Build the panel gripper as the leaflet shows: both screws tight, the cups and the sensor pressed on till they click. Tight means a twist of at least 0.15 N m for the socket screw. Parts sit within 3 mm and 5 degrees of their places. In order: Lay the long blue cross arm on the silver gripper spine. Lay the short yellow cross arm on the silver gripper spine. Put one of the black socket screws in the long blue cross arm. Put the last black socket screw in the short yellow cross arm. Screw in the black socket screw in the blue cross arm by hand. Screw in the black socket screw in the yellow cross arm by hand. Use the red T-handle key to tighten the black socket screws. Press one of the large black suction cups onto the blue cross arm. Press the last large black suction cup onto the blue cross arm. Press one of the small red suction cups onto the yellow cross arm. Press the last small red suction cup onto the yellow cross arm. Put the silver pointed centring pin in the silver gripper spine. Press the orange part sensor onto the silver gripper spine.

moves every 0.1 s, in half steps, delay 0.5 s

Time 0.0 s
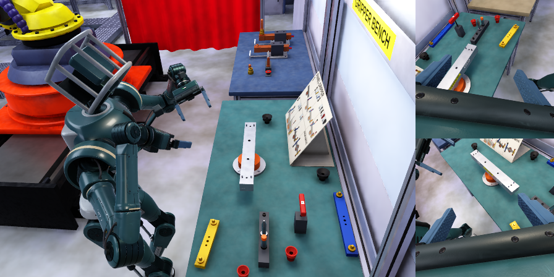C536 R461660468547562563580500441110e431681382 L474680538536552422408535481110e429711619

hold
L514498518498486506500
L537496546498464514500
L555494569498444520500
L564494584499434525500
L567492589499430527500
L566492591497428526500e510458515
L564494592497428526500e519460507
L561494594499428527500e526462503
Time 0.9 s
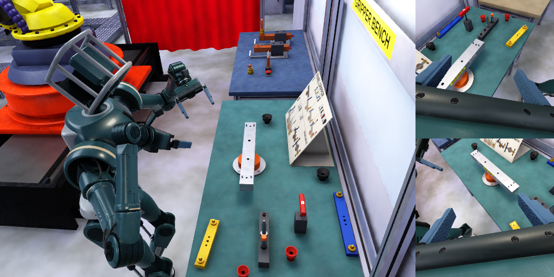C536 R461660468547562563580500441110e431681382 L479679544545554428411528466110e427710620

L559494593499428527500e534454497
L558494589499430527500e528438504
L554494583499436525500e521430508
L544494573498444520500e515436506
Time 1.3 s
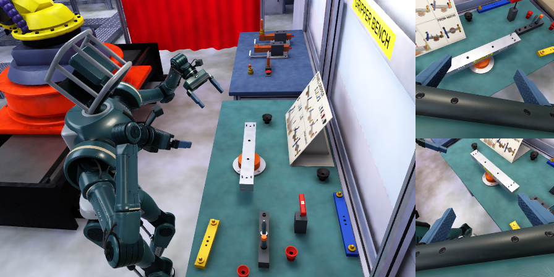C536 R461660468547562563580500441110e431681382 L493677563563563455435512425110e427701626

L528496549499462512500e513458499
L513498522500482506500e504482501
Le505496497
hold
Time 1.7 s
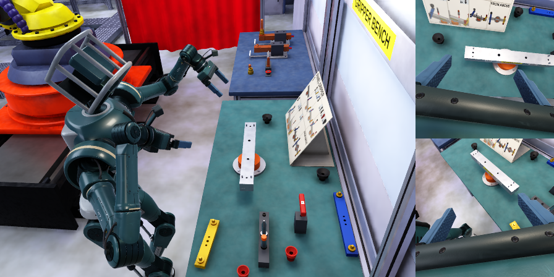C536 R461660468547562563580500441110e431681382 L505676582564576488479502402110e433691626

hold
B502501503
B506502512
B511504525
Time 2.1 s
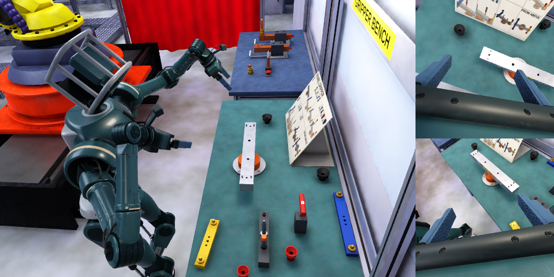C536 R461660468547562563580500441110e431681382 L510675591558581501503500400110e436681626

B516507537
B522510548
B527512557
B530514566
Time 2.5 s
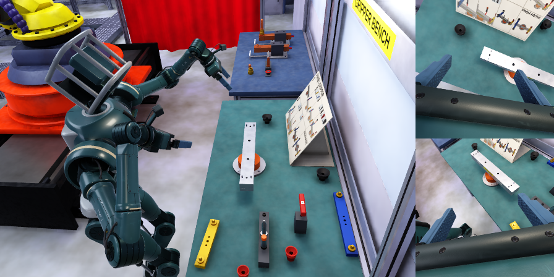C536 R462660468547561564581500441110e431681382 L510675591559581502503500400110e436681627

B532515572
B534516577
B535517579
B535517579
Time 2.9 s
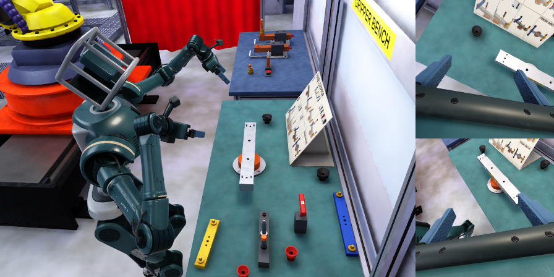C536 R473660482539561569587500451110e449681391 L506675610558581509515500401110e430681634

B534516577
B533515574
B531514568
B527513561
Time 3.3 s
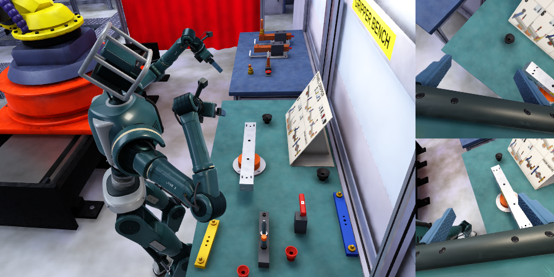C536 R490660510523562575596500471110e485681415 L495675642555581521535500407110e415681649

B523511552
B519508541
B514505530
B507503517
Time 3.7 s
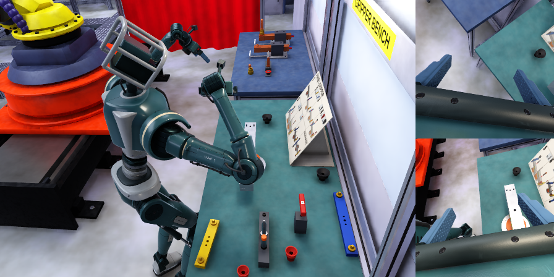C536 R500660542506562579600500493110e517681449 L476676672549581532555500417110e396681661

hold
hold
hold
hold
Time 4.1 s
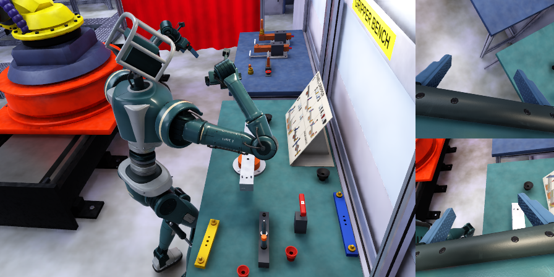C536 R503660563495562579600500507110e534681476 L460676689544581539567500425110e381681667

hold
hold
hold
hold
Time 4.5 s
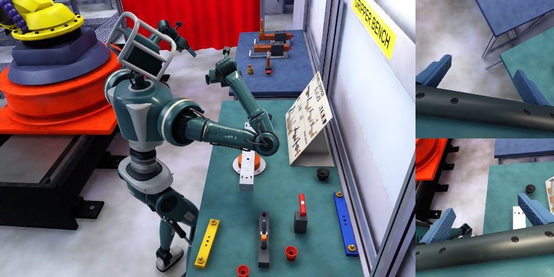C536 R503660566493562579600500509110e537681481 L458675690543581540568500427110e379681668

R500506500e500506500 L500508500e500506500
R500520500e500522500 L500522500e500522500
R500538500e499536498 L500538500e498536499
R500552500e496548493 L500550500e496544499
R500550500e496546493 L500548500e496544499
R500540500e499538498 L500538500e498538499
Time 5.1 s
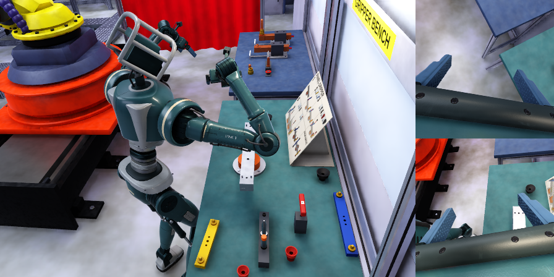C536 R503660566493562579600500509110e537681481 L458676690543581540568500427110e379681668

R500536500e500536500 L500536500e500536500
R500536500e502536501 L500536500e500536500
R500540500e502540501 L500542500e500540500
R500536500e502540507 L500538500e504542501
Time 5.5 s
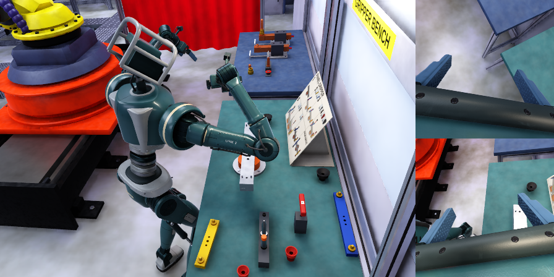C536 R503667566493562578600500509110e537687481 L458683690543581540568500427110e378688667

R500526500e505530512 L500526500e508534502
hold
L500500500
hold
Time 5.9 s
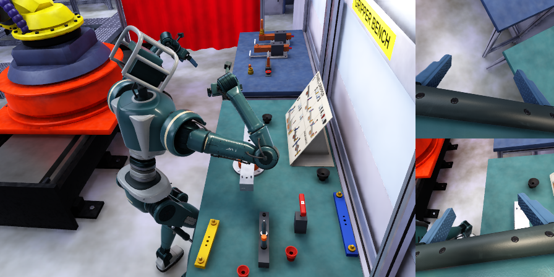C536 R503677566493562579600500509110e536698480 L458692690543581540568500427110e378698667

hold
hold
R530486490498518499460 L479516523500494500500
R564472480498538501460 L456530548500486500500
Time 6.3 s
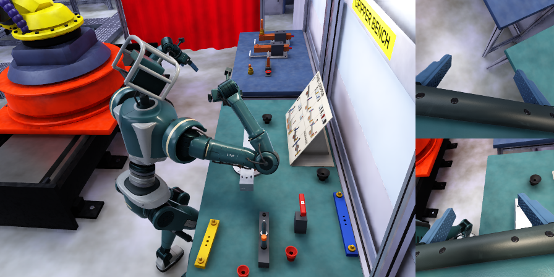C536 R503681566493562578600500509110e537702482 L458697690543581540568500427110e379703668

R587464470495552503460 L436540565500480500500
R600464461495562503461 L433544571500478500500
R605472450495568503500 L439540564500480500500
R605486442497572503500e479470457 L453530549500486500500
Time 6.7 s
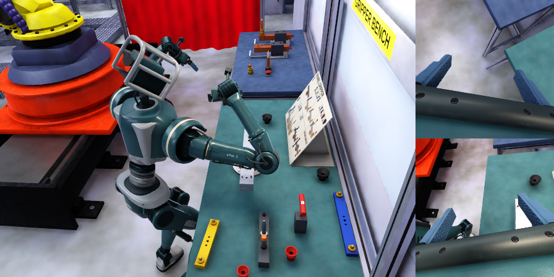C536 R503681566494562578600500508110e537701481 L458697691543581540568500427110e377703667

R602502431496574505500e470476442 L474516528502492501500
R594516424498574506500
R585532420500572506500
R579544416500570506500
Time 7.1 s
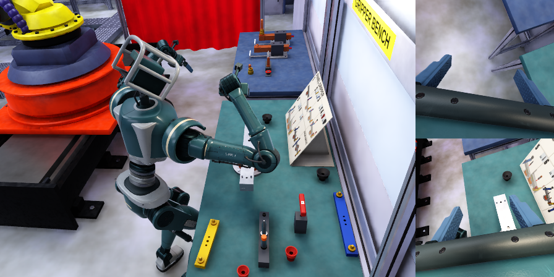C536 R520674560519564574597501474079e536695476 L447704703537581545577500436110e367704665

R570554414500566506500
R561558413502564507500
R557560414502564507500
R555562414502564507500
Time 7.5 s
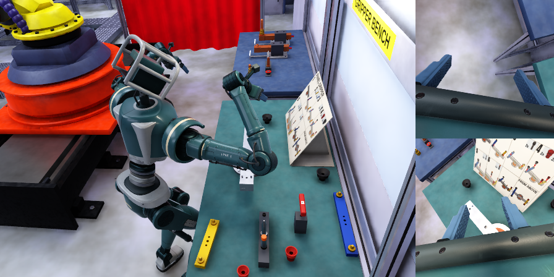C536 R540674546551567554571503429058e530690466 L440708709534581548581500441110e361704663

R553564415502562507500
R553562415502562507500
R551562413502562507500
R551562414502562507500
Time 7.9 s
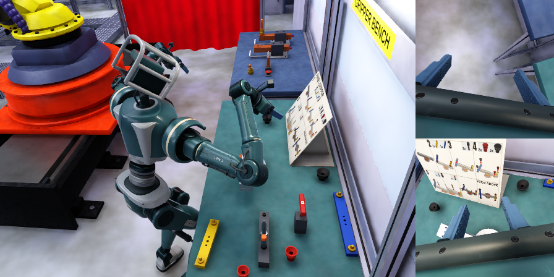C536 R556684528567569525529507405058e519688452 L440708709534581548581501441110e361704663

R548562416502562507500
R548562418504562509500
R548560418504562509500
R547562420502562507500
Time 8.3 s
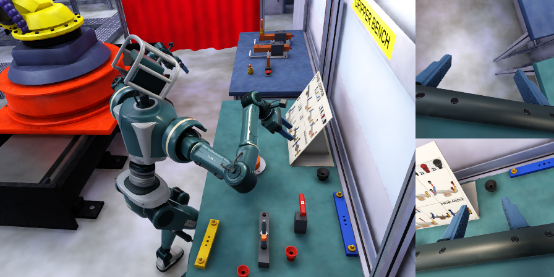C536 R567697509569572495483509402058e510684445 L440708709534581548581501441110e361704663

R545562421502562507500
R545562421502562507500
R544562423504562507500
R546564426504562507500
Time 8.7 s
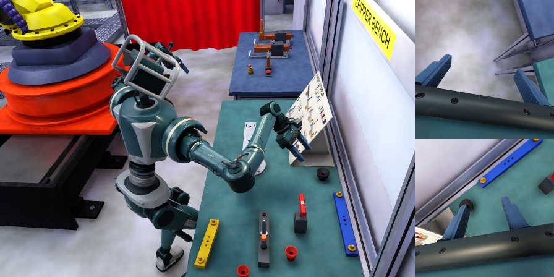C536 R577710491556576468441509420058e510683445 L440708709534581548581501441110e361704663

R545560427502560507500
R542558431502558507500
R537550442502550507500e546536565
R528540458503538505500e542528564
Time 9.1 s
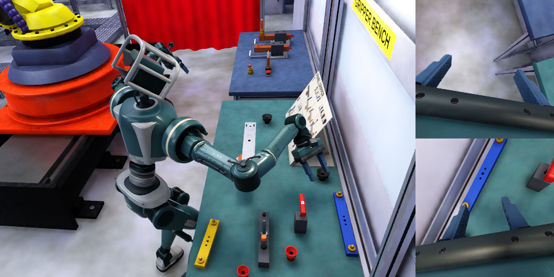C536 R587723473533579448411507454058e516687449 L440708709534581548581501441110e361704663

R519522478501522502500e525514544
hold
hold
hold
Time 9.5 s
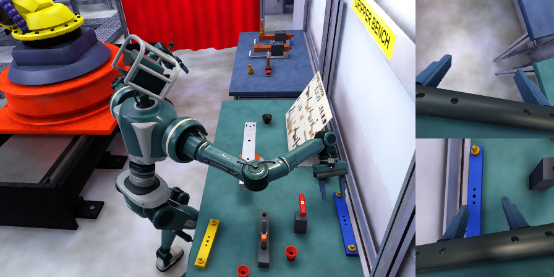C536 R596735457504581442400503497058e525697459 L440708709534581548581501441110e361704663

R514518502501496498500
R524534503
R525542501502496501500
R518540497
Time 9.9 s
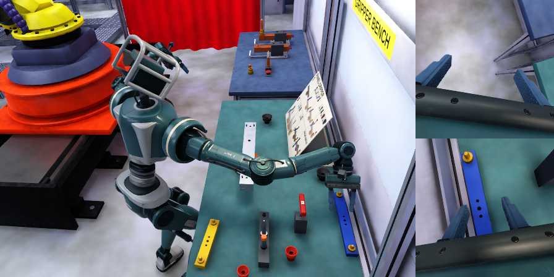C536 R599741451490582443401500517058e531701468 L440708709534581548581501441110e361704663

R507536491
R501532490
R499526489
R500522494
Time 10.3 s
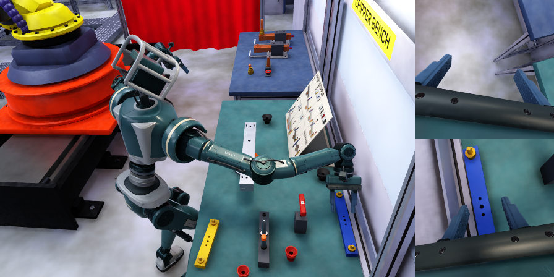C536 R602744451492582443401501515058e532702470 L440708709534581548581501441110e361704663

R501512496
R501504498
hold
R500500500500500500460
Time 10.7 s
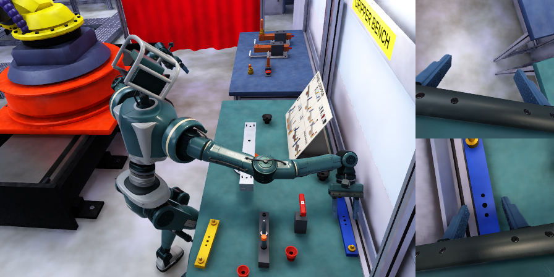C536 R604752449492582443401500514058e533704474 L440708709534581548581501441110e361704663

R500500500500500500460
R500500500500500500460
R500500500500500500460
R500498500500500500464
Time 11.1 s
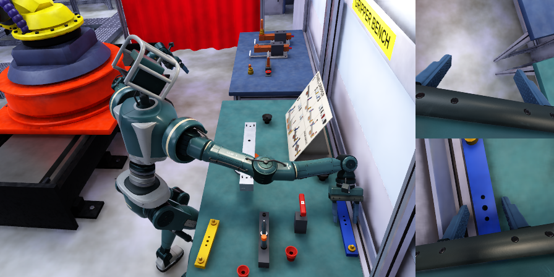C536 R604755448492582444401500514058e533705474 L440708709534581548581501441110e361704663

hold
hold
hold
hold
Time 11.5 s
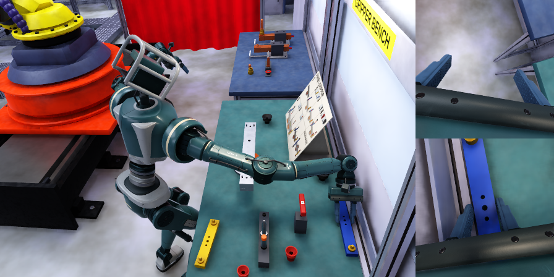C536 R604755448492582444401500514036e533705474 L440708709534581548581501441110e361704663

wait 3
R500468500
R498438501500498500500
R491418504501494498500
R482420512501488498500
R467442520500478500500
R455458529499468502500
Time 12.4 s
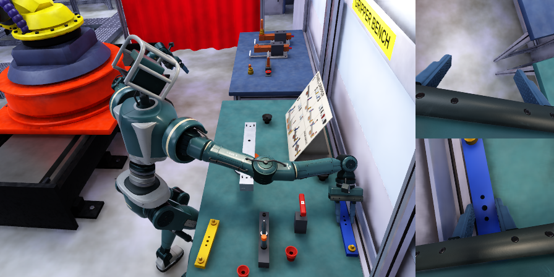C536 R604755448492582444401500514036e533705474 L440708709534581548581501441110e361704663

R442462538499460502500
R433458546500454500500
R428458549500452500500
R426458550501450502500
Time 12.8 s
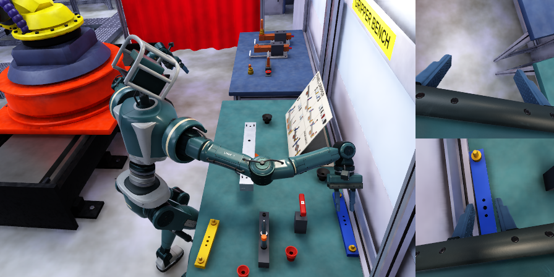C536 R601739450497582443400501507035e531700467 L440708709534581548581501441110e361704663

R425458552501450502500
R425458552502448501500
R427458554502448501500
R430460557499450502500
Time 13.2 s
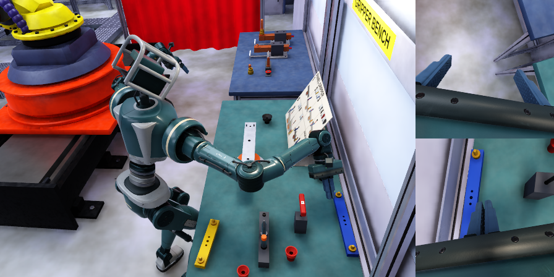C536 R587729460517581445404501472000e516687449 L440708709534581548581501441110e361704663

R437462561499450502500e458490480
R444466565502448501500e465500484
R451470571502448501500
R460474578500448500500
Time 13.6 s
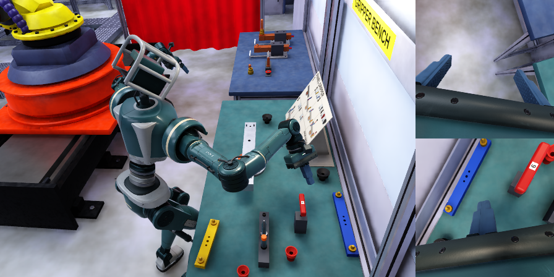C536 R573721469534582453418501443000e505679442 L440708709534581548581501441110e361704663

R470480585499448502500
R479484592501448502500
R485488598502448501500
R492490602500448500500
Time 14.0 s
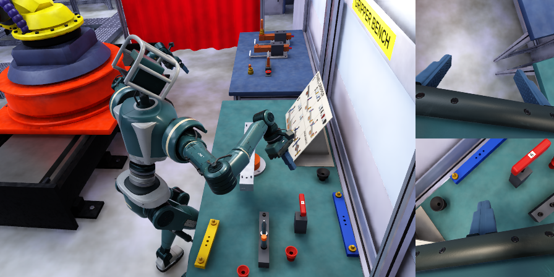C536 R559712484549582470448500415000e494676437 L440708709534581548581501441110e361704663

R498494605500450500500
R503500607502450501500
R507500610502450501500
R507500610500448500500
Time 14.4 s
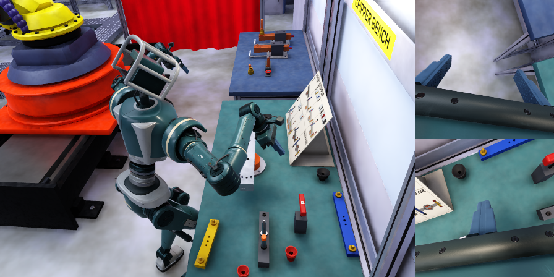C536 R554708503557582490483500401000e500679439 L440708709534581548581501441110e361704663

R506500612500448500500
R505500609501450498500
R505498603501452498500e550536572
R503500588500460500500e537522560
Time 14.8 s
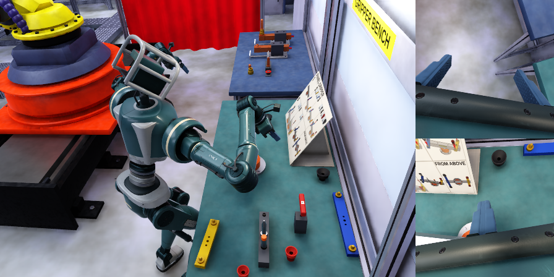C536 R554708523556582509515500401000e512685446 L440708709534581548581501441110e361704663

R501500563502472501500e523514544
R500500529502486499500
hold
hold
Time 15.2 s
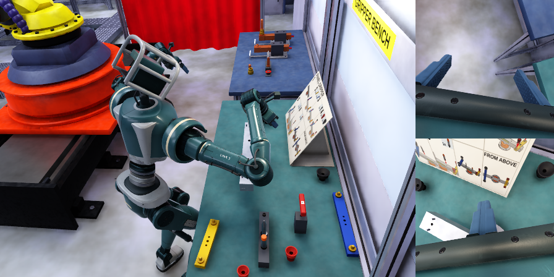C536 R556708546549582528550500414000e527695461 L440708709534581548581501441110e361704663

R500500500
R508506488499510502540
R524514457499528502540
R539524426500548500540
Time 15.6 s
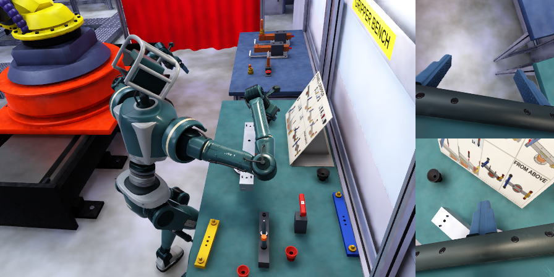C536 R556708557544582537564500424000e533699471 L440708709534581548581501441110e361704663

R549528406500560500540
R551532398500568500537
R553534392500570500500
R552534394500570500500
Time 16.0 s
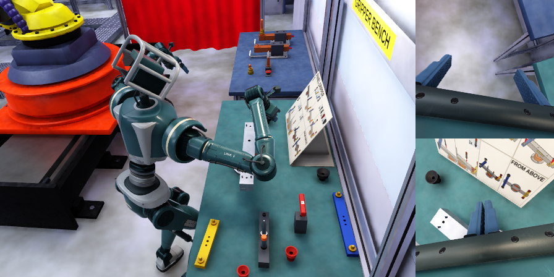C536 R557709555545582534560500420007e533699470 L440708709534581548581501441110e361704663

R551534392500570500500
R548534395499570502500
R547534393499570502500
R546534394498570499500
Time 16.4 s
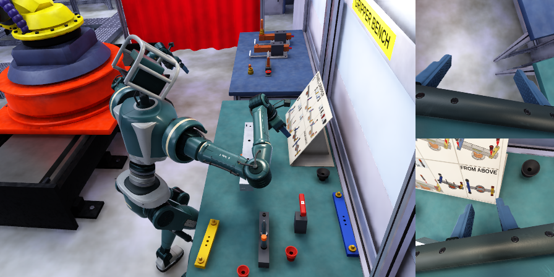C536 R569716532557582508514500401048e524694457 L440708709534581548581501441110e361704663

R546534394498570499500
R545534396500570500500
R543534398499570502500
R541534397499570502500
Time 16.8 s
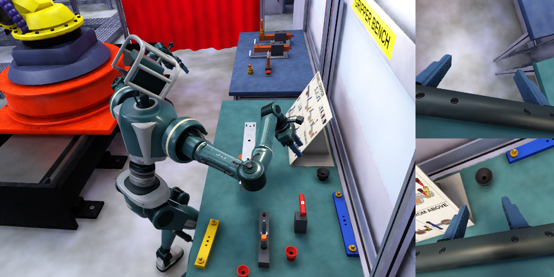C536 R579723509553582480464501407058e520691453 L440708709534581548581501441110e361704663

R542534402500570500500
R541534404500568500500
R541534404500568500500
R539532411500564500500
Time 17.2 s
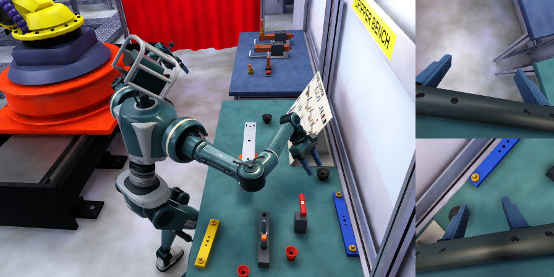C536 R587729489539582458426500432058e520691453 L440708709534581548581501441110e361704663

R532528428500554500500
R521520454500536500500
R510508480500516500500
hold
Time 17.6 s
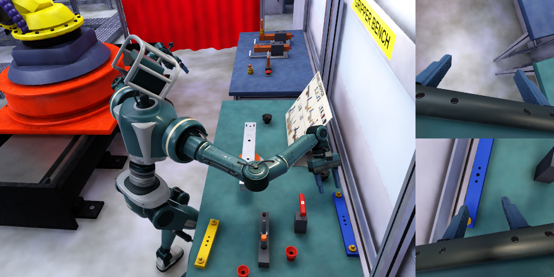C536 R596736468513582445403500477058e524697458 L440708709534581548581501441110e361704663

R501500502
hold
hold
hold
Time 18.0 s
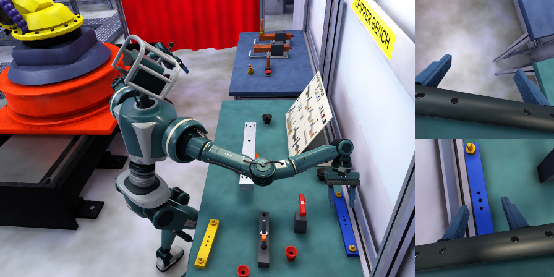C536 R601741454493582444401500512058e532703470 L440708709534581548581501441110e361704663

R502502501
hold
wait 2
R509522490
R516544480498500499500
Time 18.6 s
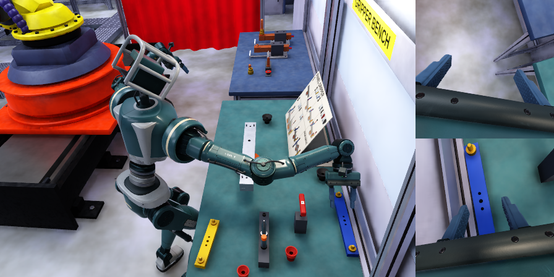C536 R601741454493582443401500512058e532703470 L440708709534581548581501441110e361704663

R512554478
R503548480
R500538485
R499528487
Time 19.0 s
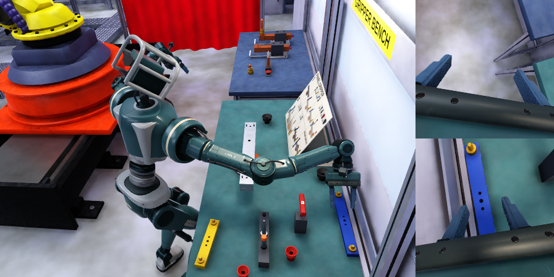C536 R602742454494582443401500512058e532703470 L440708709534581548581501441110e361704663

R502516494
hold
hold
R500498500500502500460
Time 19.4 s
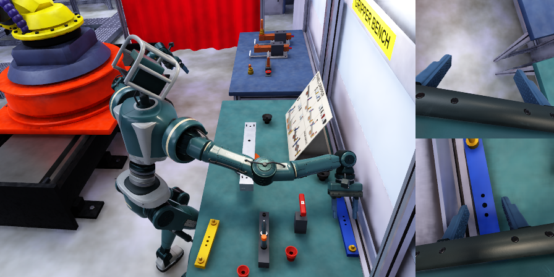C536 R603752449493582443401500512058e533706472 L440708709534581548581501441110e361704663

R500498500500502500460
R499500502500500500460
R499500502500498500460
R500500500500500500461
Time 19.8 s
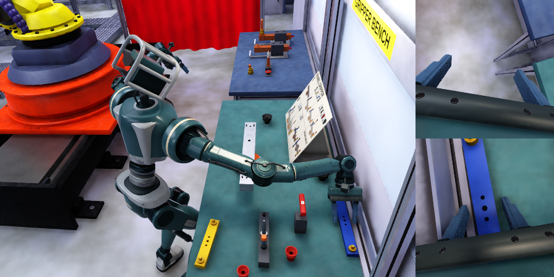C536 R604755448494582443401500512058e533707473 L440708709534581548581501441110e361704663

hold
hold
hold
R498482499
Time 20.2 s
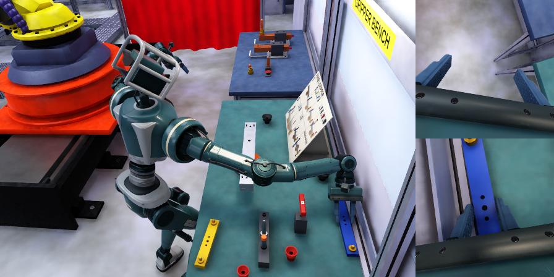C536 R604755448493582443401500512036e533707473 L440708709534581548581501441110e361704663

R496464499
R492448500
R491442502
R491444502
R489452501
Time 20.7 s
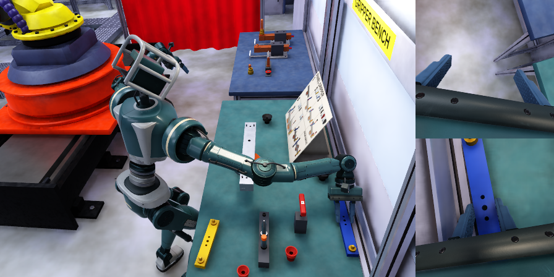C536 R604755448493582443401500512036e533707473 L440708709534581548581501441110e361704663

R491470502
hold
hold
hold
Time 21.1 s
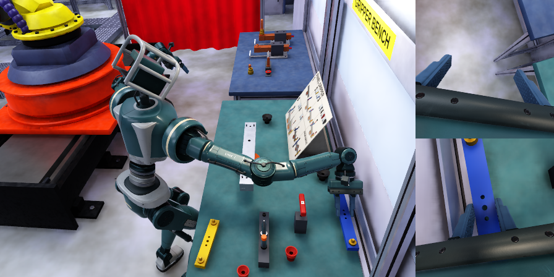C536 R602743448493582443401500512036e531703469 L440708709534581548581501441110e361704663

R482478514500484500500
R461460529500470500500
R442444536498460499500
R434442544500454500500
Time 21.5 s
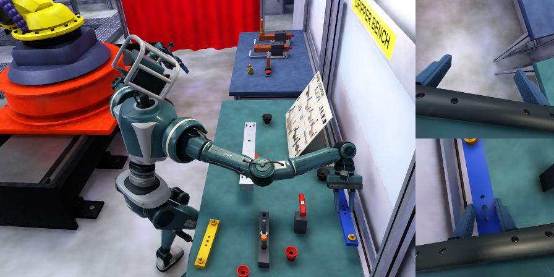C536 R601740448493582443401500512036e531702468 L440708709534581548581501441110e361704663

R429440547500452500500e435424434
R428440549500452500500e434436446
R430440549500452500500e439448458
R430440549499452502500e441456465
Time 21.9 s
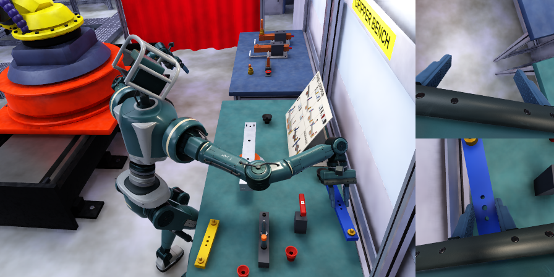C536 R596735452502582442400501498036e526699461 L440708709534581548581501441110e361704663

R430438549500452500500e442464469
R430438549500452500500e443474472
R434442552500452500500
R439446556500452500500
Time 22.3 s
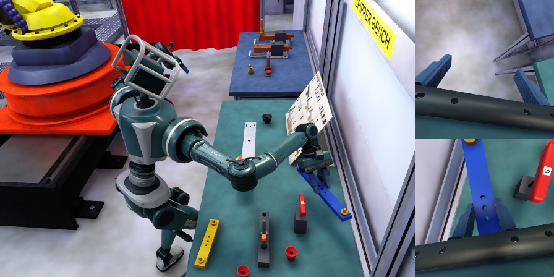C536 R582723462522582446407501463036e513684447 L440708709534581548581501441110e361704663

R447452562500450500500
R454460568500450500500e477486494
R463468575501452498500e492488500
R467474580499452498500
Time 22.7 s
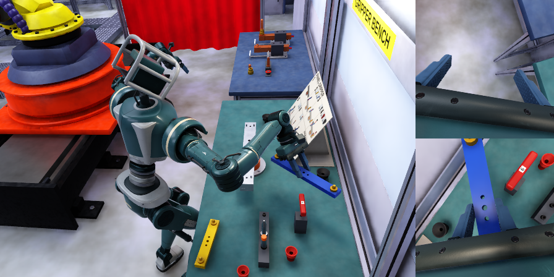C536 R566710474540582459429500430036e498675439 L440708709534581548581501441110e361704663

R478482587501450498500
R487490592500450500500
R494498598500450500500
R501504602500452500500
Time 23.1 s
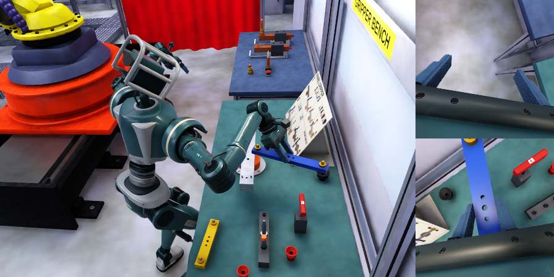C536 R557703486551582473454500411036e493674437 L440708709534581548581501441110e361704663

R506510605501452498500
R507514608502452499500
R507514608502450501500
R507514608500452500500e574570579 Le500502500
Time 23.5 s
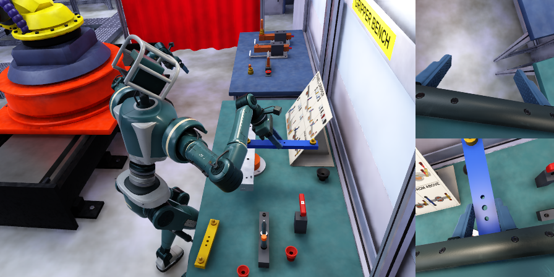C536 R553701508557582495493499400036e503677441 L440708709534581548581501441110e361704663

R507514608501452498500e562560582
R506512605501452498500e549546578
R504512590500458500500e536538564
R503508569501470498500e525526553
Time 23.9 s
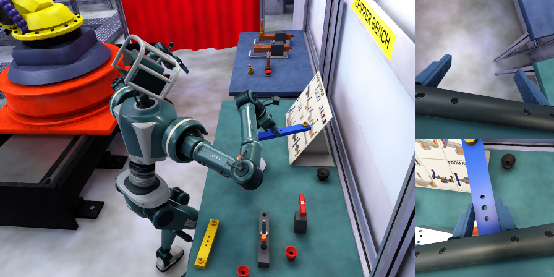C536 R554703527556582514524500403036e516686449 L440708709534581548581501441110e361704663

R502502538502484499500
hold
R498496499
hold
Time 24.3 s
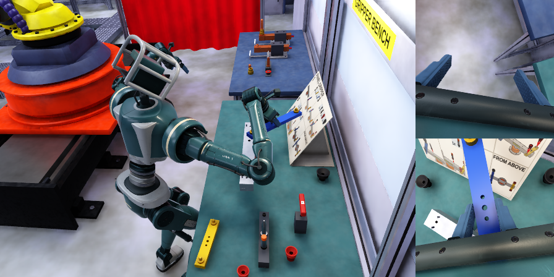C536 R556708552546582533559500419036e532701470 L440708709534581548581501441110e361704663

hold
hold
R499496498
hold
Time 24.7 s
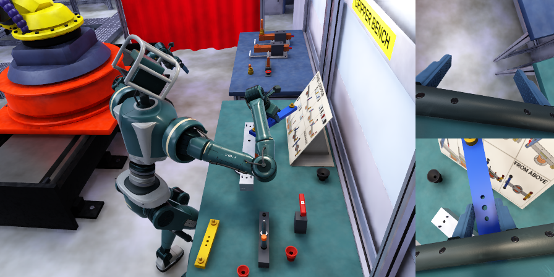C536 R557708557544582537564500424036e533703473 L440708709534581548581501441110e361704663

hold
hold
R498494499 L500498500
R498484499e500486500 L500488500e498486499
R498470499e501470498 L500474500e498472499
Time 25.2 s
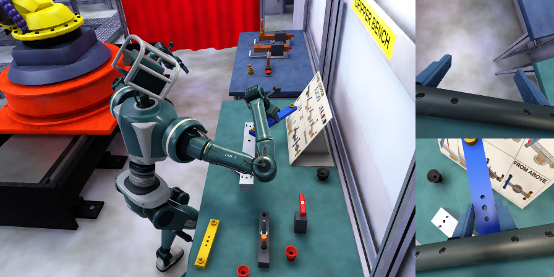C536 R557708557544582537564500423036e533703473 L440708709534581548581501441110e361704663

R500456500e502462501 L498460499e500464500
R501450498e503462505 L498452499e504462501
R500450500e501458504 L500452500e504458501
R498452499e500456500 L500454500e500456500
R498454499e500456500 L500458500e498456499
R498456499e500456500 L500458500e498458499
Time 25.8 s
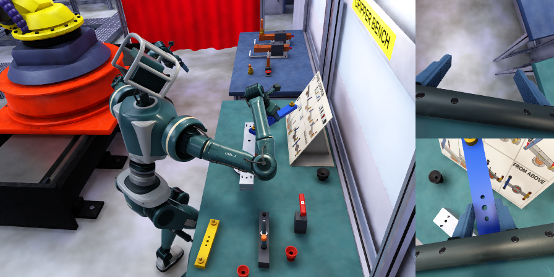C536 R556704557544582537564500423036e534698473 L440704709534581548581501441110e361699663

R500456500e500458500 L500458500e500460500
R500456500e500458500 L498458499e498460499
R498456499e500458500 L498460499e498460499
R498456499e500458500 L500460500e500460500
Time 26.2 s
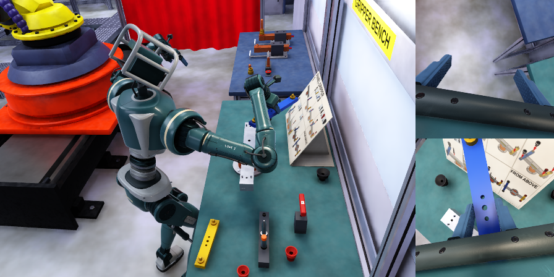C536 R556694556544582537564500423036e534689474 L440694709534581548581501441110e362690664

R498456499e500458500 L500460500e500460500
R500456500e500460500 L500460500e498460499
R500458500e500460500 L498462499e498460499
R500464500e497460495 L498468499e496462499
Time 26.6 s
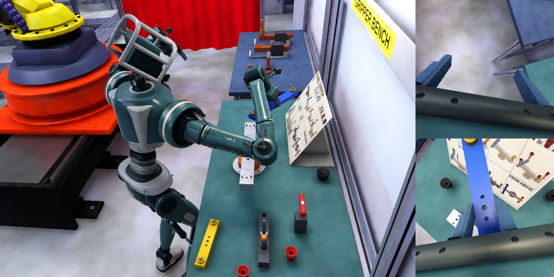C536 R557685556544582537564500423036e534680474 L440685709534581548581501441110e362681664

R498476499e496468493 L500480500e495470496
hold
hold
L498500501
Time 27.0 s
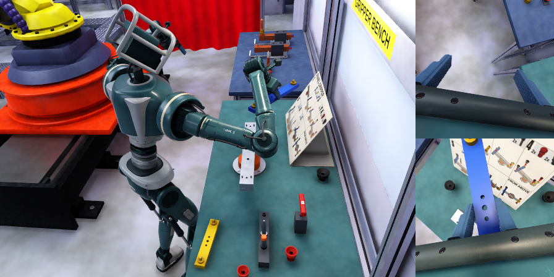C536 R557677556544582537564500423036e534672474 L440677709534581548581501441110e362673664

hold
hold
B500500498
B501501492
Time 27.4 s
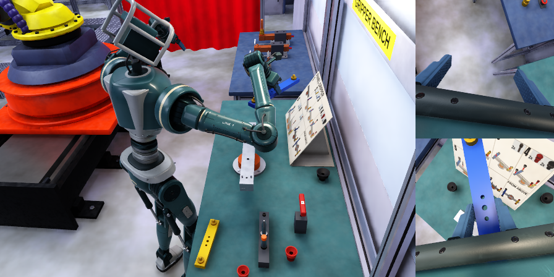C536 R556673556544582537564500423036e533668473 L440674709534581548581501441110e361669663

B502503482
B503505471
B504506461
B506508451
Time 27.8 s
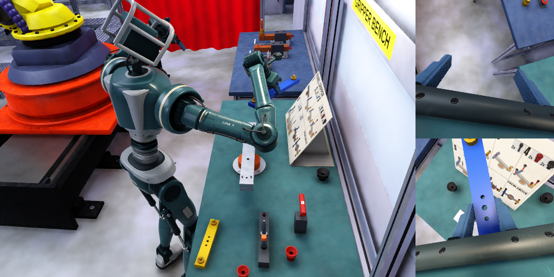C536 R556673556544582537564500423036e533668473 L440673709534581548581501441110e361669663

B507509442
B508510435
B509511429
B509512424
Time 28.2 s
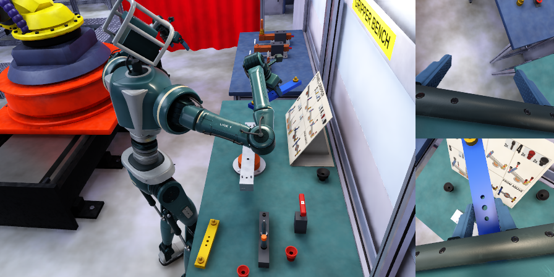C536 R557673551546582535561500420036e530668469 L448673709536581546578501438110e367669667

B510512420
B510512419
B510512418
B510512419
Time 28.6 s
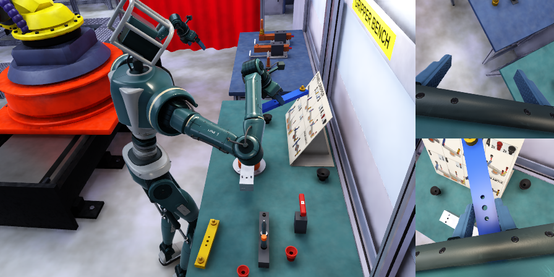C536 R556673533551582527547500412036e516668456 L475674707543581540567501426110e388669678

B510512422
B509512426
B508511432
B507509438
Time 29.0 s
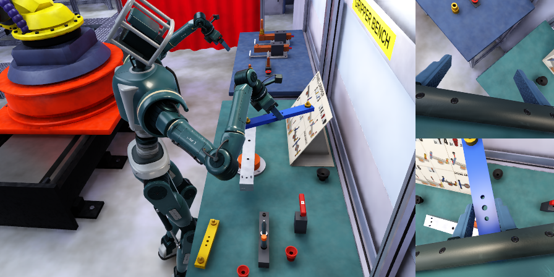C536 R551673507555582515525500403036e494668441 L512673695551581529548501412110e420669687

B506508445
B505507455
B504506465
B503504475
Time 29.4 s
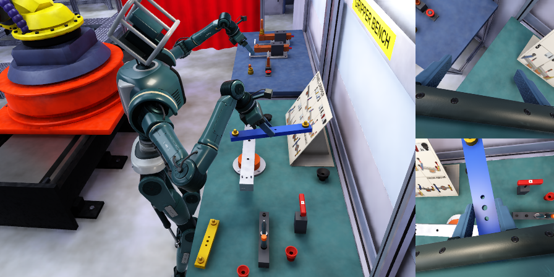C536 R539673483557582502502500400036e469668433 L545673676556581516527501404110e454669689

B502502486
hold
hold
hold
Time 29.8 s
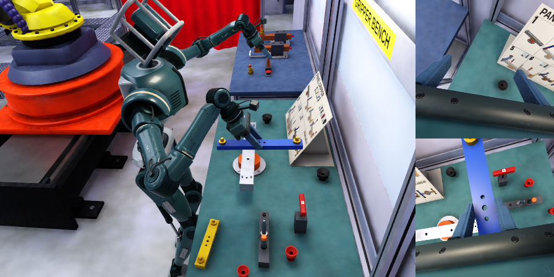C536 R527673468557582491485500401036e448668430 L566673656558581506509501400110e481669685

hold
hold
R500510529
R502524559
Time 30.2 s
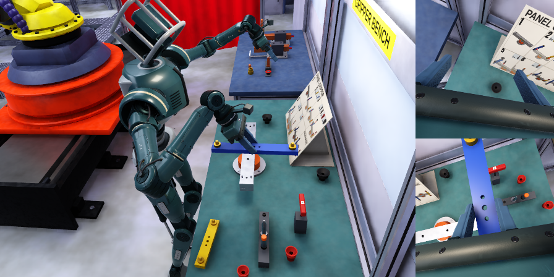C536 R524673465556582489481500402036e445668430 L570673651559581504506501400110e484669684

R506534585
R505536593500498500500e565520528
R506540599e568510531
R506540599e566500531
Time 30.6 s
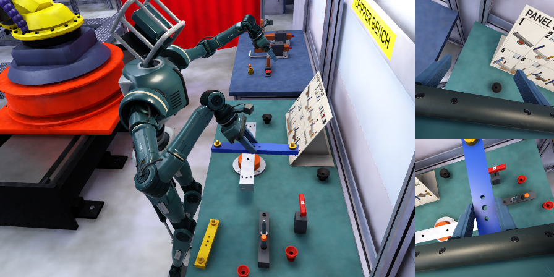C536 R524674466556582489481500402036e446669430 L570673651559581504506501400110e484669684

R506542599501496502500e567496535
R504540599e569494542
R504540597e571494551
R504540599e572488555
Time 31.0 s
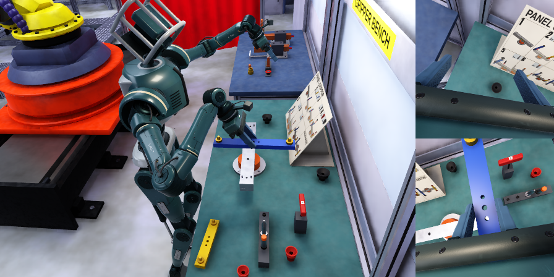C536 R526682485556582489481500402036e459673436 L570673651559581504506501400110e484669684

R506540599500498500500e569476557
R506540597e567480564
R504540597e564486576
R504542599500498500500e559490579
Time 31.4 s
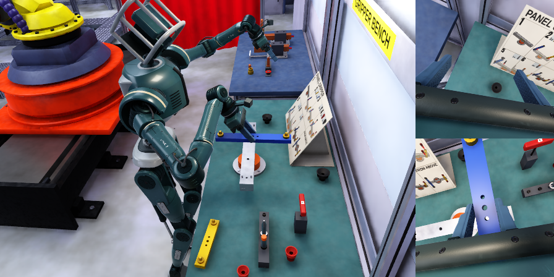C536 R527691504556583490483500402036e471673442 L570673651559581504506501400110e484669684

R506540599e554494583
R504540599e548494588
R504540597502498501500e539500592
R504540597e531510592
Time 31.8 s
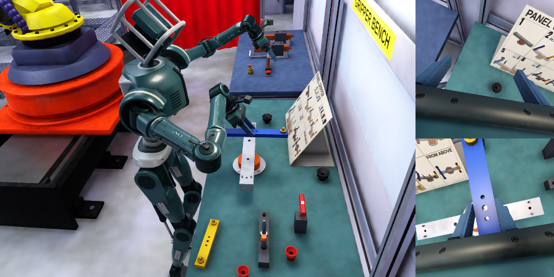C536 R529700524556583491483500401036e486669455 L570673651559581504506501400110e484669684

R504540597
R504540599500498500500
R506540599
R505538595502498501500
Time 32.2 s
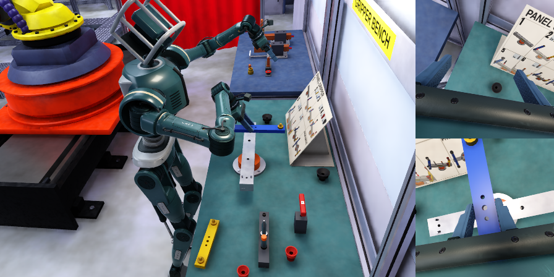C536 R530709545556582491484500401036e498668473 L570673651559581504506501400110e484669684

R502534582502498501500
R502524561
R501512534
hold
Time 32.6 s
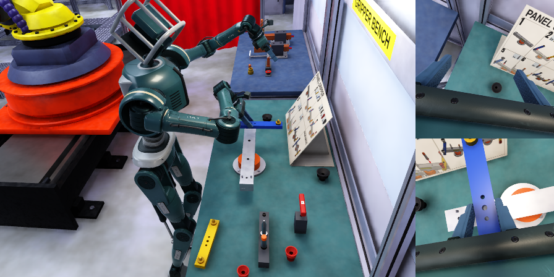C536 R532719566556583491485500401036e503671493 L570673651559581504506501400110e484669684

hold
hold
R498504501500498500500
R497512503
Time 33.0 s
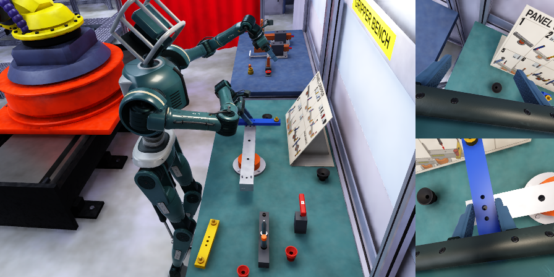C536 R533726582555583492485500401036e503676511 L570673652559581504506501400110e484669684

R498516501
R498514501
R498512501
R500510500
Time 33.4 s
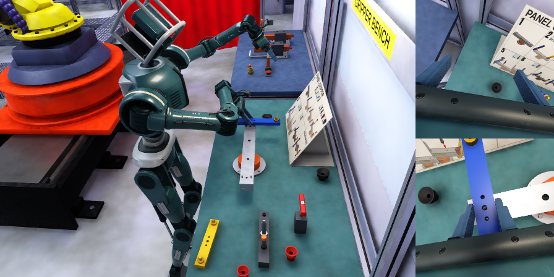C536 R533726582555583492486501401036e503676511 L570673651559581504506501400110e484669684

R500506500
hold
hold
R500502500499500502526
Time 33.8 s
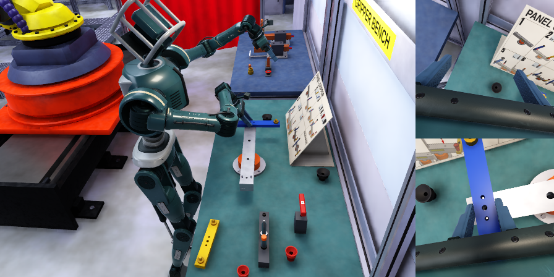C536 R532730582555583493486500401036e502678511 L570673651559581504506501400110e484669684

hold
hold
hold
hold
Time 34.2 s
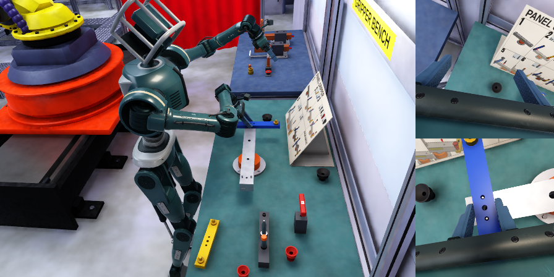C536 R532731582556583493486500401036e502678511 L570673651559581504506501400110e484669684

hold
hold
hold
R494468498
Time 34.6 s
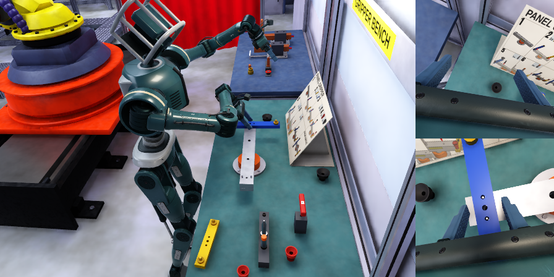C536 R532731582555583492486500401062e502678512 L570673651559581504506501400110e484669684

R488440490500502500500
R479440463502512501500e511460474
R472460428502524501506e513446454
R467482402501534502500e511440439
R463498388501538504500e505448431
R461506385501538504500e500448427
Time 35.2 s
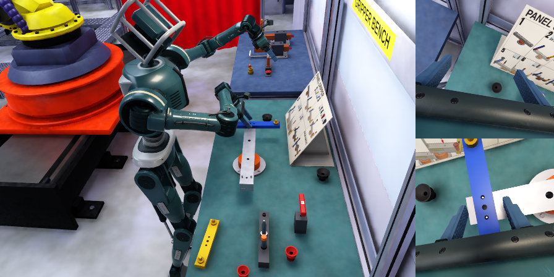C536 R532726582555583492486500401062e502677511 L570673652559581504506501400110e484669684

R462508384501538504500e494452426
R462508384501540504500e488462424
R460508383501540504500e482470422 Le500496500
R460510383501540504500e473484418
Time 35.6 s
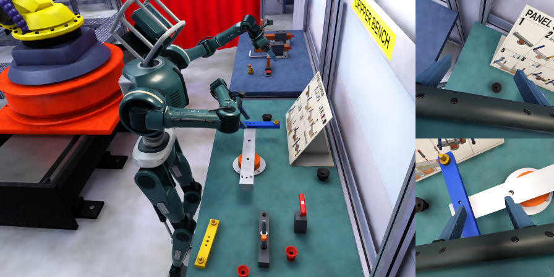C536 R525719566552584484469502405068e504667503 L570673651559581504506501400110e484669684

R459512385501538504500e467498410
R459512385501538504500e457506407
R459512385503540505500e448506404
R461516387503538505500e439506406
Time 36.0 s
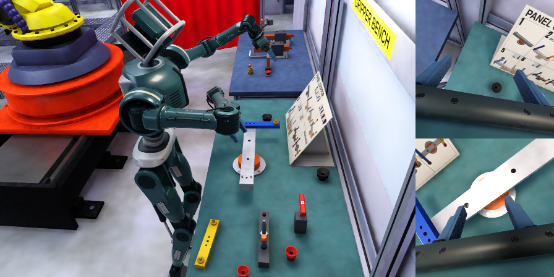C536 R517721542544585472444502417068e503658487 L570673651559581504506500400110e484669684

R460520389501538502500e430510408
R460522389502538501500e420510413
R460524391503538503500e410508419
R462524392503538503500e401506423
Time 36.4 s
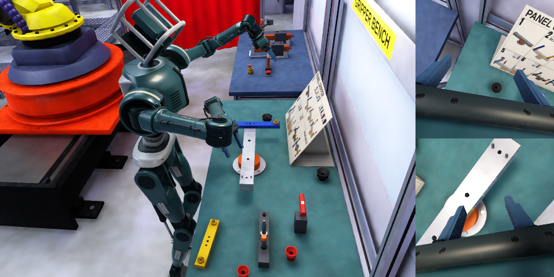C536 R508723518533587463424501436068e496656468 L570673651559581504506500400110e484669684

R461526394504538501500e393508431
R461528394502538501500e387510437
R461528394504538501500e383510451
R461528394504538501500e386504462
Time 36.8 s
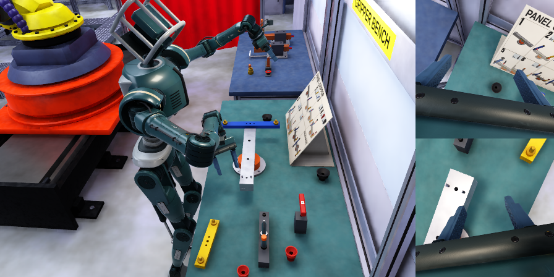C536 R500727495520588458409501459068e481658449 L570673651559581504506500400110e484669684

R463528394502536501500e397496474
R461528396502536501500
R462528398504536501500
R468524414504532501500
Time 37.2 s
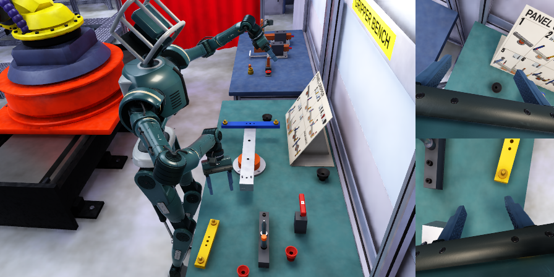C536 R491733472507590456401501486068e459660434 L570673652559581504506500400110e484669684

R475518433502524501500
R487508463501514498500
R495502488
hold
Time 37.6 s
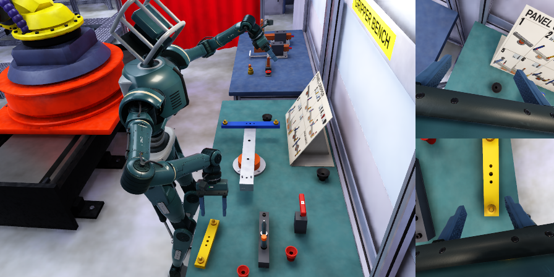C536 R482739447493591459401500516068e431660427 L570673651559581504506500400110e484669684

R500500500
hold
hold
R502500501
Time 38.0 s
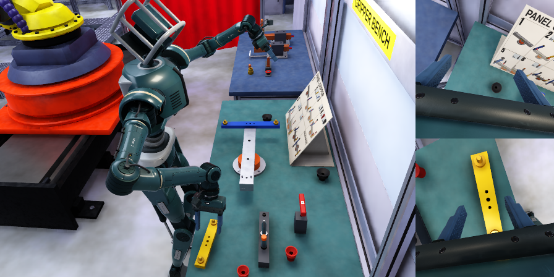C536 R478742438489592461404500528068e425659427 L570673651559581504506501400110e484669684

R504500501
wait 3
R493526496
R486548492499500502500
R486556490
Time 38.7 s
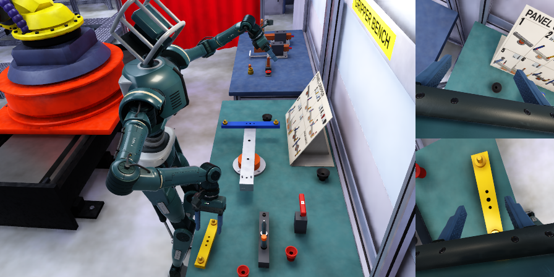C536 R479742438489591461404500528068e425659427 L570673651559581504506501400110e484669684

R493548490
R496540491
R500528494
R499516496
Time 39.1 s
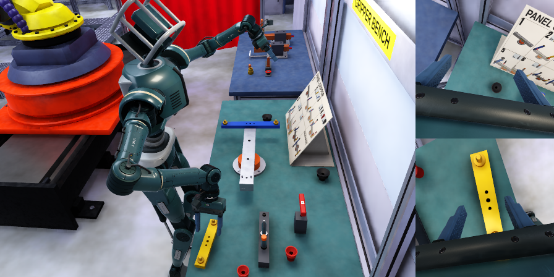C536 R478745438489591461404500528068e426660427 L570673652559581504506501400110e484669684

hold
hold
R500500500500500500460
R500500500500500500460
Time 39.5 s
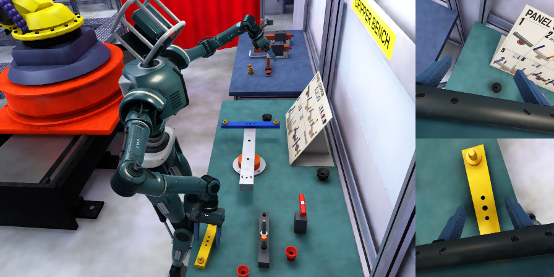C536 R476755435488591461404499528068e429661427 L570673651559581504506501400110e484669684

R500500500500500500460
R500500500500500500460
R500500500500500500460
R500500500500500500464
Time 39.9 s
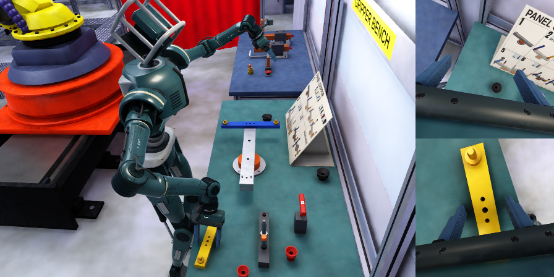C536 R476756435488591461404499528063e429662427 L570673651559581504506501400110e484669684

hold
hold
R500468500
R500438500
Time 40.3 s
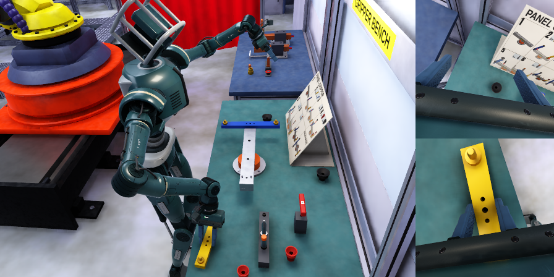C536 R476756435488591461404499528036e429662427 L570673651559581504506501400110e484669684

R500424500
R499432502
R500458500
R500484500
hold
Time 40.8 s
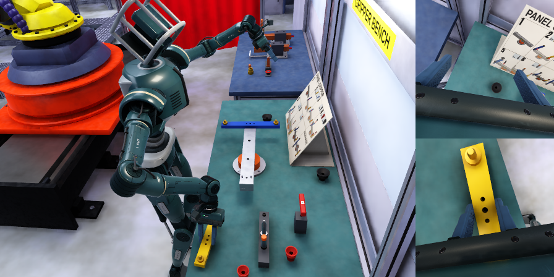C536 R476752435488591461404499528036e428661427 L570673651559581504506501400110e484669684

hold
R517488519500482500500
R533476538500464500500
R542470551498454499500
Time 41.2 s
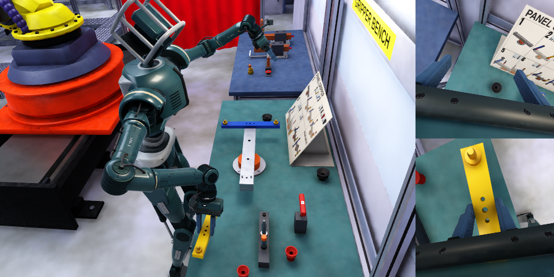C536 R476741435488591461404499528036e421659427 L570673651559581504506501400110e484669684

R541470553500454500500
R542472551500452500500
R541474553500452500500e532496498
R543476555501452498500e537492500
R545476556501452498500
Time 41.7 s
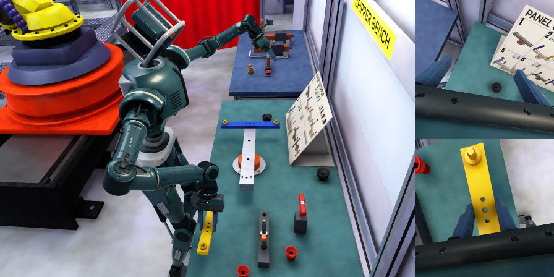C536 R481738440495591460401499511036e424659427 L570673651559581504506501400110e484669684

R543478555500452500500
R543480555500452500500
R542482557500452500500
R542484557500452500500
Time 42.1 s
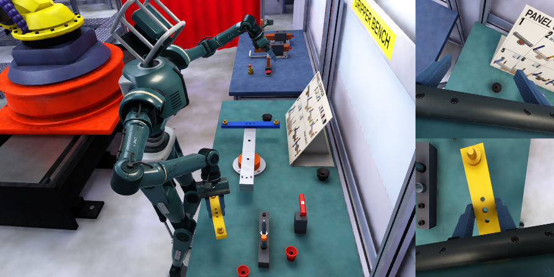C536 R490733451509591460403499476036e431659427 L570673651559581504506501400110e484669684

R544486560501454498500
R544488560501454498500
R542490559500452500500
R542492559500452500500e543492510
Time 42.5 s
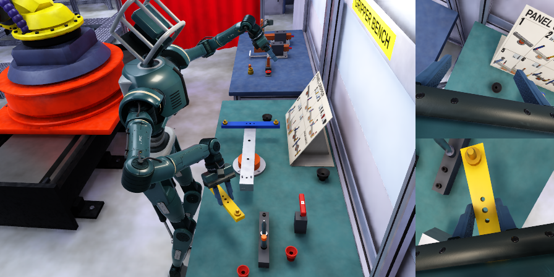C536 R499729463522591466417500444036e439658428 L570673651559581504506501400110e484669684

R544494560500452500500e545490517
R542494559500454500500e542490514
R538496556500456500500e539492515
R532496548501462498500e533496515
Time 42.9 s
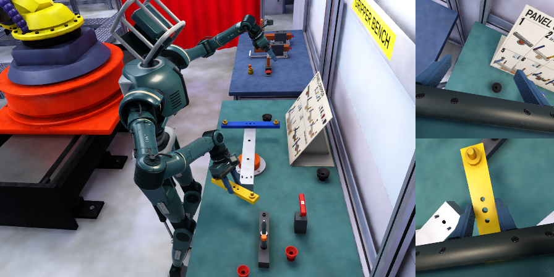C536 R507727474532591475438500422036e446658429 L570673651559581504506501400110e484669684

R519498530501478498500e520496510
hold
hold
R498496499500500500500
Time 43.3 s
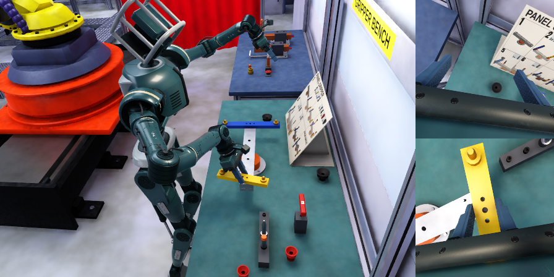C536 R516726486538592487469500405036e456656432 L570673651559581504506501400110e484669684

hold
R500498500
R496506499
R494516500
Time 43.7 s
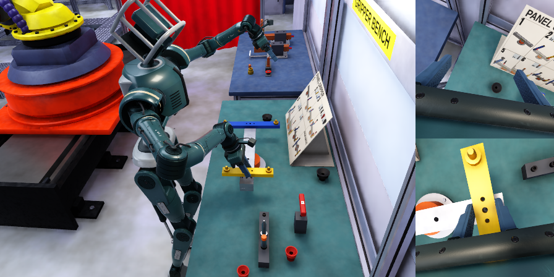C536 R521726493540591494486500401036e461655435 L570673651559581504506501400110e484669684

R494518500
R498516501
R500514500
R500514500500498500500
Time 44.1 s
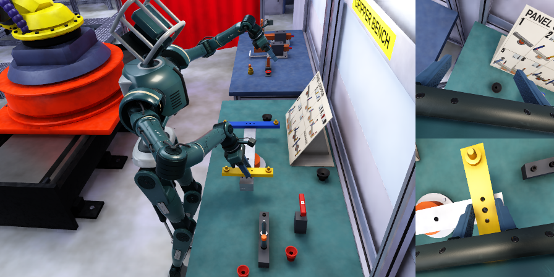C536 R521726493540591494486500401036e461655435 L570673651559581504506501400110e484669684

hold
hold
hold
R500502500500500500526
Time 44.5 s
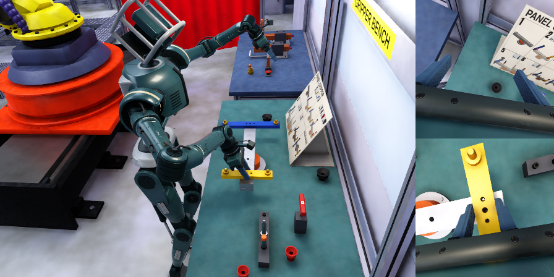C536 R520729493540591494486500401036e461657435 L570673651559581504506501400110e484669684

hold
hold
hold
hold
hold
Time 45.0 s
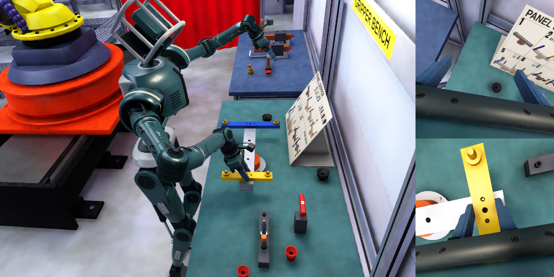C536 R520731493540591495487500401036e461658435 L570673651559581504506501400110e484669684

hold
hold
R498474499
R497448495502500501500
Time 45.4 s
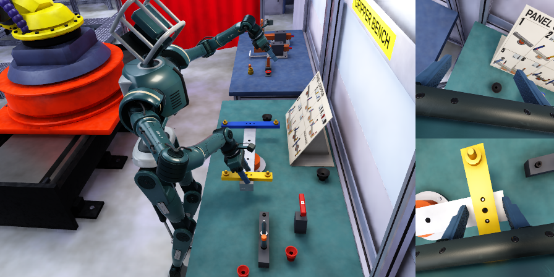C536 R520731493540591495487500401062e461658435 L570673651559581504506501400110e484669684

R504440478502500507500
R512452456502500515468
R525478432502500521500
R529506419503500526500
R531528417503500526500e502500501
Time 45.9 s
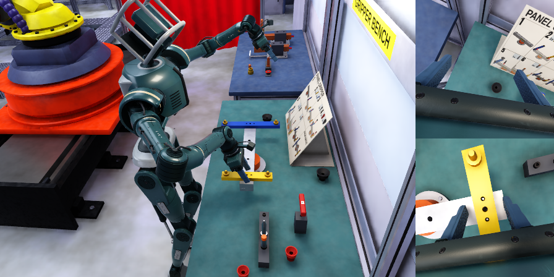C536 R520728493540591495487500401062e460657434 L570673651559581504506501400110e484669684

R528542423503500526500e517502507
R527554426503500528500e532510513
R525558432503500526500e537512517
R519552445502500521500e535514516
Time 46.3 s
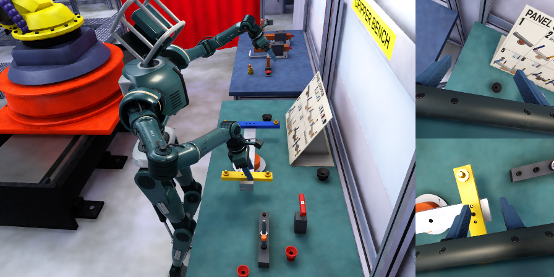C536 R523721482529596496487500401046e455653432 L570673652559581504506501400110e484669684

R516538459502500515500
R508520479
R502506492499500502500
R500500500
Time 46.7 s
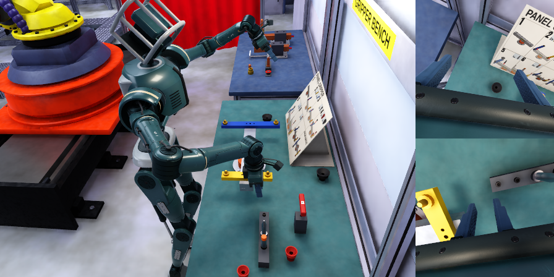C536 R529730466509600499487501401030e458654433 L570673652559581504506501400110e484669684

hold
R500504500
R500522500498500499500
R499540498
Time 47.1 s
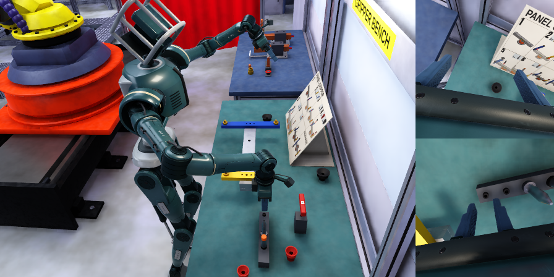C536 R531737458500600501487501401030e464657436 L570673651559581504506501400110e484669684

R501548498
R501544498
R500534500
R500524500
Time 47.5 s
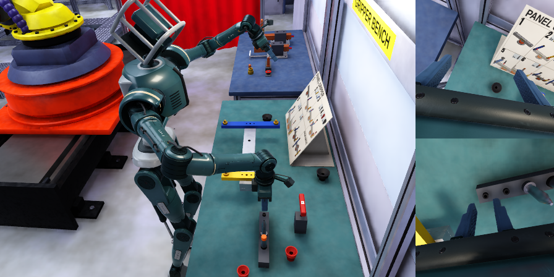C536 R531738458500600500487500401030e464657436 L570673651559581504506501400110e484669684

R500514500
hold
R500500500
R500498500500500500470
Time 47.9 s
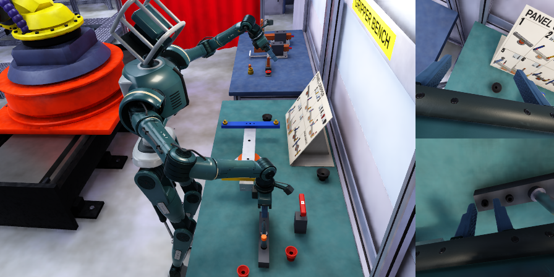C536 R531747458500600500487500401030e466660437 L570673651559581504506501400110e484669684

hold
hold
hold
hold
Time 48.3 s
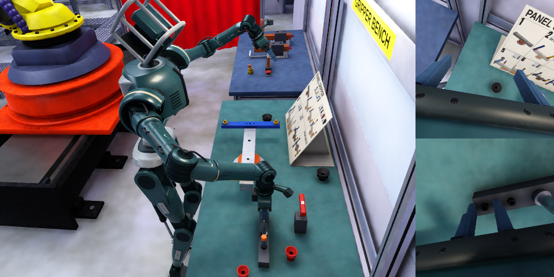C536 R531750458500600500487500401030e467662438 L570673651559581504506501400110e484669684

hold
hold
hold
R500480500
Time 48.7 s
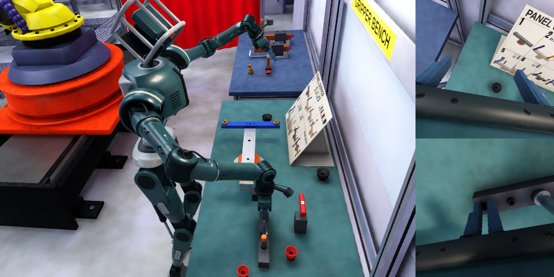C536 R531749458500600500487500401011e467662438 L570673651559581504506501400110e484669684

R500462500
R500452500
R500456500
R500472500
R500490500
hold
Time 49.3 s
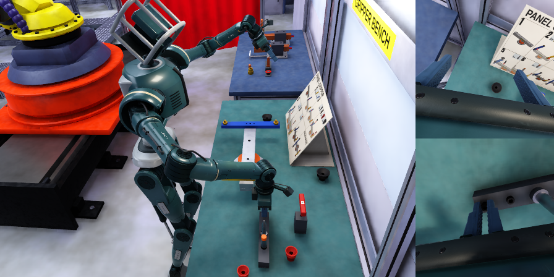C536 R531747458500600500487500401011e466661438 L570673651559581504506501400110e484669684

hold
R499476518500490500500
R499448541500478500500
R500426558498470499500e505468504
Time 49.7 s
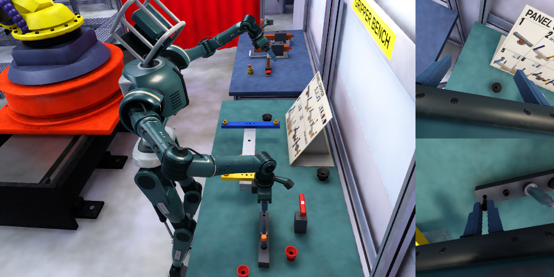C536 R531740458500600500487500401011e464658436 L570673652559581504506501400110e484669684

R498420568500466500500e516464511
R497424576500464500500
R498432582499462502500
R500440591499460502500
R498452597500460500500
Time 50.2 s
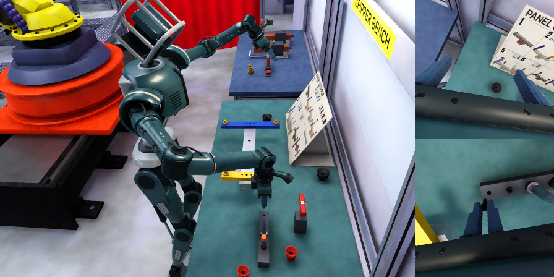C536 R531733464500600500497500400011e465655437 L570673651559581504506501400110e484669684

R498466603500460500500
R499478608502460501500
R499490608502462501500e554486550
R499500610500464500500
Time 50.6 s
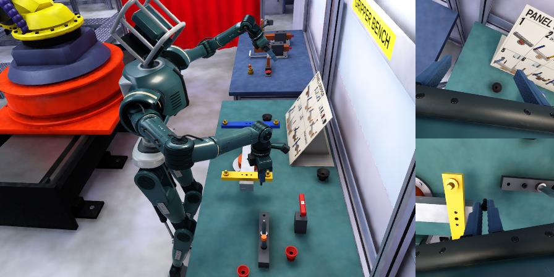C536 R531719478501600499520499402011e468650439 L570673651559581504506501400110e484670684

R499508610500464500500
R498512612500464500500
R499510608500466500500
R499510610500466500500
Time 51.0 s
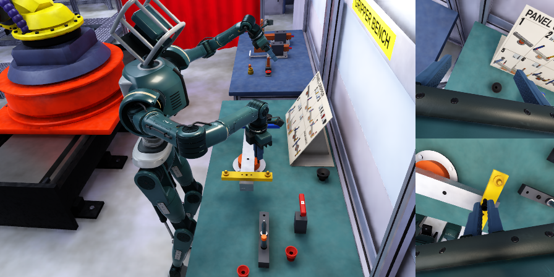C536 R531711499501600499548499412011e478646447 L570673651559581504506501400110e484670684

R499510610502464501500
R499512610502464501500
R499512608501466498500e532504592
R499510610501466498500
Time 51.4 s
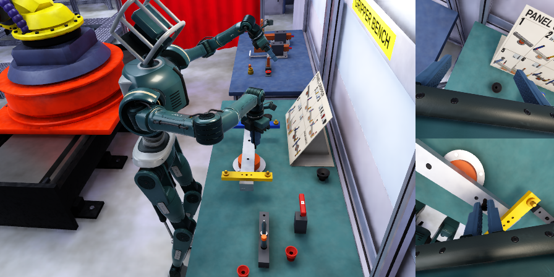C536 R531712525500600499572499430011e493645465 L570673651559581504506501400110e484669684

R499510610501464498500
R499510608502464501500
R499510601502468501500
R498512589500472500500
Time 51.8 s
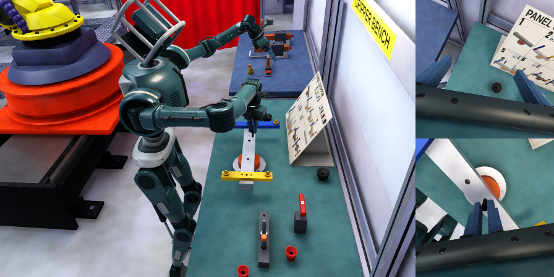C536 R531714545500600500585500448011e500647478 L570673651559581504506501400110e484669684

R498520558501482498500
R501526527501490498500
R502518507
hold
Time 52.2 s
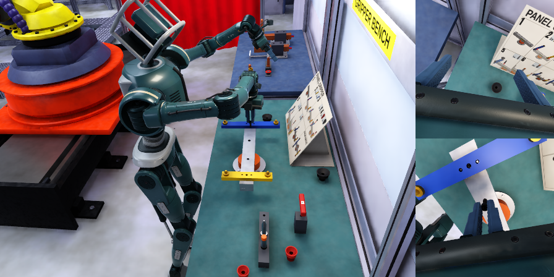C536 R531716571500600500597500475011e505650504 L570673651559581504506501400110e484669684

R500500500
hold
hold
R502502499
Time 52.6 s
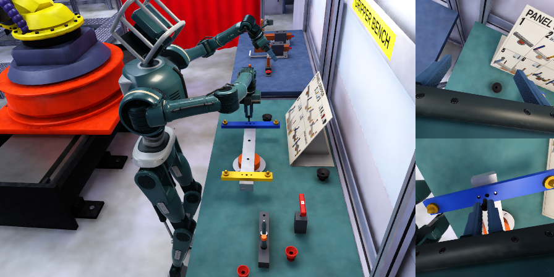C536 R530720582500600500599500486011e505653513 L570673652559581504506501400110e484669684

R506506500
R506508502501500502500
R504510501
R502512501
R500514500
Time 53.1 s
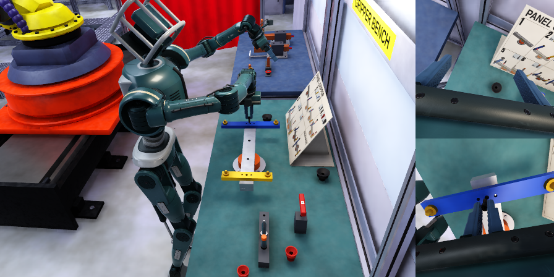C536 R531721582501600500599499487011e505653513 L570673651559581504506501400110e484669684

R500516500
R500518500
R500518500
R500516500
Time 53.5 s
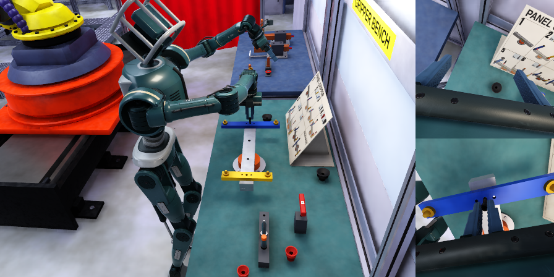C536 R532722582499600500599501486011e505655513 L570673652559581504506501400110e484669684

R500510500
hold
hold
R500506500500540500500
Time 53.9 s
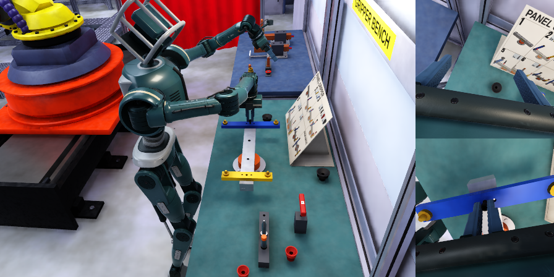C536 R532726582499600500599501487011e505656513 L570673651559581504506501400110e484669684

R500506500500578500500
R500506500500596500500
R498506499500596500500
R498506499499596502500
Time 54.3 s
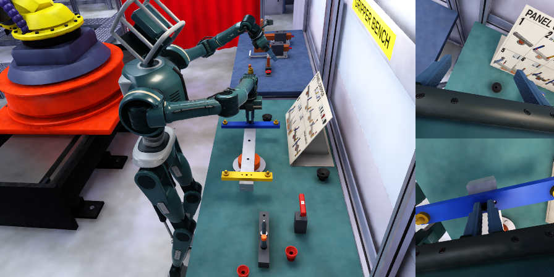C536 R532727582500600501599500486011e505657514 L570673651559581504506501400110e484669684

R498506499499596502500
R498506499499598502500
R498506501499598502500
R498506501499596502500
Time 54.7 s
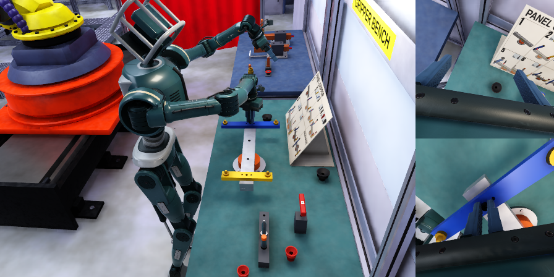C536 R532727582500600501573500432011e505657514 L570673651559581504506501400110e484669684

R498506501500596500500
R498506501500596500500
R498506501499590502523
R497506503501558502500
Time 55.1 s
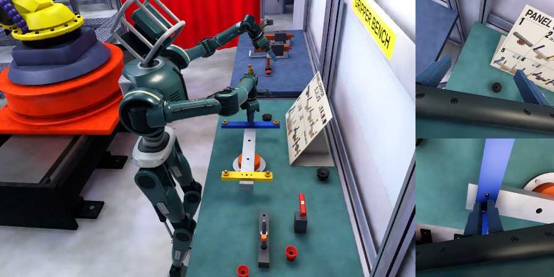C536 R532727582500600500520500402011e505656514 L570673651559581504506501400110e484669684

hold
R500502500500504500500
hold
hold
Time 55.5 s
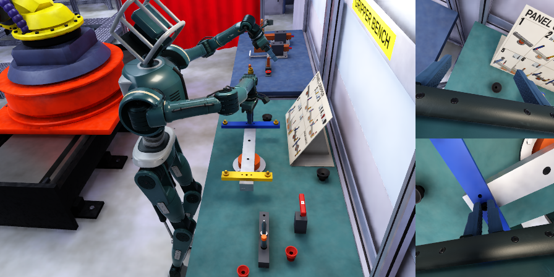C536 R532727582500600500454500411011e505655514 L570673651559581504506501400110e484669684

hold
hold
R499474496
R500452485500500500496
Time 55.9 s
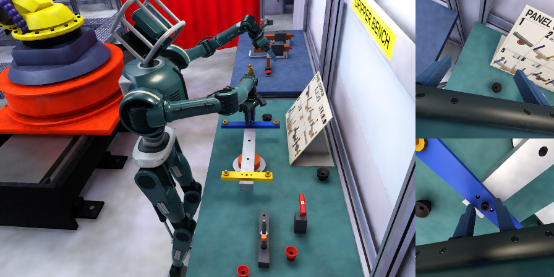C536 R532728582500600500439500421034e505656514 L570673651559581504506501400110e484669684

R500452454500496500500
R501468423500492500500
R501482401500488500500
R498490394500488500500e490478402
R500494390500488500500
R500494390499488502500
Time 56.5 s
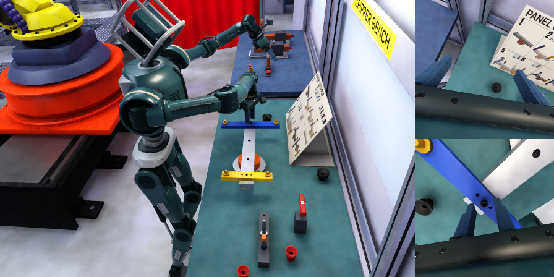C536 R532723581500600500439500421029e505652513 L570673652559581504506501400110e484669684

R500496388499488502500
R500496388500488500500
R500498388498488499500
R500500390498488501500
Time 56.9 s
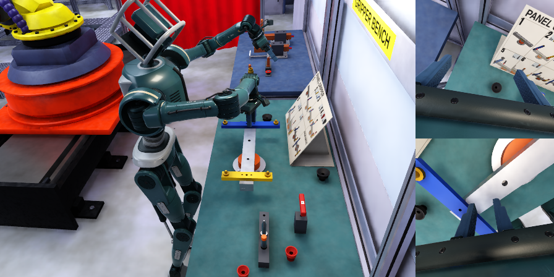C536 R531718562500600500445500417030e504647494 L570673651559581504506501400110e484669684

R500502390499488502500
R500504390500488500500
R500506390500488500500
R500508388498488499500e446502441
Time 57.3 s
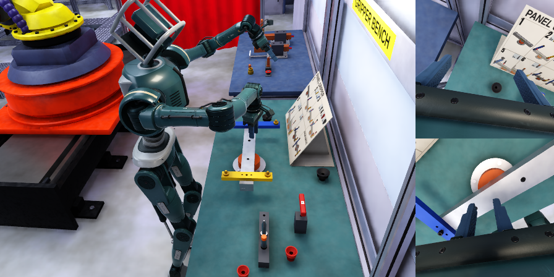C536 R531717539500600501452501412030e498646473 L570673651559581504506500400110e484669684

R500512390498488499500e446504448
R501514390500488500500e445508451
R500516390500488500500e446514456
R500518390500488500500e450510463
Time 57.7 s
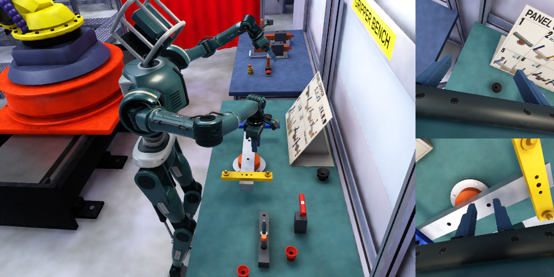C536 R531717515500600501460501408030e487647456 L570673651559581504506500400110e484669684

R499518392500488500500e453512468
R501518392498488499500e458514474
R501518390498488499500e459514476
R500522394500488500500e467512483
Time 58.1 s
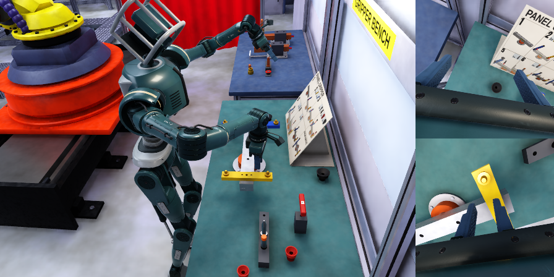C536 R530720492500600500469500405030e475648444 L570673652559581504506500400110e484669684

R500530404500490500500
R501540423498492499500
R500550454
R500554484
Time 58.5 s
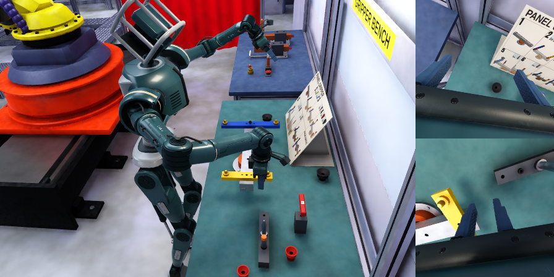C536 R530723469500600500478500403030e465651437 L570673651559581504506501400110e484669684

R500536500
R501514502
hold
R500500500
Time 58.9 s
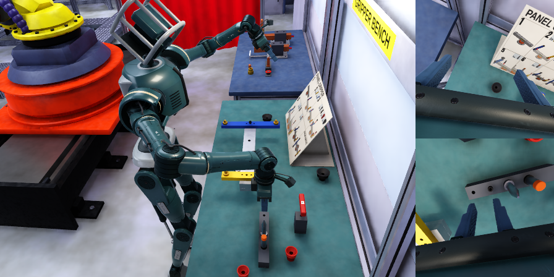C536 R530730449500600500485500401030e459654434 L570673651559581504506501400110e484669684

R500502500
R498520501502498501500
R495540503
R496548501
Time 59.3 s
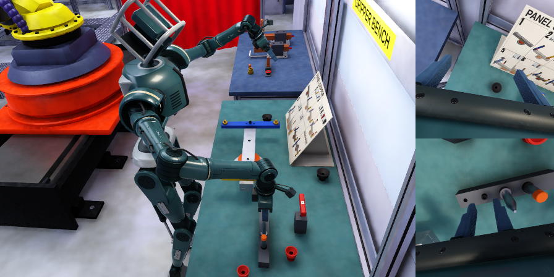C536 R530737447500600500485500401030e461657435 L570673651559581504506501400110e484669684

R498544499
R500534500
R500524500
R500514500
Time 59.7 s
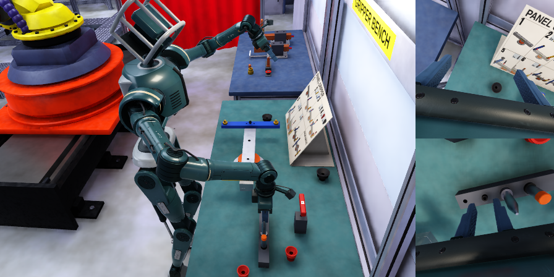C536 R529740447500600500486500401030e461657435 L570673652559581504506501400110e484669684

hold
hold
R500498500501500498470
hold
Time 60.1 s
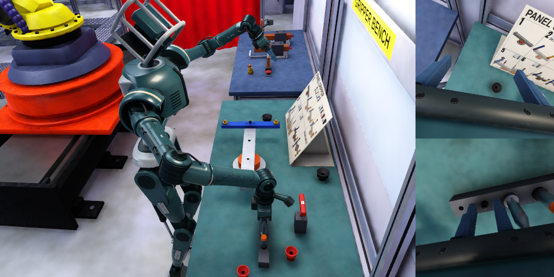C536 R529749447500600501486501401030e463661436 L570673651559581504506501400110e484669684

hold
hold
hold
hold
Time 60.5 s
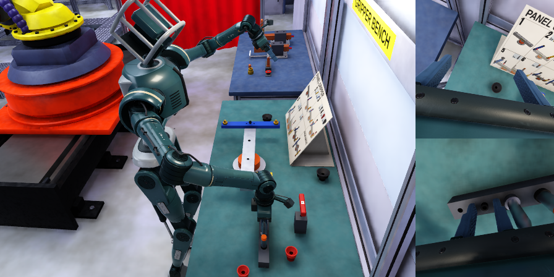C536 R529750447500600501486501401030e463662436 L570673651559581504506501400110e484669684

hold
hold
R500480500
R500460500
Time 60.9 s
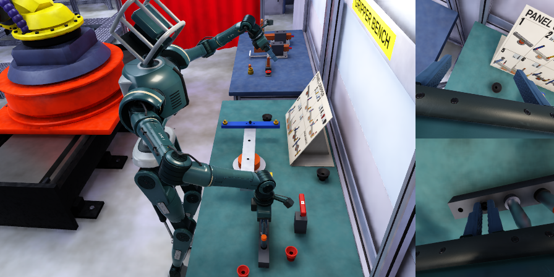C536 R529749447500600501486501401011e462662436 L570673651559581504506501400110e484669684

R500452500
R499456502e495478496 Le500500500
R500472500
R500490500
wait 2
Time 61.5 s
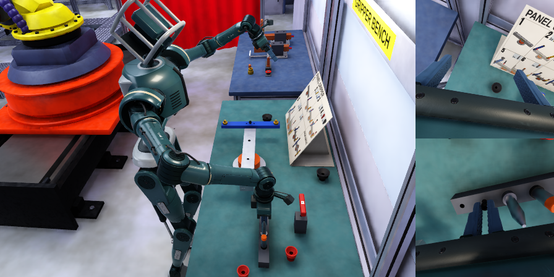C536 R529744447501600501486501401011e461660435 L570673651559581504506501400110e484669684

R495482524500474500500 L487518473502508507460
R489462547498448499500 L470536444504518514460
R486450558498436499500 L459550422507526519460
R485450560499432502500 L455556415509530521460
R484452564499430502500 L452560410508530523460
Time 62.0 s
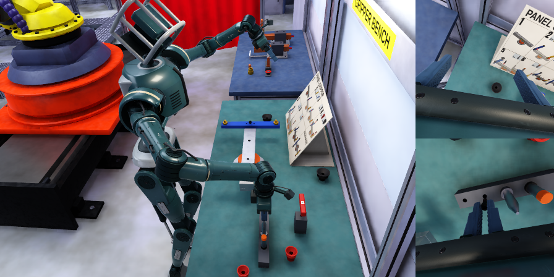C536 R529740447500600501486501401011e460657434 L570673651559581504506501400110e484669684

R483454568500430500500 L450560409508530523460
R483460570500430500500e512480508 L449560409508530523460
R484466572499430502500 L450558409508530525466e536512468
R483474574499430502500 L452558410508530525500e536508467
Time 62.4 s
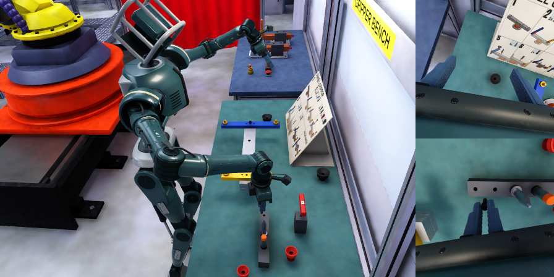C536 R527733455501600500516500401011e459655434 L565680642552585500494504400091e486671682

R483480576500430500500 L452556410506530522500e537504463
R480486578500430500500 L449558409506532522500e541498457
R482492574500434500500 L450556411508532523500e544494454
R487506553500454500500 L451556414508530523500e543498450
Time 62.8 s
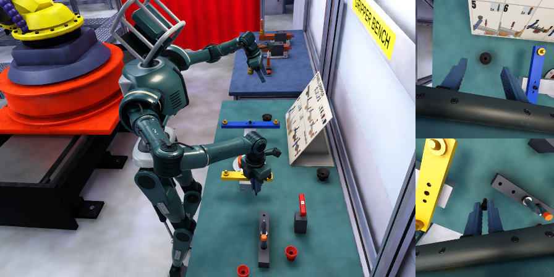C536 R524723469500600500563500422011e460651434 L554692623537593496472508404055e492676677

R494518528500476500500 L453556416508528523500e542508439
R497518510502492501500 L458548426507524519500e535510443
R499508504502498501500 L468536443504520514500e527500456
L481518470502512509500e517490478
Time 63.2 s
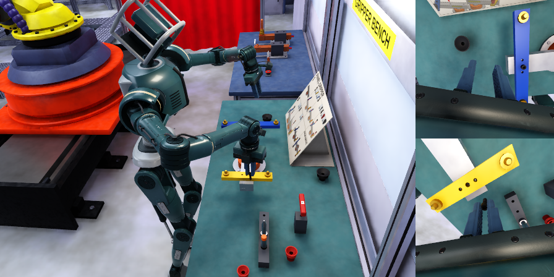C536 R521719485500600499593500464011e465648437 L544705603520598496450506414030e500677669

L494506490
hold
hold
R498504499 L502512501498500499500
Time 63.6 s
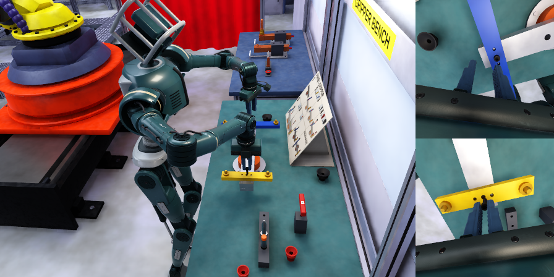C536 R519721493500600500599500486011e469649440 L533717585502600500431502427030e510677654

R496508501 L504524499
R497514503 L502528501
R499516502 L500522500
R500518500 L500520500
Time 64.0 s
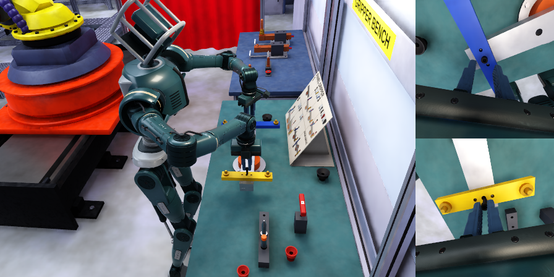C536 R519721493500600500599500486011e469649440 L532719582500600501429500430030e511676653

R501518498 L500518500
R500518500 L500512500
R500518500
hold
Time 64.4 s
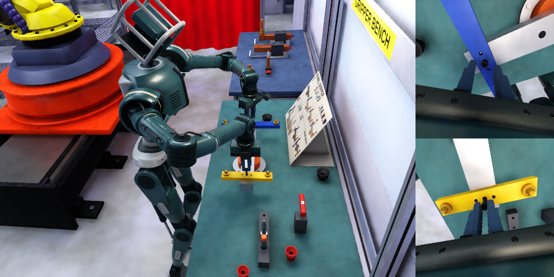C536 R518723493500600500599500486011e469650440 L532723582500600500429500430030e510678654

R501506498
L501500498500500500470
hold
hold
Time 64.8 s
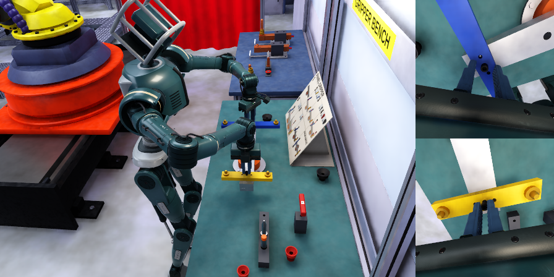C536 R518726493500600500599500486011e470651440 L532726582500600500429500430030e510679654

L502500501
hold
hold
hold
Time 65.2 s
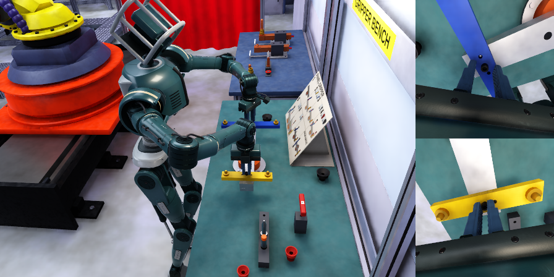C536 R518727493500600500599500486011e470652440 L532726582500600500429500430026e510679654

hold
R501506498500542500500 L500500500500542500500
R501506498500584500500 L500500500500584500500
R501506498500602500500 L500500500500602500500
R501506498500604500500 L500500500500602500500
R501506498500606500500e500502500 L500500500500604500500
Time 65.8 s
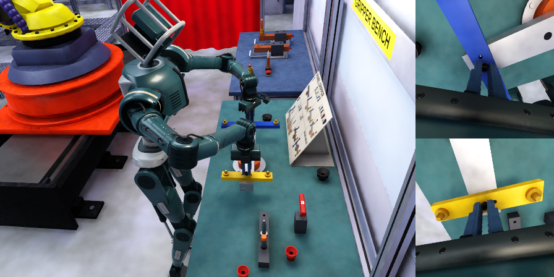C536 R518727493500600500599500486011e470652440 L532726582500600500429500430012e510679654

R501506498500604500500 L500500500500602500500
R501506498500604500500 L500500500500602500500
R501506498500606500500e500502500 L500500500500604500500
R501506498500606500500 L500500500499604502500
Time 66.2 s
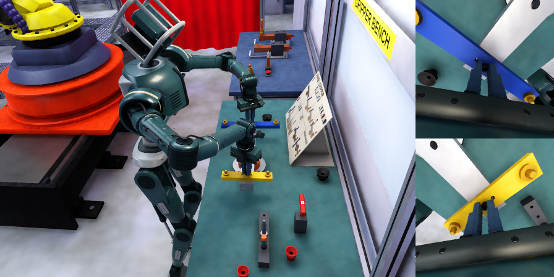C536 R518727493500600500570500428011e470653440 L532726582500600500401500489012e510677654

R501506498500606500500 L500500500499604502500
R500506500502606501500e500498500 L500500500500604500500
R500506500502604501500 L500500500500604500500
R500506500500604500500 L500500500500604500500
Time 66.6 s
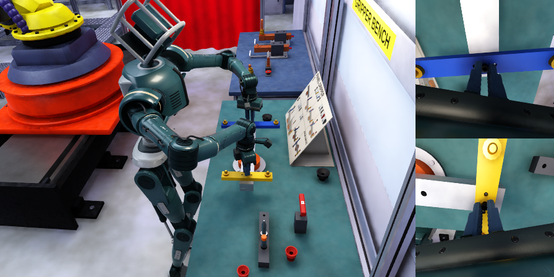C536 R518727493500600500502500400011e470653440 L532726582501600500420501560012e511675654

R500506500500606500500 L500500500500604500500
R500506500500606500500 L500500500500604500500
R500506500500604500500 L500500500500604500500
R500506500502604501500e500500500 L500500500500604500500
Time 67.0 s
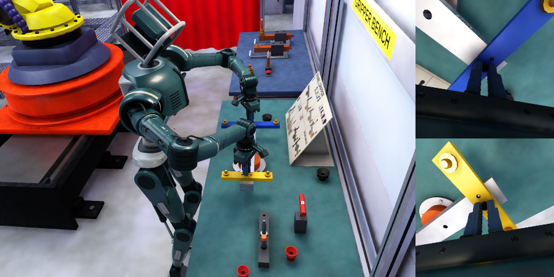C536 R518727493500600500433500426011e470652440 L532726582501600500483501598012e511673655

R500506500502598501500 L500500500500596500500
R500504500500564500500 L500500500500562500500
R500504500500526500514 L500500500502524501514
R500502500500506500508 L500500500502504501507
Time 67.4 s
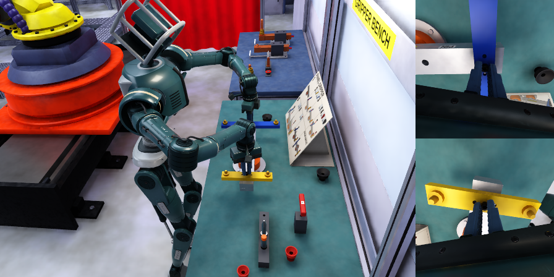C536 R518727493500600500400500492011e469654439 L532726582501600499555500583012e511671655

hold
hold
R500500500500492500500 L500500500498492499500
R500500500500456500500 L500500500500456500500
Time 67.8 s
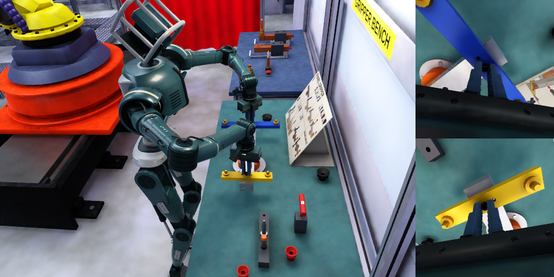C536 R518727493500600500407500537011e469653439 L532726582501600499586500550012e511670655

R502500501500416500500 L500500500500418500500
R502500501500394500500 L502500501500398500500
R500500500500390500500e500494500 L500500500500392500500
R498500499500390500500 L500500500500392500500
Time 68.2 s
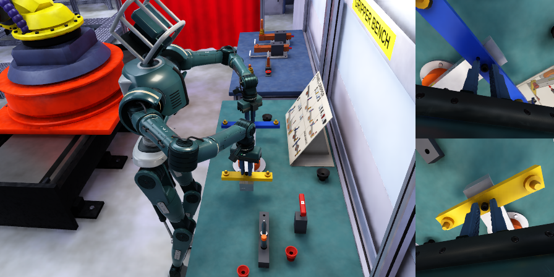C536 R518728493500600500408500538019e469653439 L532726582500600500586500550019e512670654

R500500500500390500500 L500500500500394500500
R500500500500390500500 L500502500500392500500
R500500500501390498500e498492499 L500502500500392500500
R500500500501390498500 L500500500500392500500
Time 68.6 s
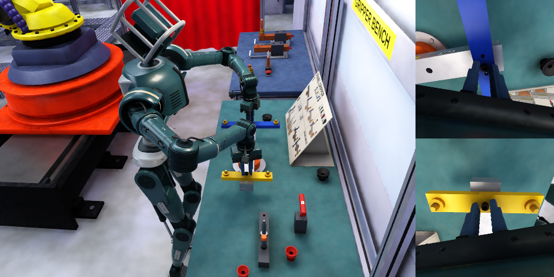C536 R518728493500600500405500469019e469653439 L532726582500600500534500594019e511672655

R500500500498390499500 L500500500500392500500e500506500
R500500500498390499500 L500500500500392500500
R500500500500390500500 L500500500500394500500
R500500500500390500500e500494500 L500500500500392500500
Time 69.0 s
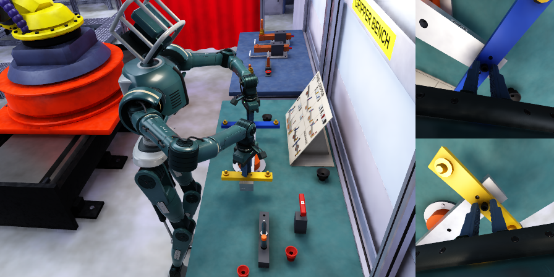C536 R518728493500600500447500415019e470653440 L532726582500600500467500595019e511673654

R500500500500390500500 L500500500500394500500
R500500500500390500500 L500500500500394500500
R500500500500390500500 L500500500502394501500
R501500498500390500500 L500500500502392501500
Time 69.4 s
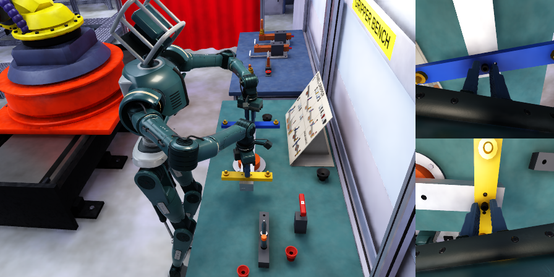C536 R518728493500600500525500403019e470653440 L532726582500600499410500544019e511675654

R500500500500390500500e500494500 L500500500500392500500
R500500500498390499500 L500500500501392498500
R500500500498390499500 L500500500500392500500
R500500500500390500500 L500502500500394500500
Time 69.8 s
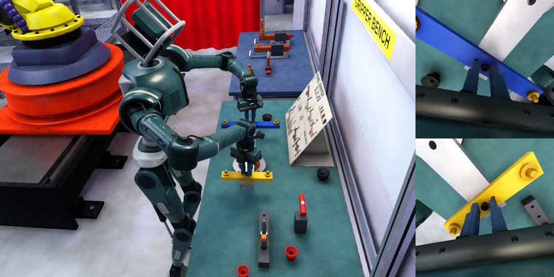C536 R518728493500600500591500459019e470652440 L532726582500600500409500459019e510678654

R500500500500390500500e500498500 L500500500500392500500
R500500500500390500500 L498500499502392501500
R500500500500390500500 L500500500502392501500
R500502500500390500500e501494502 L501502498500392500500
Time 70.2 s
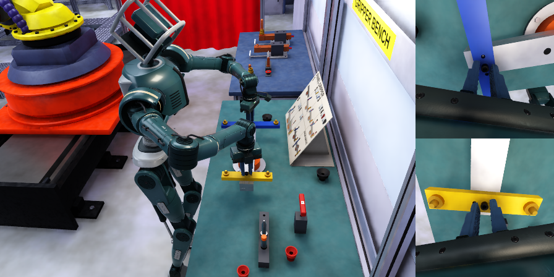C536 R518727493500600500596500527019e470652440 L532726582500600500455500411019e509680654

R500500500500390500500 L500500500500400500500e500506500
R500498500498390499500 L500500500500438500500
R500498500498396499500 L502498501500476500500
R500502500500434500500 L500500500500496500500
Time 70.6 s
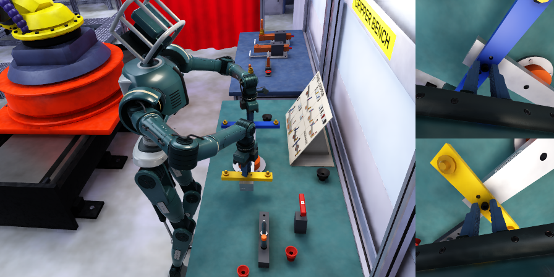C536 R518728493500600500547500588019e470652440 L532726582500600500531500405019e508683653

L500500500
hold
R500500500500500500481 L500500500500500500481
hold
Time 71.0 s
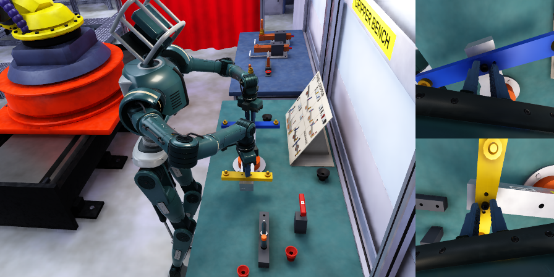C536 R518727493500600500470500595019e470651440 L532726582500600499578499437019e508685652

hold
hold
hold
hold
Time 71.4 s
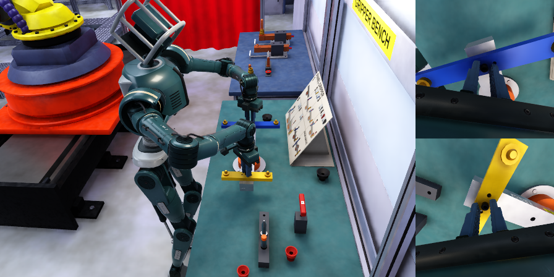C536 R518728493500600500451500587019e470651440 L532726582500600499578499438018e508685652

hold
hold
R501500498500544500500 L500500500500544500500
R501500498500590500500 L500500500500588500500
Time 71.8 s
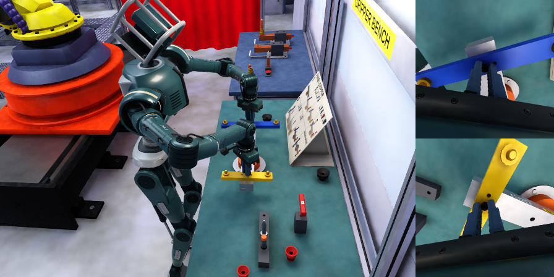C536 R518728493500600500451500587012e470651440 L532726582500600499578500438012e508685652

R501500498500610500500 L500500500500606500500
R501500498500610500500e500498500 L500500500500606500500
R501500498500612500500 L500500500500608500500
R501500498500612500500 L500500500500608500500
R501500498502610501500 L500500500500608500500
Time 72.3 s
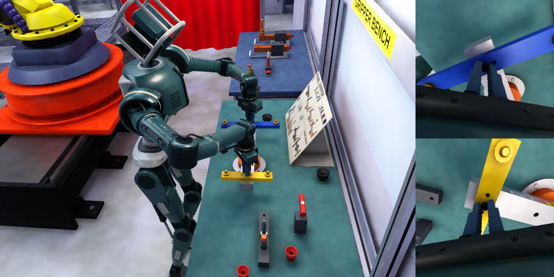C536 R518728493500600500471500596012e470651440 L532726582500600500564500423012e508685652

R501500498502610501500e501498502 L500500500500606500500
R500500500500612500500 L500500500500608500500
R500500500500610500500 L500500500500608500500
R500500500500610500500 L500500500500608500500
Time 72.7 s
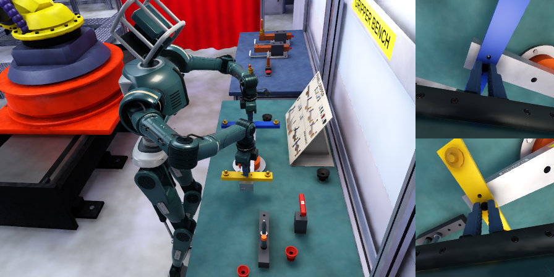C536 R518728493500600500549500587012e470652440 L532726582500600500491500400012e509681653

R500500500500610500500 L500500500499606502500
R500500500500610500500e500498500 L500500500499606502500
R500500500500610500500 L500500500500608500500
R500500500500610500500 L500500500500608500500
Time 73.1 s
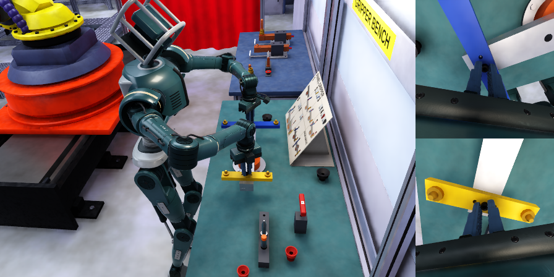C536 R518728493500600500597500526012e470652440 L532726582500600500423500436012e510679654

R500500500502610501500 L500500500500606500500e501484504
R501500498502610501500 L500500500500608500500
R501500498500610500500 L502500501500608500500
R501500498500610500500 L502500501499608502500
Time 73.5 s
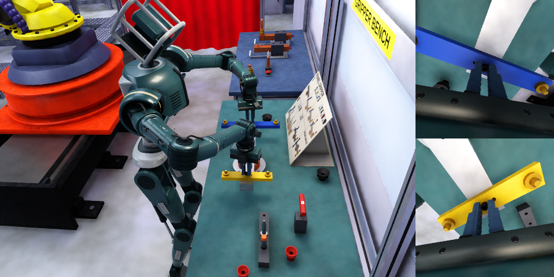C536 R518728493500600500586500449012e470652440 L532726582500600500400500508012e510677654

R501500498500610500500e500498500 L502500501500606500500
R501500498500610500500 L502500501500608500500
R501500498500610500500 L502500501500608500500
R501500498499610502500 L502500501500606500500
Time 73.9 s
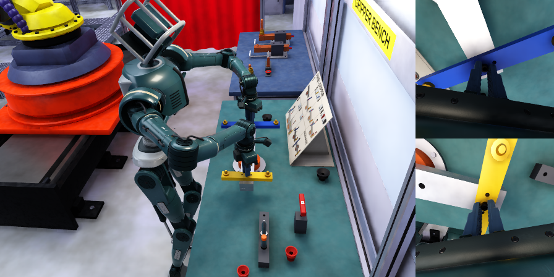C536 R518728493500600500523500403012e469653439 L532727582501600500435501576012e511674654

R501500498499610502500e503498503 L502500501500606500500
R501500498500610500500 L502500501500606500500
R501500498500610500500 L502500501500600500500
R501502498500610500500 L502500501500564500500
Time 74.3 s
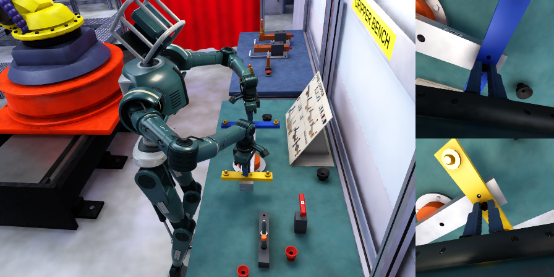C536 R518728493500600500446501416012e469653439 L532727582500600500508500600012e511671655

R501502498500602500515e500498500 L500500500500524500514
R501500498500566500507 L500500500500504500507
R500500500500526500500
hold
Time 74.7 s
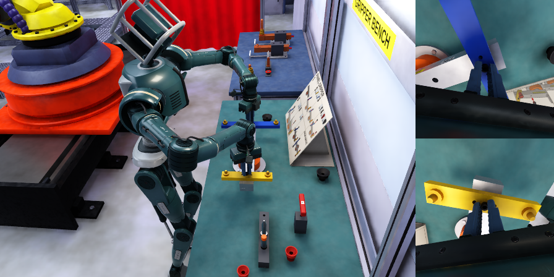C536 R518728493500600500402500480012e469653439 L532727582500600500575500566012e512670655

R499500502500492500500 L500500500500492500500
R500500500500454500500 L500500500500456500500
R500500500500414500500 L500500500500418500500
R500500500500394500500 L500502500500398500500
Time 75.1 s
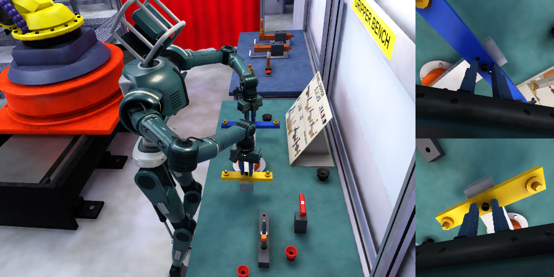C536 R518728493500600500408500538019e469654439 L532727582500600500587500550020e512669655

R500500500500390500500e503494503 L500500500500394500500
R500500500498390499500 L500500500500392500500
R502500501498390499500 L500500500500392500500
R500500500500390500500 L500502500500392500500
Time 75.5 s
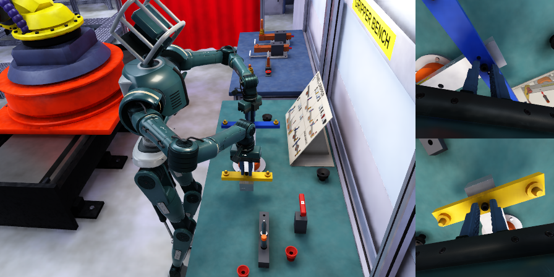C536 R518728493500600500400500508019e469654439 L532727582500600500568500574019e511670655

R500500500500390500500e501496502 L501500498500392500500
R498500499500390500500 L498500499500392500500e501504498
R500500500500390500500 L500498500500394500500
R500498500500390500500 L502498501500392500500
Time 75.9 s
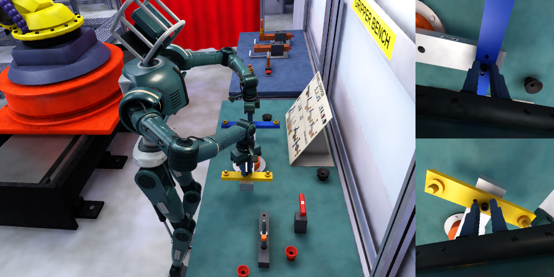C536 R518728493500600500418500442019e469653439 L532727582500600500506500600019e511671655

R500502500500390500500 L500502500502392501500
R500500500500390500500 L500500500502392501500
R500500500500390500500e500496500 L500500500500394500500
R500500500500390500500 L500500500501394498500
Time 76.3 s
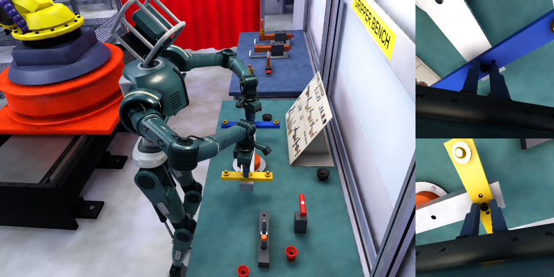C536 R518728493500600500484500401019e470653440 L532727582500600499434501575019e511674655

R499500502501390498500 L500500500501394498500
R500500500501390498500 L498500499500392500500
R500500500500390500500e500494500 L500500500500392500500
R500500500498390499500 L500500500500392500500
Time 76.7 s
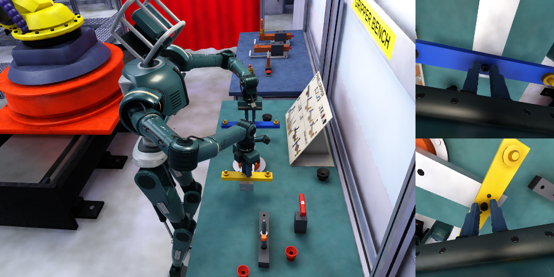C536 R518728493500600500568500427019e470653440 L532727582500600500400500497019e510676654

R502500501498390499500 L500502500500394500500
R500500500500390500500 L500500500500394500500
R500500500500390500500e500496500 L500500500500392500500
R500500500500390500500 L500500500500392500500
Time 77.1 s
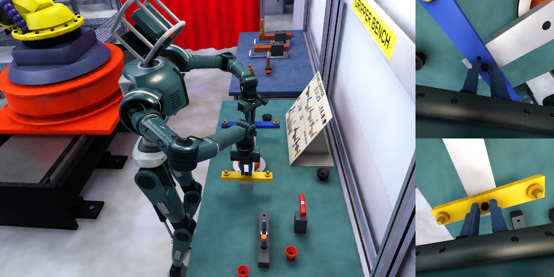C536 R518728493500600500600500498019e469652440 L532727582500600500432500427019e510679654

R500500500498390499500 L500500500502392501500
R500500500498390499500 L500500500502392501500
R500500500500390500500e500494500 L501500498500400500500
R500500500500390500500 L500500500500436500500
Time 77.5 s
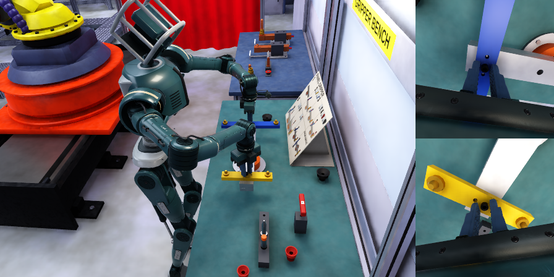C536 R518728493500600500578500563019e470652440 L532727582500600499492499400019e509681654

R500500500500398500500
R500500500500434500500
hold
hold
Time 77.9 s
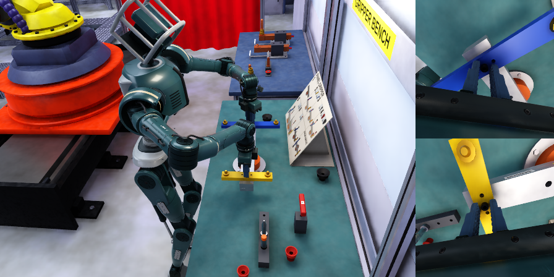C536 R518728493500600500509500600019e470652440 L532727582500600500565500424019e508684652

R500500500498500499481 L500500500500500500481
hold
hold
hold
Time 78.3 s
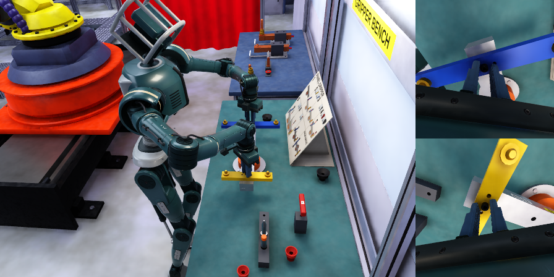C536 R518728493500600501452500587019e470652440 L532727582500600500578500438019e508685652

hold
hold
R501500498500546500500 L500500500500544500500
R501500498502590501500e498496499 L500500500500586500500
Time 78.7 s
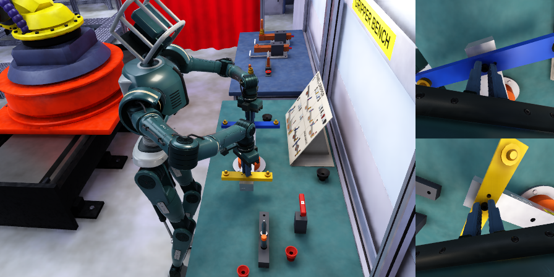C536 R518728493500600500451500587012e470652440 L532727582500600500578500438012e508685652

R501500498502610501500 L500500500498606499500
R501500498500610500500 L500500500498606499500
R501500498500610500500 L500500500500608500500
R501500498500610500500 L500500500500608500500
R501500498500610500500e500498500 L500500500500608500500
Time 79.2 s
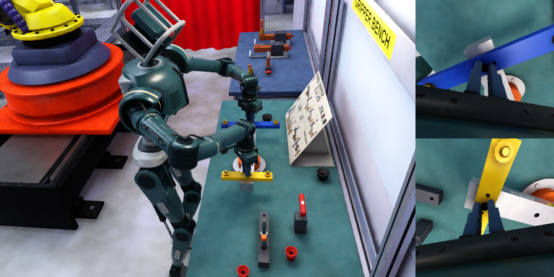C536 R518728493500600500471500596012e470652440 L532727582500600500563500423012e508685652

R501500498500610500500 L500500500500608500500
R500500500500610500500 L500500500500608500500e505480504
R500500500502610501500 L500500500500608500500
R500500500502610501500 L500500500500608500500
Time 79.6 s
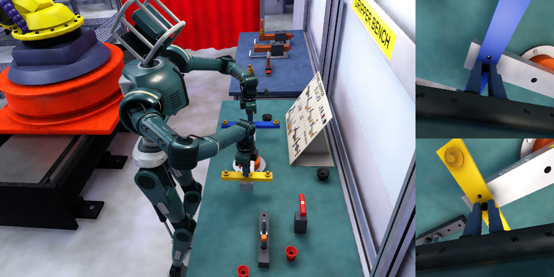C536 R518728493500600500548500588012e470652440 L532727582500600500491500400012e509682653

R500500500500610500500e500498500 L500500500500606500500
R501500498500610500500 L500500500500606500500
R501500498500610500500 L500502500500608500500
R501500498500612500500 L500502500499608502500
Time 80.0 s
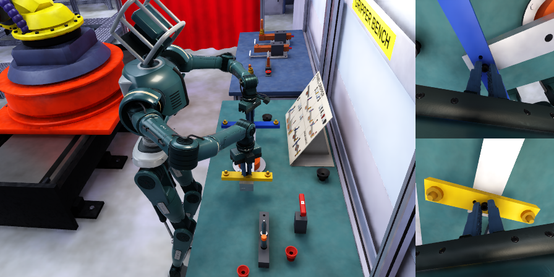C536 R518728493500600500596500526012e470652440 L532727582500600500423500436012e510679654

R500500500500610500500e503496503 L500502500499608502500
R500500500500610500500 L500502500500606500500
R501500498500610500500 L500502500500606500500
R501500498500610500500 L500502500500608500500
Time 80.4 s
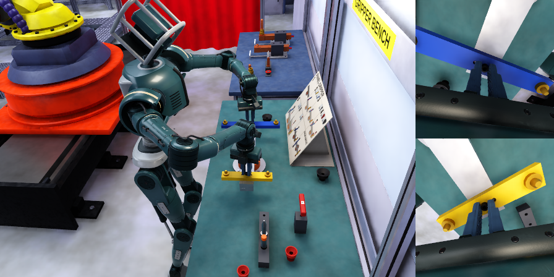C536 R518728493500600500586500449012e470652440 L532727582501600500400501508012e510676654

R501500498500610500500 L500502500500608500500
R501500498502610501500e501498502 L502502501500608500500
R501500498502610501500 L502502501500608500500
R501500498500610500500 L502502501500606500500
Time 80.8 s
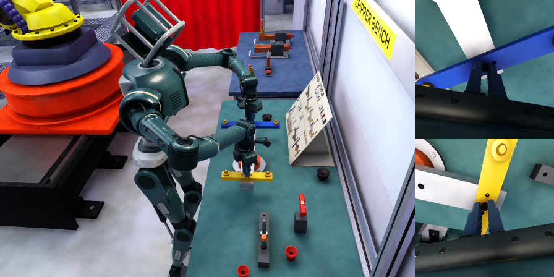C536 R518728493500600500513500401012e470653440 L532727582500600500443500582012e511673654

R501500498500610500500 L500502500500606500500
R501500498500610500500 L500502500500608500500e502482501
R501500498500610500500 L500502500500602500500
R501500498500610500500 L500502500500564500500
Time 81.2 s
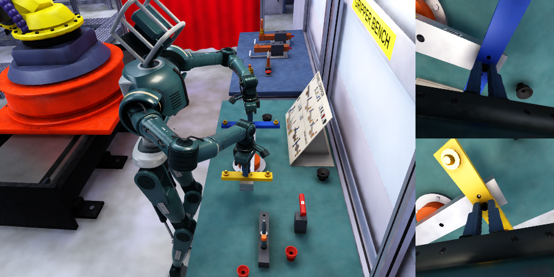C536 R518728493500600500438500422012e469653440 L532727582500600500518500598012e511672655

R501500498500604500514 L500502500500524500514
R501500498500566500507 L500502500500504500507
hold
hold
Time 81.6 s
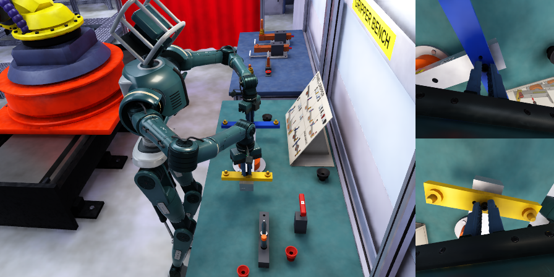C536 R518728493500600500402500480012e469654439 L532727582501600500575500566012e512670655

R499500502500492500500 L502498501500492500500
R499500502500456500500e503492503 L502498501500456500500
R500500500500416500500 L500500500500416500500
R500500500500394500500 L500500500500396500500
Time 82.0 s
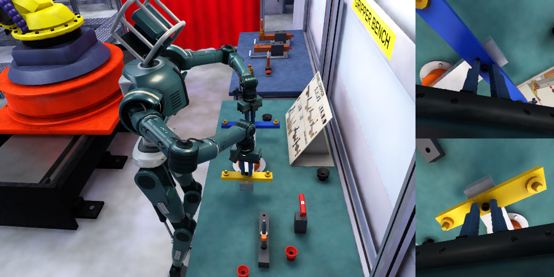C536 R518728493501600500408501538019e469655439 L532727582500600500587500550019e512669655

R500502500500390500500 L498500499500394500500
R500500500500390500500e500494500 L501500498500394500500
R500500500498390499500 L501500498500394500500
R500500500498390499500 L500500500500392500500
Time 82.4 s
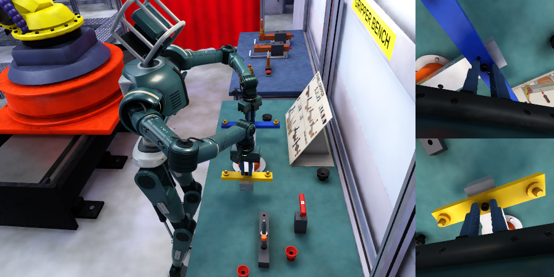C536 R518728493500600500402500518019e469654439 L532727582500600500574500567019e512669655

R500500500500390500500 L499500502500392500500
R500500500500390500500e500496500 L500500500500392500500
R500500500500390500500 L500500500500394500500
R500500500498390499500 L500502500500394500500
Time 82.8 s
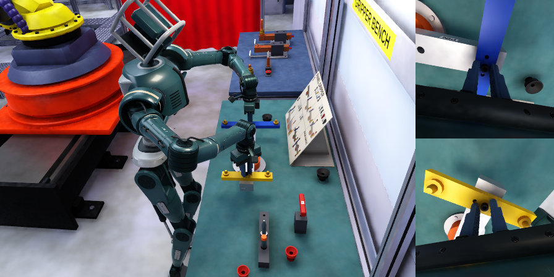C536 R518728493500600500418500442019e469654439 L532727582500600500506500600019e511671655

R500500500500390500500 L500500500500392500500
R500500500500390500500e501494502 L500500500500392500500
R500500500500392500500 L500500500500394500500
R500498500500390500500 L500500500500394500500
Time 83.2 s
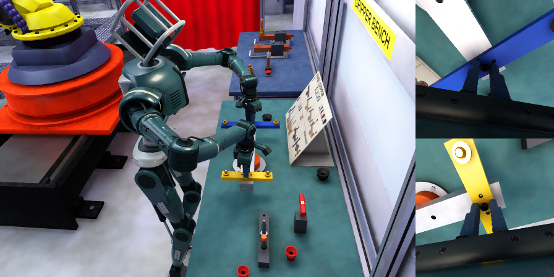C536 R518728493500600500485500401019e470653440 L532727582500600500434500575019e511673655

R500498500500390500500 L501498498500394500500e499502498
R500502500500390500500 L498500499500392500500
R500502500500390500500 L500500500502392501500
R500500500500390500500 L500502500502392501500
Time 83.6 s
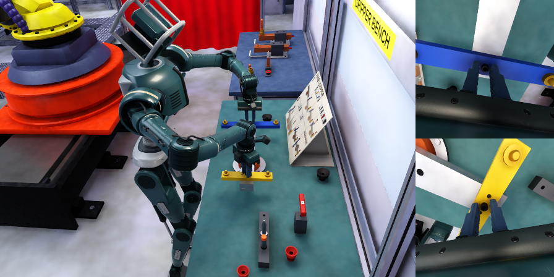C536 R518729493500600500561500420019e470653440 L532727582500600499400500506019e510676654

R500498500500390500500e500494500 L500500500500392500500
R500500500500390500500 L500500500501392498500
R500500500500390500500 L500500500500394500500
R500502500500390500500 L500502500500394500500
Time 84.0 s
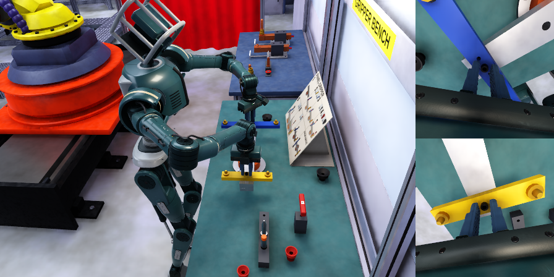C536 R518728493500600500600500498019e470653440 L532727582500600499431500427019e510678654

R500500500500390500500e500494500 L500500500500392500500
R500500500500390500500 L500500500502392501500
R500498500500390500500 L500500500502400501500
R500500500500390500500 L500500500500436500500
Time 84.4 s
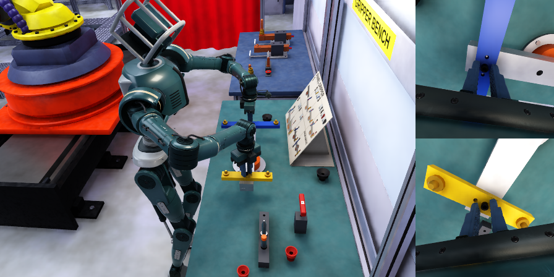C536 R518728493500600500578500563019e470652440 L532727582500600500493500400019e509680654

R500500500501396498500e498496499
R500500500500434500500 L500500500500496500500
R500500500498476499500 L500500500
hold
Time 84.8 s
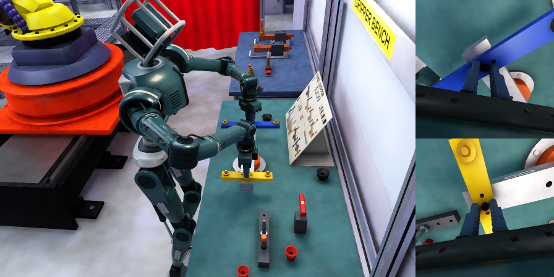C536 R518728493500600500509500600019e470652440 L532727582500600500565500424019e508684653

R500500500500500500481 L500500500500500500481
hold
hold
hold
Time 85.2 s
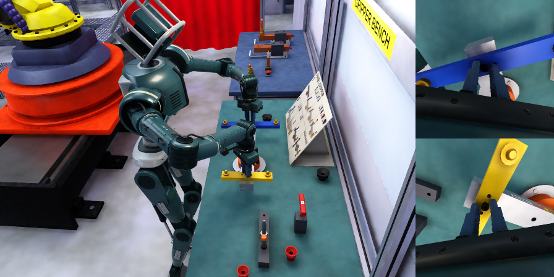C536 R518728493500600500452500588019e470651440 L532727582500600500578500438019e508685652

hold
hold
R501500498500544500500 L500500500500544500500
R501500498500590500500 L500500500500588500500
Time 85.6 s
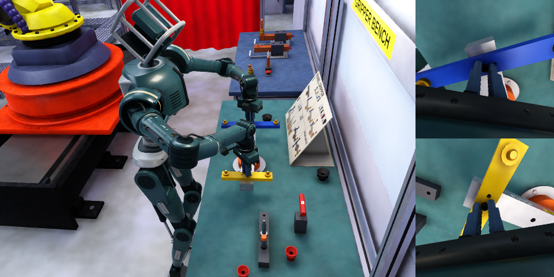C536 R518728493500600500451500587012e470651440 L532727582500600500578500438012e508685652

R501500498500610500500 L500500500500606500500
R501500498500610500500e500498500 L500500500500608500500
R501500498500610500500 L500500500500608500500
R501500498500610500500 L500500500500606500500
R501500498500612500500 L500500500500606500500
R500500500500610500500e500498500 L500500500500608500500
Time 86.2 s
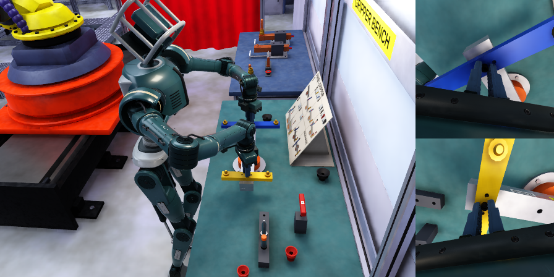C536 R518728493500600500490500600012e470652440 L532727582500600500548500412012e508683653

R500500500500610500500 L500500500500608500500
R500500500500610500500 L500500500500608500500
R500500500500612500500 L500500500499608502500
R500500500501610498500e497498497 L500500500499608502500
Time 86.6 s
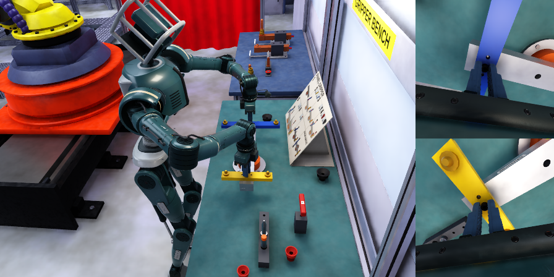C536 R518728493500600500557500582012e470652440 L532727582500600500481500402012e509681653

R500500500501610498500 L500500500500606500500
R500500500502610501500 L500500500498606499500
R500500500502610501500e501500502 L500500500500606500500
R500502500500610500500 L500500500500608500500e504486501
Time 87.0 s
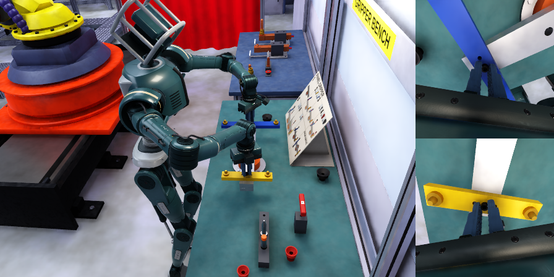C536 R518728493500600500599500517012e470653440 L532727582501600500418500443012e510678654

R501502498500608500500 L500500500500608500500
R501502498500610500500 L500500500500608500500
R501502498500610500500 L500500500500606500500
R501502498500610500500 L500500500500606500500
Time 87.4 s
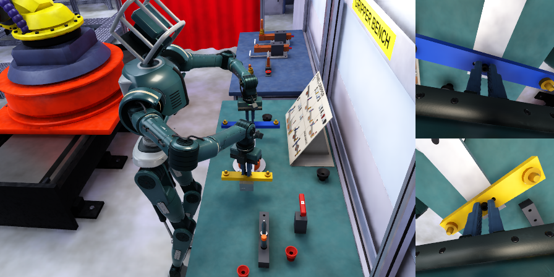C536 R518728493500600500574500432012e470653440 L532727582500600499404501527012e510675654

R501502498500610500500 L500500500500608500500
R501502498500610500500e500498500 L500500500500608500500
R501502498500610500500 L500500500500606500500
R501502498500610500500 L500500500500606500500
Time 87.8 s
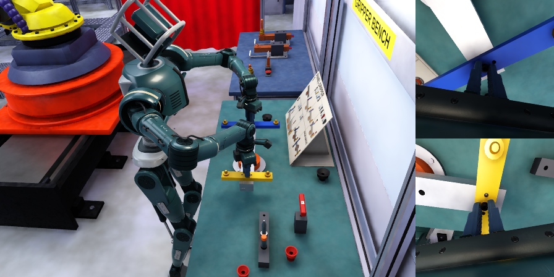C536 R518728493500600500513500401012e470653440 L532727582501600499443501582012e511673655

R501502498502610501500 L500500500500608500500
R501502498502610501500e500500500 L500500500500602500500
R501502498500610500500 L500500500500564500500
R501502498499602502515 L500500500502524501514
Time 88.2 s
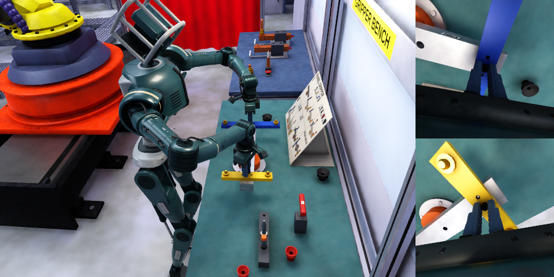C536 R518728493500600500438500422012e470653440 L532727582501600499518501598012e511671655

R501502498499566502507 L500500500502504501507
R500500500500526500500 L502500501500500500500
hold
R499498502500492500500 L500500500500492500500
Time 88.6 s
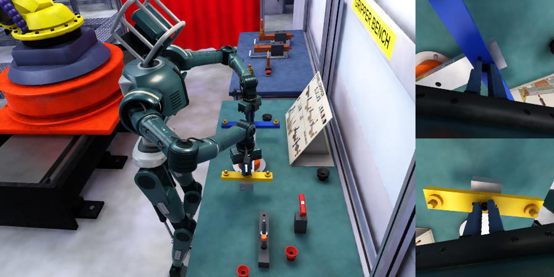C536 R518729493500600501401500490012e469654439 L532727582500600499581500559012e512669655

R500500500500456500500 L500500500500456500500
R500500500500416500500e502494501 L500500500500418500500e499506502
R500500500500394500500 L500500500500396500500
R500498500500390500500 L500500500500394500500
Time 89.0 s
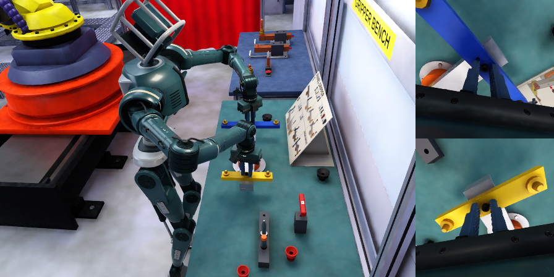C536 R518729493500600500408500539019e469654439 L532727582500600500587500550019e512669655

R500500500500390500500 L500500500500394500500
R500502500498390499500e503494503 L500500500500392500500
R500500500499388498500 L501500498500392500500
R500498500500390500500 L500500500500392500500
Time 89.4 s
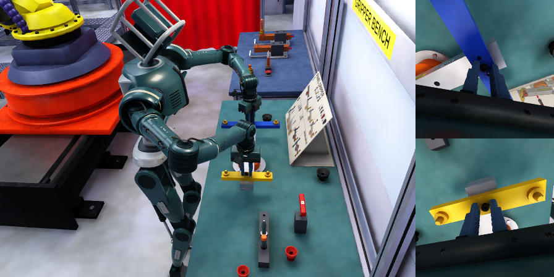C536 R518729493500600500400500509019e469654439 L532727582500600500568500574019e512669655

R500500500500392500500 L500500500500394500500
R500502500500390500500e503496503 L500500500500394500500
R500500500500390500500 L500502500500392500500
R502498501500390500500 L500500500500392500500
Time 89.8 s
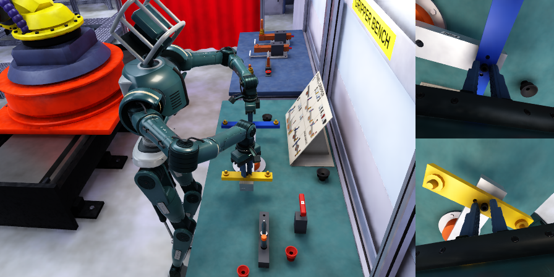C536 R518729493500600500424500434019e470654440 L532727582500600499496501600019e511672655

R500500500500390500500 L498500499502392501500
R500500500500390500500e500494500 L500500500500394500500
R500500500500390500500 L500500500500394500500
R500500500500390500500 L500500500500392500500
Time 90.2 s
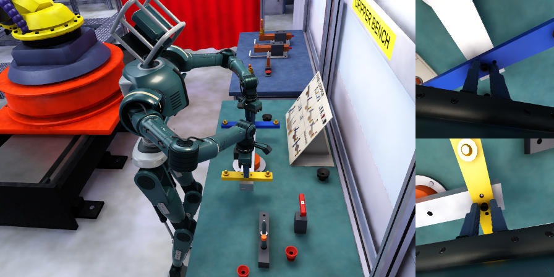C536 R518729493500600500495500400019e470653440 L532727582500600499427501568019e511674655

R500502500500390500500 L501500498500392500500
R500500500500390500500e500496500 L500500500502392501500
R500500500500390500500 L500500500502392501500
R500500500500388500500 L500502500500392500500
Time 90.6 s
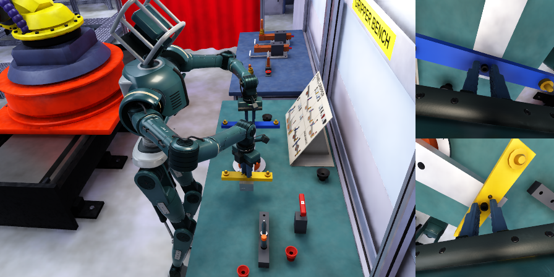C536 R518729493500600500575500434019e470652440 L532727582500600499401500487019e510677654

R500500500500390500500e500496500 L500500500501394498500
R500500500500392500500 L499500502500394500500
R500500500500390500500 L500500500500392500500
R500500500500388500500 L500500500500392500500e497508497
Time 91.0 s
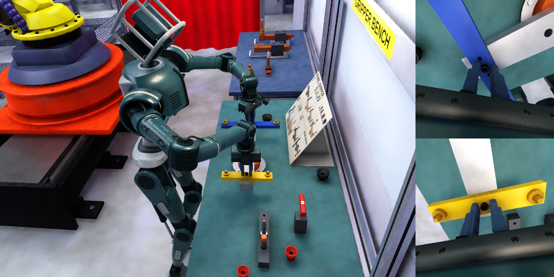C536 R518729493500600500600500508019e470652440 L532727582500600500439500421019e510680654

R500500500500390500500 L501500498502392501500
R500500500500390500500 L500500500502400501500
R500500500500390500500e500494500 L500502500500436500500
R500500500501398498500
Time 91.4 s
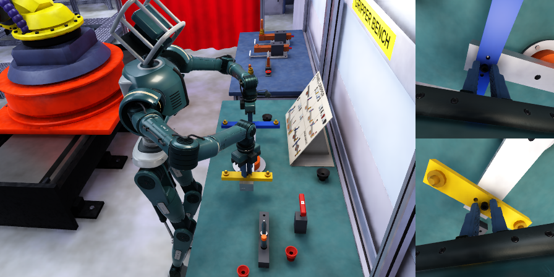C536 R518729493500600500571500570019e470652440 L532727582500600499502499400019e509682653

R500500500499434498500
R498500499498474499500
R500500500
R500500500500502500481 L500500500500500500481
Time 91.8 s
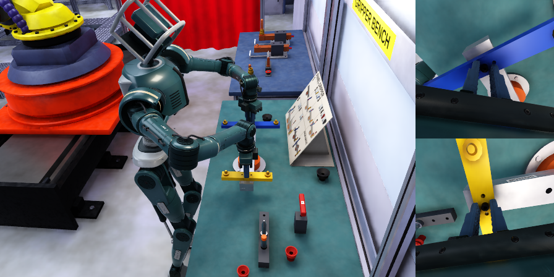C536 R518729493500600500499500600019e470652440 L532727582500600500571500430019e508685652

hold
R500500500
hold
hold
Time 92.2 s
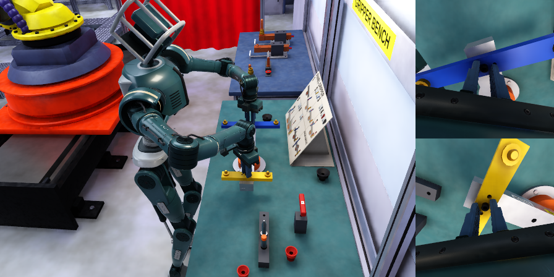C536 R518729493500600500451500587019e470652440 L532727582500600499578499438019e508685653

hold
R501500498500544500500 L500500500500544500500
R501500498502588501500 L500500500500586500500
R501500498502608501500e501498502 L500500500500606500500
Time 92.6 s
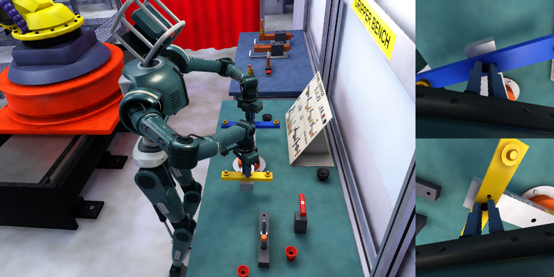C536 R518729493500600500452500588012e470652440 L532727582500600500578500438012e508685653

R501500498500610500500 L500500500500608500500
R501500498500610500500 L500500500500608500500
R501500498500610500500 L500500500500606500500
R501500498500610500500 L500500500500606500500
R501500498500610500500e503498503 L500500500500606500500
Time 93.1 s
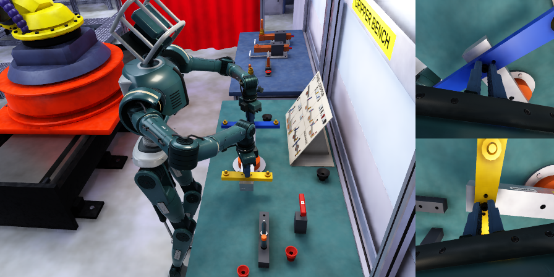C536 R518729493500600500490500600012e470652440 L532727582500600500548500412012e508684653

R501500498502612501500 L500500500500608500500
R501500498502612501500 L500500500500608500500
R501500498500612500500 L500500500500608500500
R501500498500610500500e500498500 L500500500499608502500
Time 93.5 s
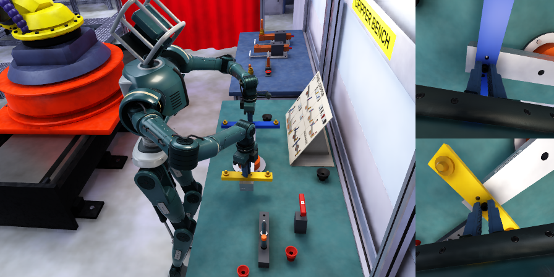C536 R518729493500600500572500570012e470653440 L532727582500600500463500407012e509680654

R501500498500610500500 L500500500499608502500
R501500498500610500500 L500500500500608500500
R501500498500610500500 L500500500500608500500
R501500498500610500500e500498500 L500500500500608500500
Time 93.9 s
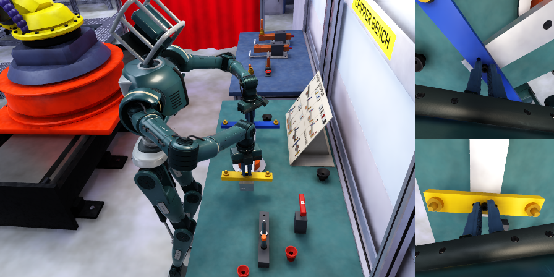C536 R518729493500600500600500506012e470653440 L532728582501600500413500451012e510678654

R501500498500610500500 L502500501500606500500
R501500498500610500500 L502500501500606500500
R501500498502610501500 L502500501500608500500
R501500498502610501500e501498502 L502500501500608500500
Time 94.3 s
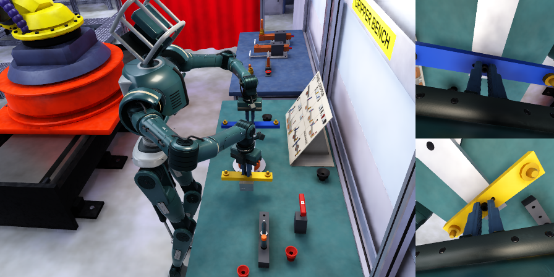C536 R518729493500600500574500433012e470653440 L532728582500600500404500528012e510676654

R501500498499610502500 L502500501500606500500e502488501
R501500498499612502500 L502500501500608500500
R501500498500610500500 L502500501500608500500
R501500498500610500500 L502500501500606500500
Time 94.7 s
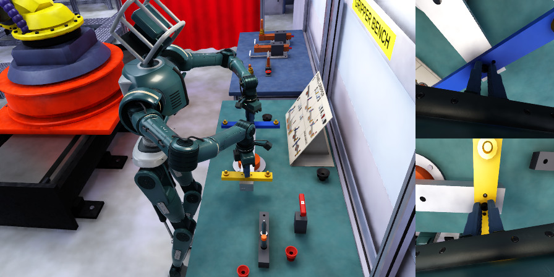C536 R518729493500600500493500400012e469654439 L532728582500600500460500592012e511673654

R501500498500610500500 L502500501500608500500
R501500498500610500500 L500500500500602500500
R501500498500610500500 L500500500500566500500
R501500498500604500522e500498500 L500500500500526500522
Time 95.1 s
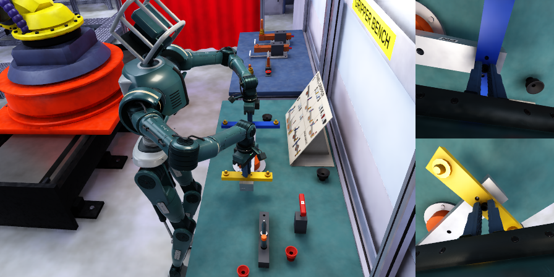C536 R518729493500600500430500428012e470653440 L532728582500600500527500596012e511671655

R501500498500566500500
R500500500500526500500
R499502502
L500500500
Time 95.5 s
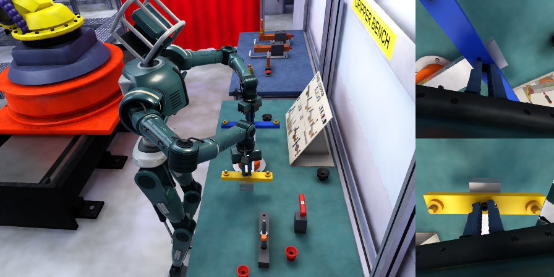C536 R518729493500600500400500500012e469654439 L532728582500600499584500554012e512669655

hold
hold
R503472497500496500500 L501474504500494500500
R509450490500488500540 L502452509501486502500
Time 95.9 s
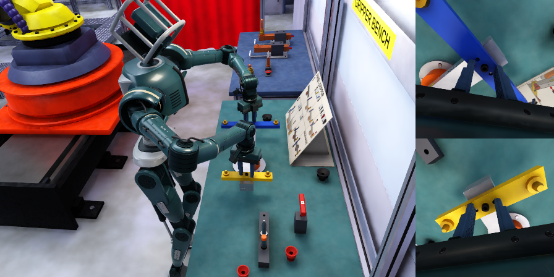C536 R518729493500600500408500539034e469654439 L532728582500600499587500550034e512669655

R526450472500466500540 L503454519503468505500
R544468452500446500540 L504474530504448507500
R558482439500432500540 L506490539506434508500
R561490436500428500540 L507498541506428510500
R561494436500426500540 L507502541506426510500
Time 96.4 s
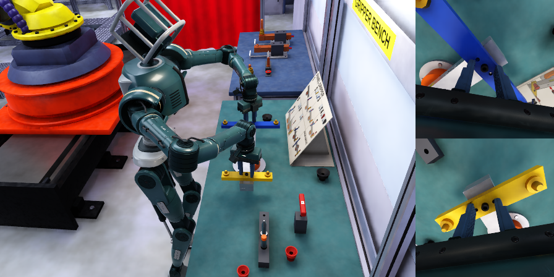C536 R519727493500600500407500538034e469653439 L532726582500600500586500551034e512668655

R561496436500424500538 L507502541504428509500
R561496436498424499500 L505504541501428511500
R563494437499426498500 L505504541499428510500
R563494437499426498500 L508502540497428510500
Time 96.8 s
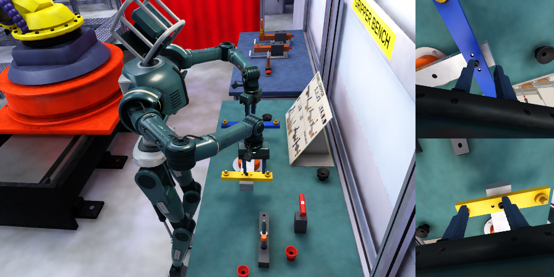C536 R527719484500600500400500504063e468651439 L533719588495600501564502577034e510665658

R562494434499424498500 L508502538495426509500e468496539
R562496434498424499500e542500537 L511502536493426509500e466494538
R561494436498426499500 L511502536492428506500
R557492443499434498500 L510502538490428506500
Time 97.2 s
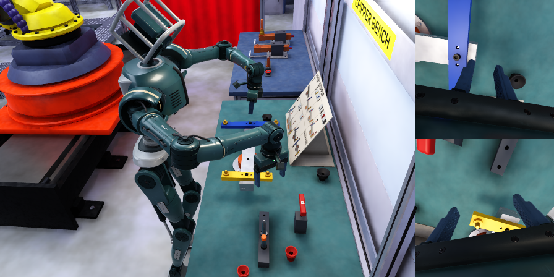C536 R541718468499600500416499446104e473653442 L535720598486599498508503600034e505666666

R546498453499446498500 L510502538488428505500
R528500473499466498500 L513500537488426505500
R511500491 L513502537488428505500
L513502537488428505500
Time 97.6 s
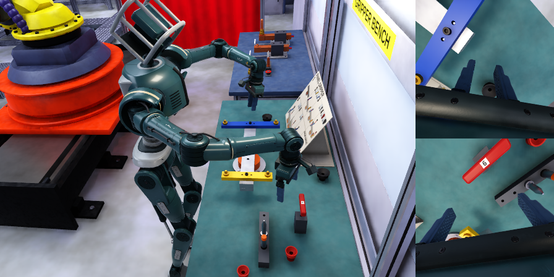C536 R554717454499600500456500410110e482653449 L537720606484598486456506590034e498666674

L514502539488428505500
L516500540488426505500
L516502540489428503500
L515502542487428501500
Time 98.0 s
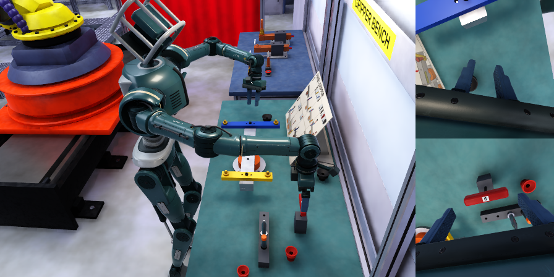C536 R562716446499600500486500401110e488655456 L539720613491596473420509559034e490665680

L517502544487426501500
L517502544488426499500
L517502544490426499500
L516502546490428497500
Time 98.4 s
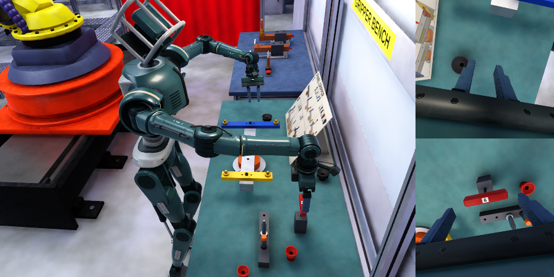C536 R562716446500600500487500401110e488655456 L542721621505593463401509509034e480664687

L516500546491428495500
L516502548491426493500
L513502549491426493500
L515502550493426494500
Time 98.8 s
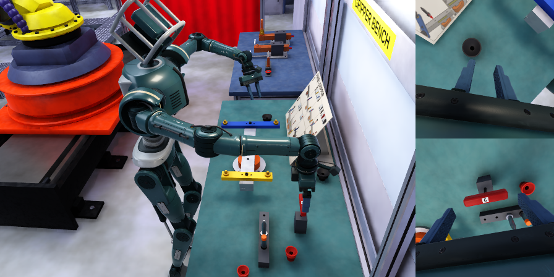C536 R562716446500600500487500401110e488655456 L545721630525589462410507457034e470661691

L515500552494426492500
L513500549494430490500
L510500546496436491500
L505500526497460495500
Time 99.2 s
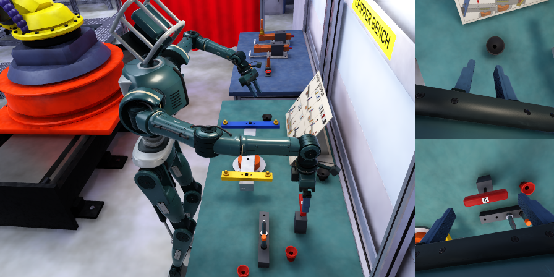C536 R562716446500600500487500401110e488655456 L549721640545586475445504417034e462659694

L502500509499484498500
hold
hold
R500518500
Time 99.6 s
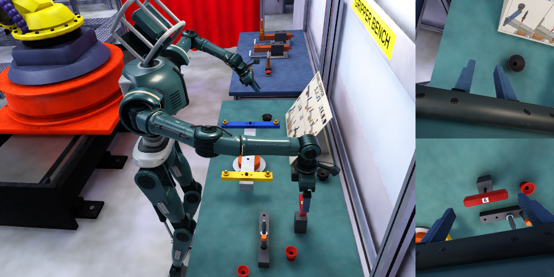C536 R562716446500600500487500401110e488655456 L552722651557582497494501400034e461658694

R499538498502502501500
R499548498
R501544498500502500500
R500536500
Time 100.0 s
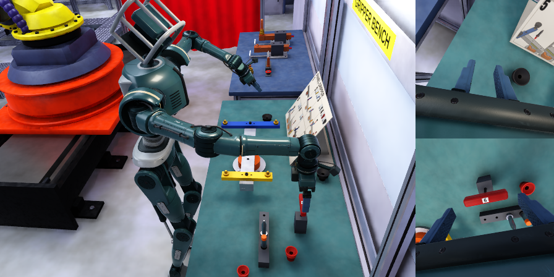C536 R562716446500600500487500401110e488655456 L552722654559581507512500401034e462659694

R500526500
R500516500
hold
hold
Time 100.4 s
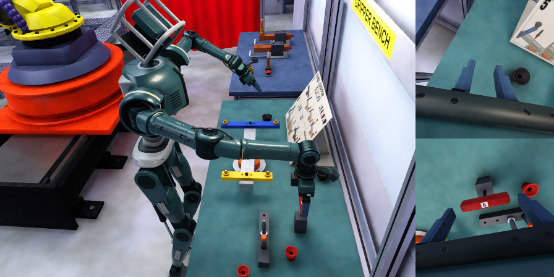C536 R562723446500600500486500401110e488658457 L552722654559581507512500401034e462659694

R500500500500500500460
R500500500500500500460
R500500500500500500460
R500500500500500500460
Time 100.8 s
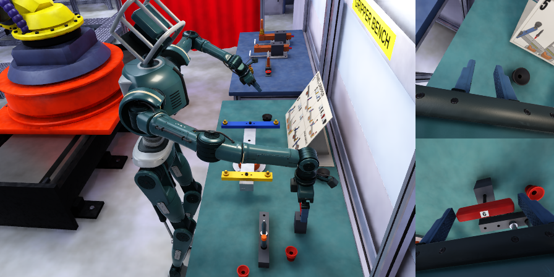C536 R562729446500600500486500401110e489661457 L552722654559581507512500401034e462659694

R500500500500500500460
R500500500500500500490
R500500500500500500490
R500500500500500500490
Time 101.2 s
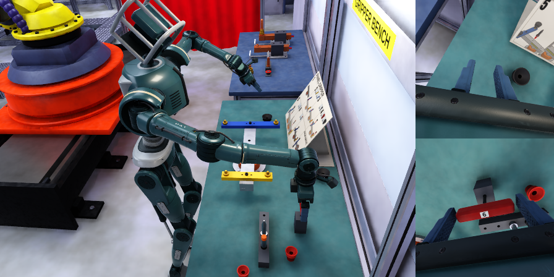C536 R562729446500600500486500401094e489661457 L552722654559581507512500401034e462659694

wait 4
R500476500
R500452500
R500434500
R500434500
R500434500
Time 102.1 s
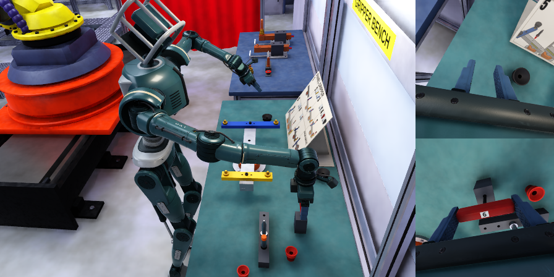C536 R562729446500600500486500401089e489661457 L552722654559581507512500401034e462659694

R498438501
R489446503
R482460505
R487478503
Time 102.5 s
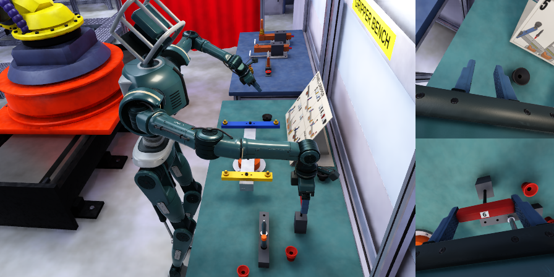C536 R562717446500600500486500401089e488655456 L552722654559581507512500401034e462659694

hold
hold
hold
R482490520500502500500
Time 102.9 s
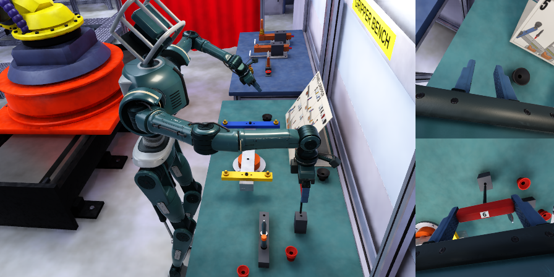C536 R561707446500600500485500401089e487651455 L552722654559581507512500401034e462659694

R462480539500506500500
R447470556500510500500
R439468564502514501500
R435470569501514502500
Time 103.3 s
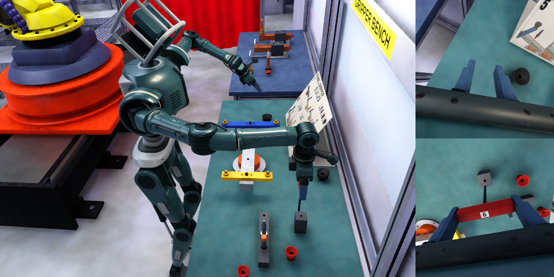C536 R560705447500600500485500401089e485650453 L553722654559581507512500401034e462659694

R435474571501514502500e461482475
R433480575502514501500e468480481
R432484574502514501500e473488484
R432488574501512502500
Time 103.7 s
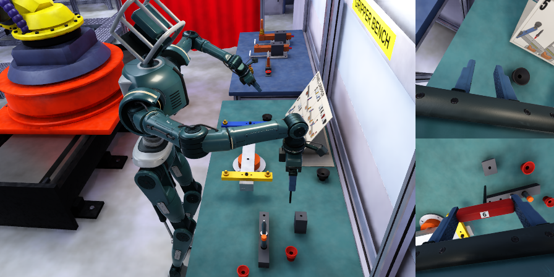C536 R552701455500600500480500402089e478647447 L552722654559581507512500401034e462659694

R432492572502512501500
R432498572502514501500
R435500571500514500500
R445502562499510502500
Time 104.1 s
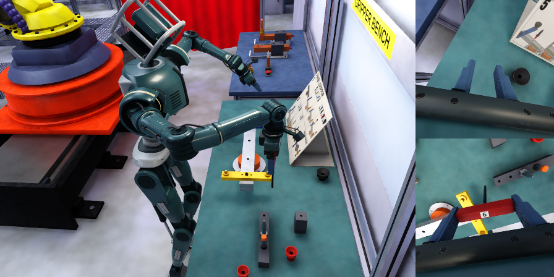C536 R538696471501600500470500404089e470644441 L552722654559581507512500401034e462659694

R458502546501508502500
R478502525
hold
R499500502500500500500
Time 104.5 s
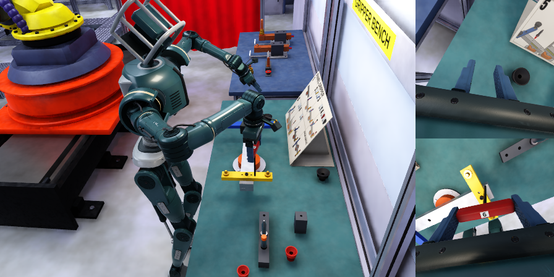C536 R522695488501600500460501408089e465642439 L552722654559581507512500401034e462659694

R500500500
R501502498
R508508494
R513514491
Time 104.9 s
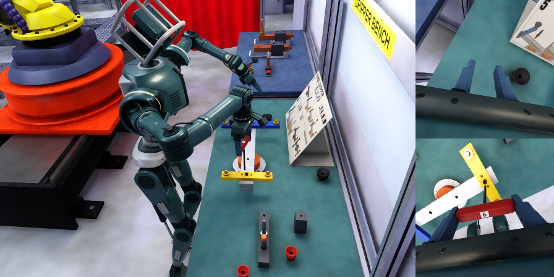C536 R517695494500600501457501410089e466642439 L552722654559581507512500401034e462659694

R510514494
R504510499
R500506500
hold
hold
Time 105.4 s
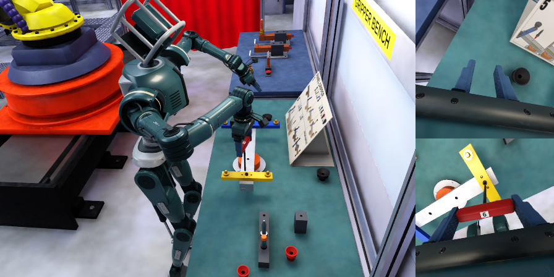C536 R518696493500600501457501410089e466642439 L552722654559581507512500401034e462659694

hold
R500500500
R500502500
R500504500
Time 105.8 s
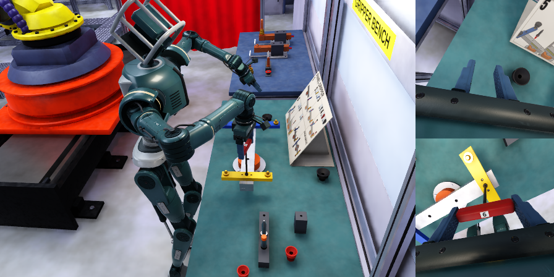C536 R519698493500600501457501410089e466643439 L552722654559581507512500401034e462659694

R500506500
R500508500
R500510500
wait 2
R502504501500516500500
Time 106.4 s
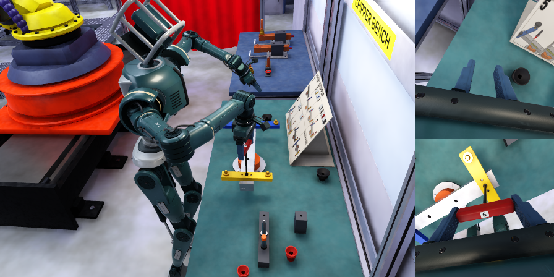C536 R519699493500600501457501410089e466644439 L552722654559581507512500401034e462659694

R502504501500530500500e501492502
R500504500500538500500
R500504500500538500500
R500504500500538500500
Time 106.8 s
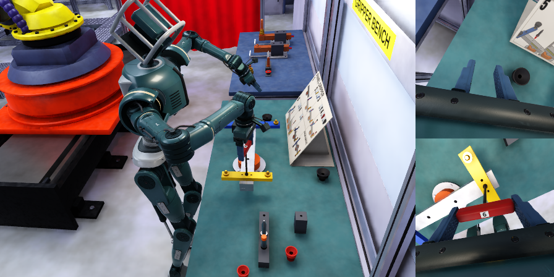C536 R519700493500600501457501410089e466644439 L552722654559581507512500401034e462659694

R500504500500538500500
R501504498501538498500
R501504498502534501500
R502504499500522500500
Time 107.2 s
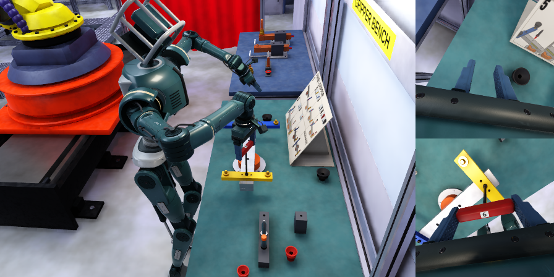C536 R519700493500600500439500421089e466643439 L552722654559581507512500401034e462659694

R502504501500510500500
hold
hold
R500504500501494498500
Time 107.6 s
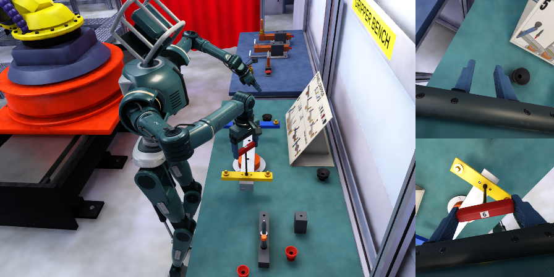C536 R519700493501600500421501439089e466643439 L552722654559581507512500401034e462659694

R500502500501486498500
R500492500500488500500
R501480502500494500500
R503466513500494500500
R502462530500488500500
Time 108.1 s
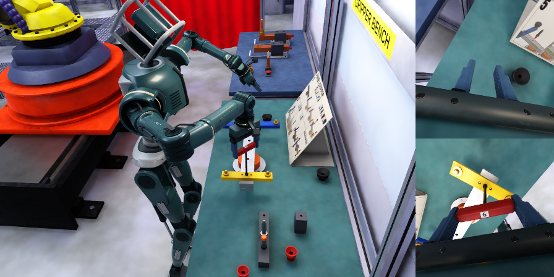C536 R519700493501600500418500443089e466643439 L552722654559581507512500401034e462659694

R506476560500478500500e540476534
R512492593500468500500
R514500608500462500500
R511502609500460500500
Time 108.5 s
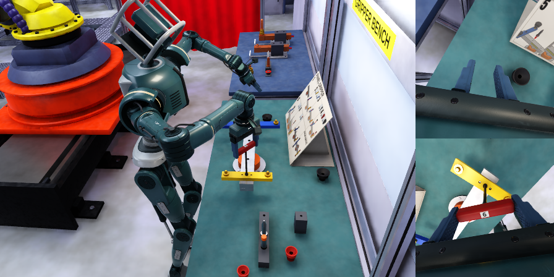C536 R519698493501600500422501438089e466643439 L553722654559581507512500401034e462659694

R512504607502462501500
R512504607502462499500
R512502607501462498500
R512502607500462500500e550492589
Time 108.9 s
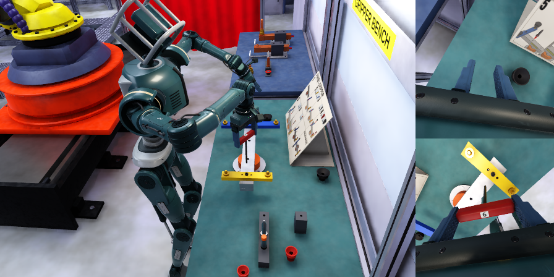C536 R520693505501600500432501427089e474638445 L552722654559581507512500401034e462659694

R512502607500462500500
R511502609501460498500
R512504607501460498500
R512502607502462499500
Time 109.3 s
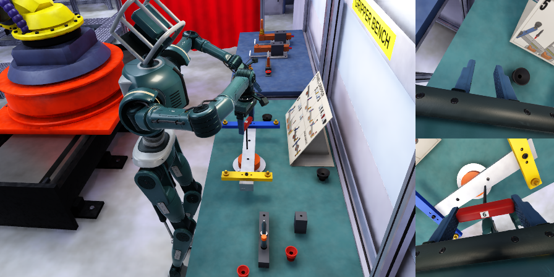C536 R523694528500600501455501411089e489637461 L552722654559581507512500401034e462659694

R512502607502462501500
R512502605500462500500
R511502588501468498500
R508502567501476498500
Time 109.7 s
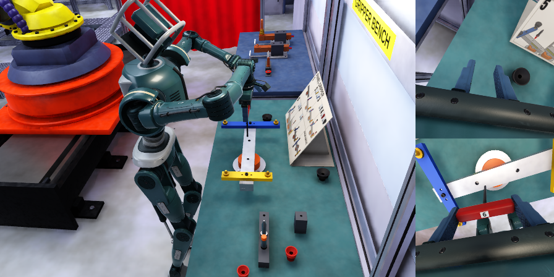C536 R526694550500600500483500402089e499637480 L552722654559581507512500401034e462659694

R505500535
R503500511
R502500501502500499500
hold
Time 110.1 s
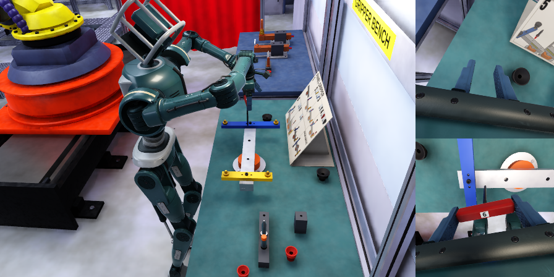C536 R528695573500600500511500401089e503639502 L552722654559581507512500401034e462659694

hold
R509506498
R515510498
R513512497
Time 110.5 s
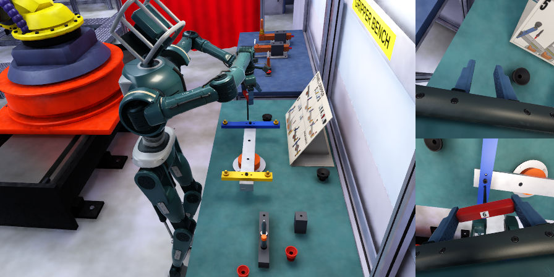C536 R530695582501600501521501402089e503640511 L552722654559581507512500401034e462659694

R506510500
R502506501
hold
hold
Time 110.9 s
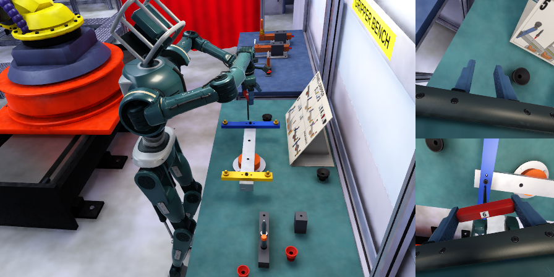C536 R531696582501600501522501402089e503641511 L552722654559581507512500401034e462659694

R498502499
R498504499
R498506499
R500506500
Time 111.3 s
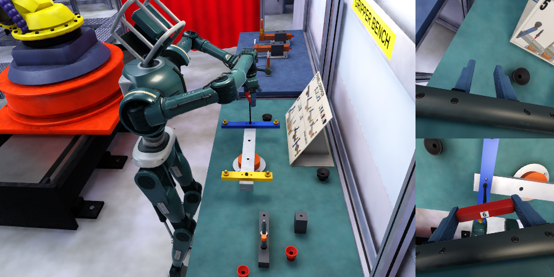C536 R532698582501600501522501402089e503641512 L552722654559581507512500401034e462659694

R500508500
R500510500
hold
R500504500
hold
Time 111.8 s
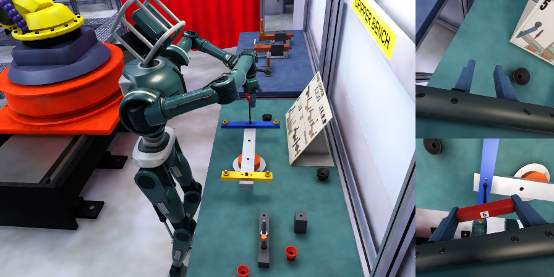C536 R532698582501600501522501402089e504642512 L552722654559581507512500401034e462659694

hold
R500504500499514502500
R500504500499530502500
R500504500500538500500
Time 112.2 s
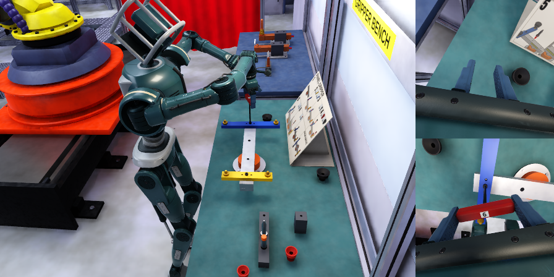C536 R532700582501600501522501402089e504642512 L552722654559581507512500401034e462659694

R498504499500540500500
R500504500500540500500
R500504500499540502500
R500504500499540502500
R498504499500538500500
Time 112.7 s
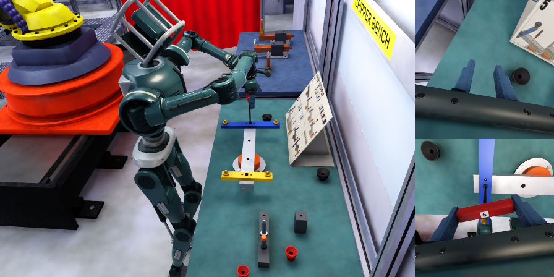C536 R532700582501600501506501400089e504642512 L552722654559581507512500401034e462659694

R498504499500526500500
hold
hold
R500504500499498502500
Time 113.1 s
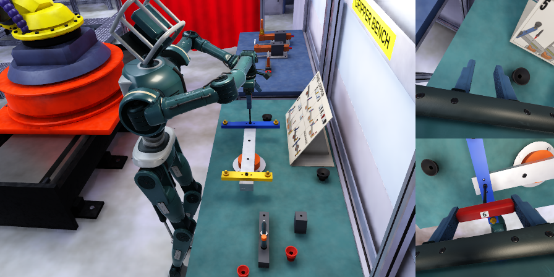C536 R532700582501600501483501401089e503641512 L552722654559581507512500401034e462659694

R500502500499488502500
R498492499500488500500
R499480498
R502466484
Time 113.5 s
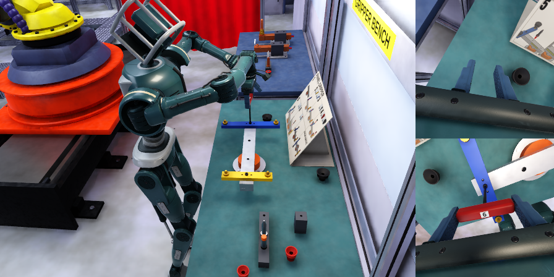C536 R532700582501600501471501404089e503641512 L552722654559581507512500401034e462659694

R507464467
R514482435
R522500406499498502500
R524510392
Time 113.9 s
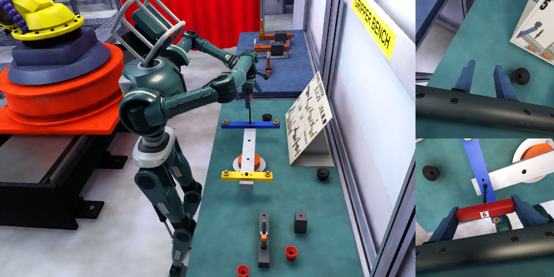C536 R532699582501600501477501403089e503641512 L553722654559581507512500401034e462659694

R524512390500498500500
R523512394500498500500
R524510392
R524510392498498501500
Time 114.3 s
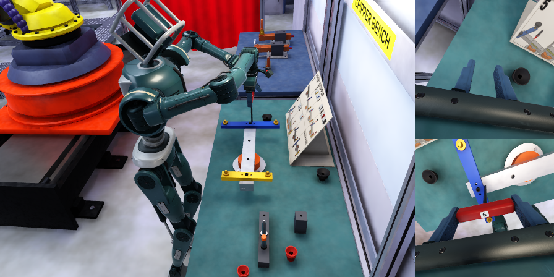C536 R534694569501600501477501403089e503638501 L552722654559581507512500401034e462659694

R524510392498498499500
R524512392500498500500
R526510393500498500500
R526510393
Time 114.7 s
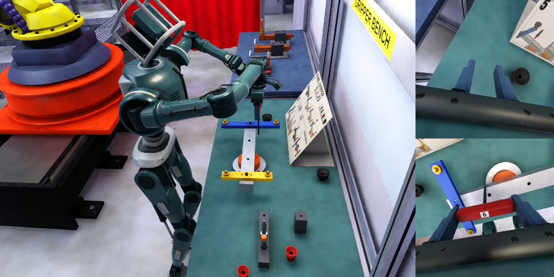C536 R539696549501600501479501402089e501640486 L552722654559581507512500401034e462659694

R524510392500498500500
R524512392e471506455
R523510394500498500500
R526510393498498499500
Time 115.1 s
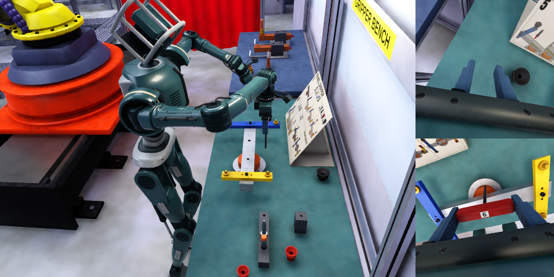C536 R544699524500600501480501402089e494643467 L552722654559581507512500401034e462659694

R524512392498498499500
R524510392500498500500
R523510394
R523510394500498500500
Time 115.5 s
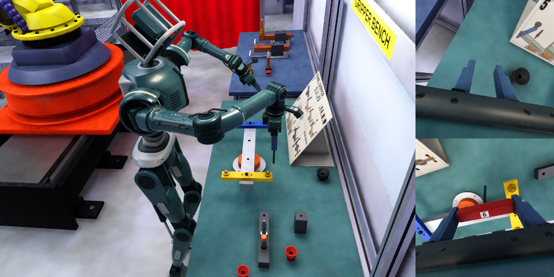C536 R549701501500600501482501402089e488644457 L552722654559581507512500401034e462659694

R524510392
R525510395499498498500
R524510399
R520508412498498499500
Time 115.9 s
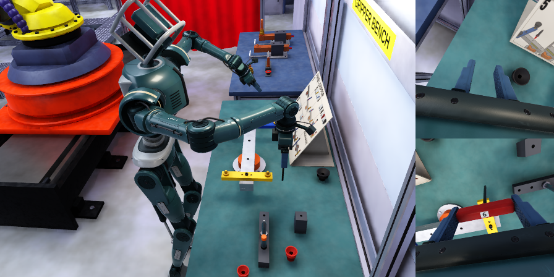C536 R553703481500600501483501401089e484647453 L552722654559581507512500401034e462659694

R516506434
R510504465
hold
hold
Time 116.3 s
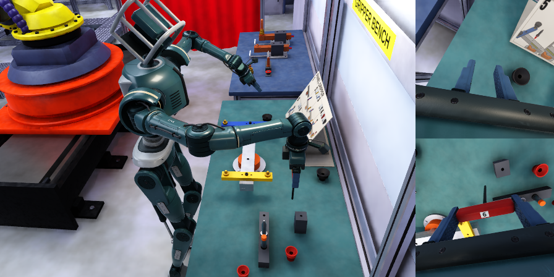C536 R558706458500600501484501401089e483649451 L552722654559581507512500401034e462659694

hold
R507506498
R513514497
R511516499
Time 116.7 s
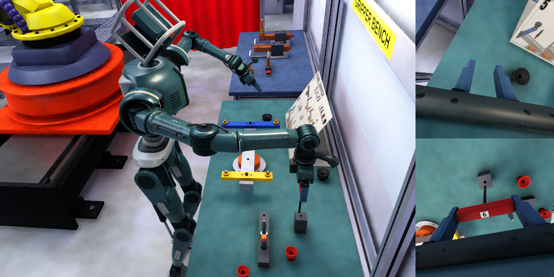C536 R560707446500600500485500401089e486651454 L553722654559581507512500401034e462659694

R504512499
R500506500
hold
hold
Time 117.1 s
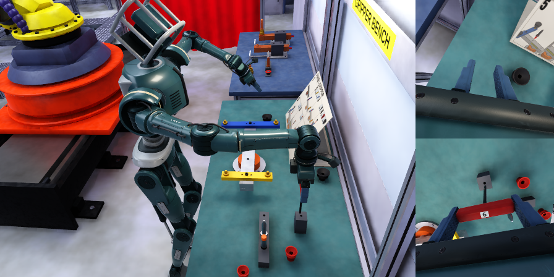C536 R562709446500600500485500401089e487652455 L552722654559581507512500401034e462659694

R500502500
hold
R500504500
R502506501
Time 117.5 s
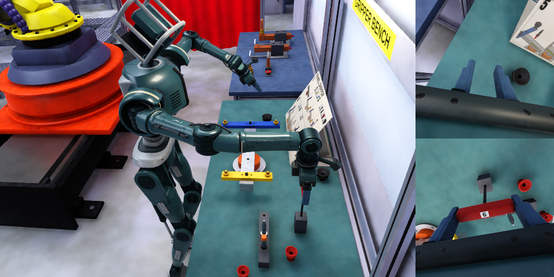C536 R562710446500600500485500401089e488653456 L552722654559581507512500401034e462659694

R502508501
R500510500
hold
R500502500
hold
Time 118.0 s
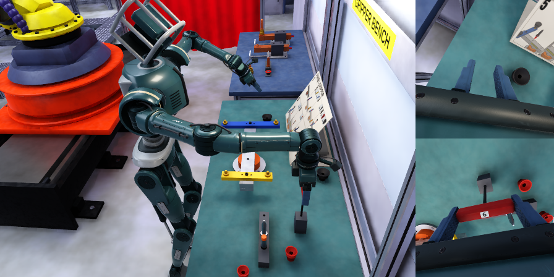C536 R562711446500600500485500401089e488653456 L552722654559581507512500401034e462659694

hold
R500524500
R500550500
R502564501
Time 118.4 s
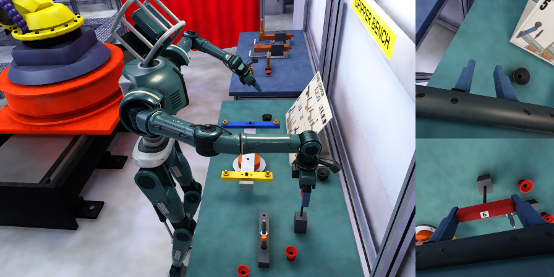C536 R562713446500600500485500401089e488654456 L552722654559581507512500401034e462659694

R502560501
R500548500501500498500
R501534498
R501518498
hold
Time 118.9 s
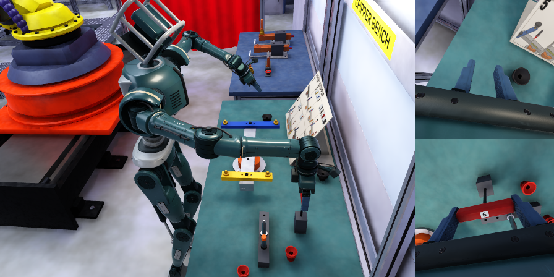C536 R562719446500600500485500401089e488656456 L552722654559581507512500401034e462659694

R502500501
hold
R502500501500500500519
hold
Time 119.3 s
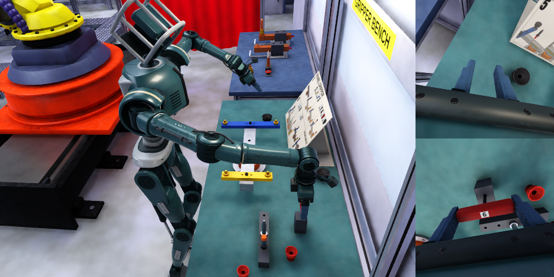C536 R562729446500600501485501401089e489662457 L552722654559581507512500401034e462659694

hold
hold
hold
hold
hold
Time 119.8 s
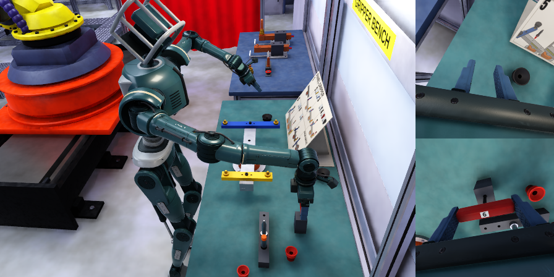C536 R562729446500600500485500401095e489662458 L552722654559581507512500401034e462659694

hold
hold
hold
R500474500 L503512476501502504540
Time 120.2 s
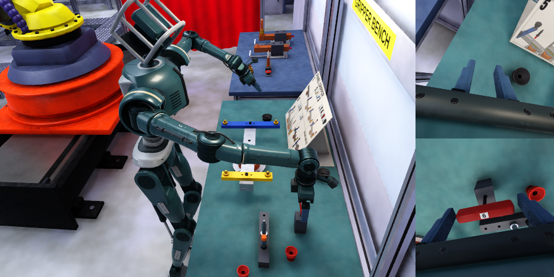C536 R562729446500600500485500401108e489662458 L552722654559581507512500401034e462659694

R499448504501500498500 L506524448500504506540
R501434519498496491500 L509534424500506508538e561526482
R500436537499494483500 L510538413500506508500
R500452560497492472500e450462449 L510536411500508508500
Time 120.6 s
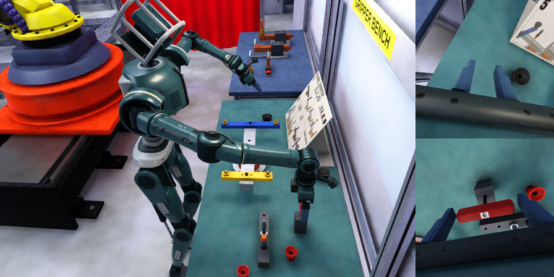C536 R562729446500600500485500401108e489662458 L552722654559581507512500401034e462659694

R501470579498488464500e447474450 L508540413500508508500e566536464
R499492593497486460500 L508534427500506506500e558526464
R502504596497486458500 L505524443500504506500
R500524596499486458500 L501516467
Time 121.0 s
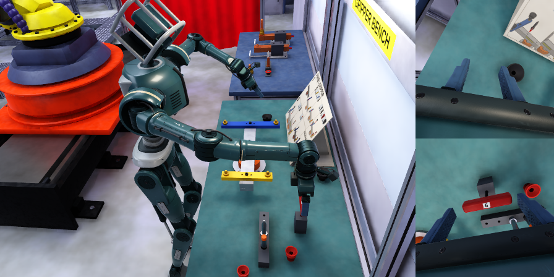C536 R562718449504600500487500401108e484656452 L554727642555583505509500400060e473664690

R502532590501486459500 L502506486
R499532577501488465500 L501500498
R499524556503490474500
R499514533502494484500
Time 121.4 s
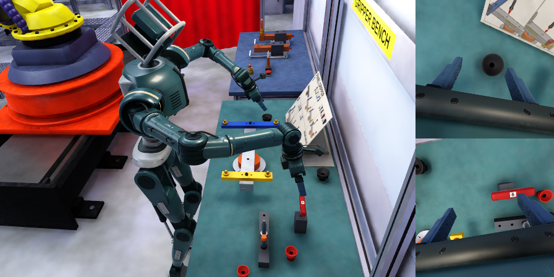C536 R563713465531595498495500400108e474652443 L555734626551586503504501400076e485670682

hold
hold
hold
L510526501498500499500
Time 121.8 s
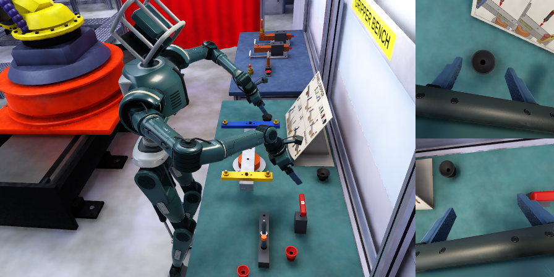C536 R563719483555583502504500400108e472657441 L556736623549587502503501400076e487671682

L518550501
L520558503
L516550500
L512538501501502498500
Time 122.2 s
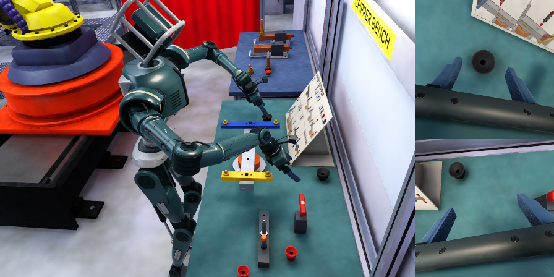C536 R563720486559581504506500400108e471658441 L556736623550587502503501400076e487671682

L508528500
L506516502
hold
hold
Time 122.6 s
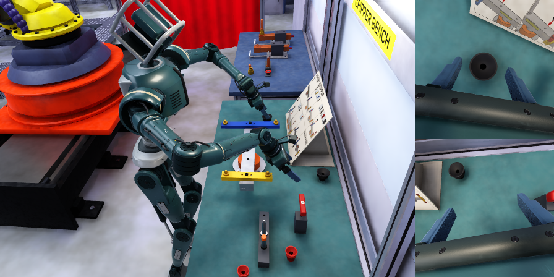C536 R563720485559581504506500400108e471658441 L559744623550587502503500400076e488674680

L500500500500500500460
L500500500500500500460
L500500500500500500460
L500500500500500500460
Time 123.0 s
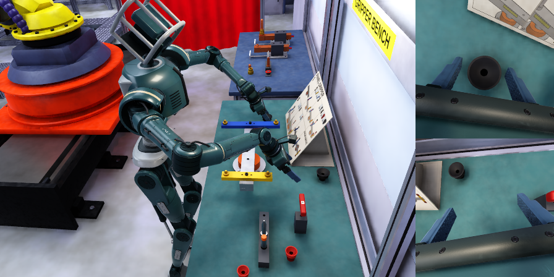C536 R563720485559581504506500400108e471658441 L561750623550586501503500400076e489677678

L500500500500500500460
L500500500500500500490
L500500500500500500490
L500500500500500500490
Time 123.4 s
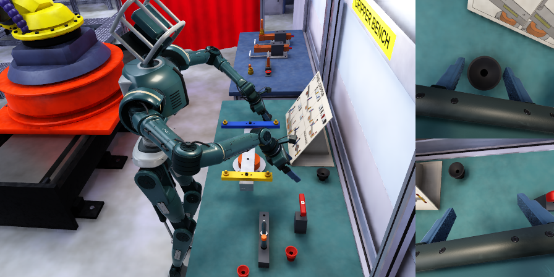C536 R563720485559581504506500400108e471658441 L561750623550586501503500400064e489677678

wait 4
L490470499
L482440499
L477428500
R500500500 L480440498
L488464499
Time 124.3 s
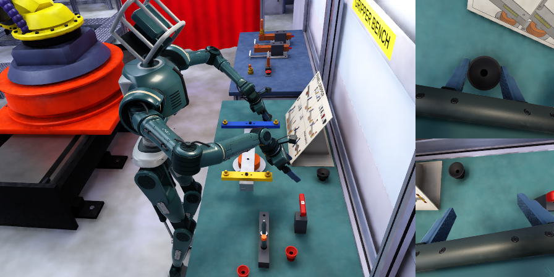C536 R563720485559581504506500400108e472658441 L561750623550586501503500400051e489677678

hold
hold
hold
L496480478500506500500e509490496
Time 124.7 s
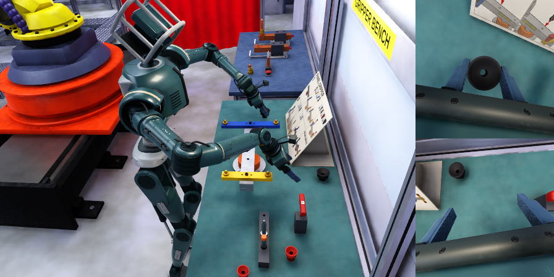C536 R563720485559581504506500400108e472658441 L556738623550586501503500400051e486672682

L492458454500512500500
L490440433500518500500
L486438423499520502500
L484440415499522502500
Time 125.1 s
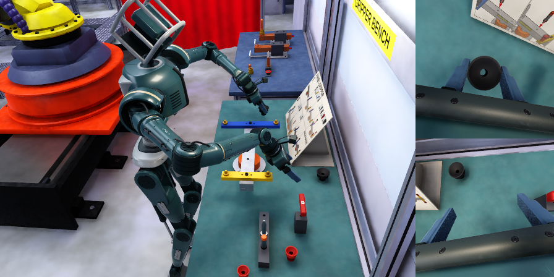C536 R563720485559581504506500400108e472658441 L556736623550586501503500400051e486672682

L484446408499522502500
L485456404500522500500e552492454
L485464406500522500500
L485474419500518500500
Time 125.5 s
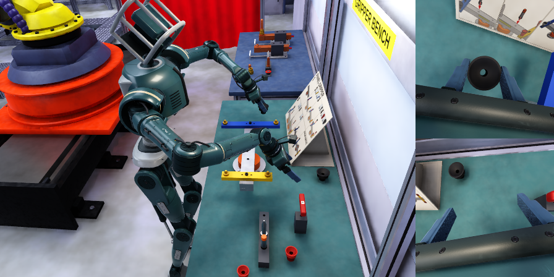C536 R563720485559581504506500400108e472658441 L554727613550586496493500400051e489670680

L489484437498514501500
L493492465
L497498489500502500500
hold
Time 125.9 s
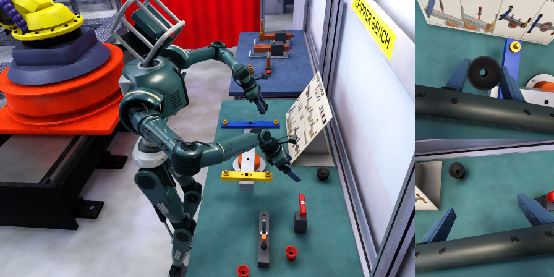C536 R563720485559581504506500400108e472658441 L551716593548587489477500403051e499669672

L500500500
L504500499
L525502492
L546504486
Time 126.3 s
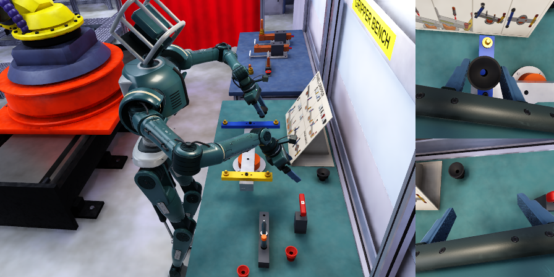C536 R563720485559581504506500400108e472658441 L548713582547587484469499405051e506669664

L559504481
L562504480
L550508483
L534512489
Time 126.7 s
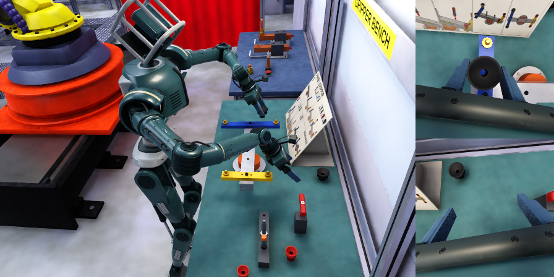C536 R563720485559581504506500400108e472658441 L549713582547587485469500405051e506669664

L516518494
L504522499
L499522502498500499500
L500520500
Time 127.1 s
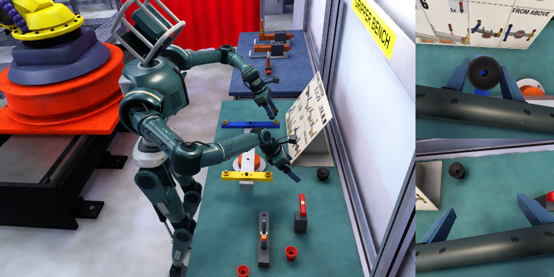C536 R563720485559581504506500400108e472658441 L561714578546587485469500405051e510670658

L500518500
L500522500e500502500
L500524500
L500522500501500502500
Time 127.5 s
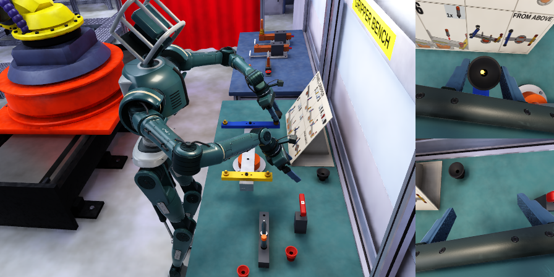C536 R563720485559581504506500400108e472658441 L564718577547587484469500405051e511671655

hold
hold
L500508500
L500498500
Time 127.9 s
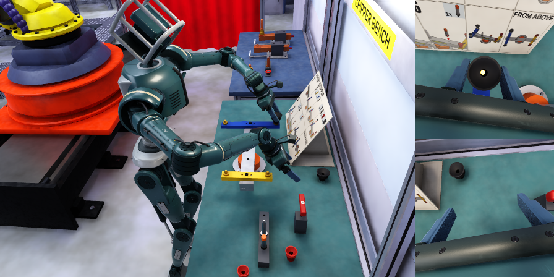C536 R563720486559581504506500400108e472658441 L564719577548586483469499405051e510672656

L500496500
hold
hold
hold
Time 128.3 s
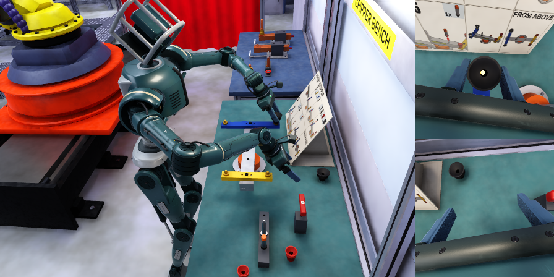C536 R563720486559581504506500400108e472658441 L564719577548586483468499405051e510672656

R500500500 L500496500500500500525
hold
hold
hold
hold
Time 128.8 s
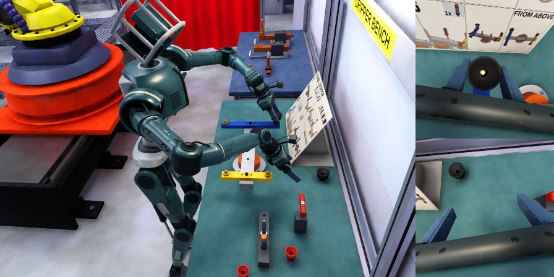C536 R563720485559581504506500400108e472658441 L564719577547587484469499405051e511672656

hold
hold
hold
R522506517499504498468 L496474501
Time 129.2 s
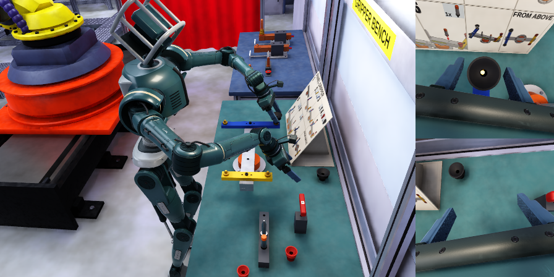C536 R563720485559581504506500400108e472658441 L564719577547587483468499405075e511671656

R548512536499508496500 L496450499501504498500
R568516552500510492500 L521448491498514493500
R578518557501512490500 L547464480495526488500
R581524560501514490500e568524577 L557482474494530486500
R580530557499514489500e564524584 L552496477495526488500
R574540554499514489500 L533502486496516493500
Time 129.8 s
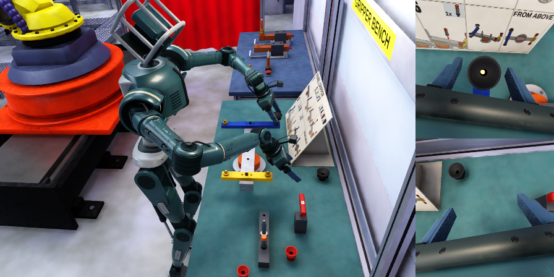C536 R565721486560580503505500400106e473659442 L564717577547587484468499405076e511671656

R565552549499514489500
R550550537498512491500
R535542524500508492500 L500500500
R518524511 L500500500
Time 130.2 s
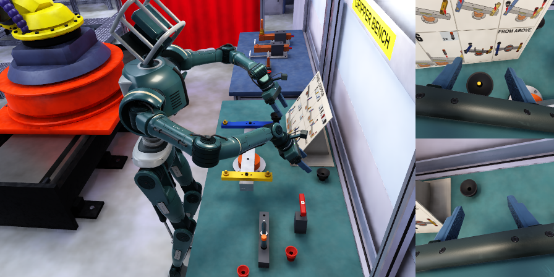C536 R583725499565576497495500400076e491664460 L573709573550582472452500412076e512668655

R505510504
hold
hold
R509526496498500499500
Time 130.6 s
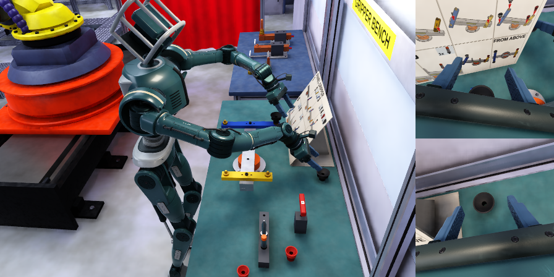C536 R595735509569572490487500401076e498672476 L576709572550581469448500415076e512669655

R520550495
R522556496
R522546496
R518536497
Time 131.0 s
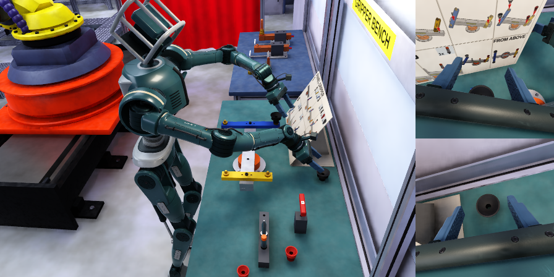C536 R596737510570571490486500401076e498673477 L576709572550581469448500415076e512669655

R515528500
R508514500
hold
hold
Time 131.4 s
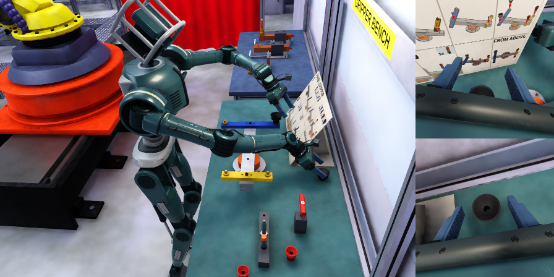C536 R601748508570571490486500401076e499680486 L576709572550581469448500414076e512669655

R501500498500500500460
R501500498500500500460
R500500500500500500460
R500500500500500500460
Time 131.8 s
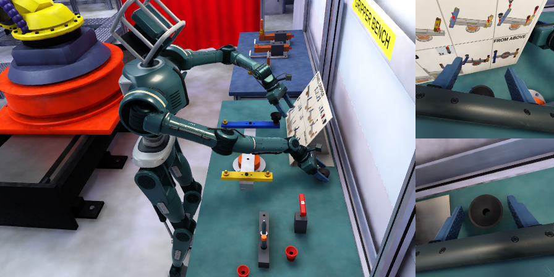C536 R603751508570571490486500401076e499682491 L576709572550581469448500414076e512669655

R500500500500500500460
R500500500500500500490
R500500500500500500490
R500500500500500500490
hold
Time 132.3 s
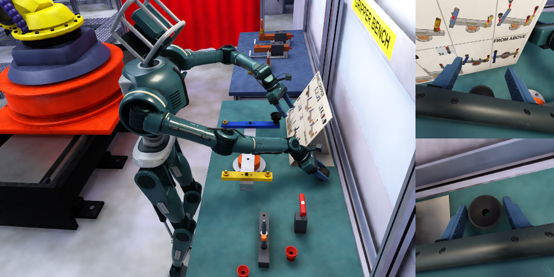C536 R603751508570571490486500401058e499682491 L576709572550581469448500414076e512669655

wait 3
R485472502
R472446505
R466432503
R470442504e497460451
R483464501
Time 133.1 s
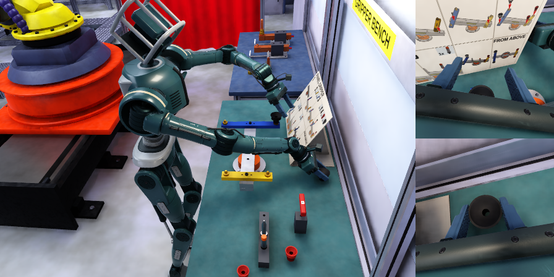C536 R603751508570571490486499401051e499682491 L576709572550581469448500414076e512669655

hold
hold
R500500500
R495498503500498500500
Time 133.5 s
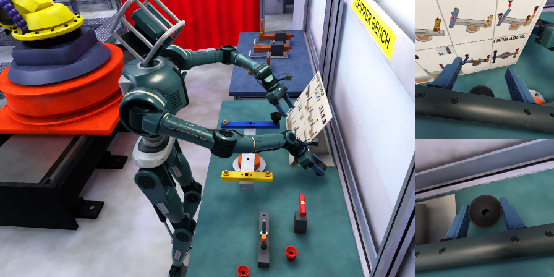C536 R598743509570570490486500401051e498677480 L576709572550581469448500415076e512669655

R470490512500488500500
R440478521500474500500
R413468530500462500500
R401464537500456500500e458466420
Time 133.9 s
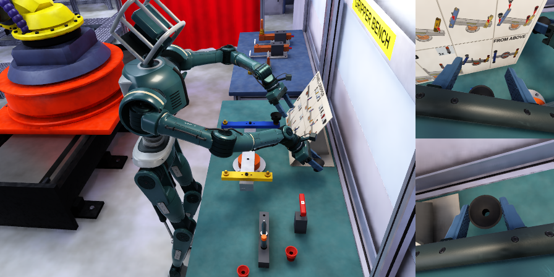C536 R596738509570571490486500401051e498673477 L576709572550581469448500414076e512669655

R394464539500454500500e454464425
R393464541499454502500e456464436
R393464543499454502500e459466447
R392466547499452502500e462466456
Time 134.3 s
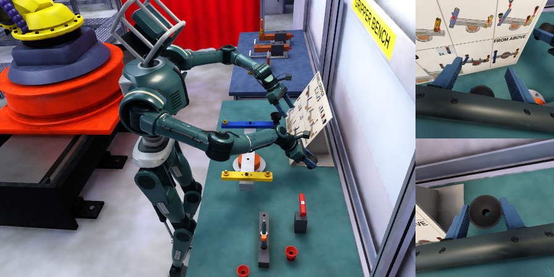C536 R587735512571570498498500400051e495672470 L576709572550581469448499414076e512669655

R394470553500452500500e468470466
R394472560500452500500e477468477
R397476565499452502500
R399480572499452502500
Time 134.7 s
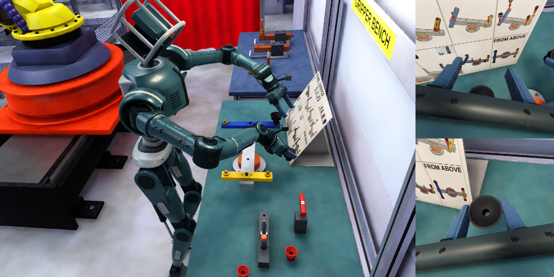C536 R562726522567571524534499406051e484663452 L576709572550581469448499415076e512669655

R404482577499452502500
R407484582499452502500e521472520
R409488587499452502500e533470532
R411490589502452501500e540472544
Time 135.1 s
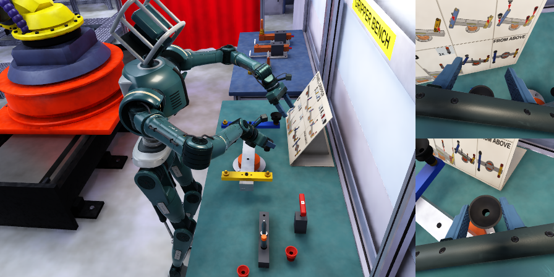C536 R540720534555571545564499423051e478657446 L576709572550581469448500414076e512669655

R413494590502454501500e544478552
R416492587500456500500e545478560
R428492573499462502500e540478559
R443494555500470500500e530482550
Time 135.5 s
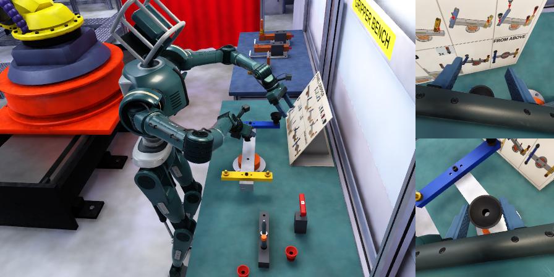C536 R523716549539571559584499446051e480653448 L576709572550581469448500414076e512669655

R469498529500484500500
hold
R500498500
hold
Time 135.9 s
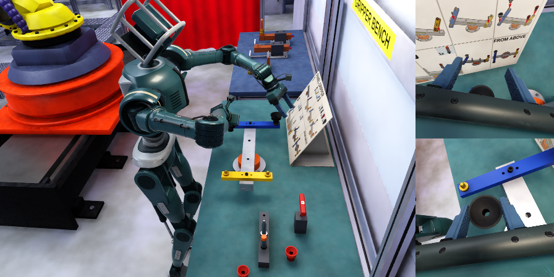C536 R504715569515571569598500479051e491647462 L576709572550581469448500414076e512669655

R501500504
R504502524
R506502547
R506502562502500501500
R505502564e527518559
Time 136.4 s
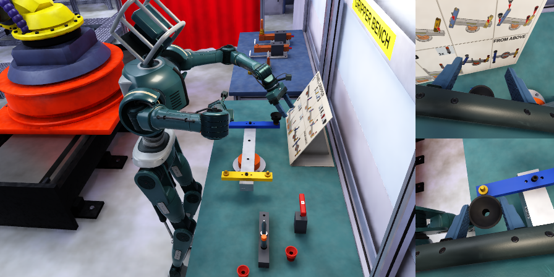C536 R500714573510571570599500486051e494646465 L576709572550581469448500414076e512669655

R504506553e521514550
R504510537
R503516518
R500520506
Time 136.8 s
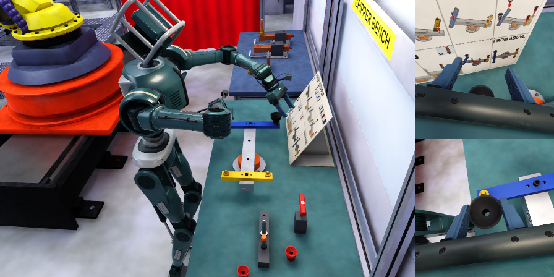C536 R501714578510571570599500486051e496647470 L576709572550581469448500414076e512669655

R500522500
R500520500
R500518500
R501522498
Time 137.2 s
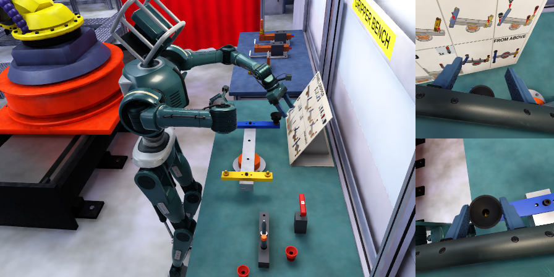C536 R502716589510571570599501485051e501651480 L576709572550581469448500414076e512669655

R501522498
hold
hold
hold
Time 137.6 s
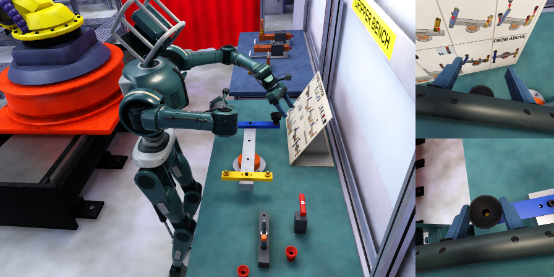C536 R502719590510570571599500486051e501655480 L576709572550581469448500414076e512669655

R500508500
R500498500
R500496500
hold
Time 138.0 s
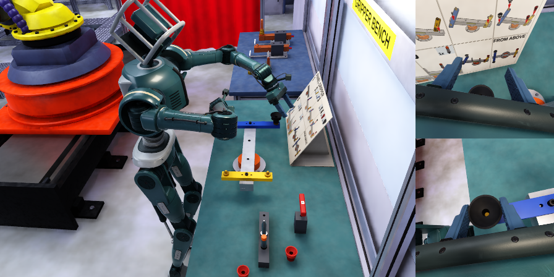C536 R502720589511569571599500485051e501657480 L575709572550581469448500414076e512669655

hold
R500496500500498500526
hold
hold
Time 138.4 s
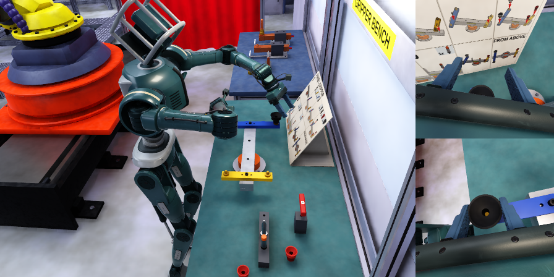C536 R502720589510570570599500485050e501657480 L576709572550581469448500414076e512669655

hold
hold
hold
hold
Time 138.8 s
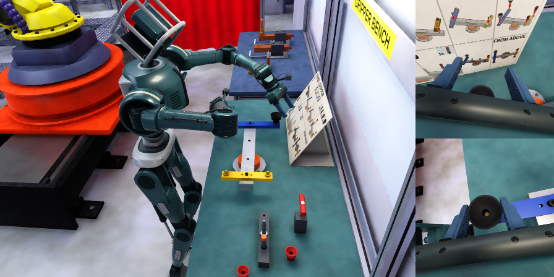C536 R502720590510570570599500486057e501656480 L576709572550581469448500414076e512669655

hold
R499472489e495470488
R499444475e487438478
R505432452e474420453
R514442429500502500486e459422437
R523460411499508502500e447442421
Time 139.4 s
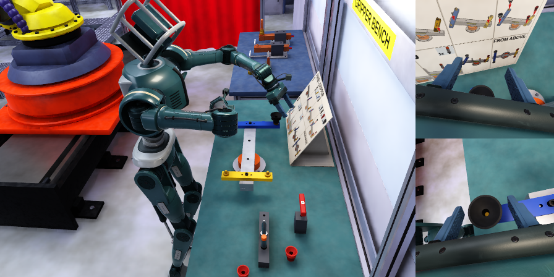C536 R502720589510571570599500486076e501655480 L576709572550581469448500414076e512669655

R530478398499516504500e439466413
R536496392499530504500e435494411
R539510390498542506500e435514413
R537518390498550508500e434528424
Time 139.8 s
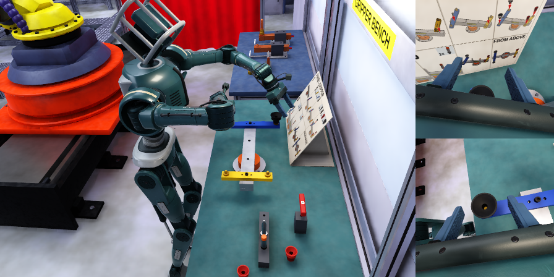C536 R502709582510571570599500486076e498645475 L576709572550581469448500414076e512669655

R537520388498554508500e431532429
R537520388498556508500e430532437
R538520386498556508500
R537520388496554507500
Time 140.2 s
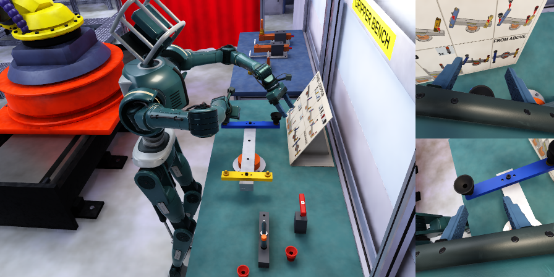C536 R509705560520571567595502470062e486637457 L576709572550581469448499414076e512669655

R535522387496554507500
R535520387498554508500e447514475
R536520385498554508500
R536518385496554507500
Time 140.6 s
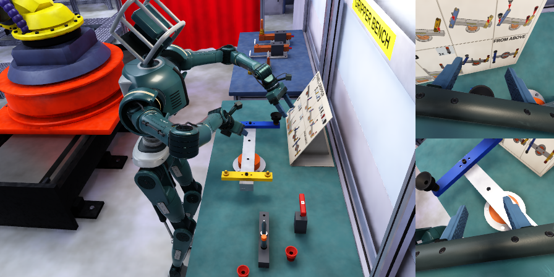C536 R517710534542574553573507432062e467645439 L576709572550581469448500415076e512669655

R532520384496556507500
R530520384498556508500e474504491
R530518384498554508500
R532518386498554508500
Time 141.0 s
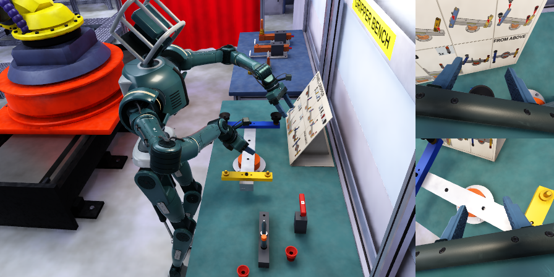C536 R525714510555577532540509409062e455649433 L576709572550581469448499414076e512669655

R530520386498554508500
R528520385496554507500
R526518385496554507500
R527518389498554508500e525494509
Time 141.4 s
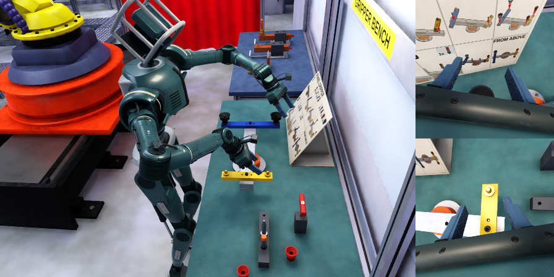C536 R530718488558581510506509401062e450651431 L576709572550581469448500414076e512669655

R526520391498552508500
R526524391498546506500
R526532393498538506500
R525538395497530503500
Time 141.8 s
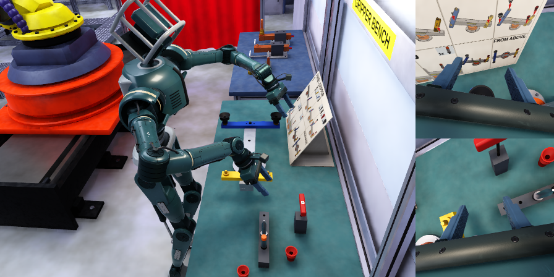C536 R537722461551584484462505408062e449653430 L576709572550581469448500414076e512669655

R527542404498520501500
R522540421499510502500e528512512
R517534440500504500500
R511520468
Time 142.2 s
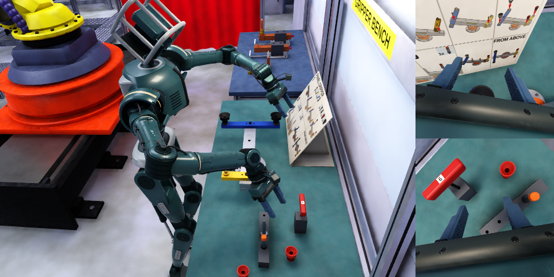C536 R542728437538586467433502426062e455653432 L576709572550581469448500414076e512669655

hold
hold
hold
hold
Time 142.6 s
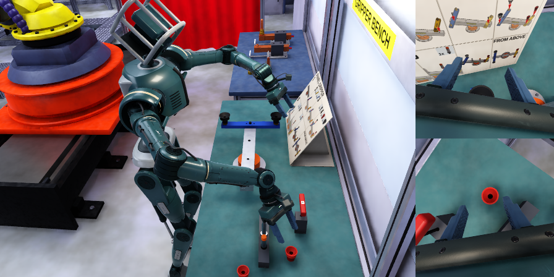C536 R547736420533587463425500433062e461656435 L576709572550581469448500414076e512669655

hold
R499526496499500502500
R501552490
R506560487
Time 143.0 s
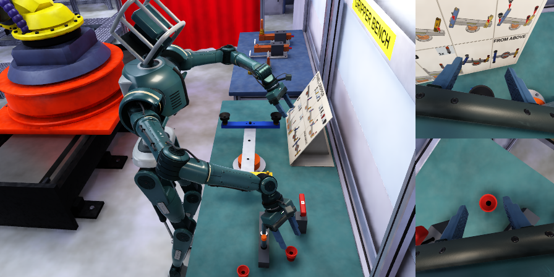C536 R547737419534586463426501433062e461656435 L576709572550581469448500414076e512669655

R510550488
R508538492
R506528493
R503514497
hold
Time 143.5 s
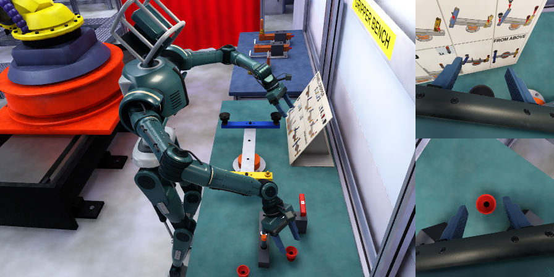C536 R547745417533587463426500433062e464660436 L576709572550581469448500414076e512669655

R500500500
R500500500500500500460
R500502500500500500460
R500502500500500500460
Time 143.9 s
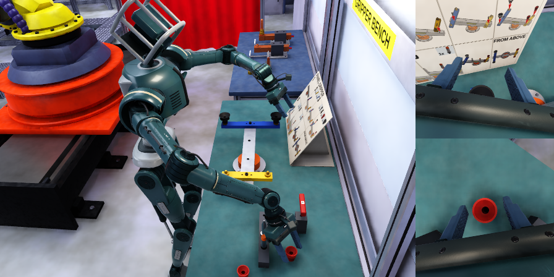C536 R549751415533587463426500433062e467663438 L576709572550581469448500414076e512669655

R500500500500500500460
R500498500500500500460
R500500500500500500462
hold
R500500500
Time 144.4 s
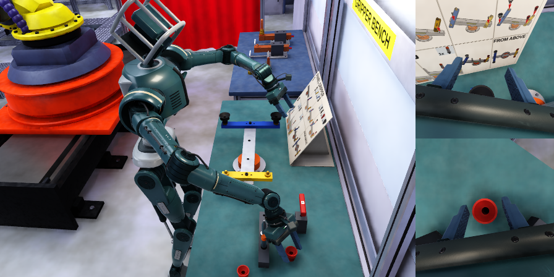C536 R549752415533587463426500433054e467664438 L576709572550581469448500414076e512669655

hold
hold
R492470506
R486442515
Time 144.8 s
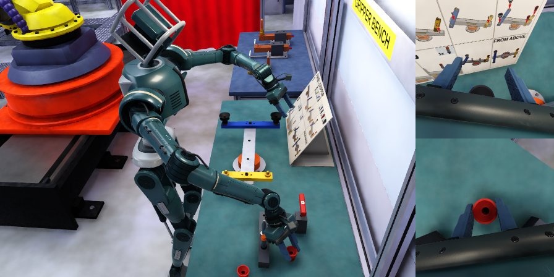C536 R549752415533587463426500433037e467664438 L576709572550581469448500414076e512669655

R485428517e468460481
R486440515
R492464508
hold
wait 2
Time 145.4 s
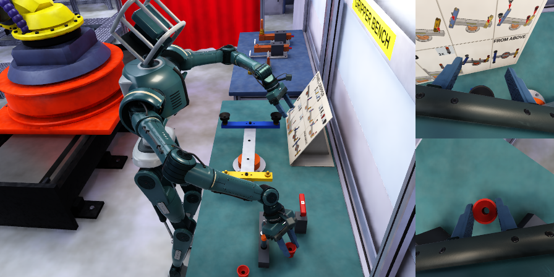C536 R547746417533587463426500433037e464661436 L576709572550581469448500414076e512669655

R493484531500490500500
R485468562500482500500
R480454586498476499500
R477452597500472500500
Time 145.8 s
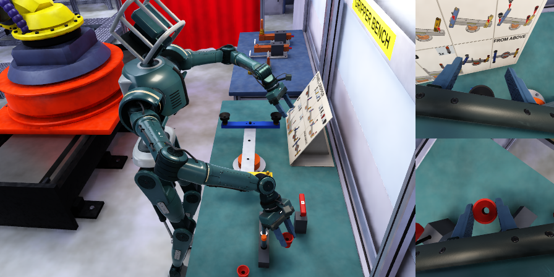C536 R546737419533587463426500433037e460656434 L576709572550581469448500414076e512669655

R475454603500470500500e477480494
R475456605500470500500 Le499500502
R472460608499470502500
R473464611501468502500
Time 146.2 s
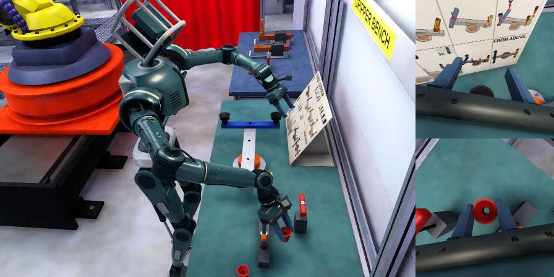C536 R544734425536587465430500428037e457655433 L576709572550581469448500414076e512669655

R473474611501468502500
R473476613500470500500
R472480615500470500500
R471484610500470500500
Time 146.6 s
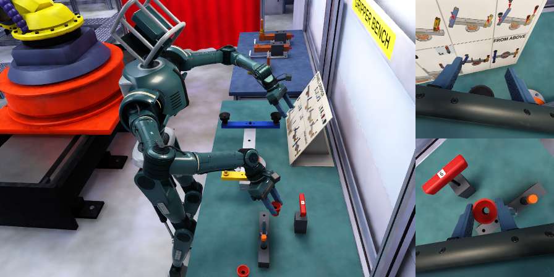C536 R539723449544586474449500414037e452650431 L576709572550581469448499415076e512668655

R476488595502474501500
R481492576502480501500e529488514
R490496543
R496500513500496500500
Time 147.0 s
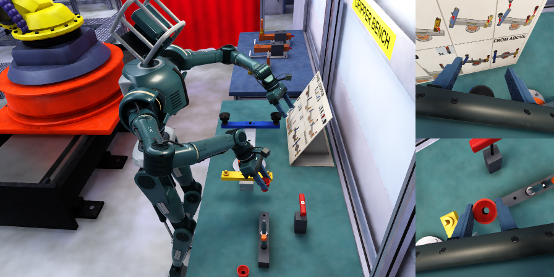C536 R534717470547586483467500406037e454649432 L576709572550581469448500414076e512669655

hold
hold
R526502497
R552504494
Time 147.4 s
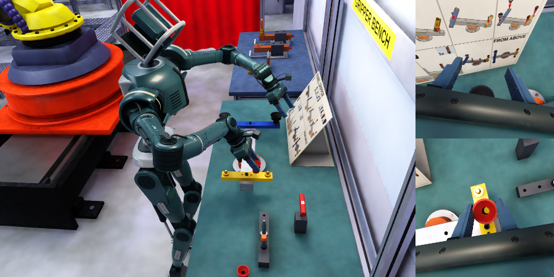C536 R529715490550586492485500401037e460647435 L576709572550581469448500414076e512669655

R562508492502500501500
R554510492502500501500
R533516495
R513520497e512502508
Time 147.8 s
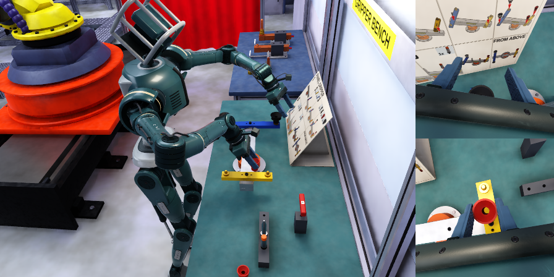C536 R529715492550586493487500401037e462647436 L576709572550581469448500415076e512669655

R502522501
R500520500
R500520500
R500520500
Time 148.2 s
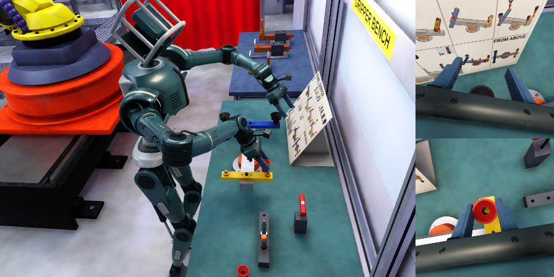C536 R539716490549587494486501401037e467647438 L576709572550581469448500414076e512669655

R498520499
hold
hold
R500508500
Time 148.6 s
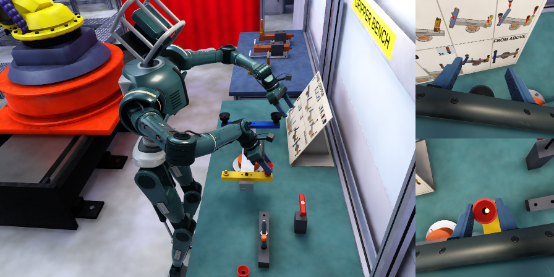C536 R541720490550587494487501401037e468648439 L576709572550581469448500414076e512669655

R500498500
hold
R500496500
hold
hold
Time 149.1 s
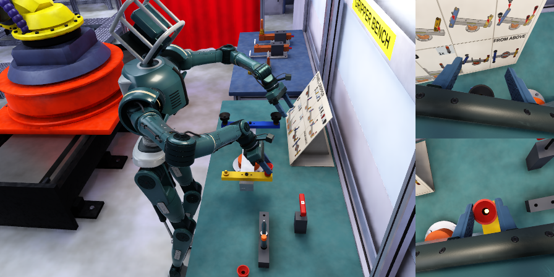C536 R541721490550586494487500401036e468648439 L575709572551581469448500414076e512669655

R499496502499500502526
hold
hold
R501502498502500501500
hold
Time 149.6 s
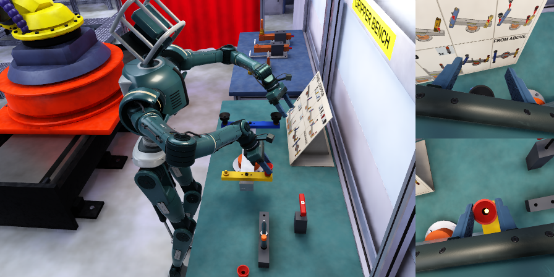C536 R541721490550587494487500401036e468648439 L576709572550581469448500414076e512669655

hold
hold
hold
R492472500
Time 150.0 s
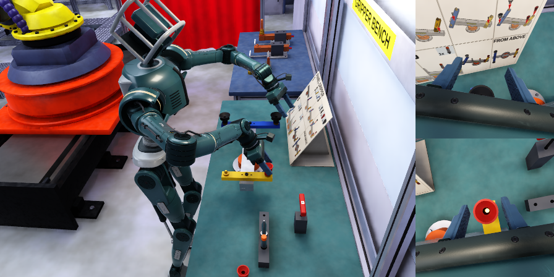C536 R541720490549587493486500401060e469648439 L576709572550581469448500414076e512669655

R485444494500502500500
R475442470500508500500
R469462441500516500500e445490474
R463488415500524500500e430500468
R463508401500528500500
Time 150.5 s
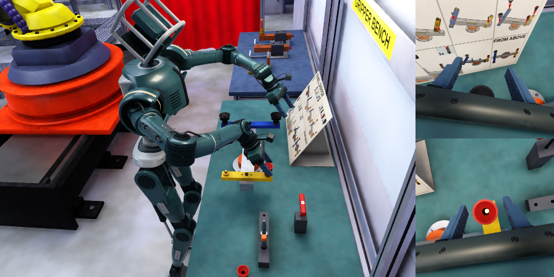C536 R541720490549587494486501401062e467648439 L576709572550581469448500414076e512669655

R463518394500528500500
R462520396499528502500
R462522396498530501500
R462526398498530499500
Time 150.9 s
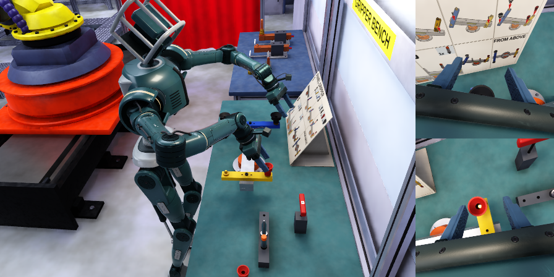C536 R536710484549587491481501402062e460645435 L576709572550581469448499414076e512669655

R464530399500530500500
R463534401500528500500
R463538401500528500500
R463542402499530502500
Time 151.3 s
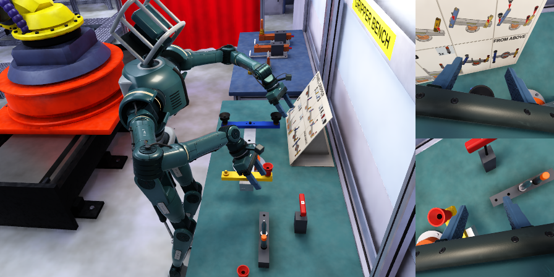C536 R527713460545587480459501409062e440651428 L576709572550581469448499415076e512669655

R464544405498530499500
R464546407498528499500
R464546407500528500500
R465546409500528500500
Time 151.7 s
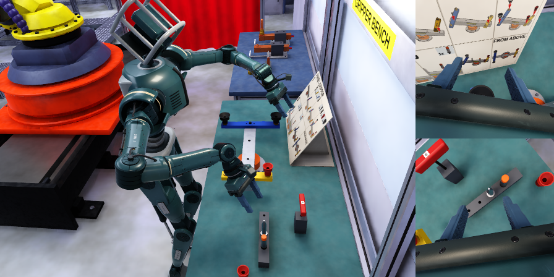C536 R520719441541587472443501418062e431655427 L576709572550581469448499415076e512669655

R471540424500524500500
R479530440500518500500
R488514468500510500500
hold
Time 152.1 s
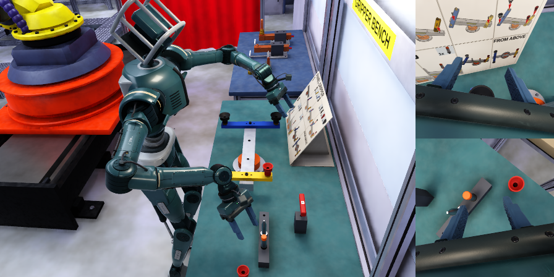C536 R512728421534587463427500432062e424658427 L576709572550581469448499414076e512669655

hold
hold
hold
R501526498498500499500
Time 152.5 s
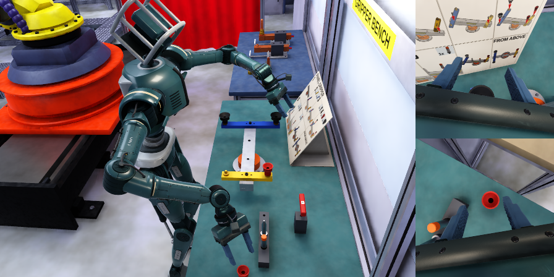C536 R506737403527587458415500447062e423659427 L576709572550581469448500414076e512669655

R504550495
R507558491
R508548488
R505540489
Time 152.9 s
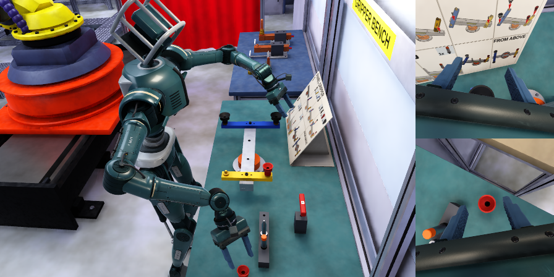C536 R505737403526587458415500447062e423659427 L576709572550581469448500414076e512669655

R504530493
R503516497
hold
hold
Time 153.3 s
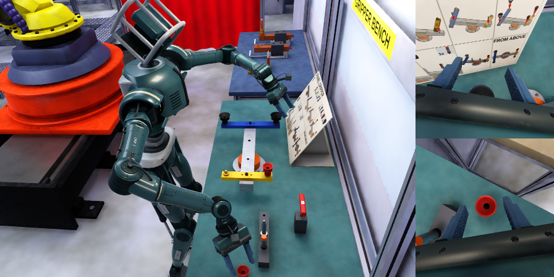C536 R506747401526586457415500447062e429659427 L576709572550581469448500414076e512669655

R500498500500500500460
R500498500500500500460
R500500500500500500460
R500500500500500500460
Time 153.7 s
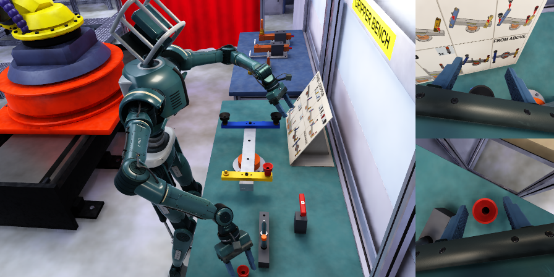C536 R507752400526586457415500447062e432660427 L576709572550581469448500414076e512669655

R500500500500500500460
hold
hold
hold
R494470507
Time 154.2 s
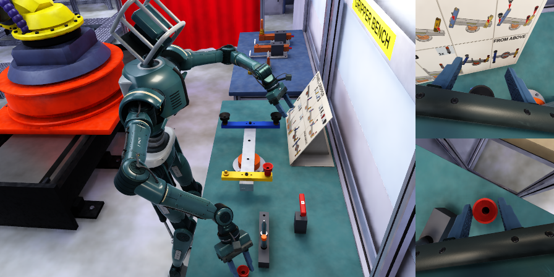C536 R507751400526586457415500447041e431660427 L576709572550581469448500414076e512669655

R489442516
R488430520
R489440518
R493464510
hold
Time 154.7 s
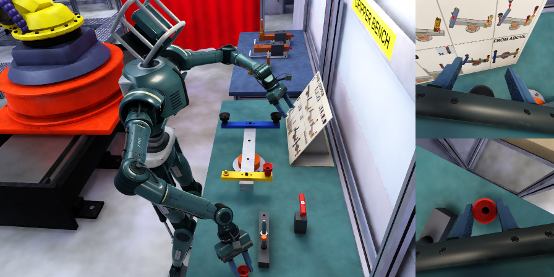C536 R506749401526586457415500447039e430660427 L576709572550581469448500414076e512669655

hold
hold
R501492527500478500500
R499484556500454500500
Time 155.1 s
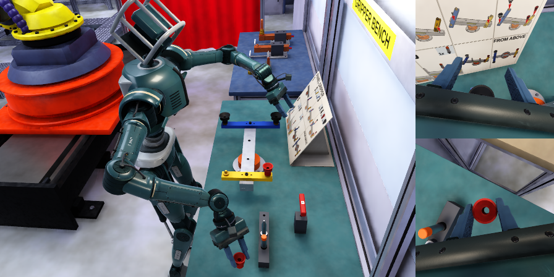C536 R504737404527586457415500447039e422659427 L576709572550581469448500414076e512669655

R497478572500440500500
R495480578500438500500
R496478580501436498500
R494478581502436499500e455506512
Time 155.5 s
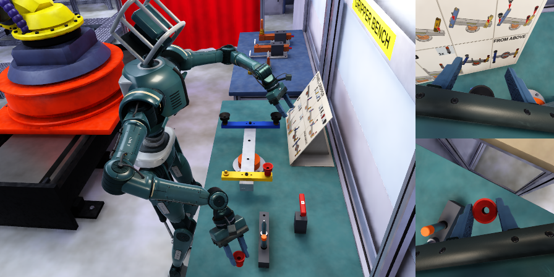C536 R504737405527586458416500446039e422659427 L576709572550581469448500414076e512669655

R494478581502434501500
R494478581500434500500
R492480581500434500500
R491478583500434500500
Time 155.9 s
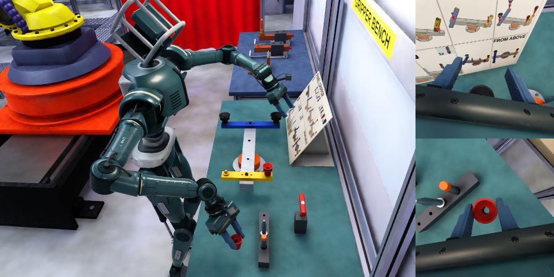C536 R504733420542586473446500416039e412659429 L576709572550581469448500414076e512669655

R490478582500436500500
R488478582500436500500
R488478582502434501500e509506498
R488478582502434501500
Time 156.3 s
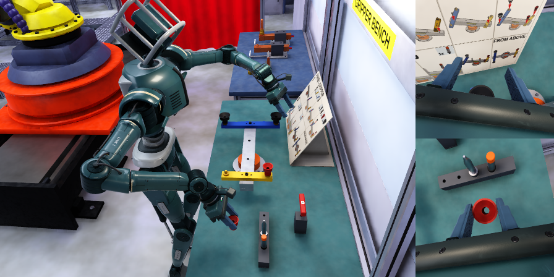C536 R503728437550586495491500400039e404659431 L576709572550581469448500414076e512669655

R486478579500436500500
R486478581500434500500
R484476581500434500500
R485478577500436500500
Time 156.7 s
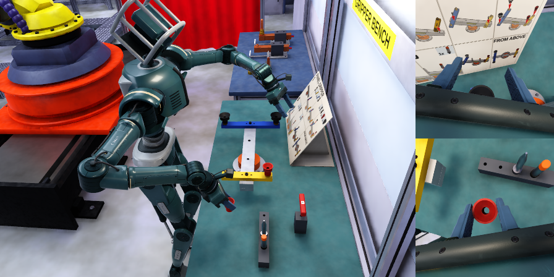C536 R500723455546587519537500407039e403659431 L576709572550581469448500414076e512669655

R486480567500442500500
R488484557500452500500
R493490533502472501500
hold
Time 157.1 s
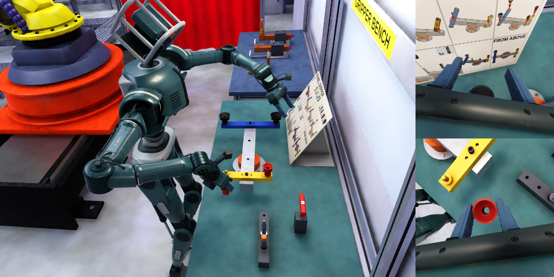C536 R498718472532586539575501434039e408659430 L576709572550581469448500414076e512669655

hold
hold
hold
R508504525498500499500
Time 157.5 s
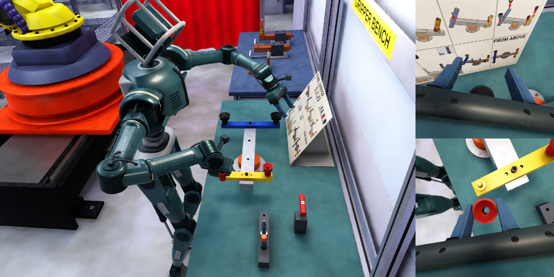C536 R495714485515586548595501469039e419658428 L576709572550581469448500414076e512669655

R515506550
R518508561
R516510554
R509516534e535496499
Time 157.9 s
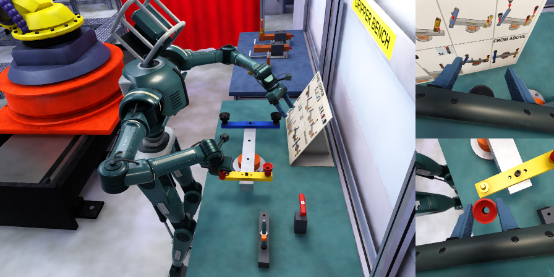C536 R495714485514586549595502469039e419658428 L576709572550581469448500414076e512669655

R503522513e517496499
R502522501
R501522498
R500520500
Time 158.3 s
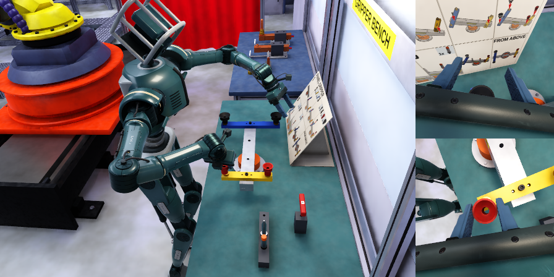C536 R498716495514587548595501469039e427657427 L576709572550581469448500414076e512669655

R500522500
R500522500
hold
hold
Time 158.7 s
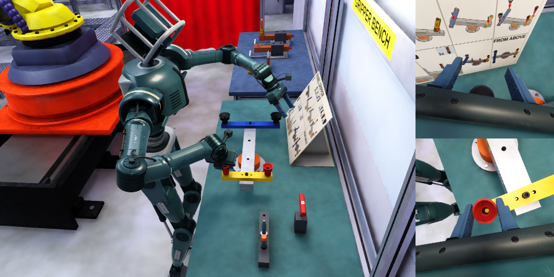C536 R499720498515586548595501469039e432657427 L576709572550581469448500414076e512668655

hold
R500508500
R500500500
R500498500
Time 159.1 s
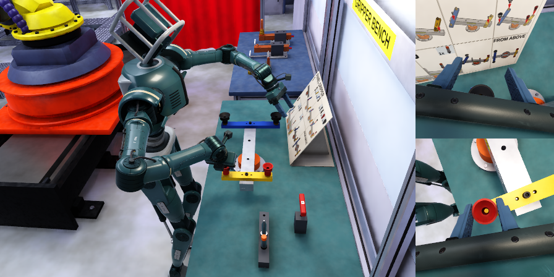C536 R499721498515586549595500469039e432657427 L575709572551581469448500414076e512668655

hold
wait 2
R500498500499500502523
hold
hold
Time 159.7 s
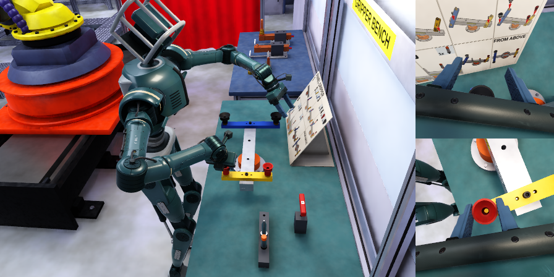C536 R499721498515586548595501469039e432657427 L576709572550581469448500414076e512668655

R498500499500500500500
hold
hold
hold
R500472494
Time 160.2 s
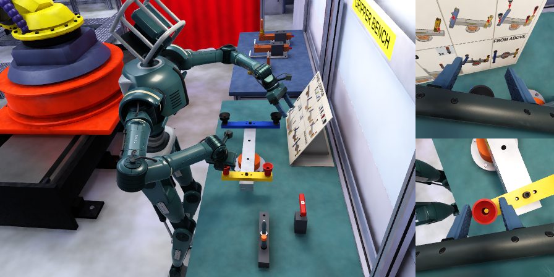C536 R499721498515587548595501469053e432657427 L576709572550581469448500414076e512668655

R500444484500506500500
R506444471500522500500
R516466459500540500470
R529490450501556498500
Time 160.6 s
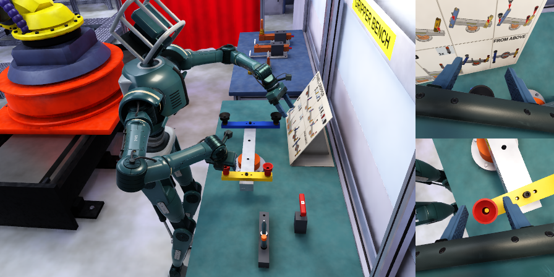C536 R499721498515587548595501469062e432657427 L576709572550581469448500414076e512668655

R535508443502566499500
R536518439502572499500
R536520437501574498500
R536520439501572498500
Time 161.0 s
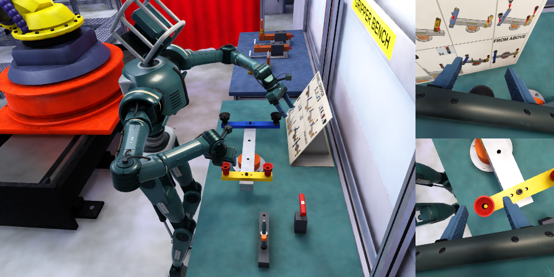C536 R499712495518587547593501463062e428656427 L576709572550581469448499414076e512668655

R534520439501572498500
R532522436499574498500
R530520436499574498500
R530520436500574500500
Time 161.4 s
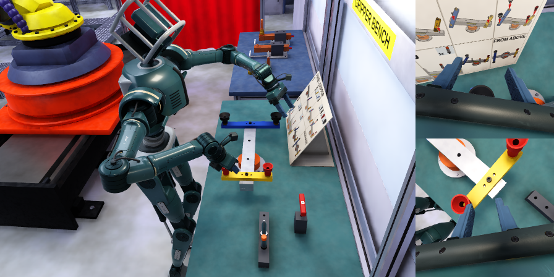C536 R506713483538586534567501425033e420657428 L576709572550581469448500414076e512668655

R528518435500574500500
R528520435499574498500e552498500 Le502500501
R526520437499572498500e560494502
R526516437499572498500
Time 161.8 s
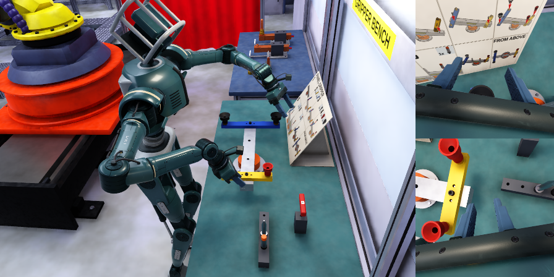C536 R513717470551585510520500402032e420657428 L576709572550581469448500414076e512668655

R521520439500572500500
R520520443498570499500
R518516451498562499500
R510508472501536498500
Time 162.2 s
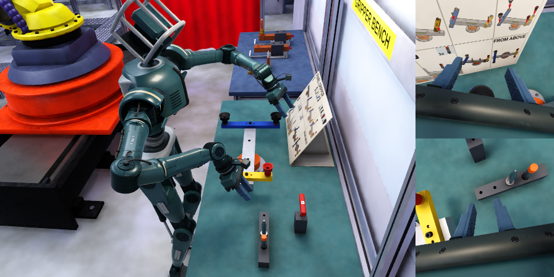C536 R519722454549585479461499408032e433657427 L576709572550581469448500414076e512668655

R503502490501514498500
R498500499500502500500
hold
hold
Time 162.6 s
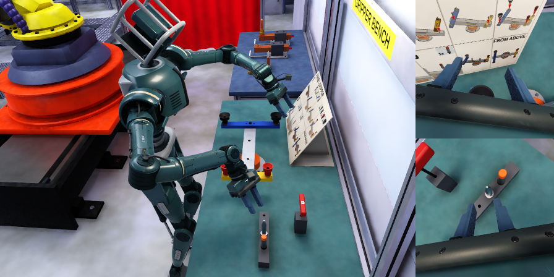C536 R523725443535584459425499434032e443657429 L576709572550581469448500414076e512668655

R506520493
R512540487
R514550485
R514546487499498498500
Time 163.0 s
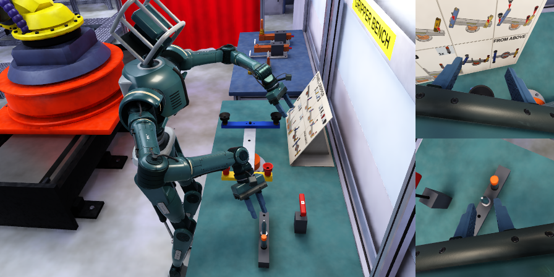C536 R525726439528584453415500448032e447658430 L576709572550581469448500414076e512668655

R510542488
R507536490
R507528491
R504522493
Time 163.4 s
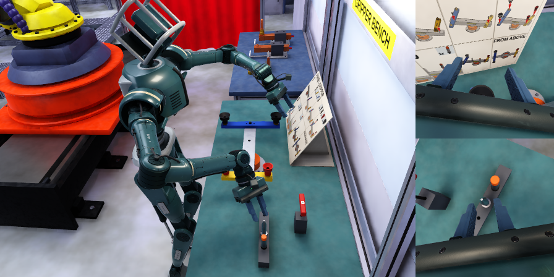C536 R526732438528584454415499447032e449659430 L576709572550581469448500414076e512668655

R503512497
R501504498
hold
R500500500500500500468
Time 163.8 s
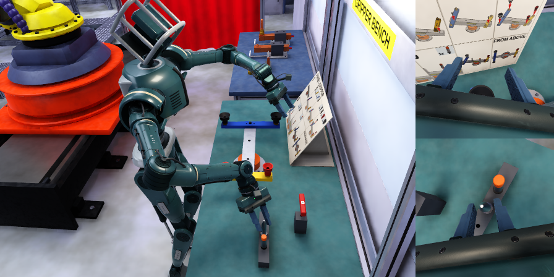C536 R528740435529583453415500447032e452662431 L576709572550581469448500414076e512668655

hold
hold
hold
hold
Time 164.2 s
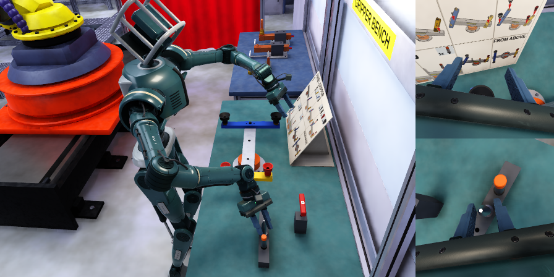C536 R529742434529583453415500447032e452663431 L576709572550581469448500414076e512668655

hold
hold
hold
R500486500e500490500
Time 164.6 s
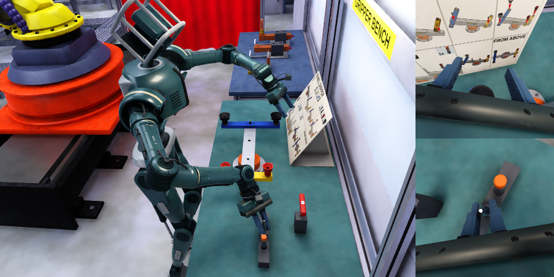C536 R529743434529583453415500447015e452663431 L576709572550581469448500414076e512668655

R500470500e491482495
R500458500
R498458499
R500456500
R500462500
R499476502
R500490500
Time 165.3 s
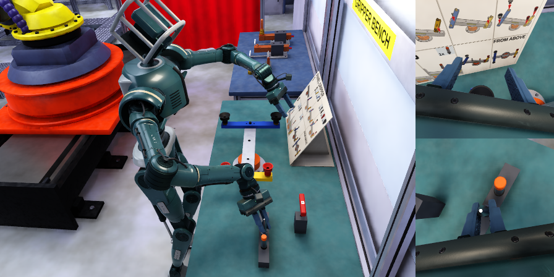C536 R529740434529584453415500447015e452661431 L576709572550581469448500414076e512668655

hold
hold
R499482527500490500500
R497464555500478500500
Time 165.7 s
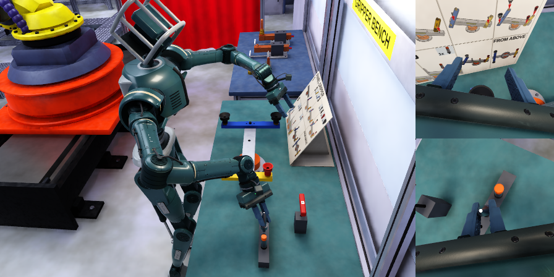C536 R529731434529584453415500447015e449659430 L576709572550581469448500414076e512668655

R494450579500470500500
R495446592500466500500
R495448600500464500500e509482505
R494454602500464500500e515480504
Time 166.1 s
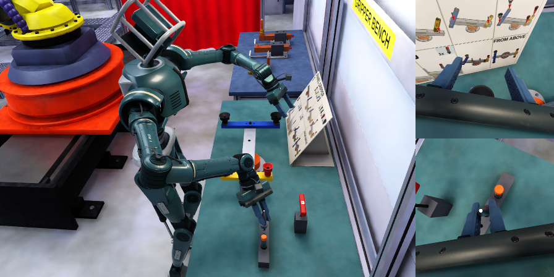C536 R529730434529584453415500447015e449658430 L576709572550581469448500414076e512668655

R494460604499464502500e525484507
R493466608499462502500e531488509
R494472610502462501500e539484515
R492476612500462500500
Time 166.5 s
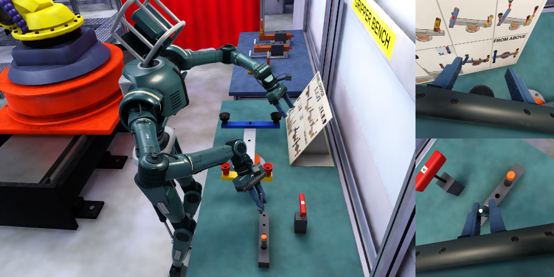C536 R528721449538583460427500431015e448657430 L576709572550581469448500414076e512668655

R492482612500464500500
R491486614500464500500
R491494614502464501500
R491498614502462501500e566490545
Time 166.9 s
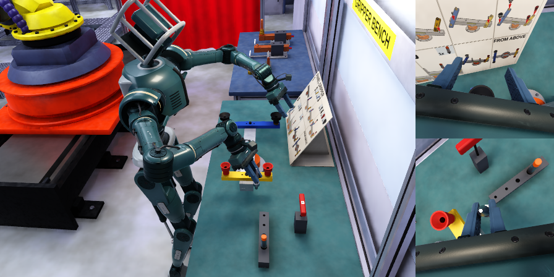C536 R527711474548584473452499413015e455652432 L576709572550581469448500414076e512668655

R491504614500462500500e568490548
R492510612500464500500e568498554
R489518613500464500500e567508558
R490524611500462500500e562512561
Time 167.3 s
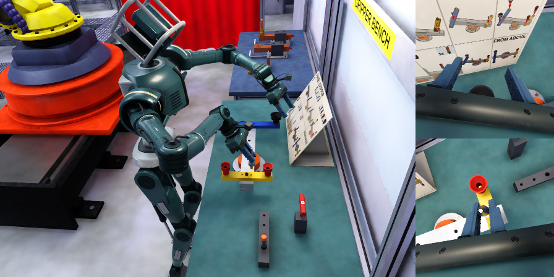C536 R525708495553584485473499404015e464651437 L576709572550581469448500414076e512668655

R488530609500462500500e557518564
R489534605502464501500e551518564
R490532587502470501500
R494526567501476498500
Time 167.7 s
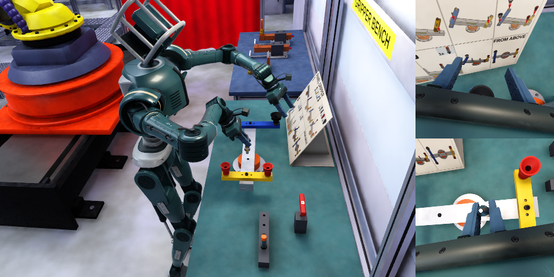C536 R524709519554584500500500400015e479650447 L576709572550581469448500414076e512668655

R495516534
R499504510500496500500
hold
hold
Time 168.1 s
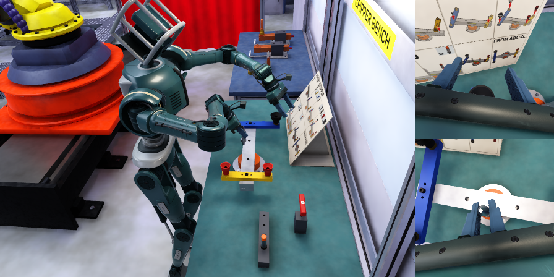C536 R522715542552584514526500404015e492653461 L576709572550581469448500414076e512668655

hold
hold
R519500507
R537502517502500499500
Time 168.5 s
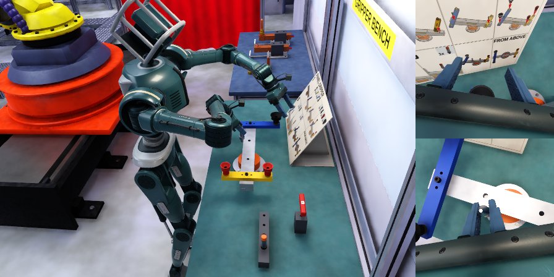C536 R521719551551584520537500407015e496655467 L576709572550581469448500414076e512668655

R541506518
R533506515
R518510509
R507514504
R500518500e501504502
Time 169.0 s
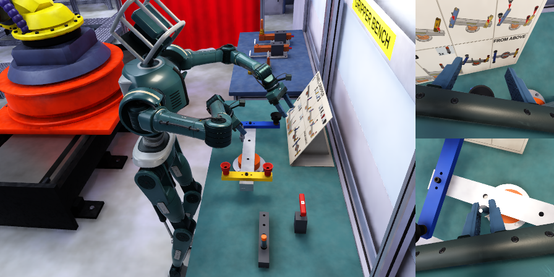C536 R522719552551584520537500407015e496656468 L576709572550581469448500414076e512668655

R500518500
R500518500
R500518500
hold
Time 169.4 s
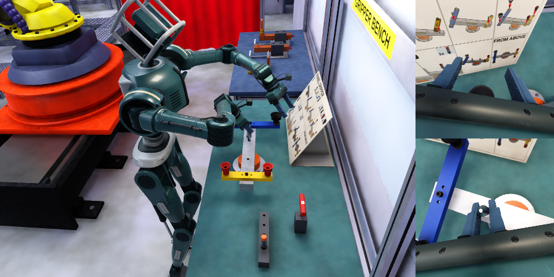C536 R529720555551583521537501407015e497657470 L576709572550581469448500414076e512668655

R500504500
hold
hold
R500504500500500500525
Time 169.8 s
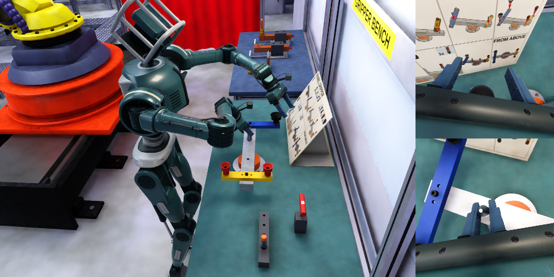C536 R529724555551583521537500407015e497659471 L576709572550581469448500414076e512668655

hold
hold
hold
hold
hold
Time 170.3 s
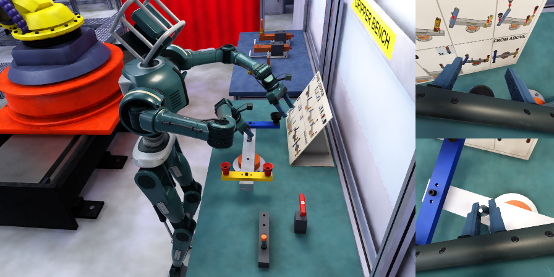C536 R529725555551583521537500407015e497660471 L576709572550581469448500414076e512668655

hold
hold
R483474493
R468450481500502500500
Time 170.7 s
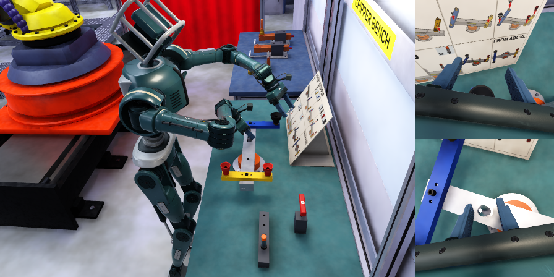C536 R529726555551583521537500407040e497660471 L576709572550581469448500414076e512668655

R466446457500508500500
R474460430500514500496e466468443
R487484405499520502500
R498502389499526502500
R504512383500528500500
R503512385500528500500e427502428
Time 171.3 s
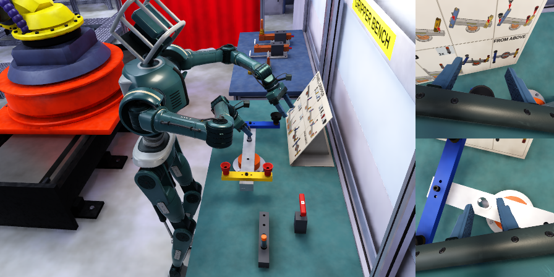C536 R525719552552583520536500407040e496657469 L576709572550581469448499414076e512668655

R503512385500528500500e423500435
R503512385500528500500e418500438
R503512385500528500500
R502514382499528502500
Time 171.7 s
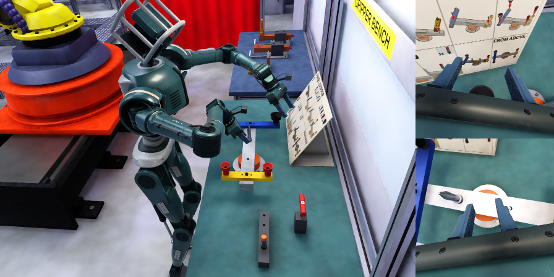C536 R523716532554584512521501402036e487654454 L576709572550581469448499415076e512668655

R502514382499528502500
R504512383498528499500
R503510387498528499500
R501510386500528500500
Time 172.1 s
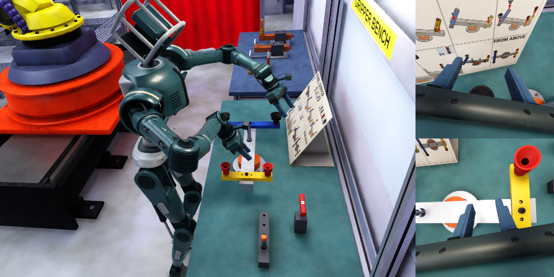C536 R523719507555583501501501400036e470655440 L576709572550581469448499415076e512668655

R501512384500528500500
R502512382500528500500
R501512384500528500500
R501512386500528500500
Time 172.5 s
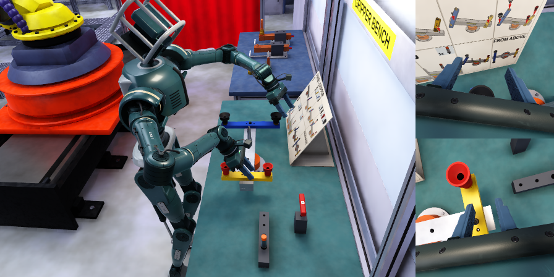C536 R523722482554584490480501402036e452656431 L576709572550581469448499415076e512668655

R501512386500528500500
R500510388500528500500
R500510404500524500500
R500506425498518499500
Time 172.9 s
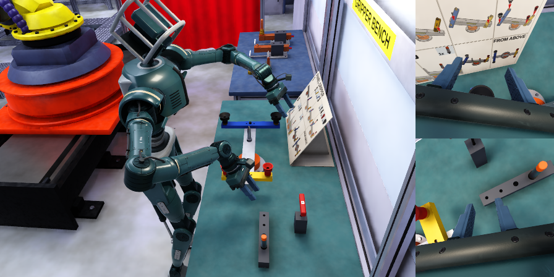C536 R523725455550584478458501409036e436658428 L576709572550581469448499414076e512668655

R501502461
R499500487
hold
R500500500
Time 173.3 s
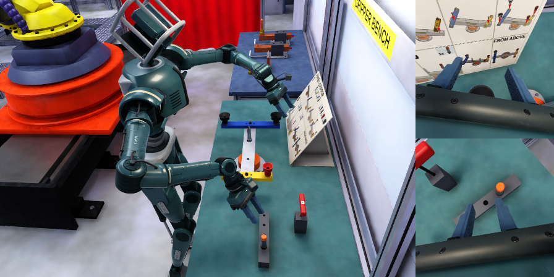C536 R523727434545584470443501418036e431658427 L576709572550581469448500414076e512668655

R502504501
R505522495
R510542493499502502500
R513550491
R513548489
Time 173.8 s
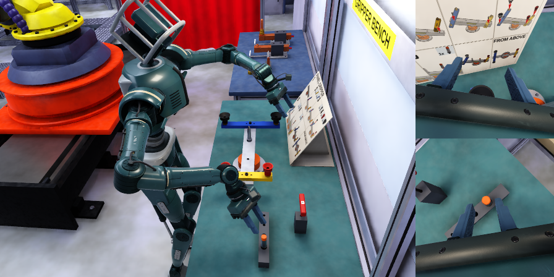C536 R523727427543584467439500421036e430658427 L576709572550581469448500414076e512668655

R511542491
R510538493
R508530492
R505522495
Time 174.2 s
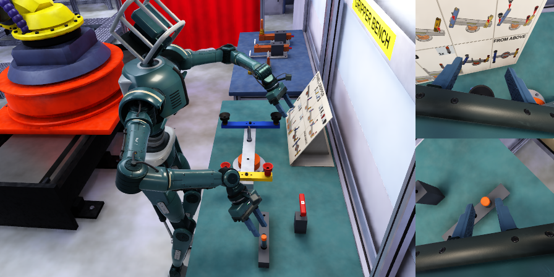C536 R524733426542584466438500422036e434660428 L576709572550581469448500414076e512668655

R502512499
hold
hold
R500500500500500500464
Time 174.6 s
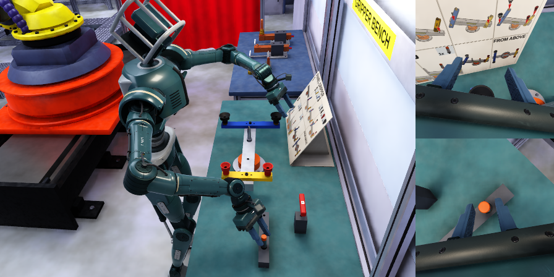C536 R527741424542584466438499422036e438661428 L576709572550581469448500414076e512668655

hold
hold
hold
hold
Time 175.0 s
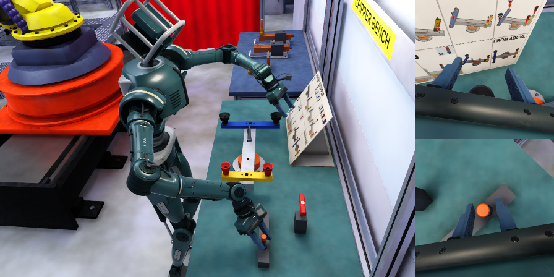C536 R527744423542584466438500422036e440662428 L576709572550581469448500414076e512668655

hold
hold
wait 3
R500484500
R500468500
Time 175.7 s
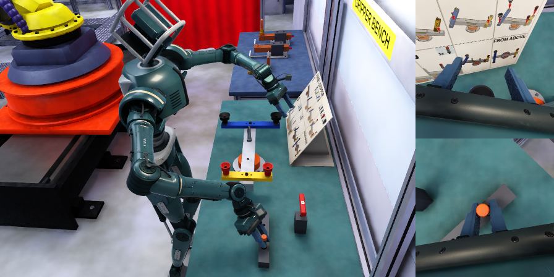C536 R527744423542584466438500422017e440662428 L576709572550581469448500414076e512668655

R500460500
R500460500
R502458501
R500462500
R500476500
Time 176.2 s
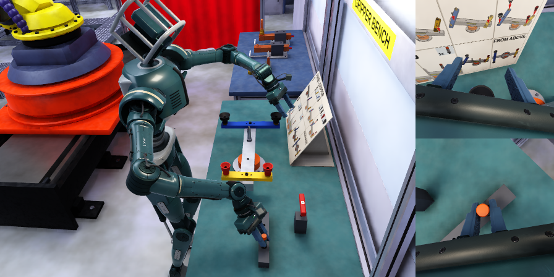C536 R527742423543584466438499421017e439662428 L576709572550581469448500414076e512668655

hold
R500500500
hold
R498498506500498500500
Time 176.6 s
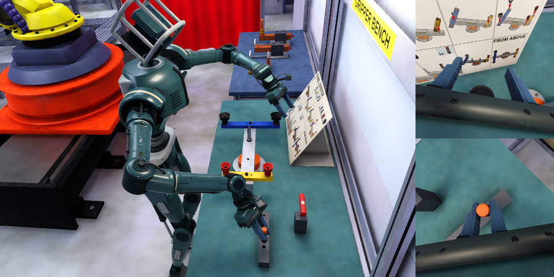C536 R527733423542584466438500422017e436660428 L576709572550581469448500414076e512668655

R498490531500486500500
R496478559500472500500
R495470586500458500500
R493466600500452500500
R493464606502450501500
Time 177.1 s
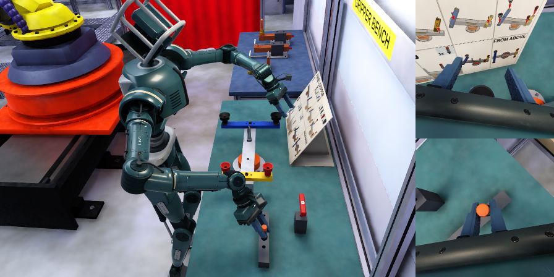C536 R527732423542584466438499422017e435660428 L576709572550581469448500414076e512668655

R491462607502450501500
R491462607500450500500
R489464607500450500500e506490500
R490464609502448501500e515488500 Le499496502
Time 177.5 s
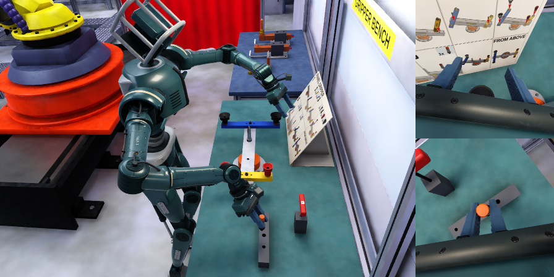C536 R527727437549584476457499409017e431659427 L576709572550581469448500414076e512668655

R490464609502448499500
R488468609500450500500
R486474610500448500500
R486488610500446500500
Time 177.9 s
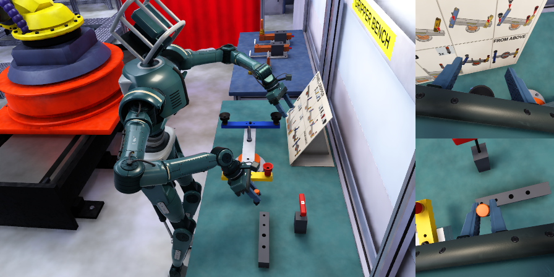C536 R525720457554584493488500401017e430658427 L576709572550581469448500414076e512668655

R486504610502444501500e557494510 Le499500502
R486524608502444501500e567496514
R487536600501446498500
R488540582500456500500
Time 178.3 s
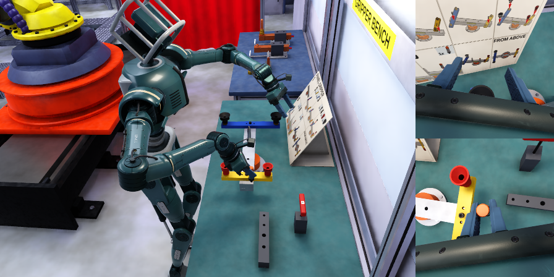C536 R523712480553584514525500403017e435656428 L576709572550581469448500414076e512667655

R490536557500468500500
R494520529502484501500
hold
hold
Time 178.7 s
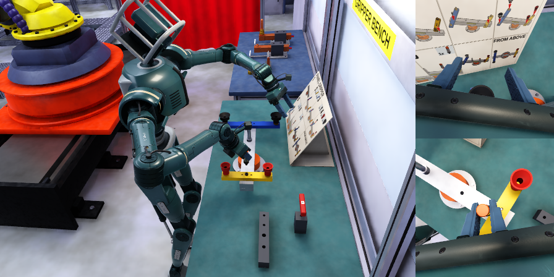C536 R520714506541584536565500424017e451656431 L576709572550581469448500414076e512667655

R500500500
R503500503
R512506516
R523510529
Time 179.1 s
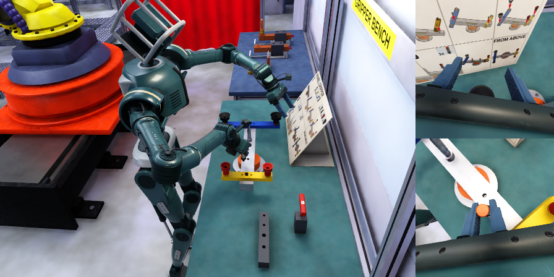C536 R518720516533584543579501438017e457658433 L576709572550581469448500414076e512667655

R526514534
R523514529498500499500
R514514516
R505516505
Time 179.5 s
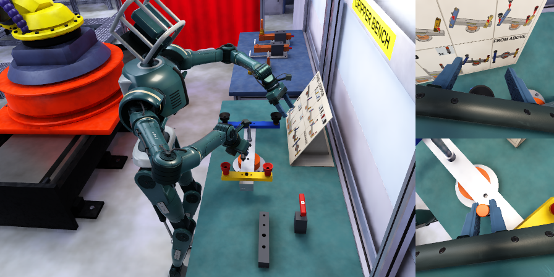C536 R518720516533584544579501438017e457658433 L576709572550581469448500414076e512667655

R500518500
R500518500
R500520500
R500518500e502504501
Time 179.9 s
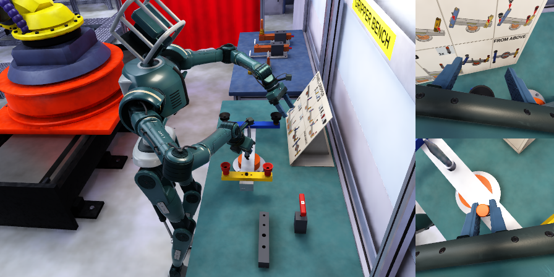C536 R523723523533584543579501438017e466660437 L576709572550581469448500414076e512667655

R500512500e501498498
hold
hold
hold
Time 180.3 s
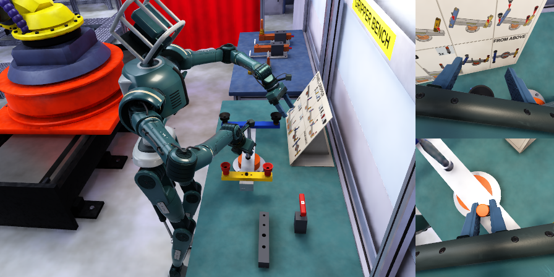C536 R524726523533584543579500438017e467661438 L576709572550581469448500414076e512667655

R500504500
R500498500
R500496500
hold
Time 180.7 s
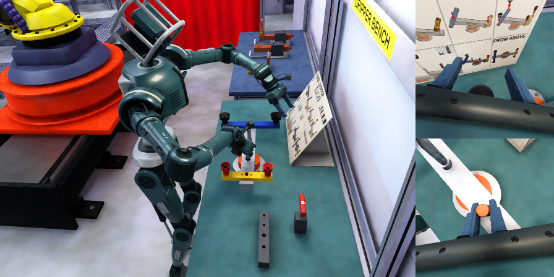C536 R524727523534584543579500438017e467661438 L575709572550581469448500414076e512667655

hold
hold
R499496502500500500527
hold
R500498500
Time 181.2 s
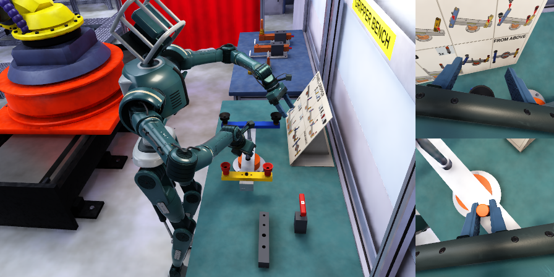C536 R524727523534584543579500438017e467661438 L576709572550581469448500414076e512668655

hold
hold
hold
hold
hold
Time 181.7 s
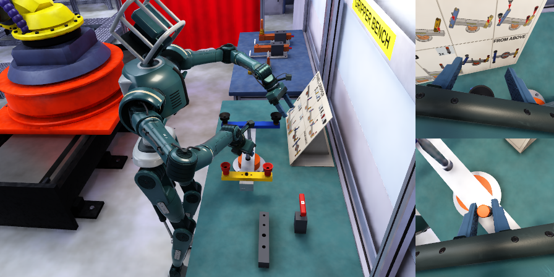C536 R524727523534584543579500438033e467661438 L576709572550581469448500414076e512667655

R489474487
R478444473
R478420469
R481412472
R485410456
R487414436
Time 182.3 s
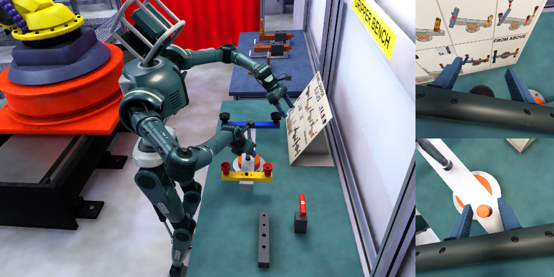C536 R524727523534584543579500438044e467661438 L576709572550581469448500414076e512667655

R487420420
R487426413500498500500
R489438414
R490454423
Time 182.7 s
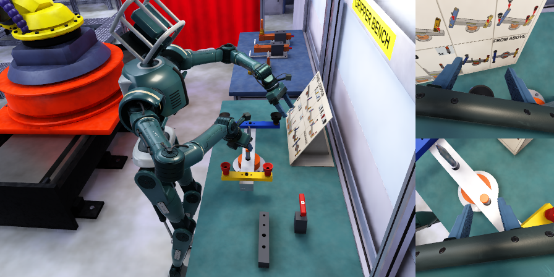C536 R519709517534584543579500438044e455654432 L576709572550581469448499415076e512667655

R494490446
R499522473
R500526492
hold
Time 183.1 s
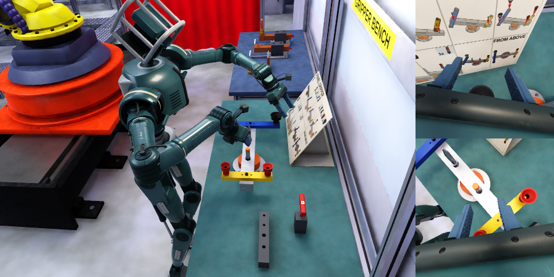C536 R516693500534584543579500438044e439652428 L576709572550581469448499415076e512667655

hold
hold
L487490523
L474478549
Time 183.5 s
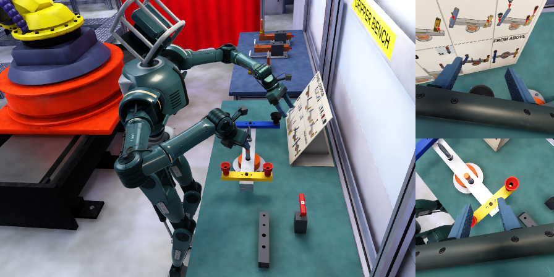C536 R515691490534584543579500439044e434653427 L576709572550581469448500414076e512667655

L463466573
L457462579
L454460583
L454462585
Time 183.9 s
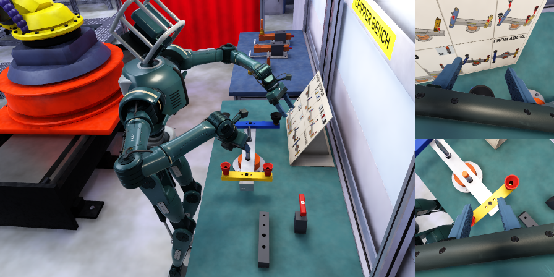C536 R515693490534584543579500439044e433654427 L575709572550581469448500415076e512667655

L454462585
L457462581
L464466569
L473476553
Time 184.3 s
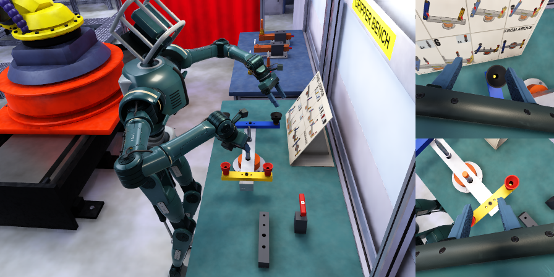C536 R515693490534584543579500439044e433654427 L568702587551580469448500414076e504665667

L484488527
L495496509
hold
hold
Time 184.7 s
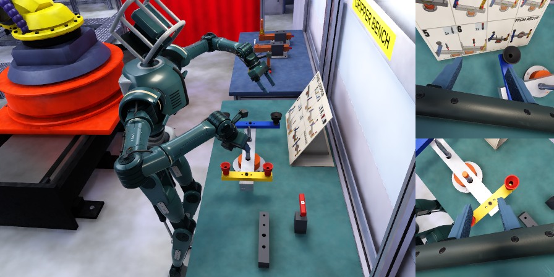C536 R515693490534584543579500439044e433654427 L557693606551580469448500414076e486660684

hold
hold
hold
hold
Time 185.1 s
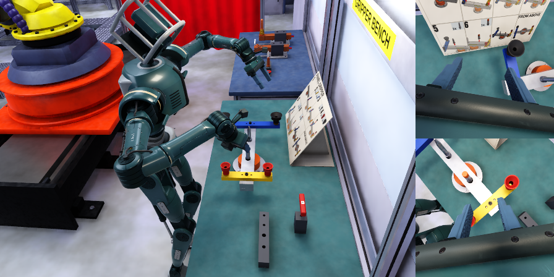C536 R515693490534584543579500439044e433654427 L555691610551581469448500415076e482659686

hold
hold
hold
hold
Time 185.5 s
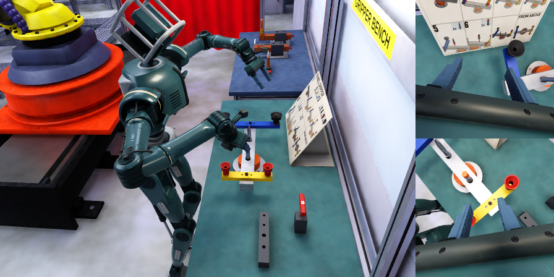C536 R515693490534584543579500439044e433654427 L555691610551581469448500414076e482659686

hold
hold
hold
hold
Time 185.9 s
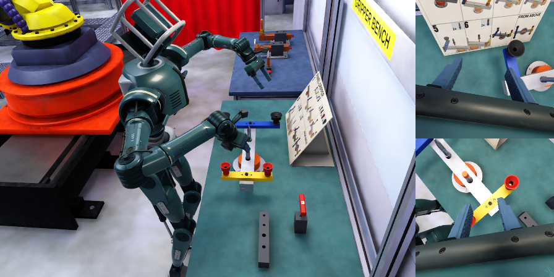C536 R515693490534584543579500439044e433654427 L555691610551581469448500414076e483659686

done
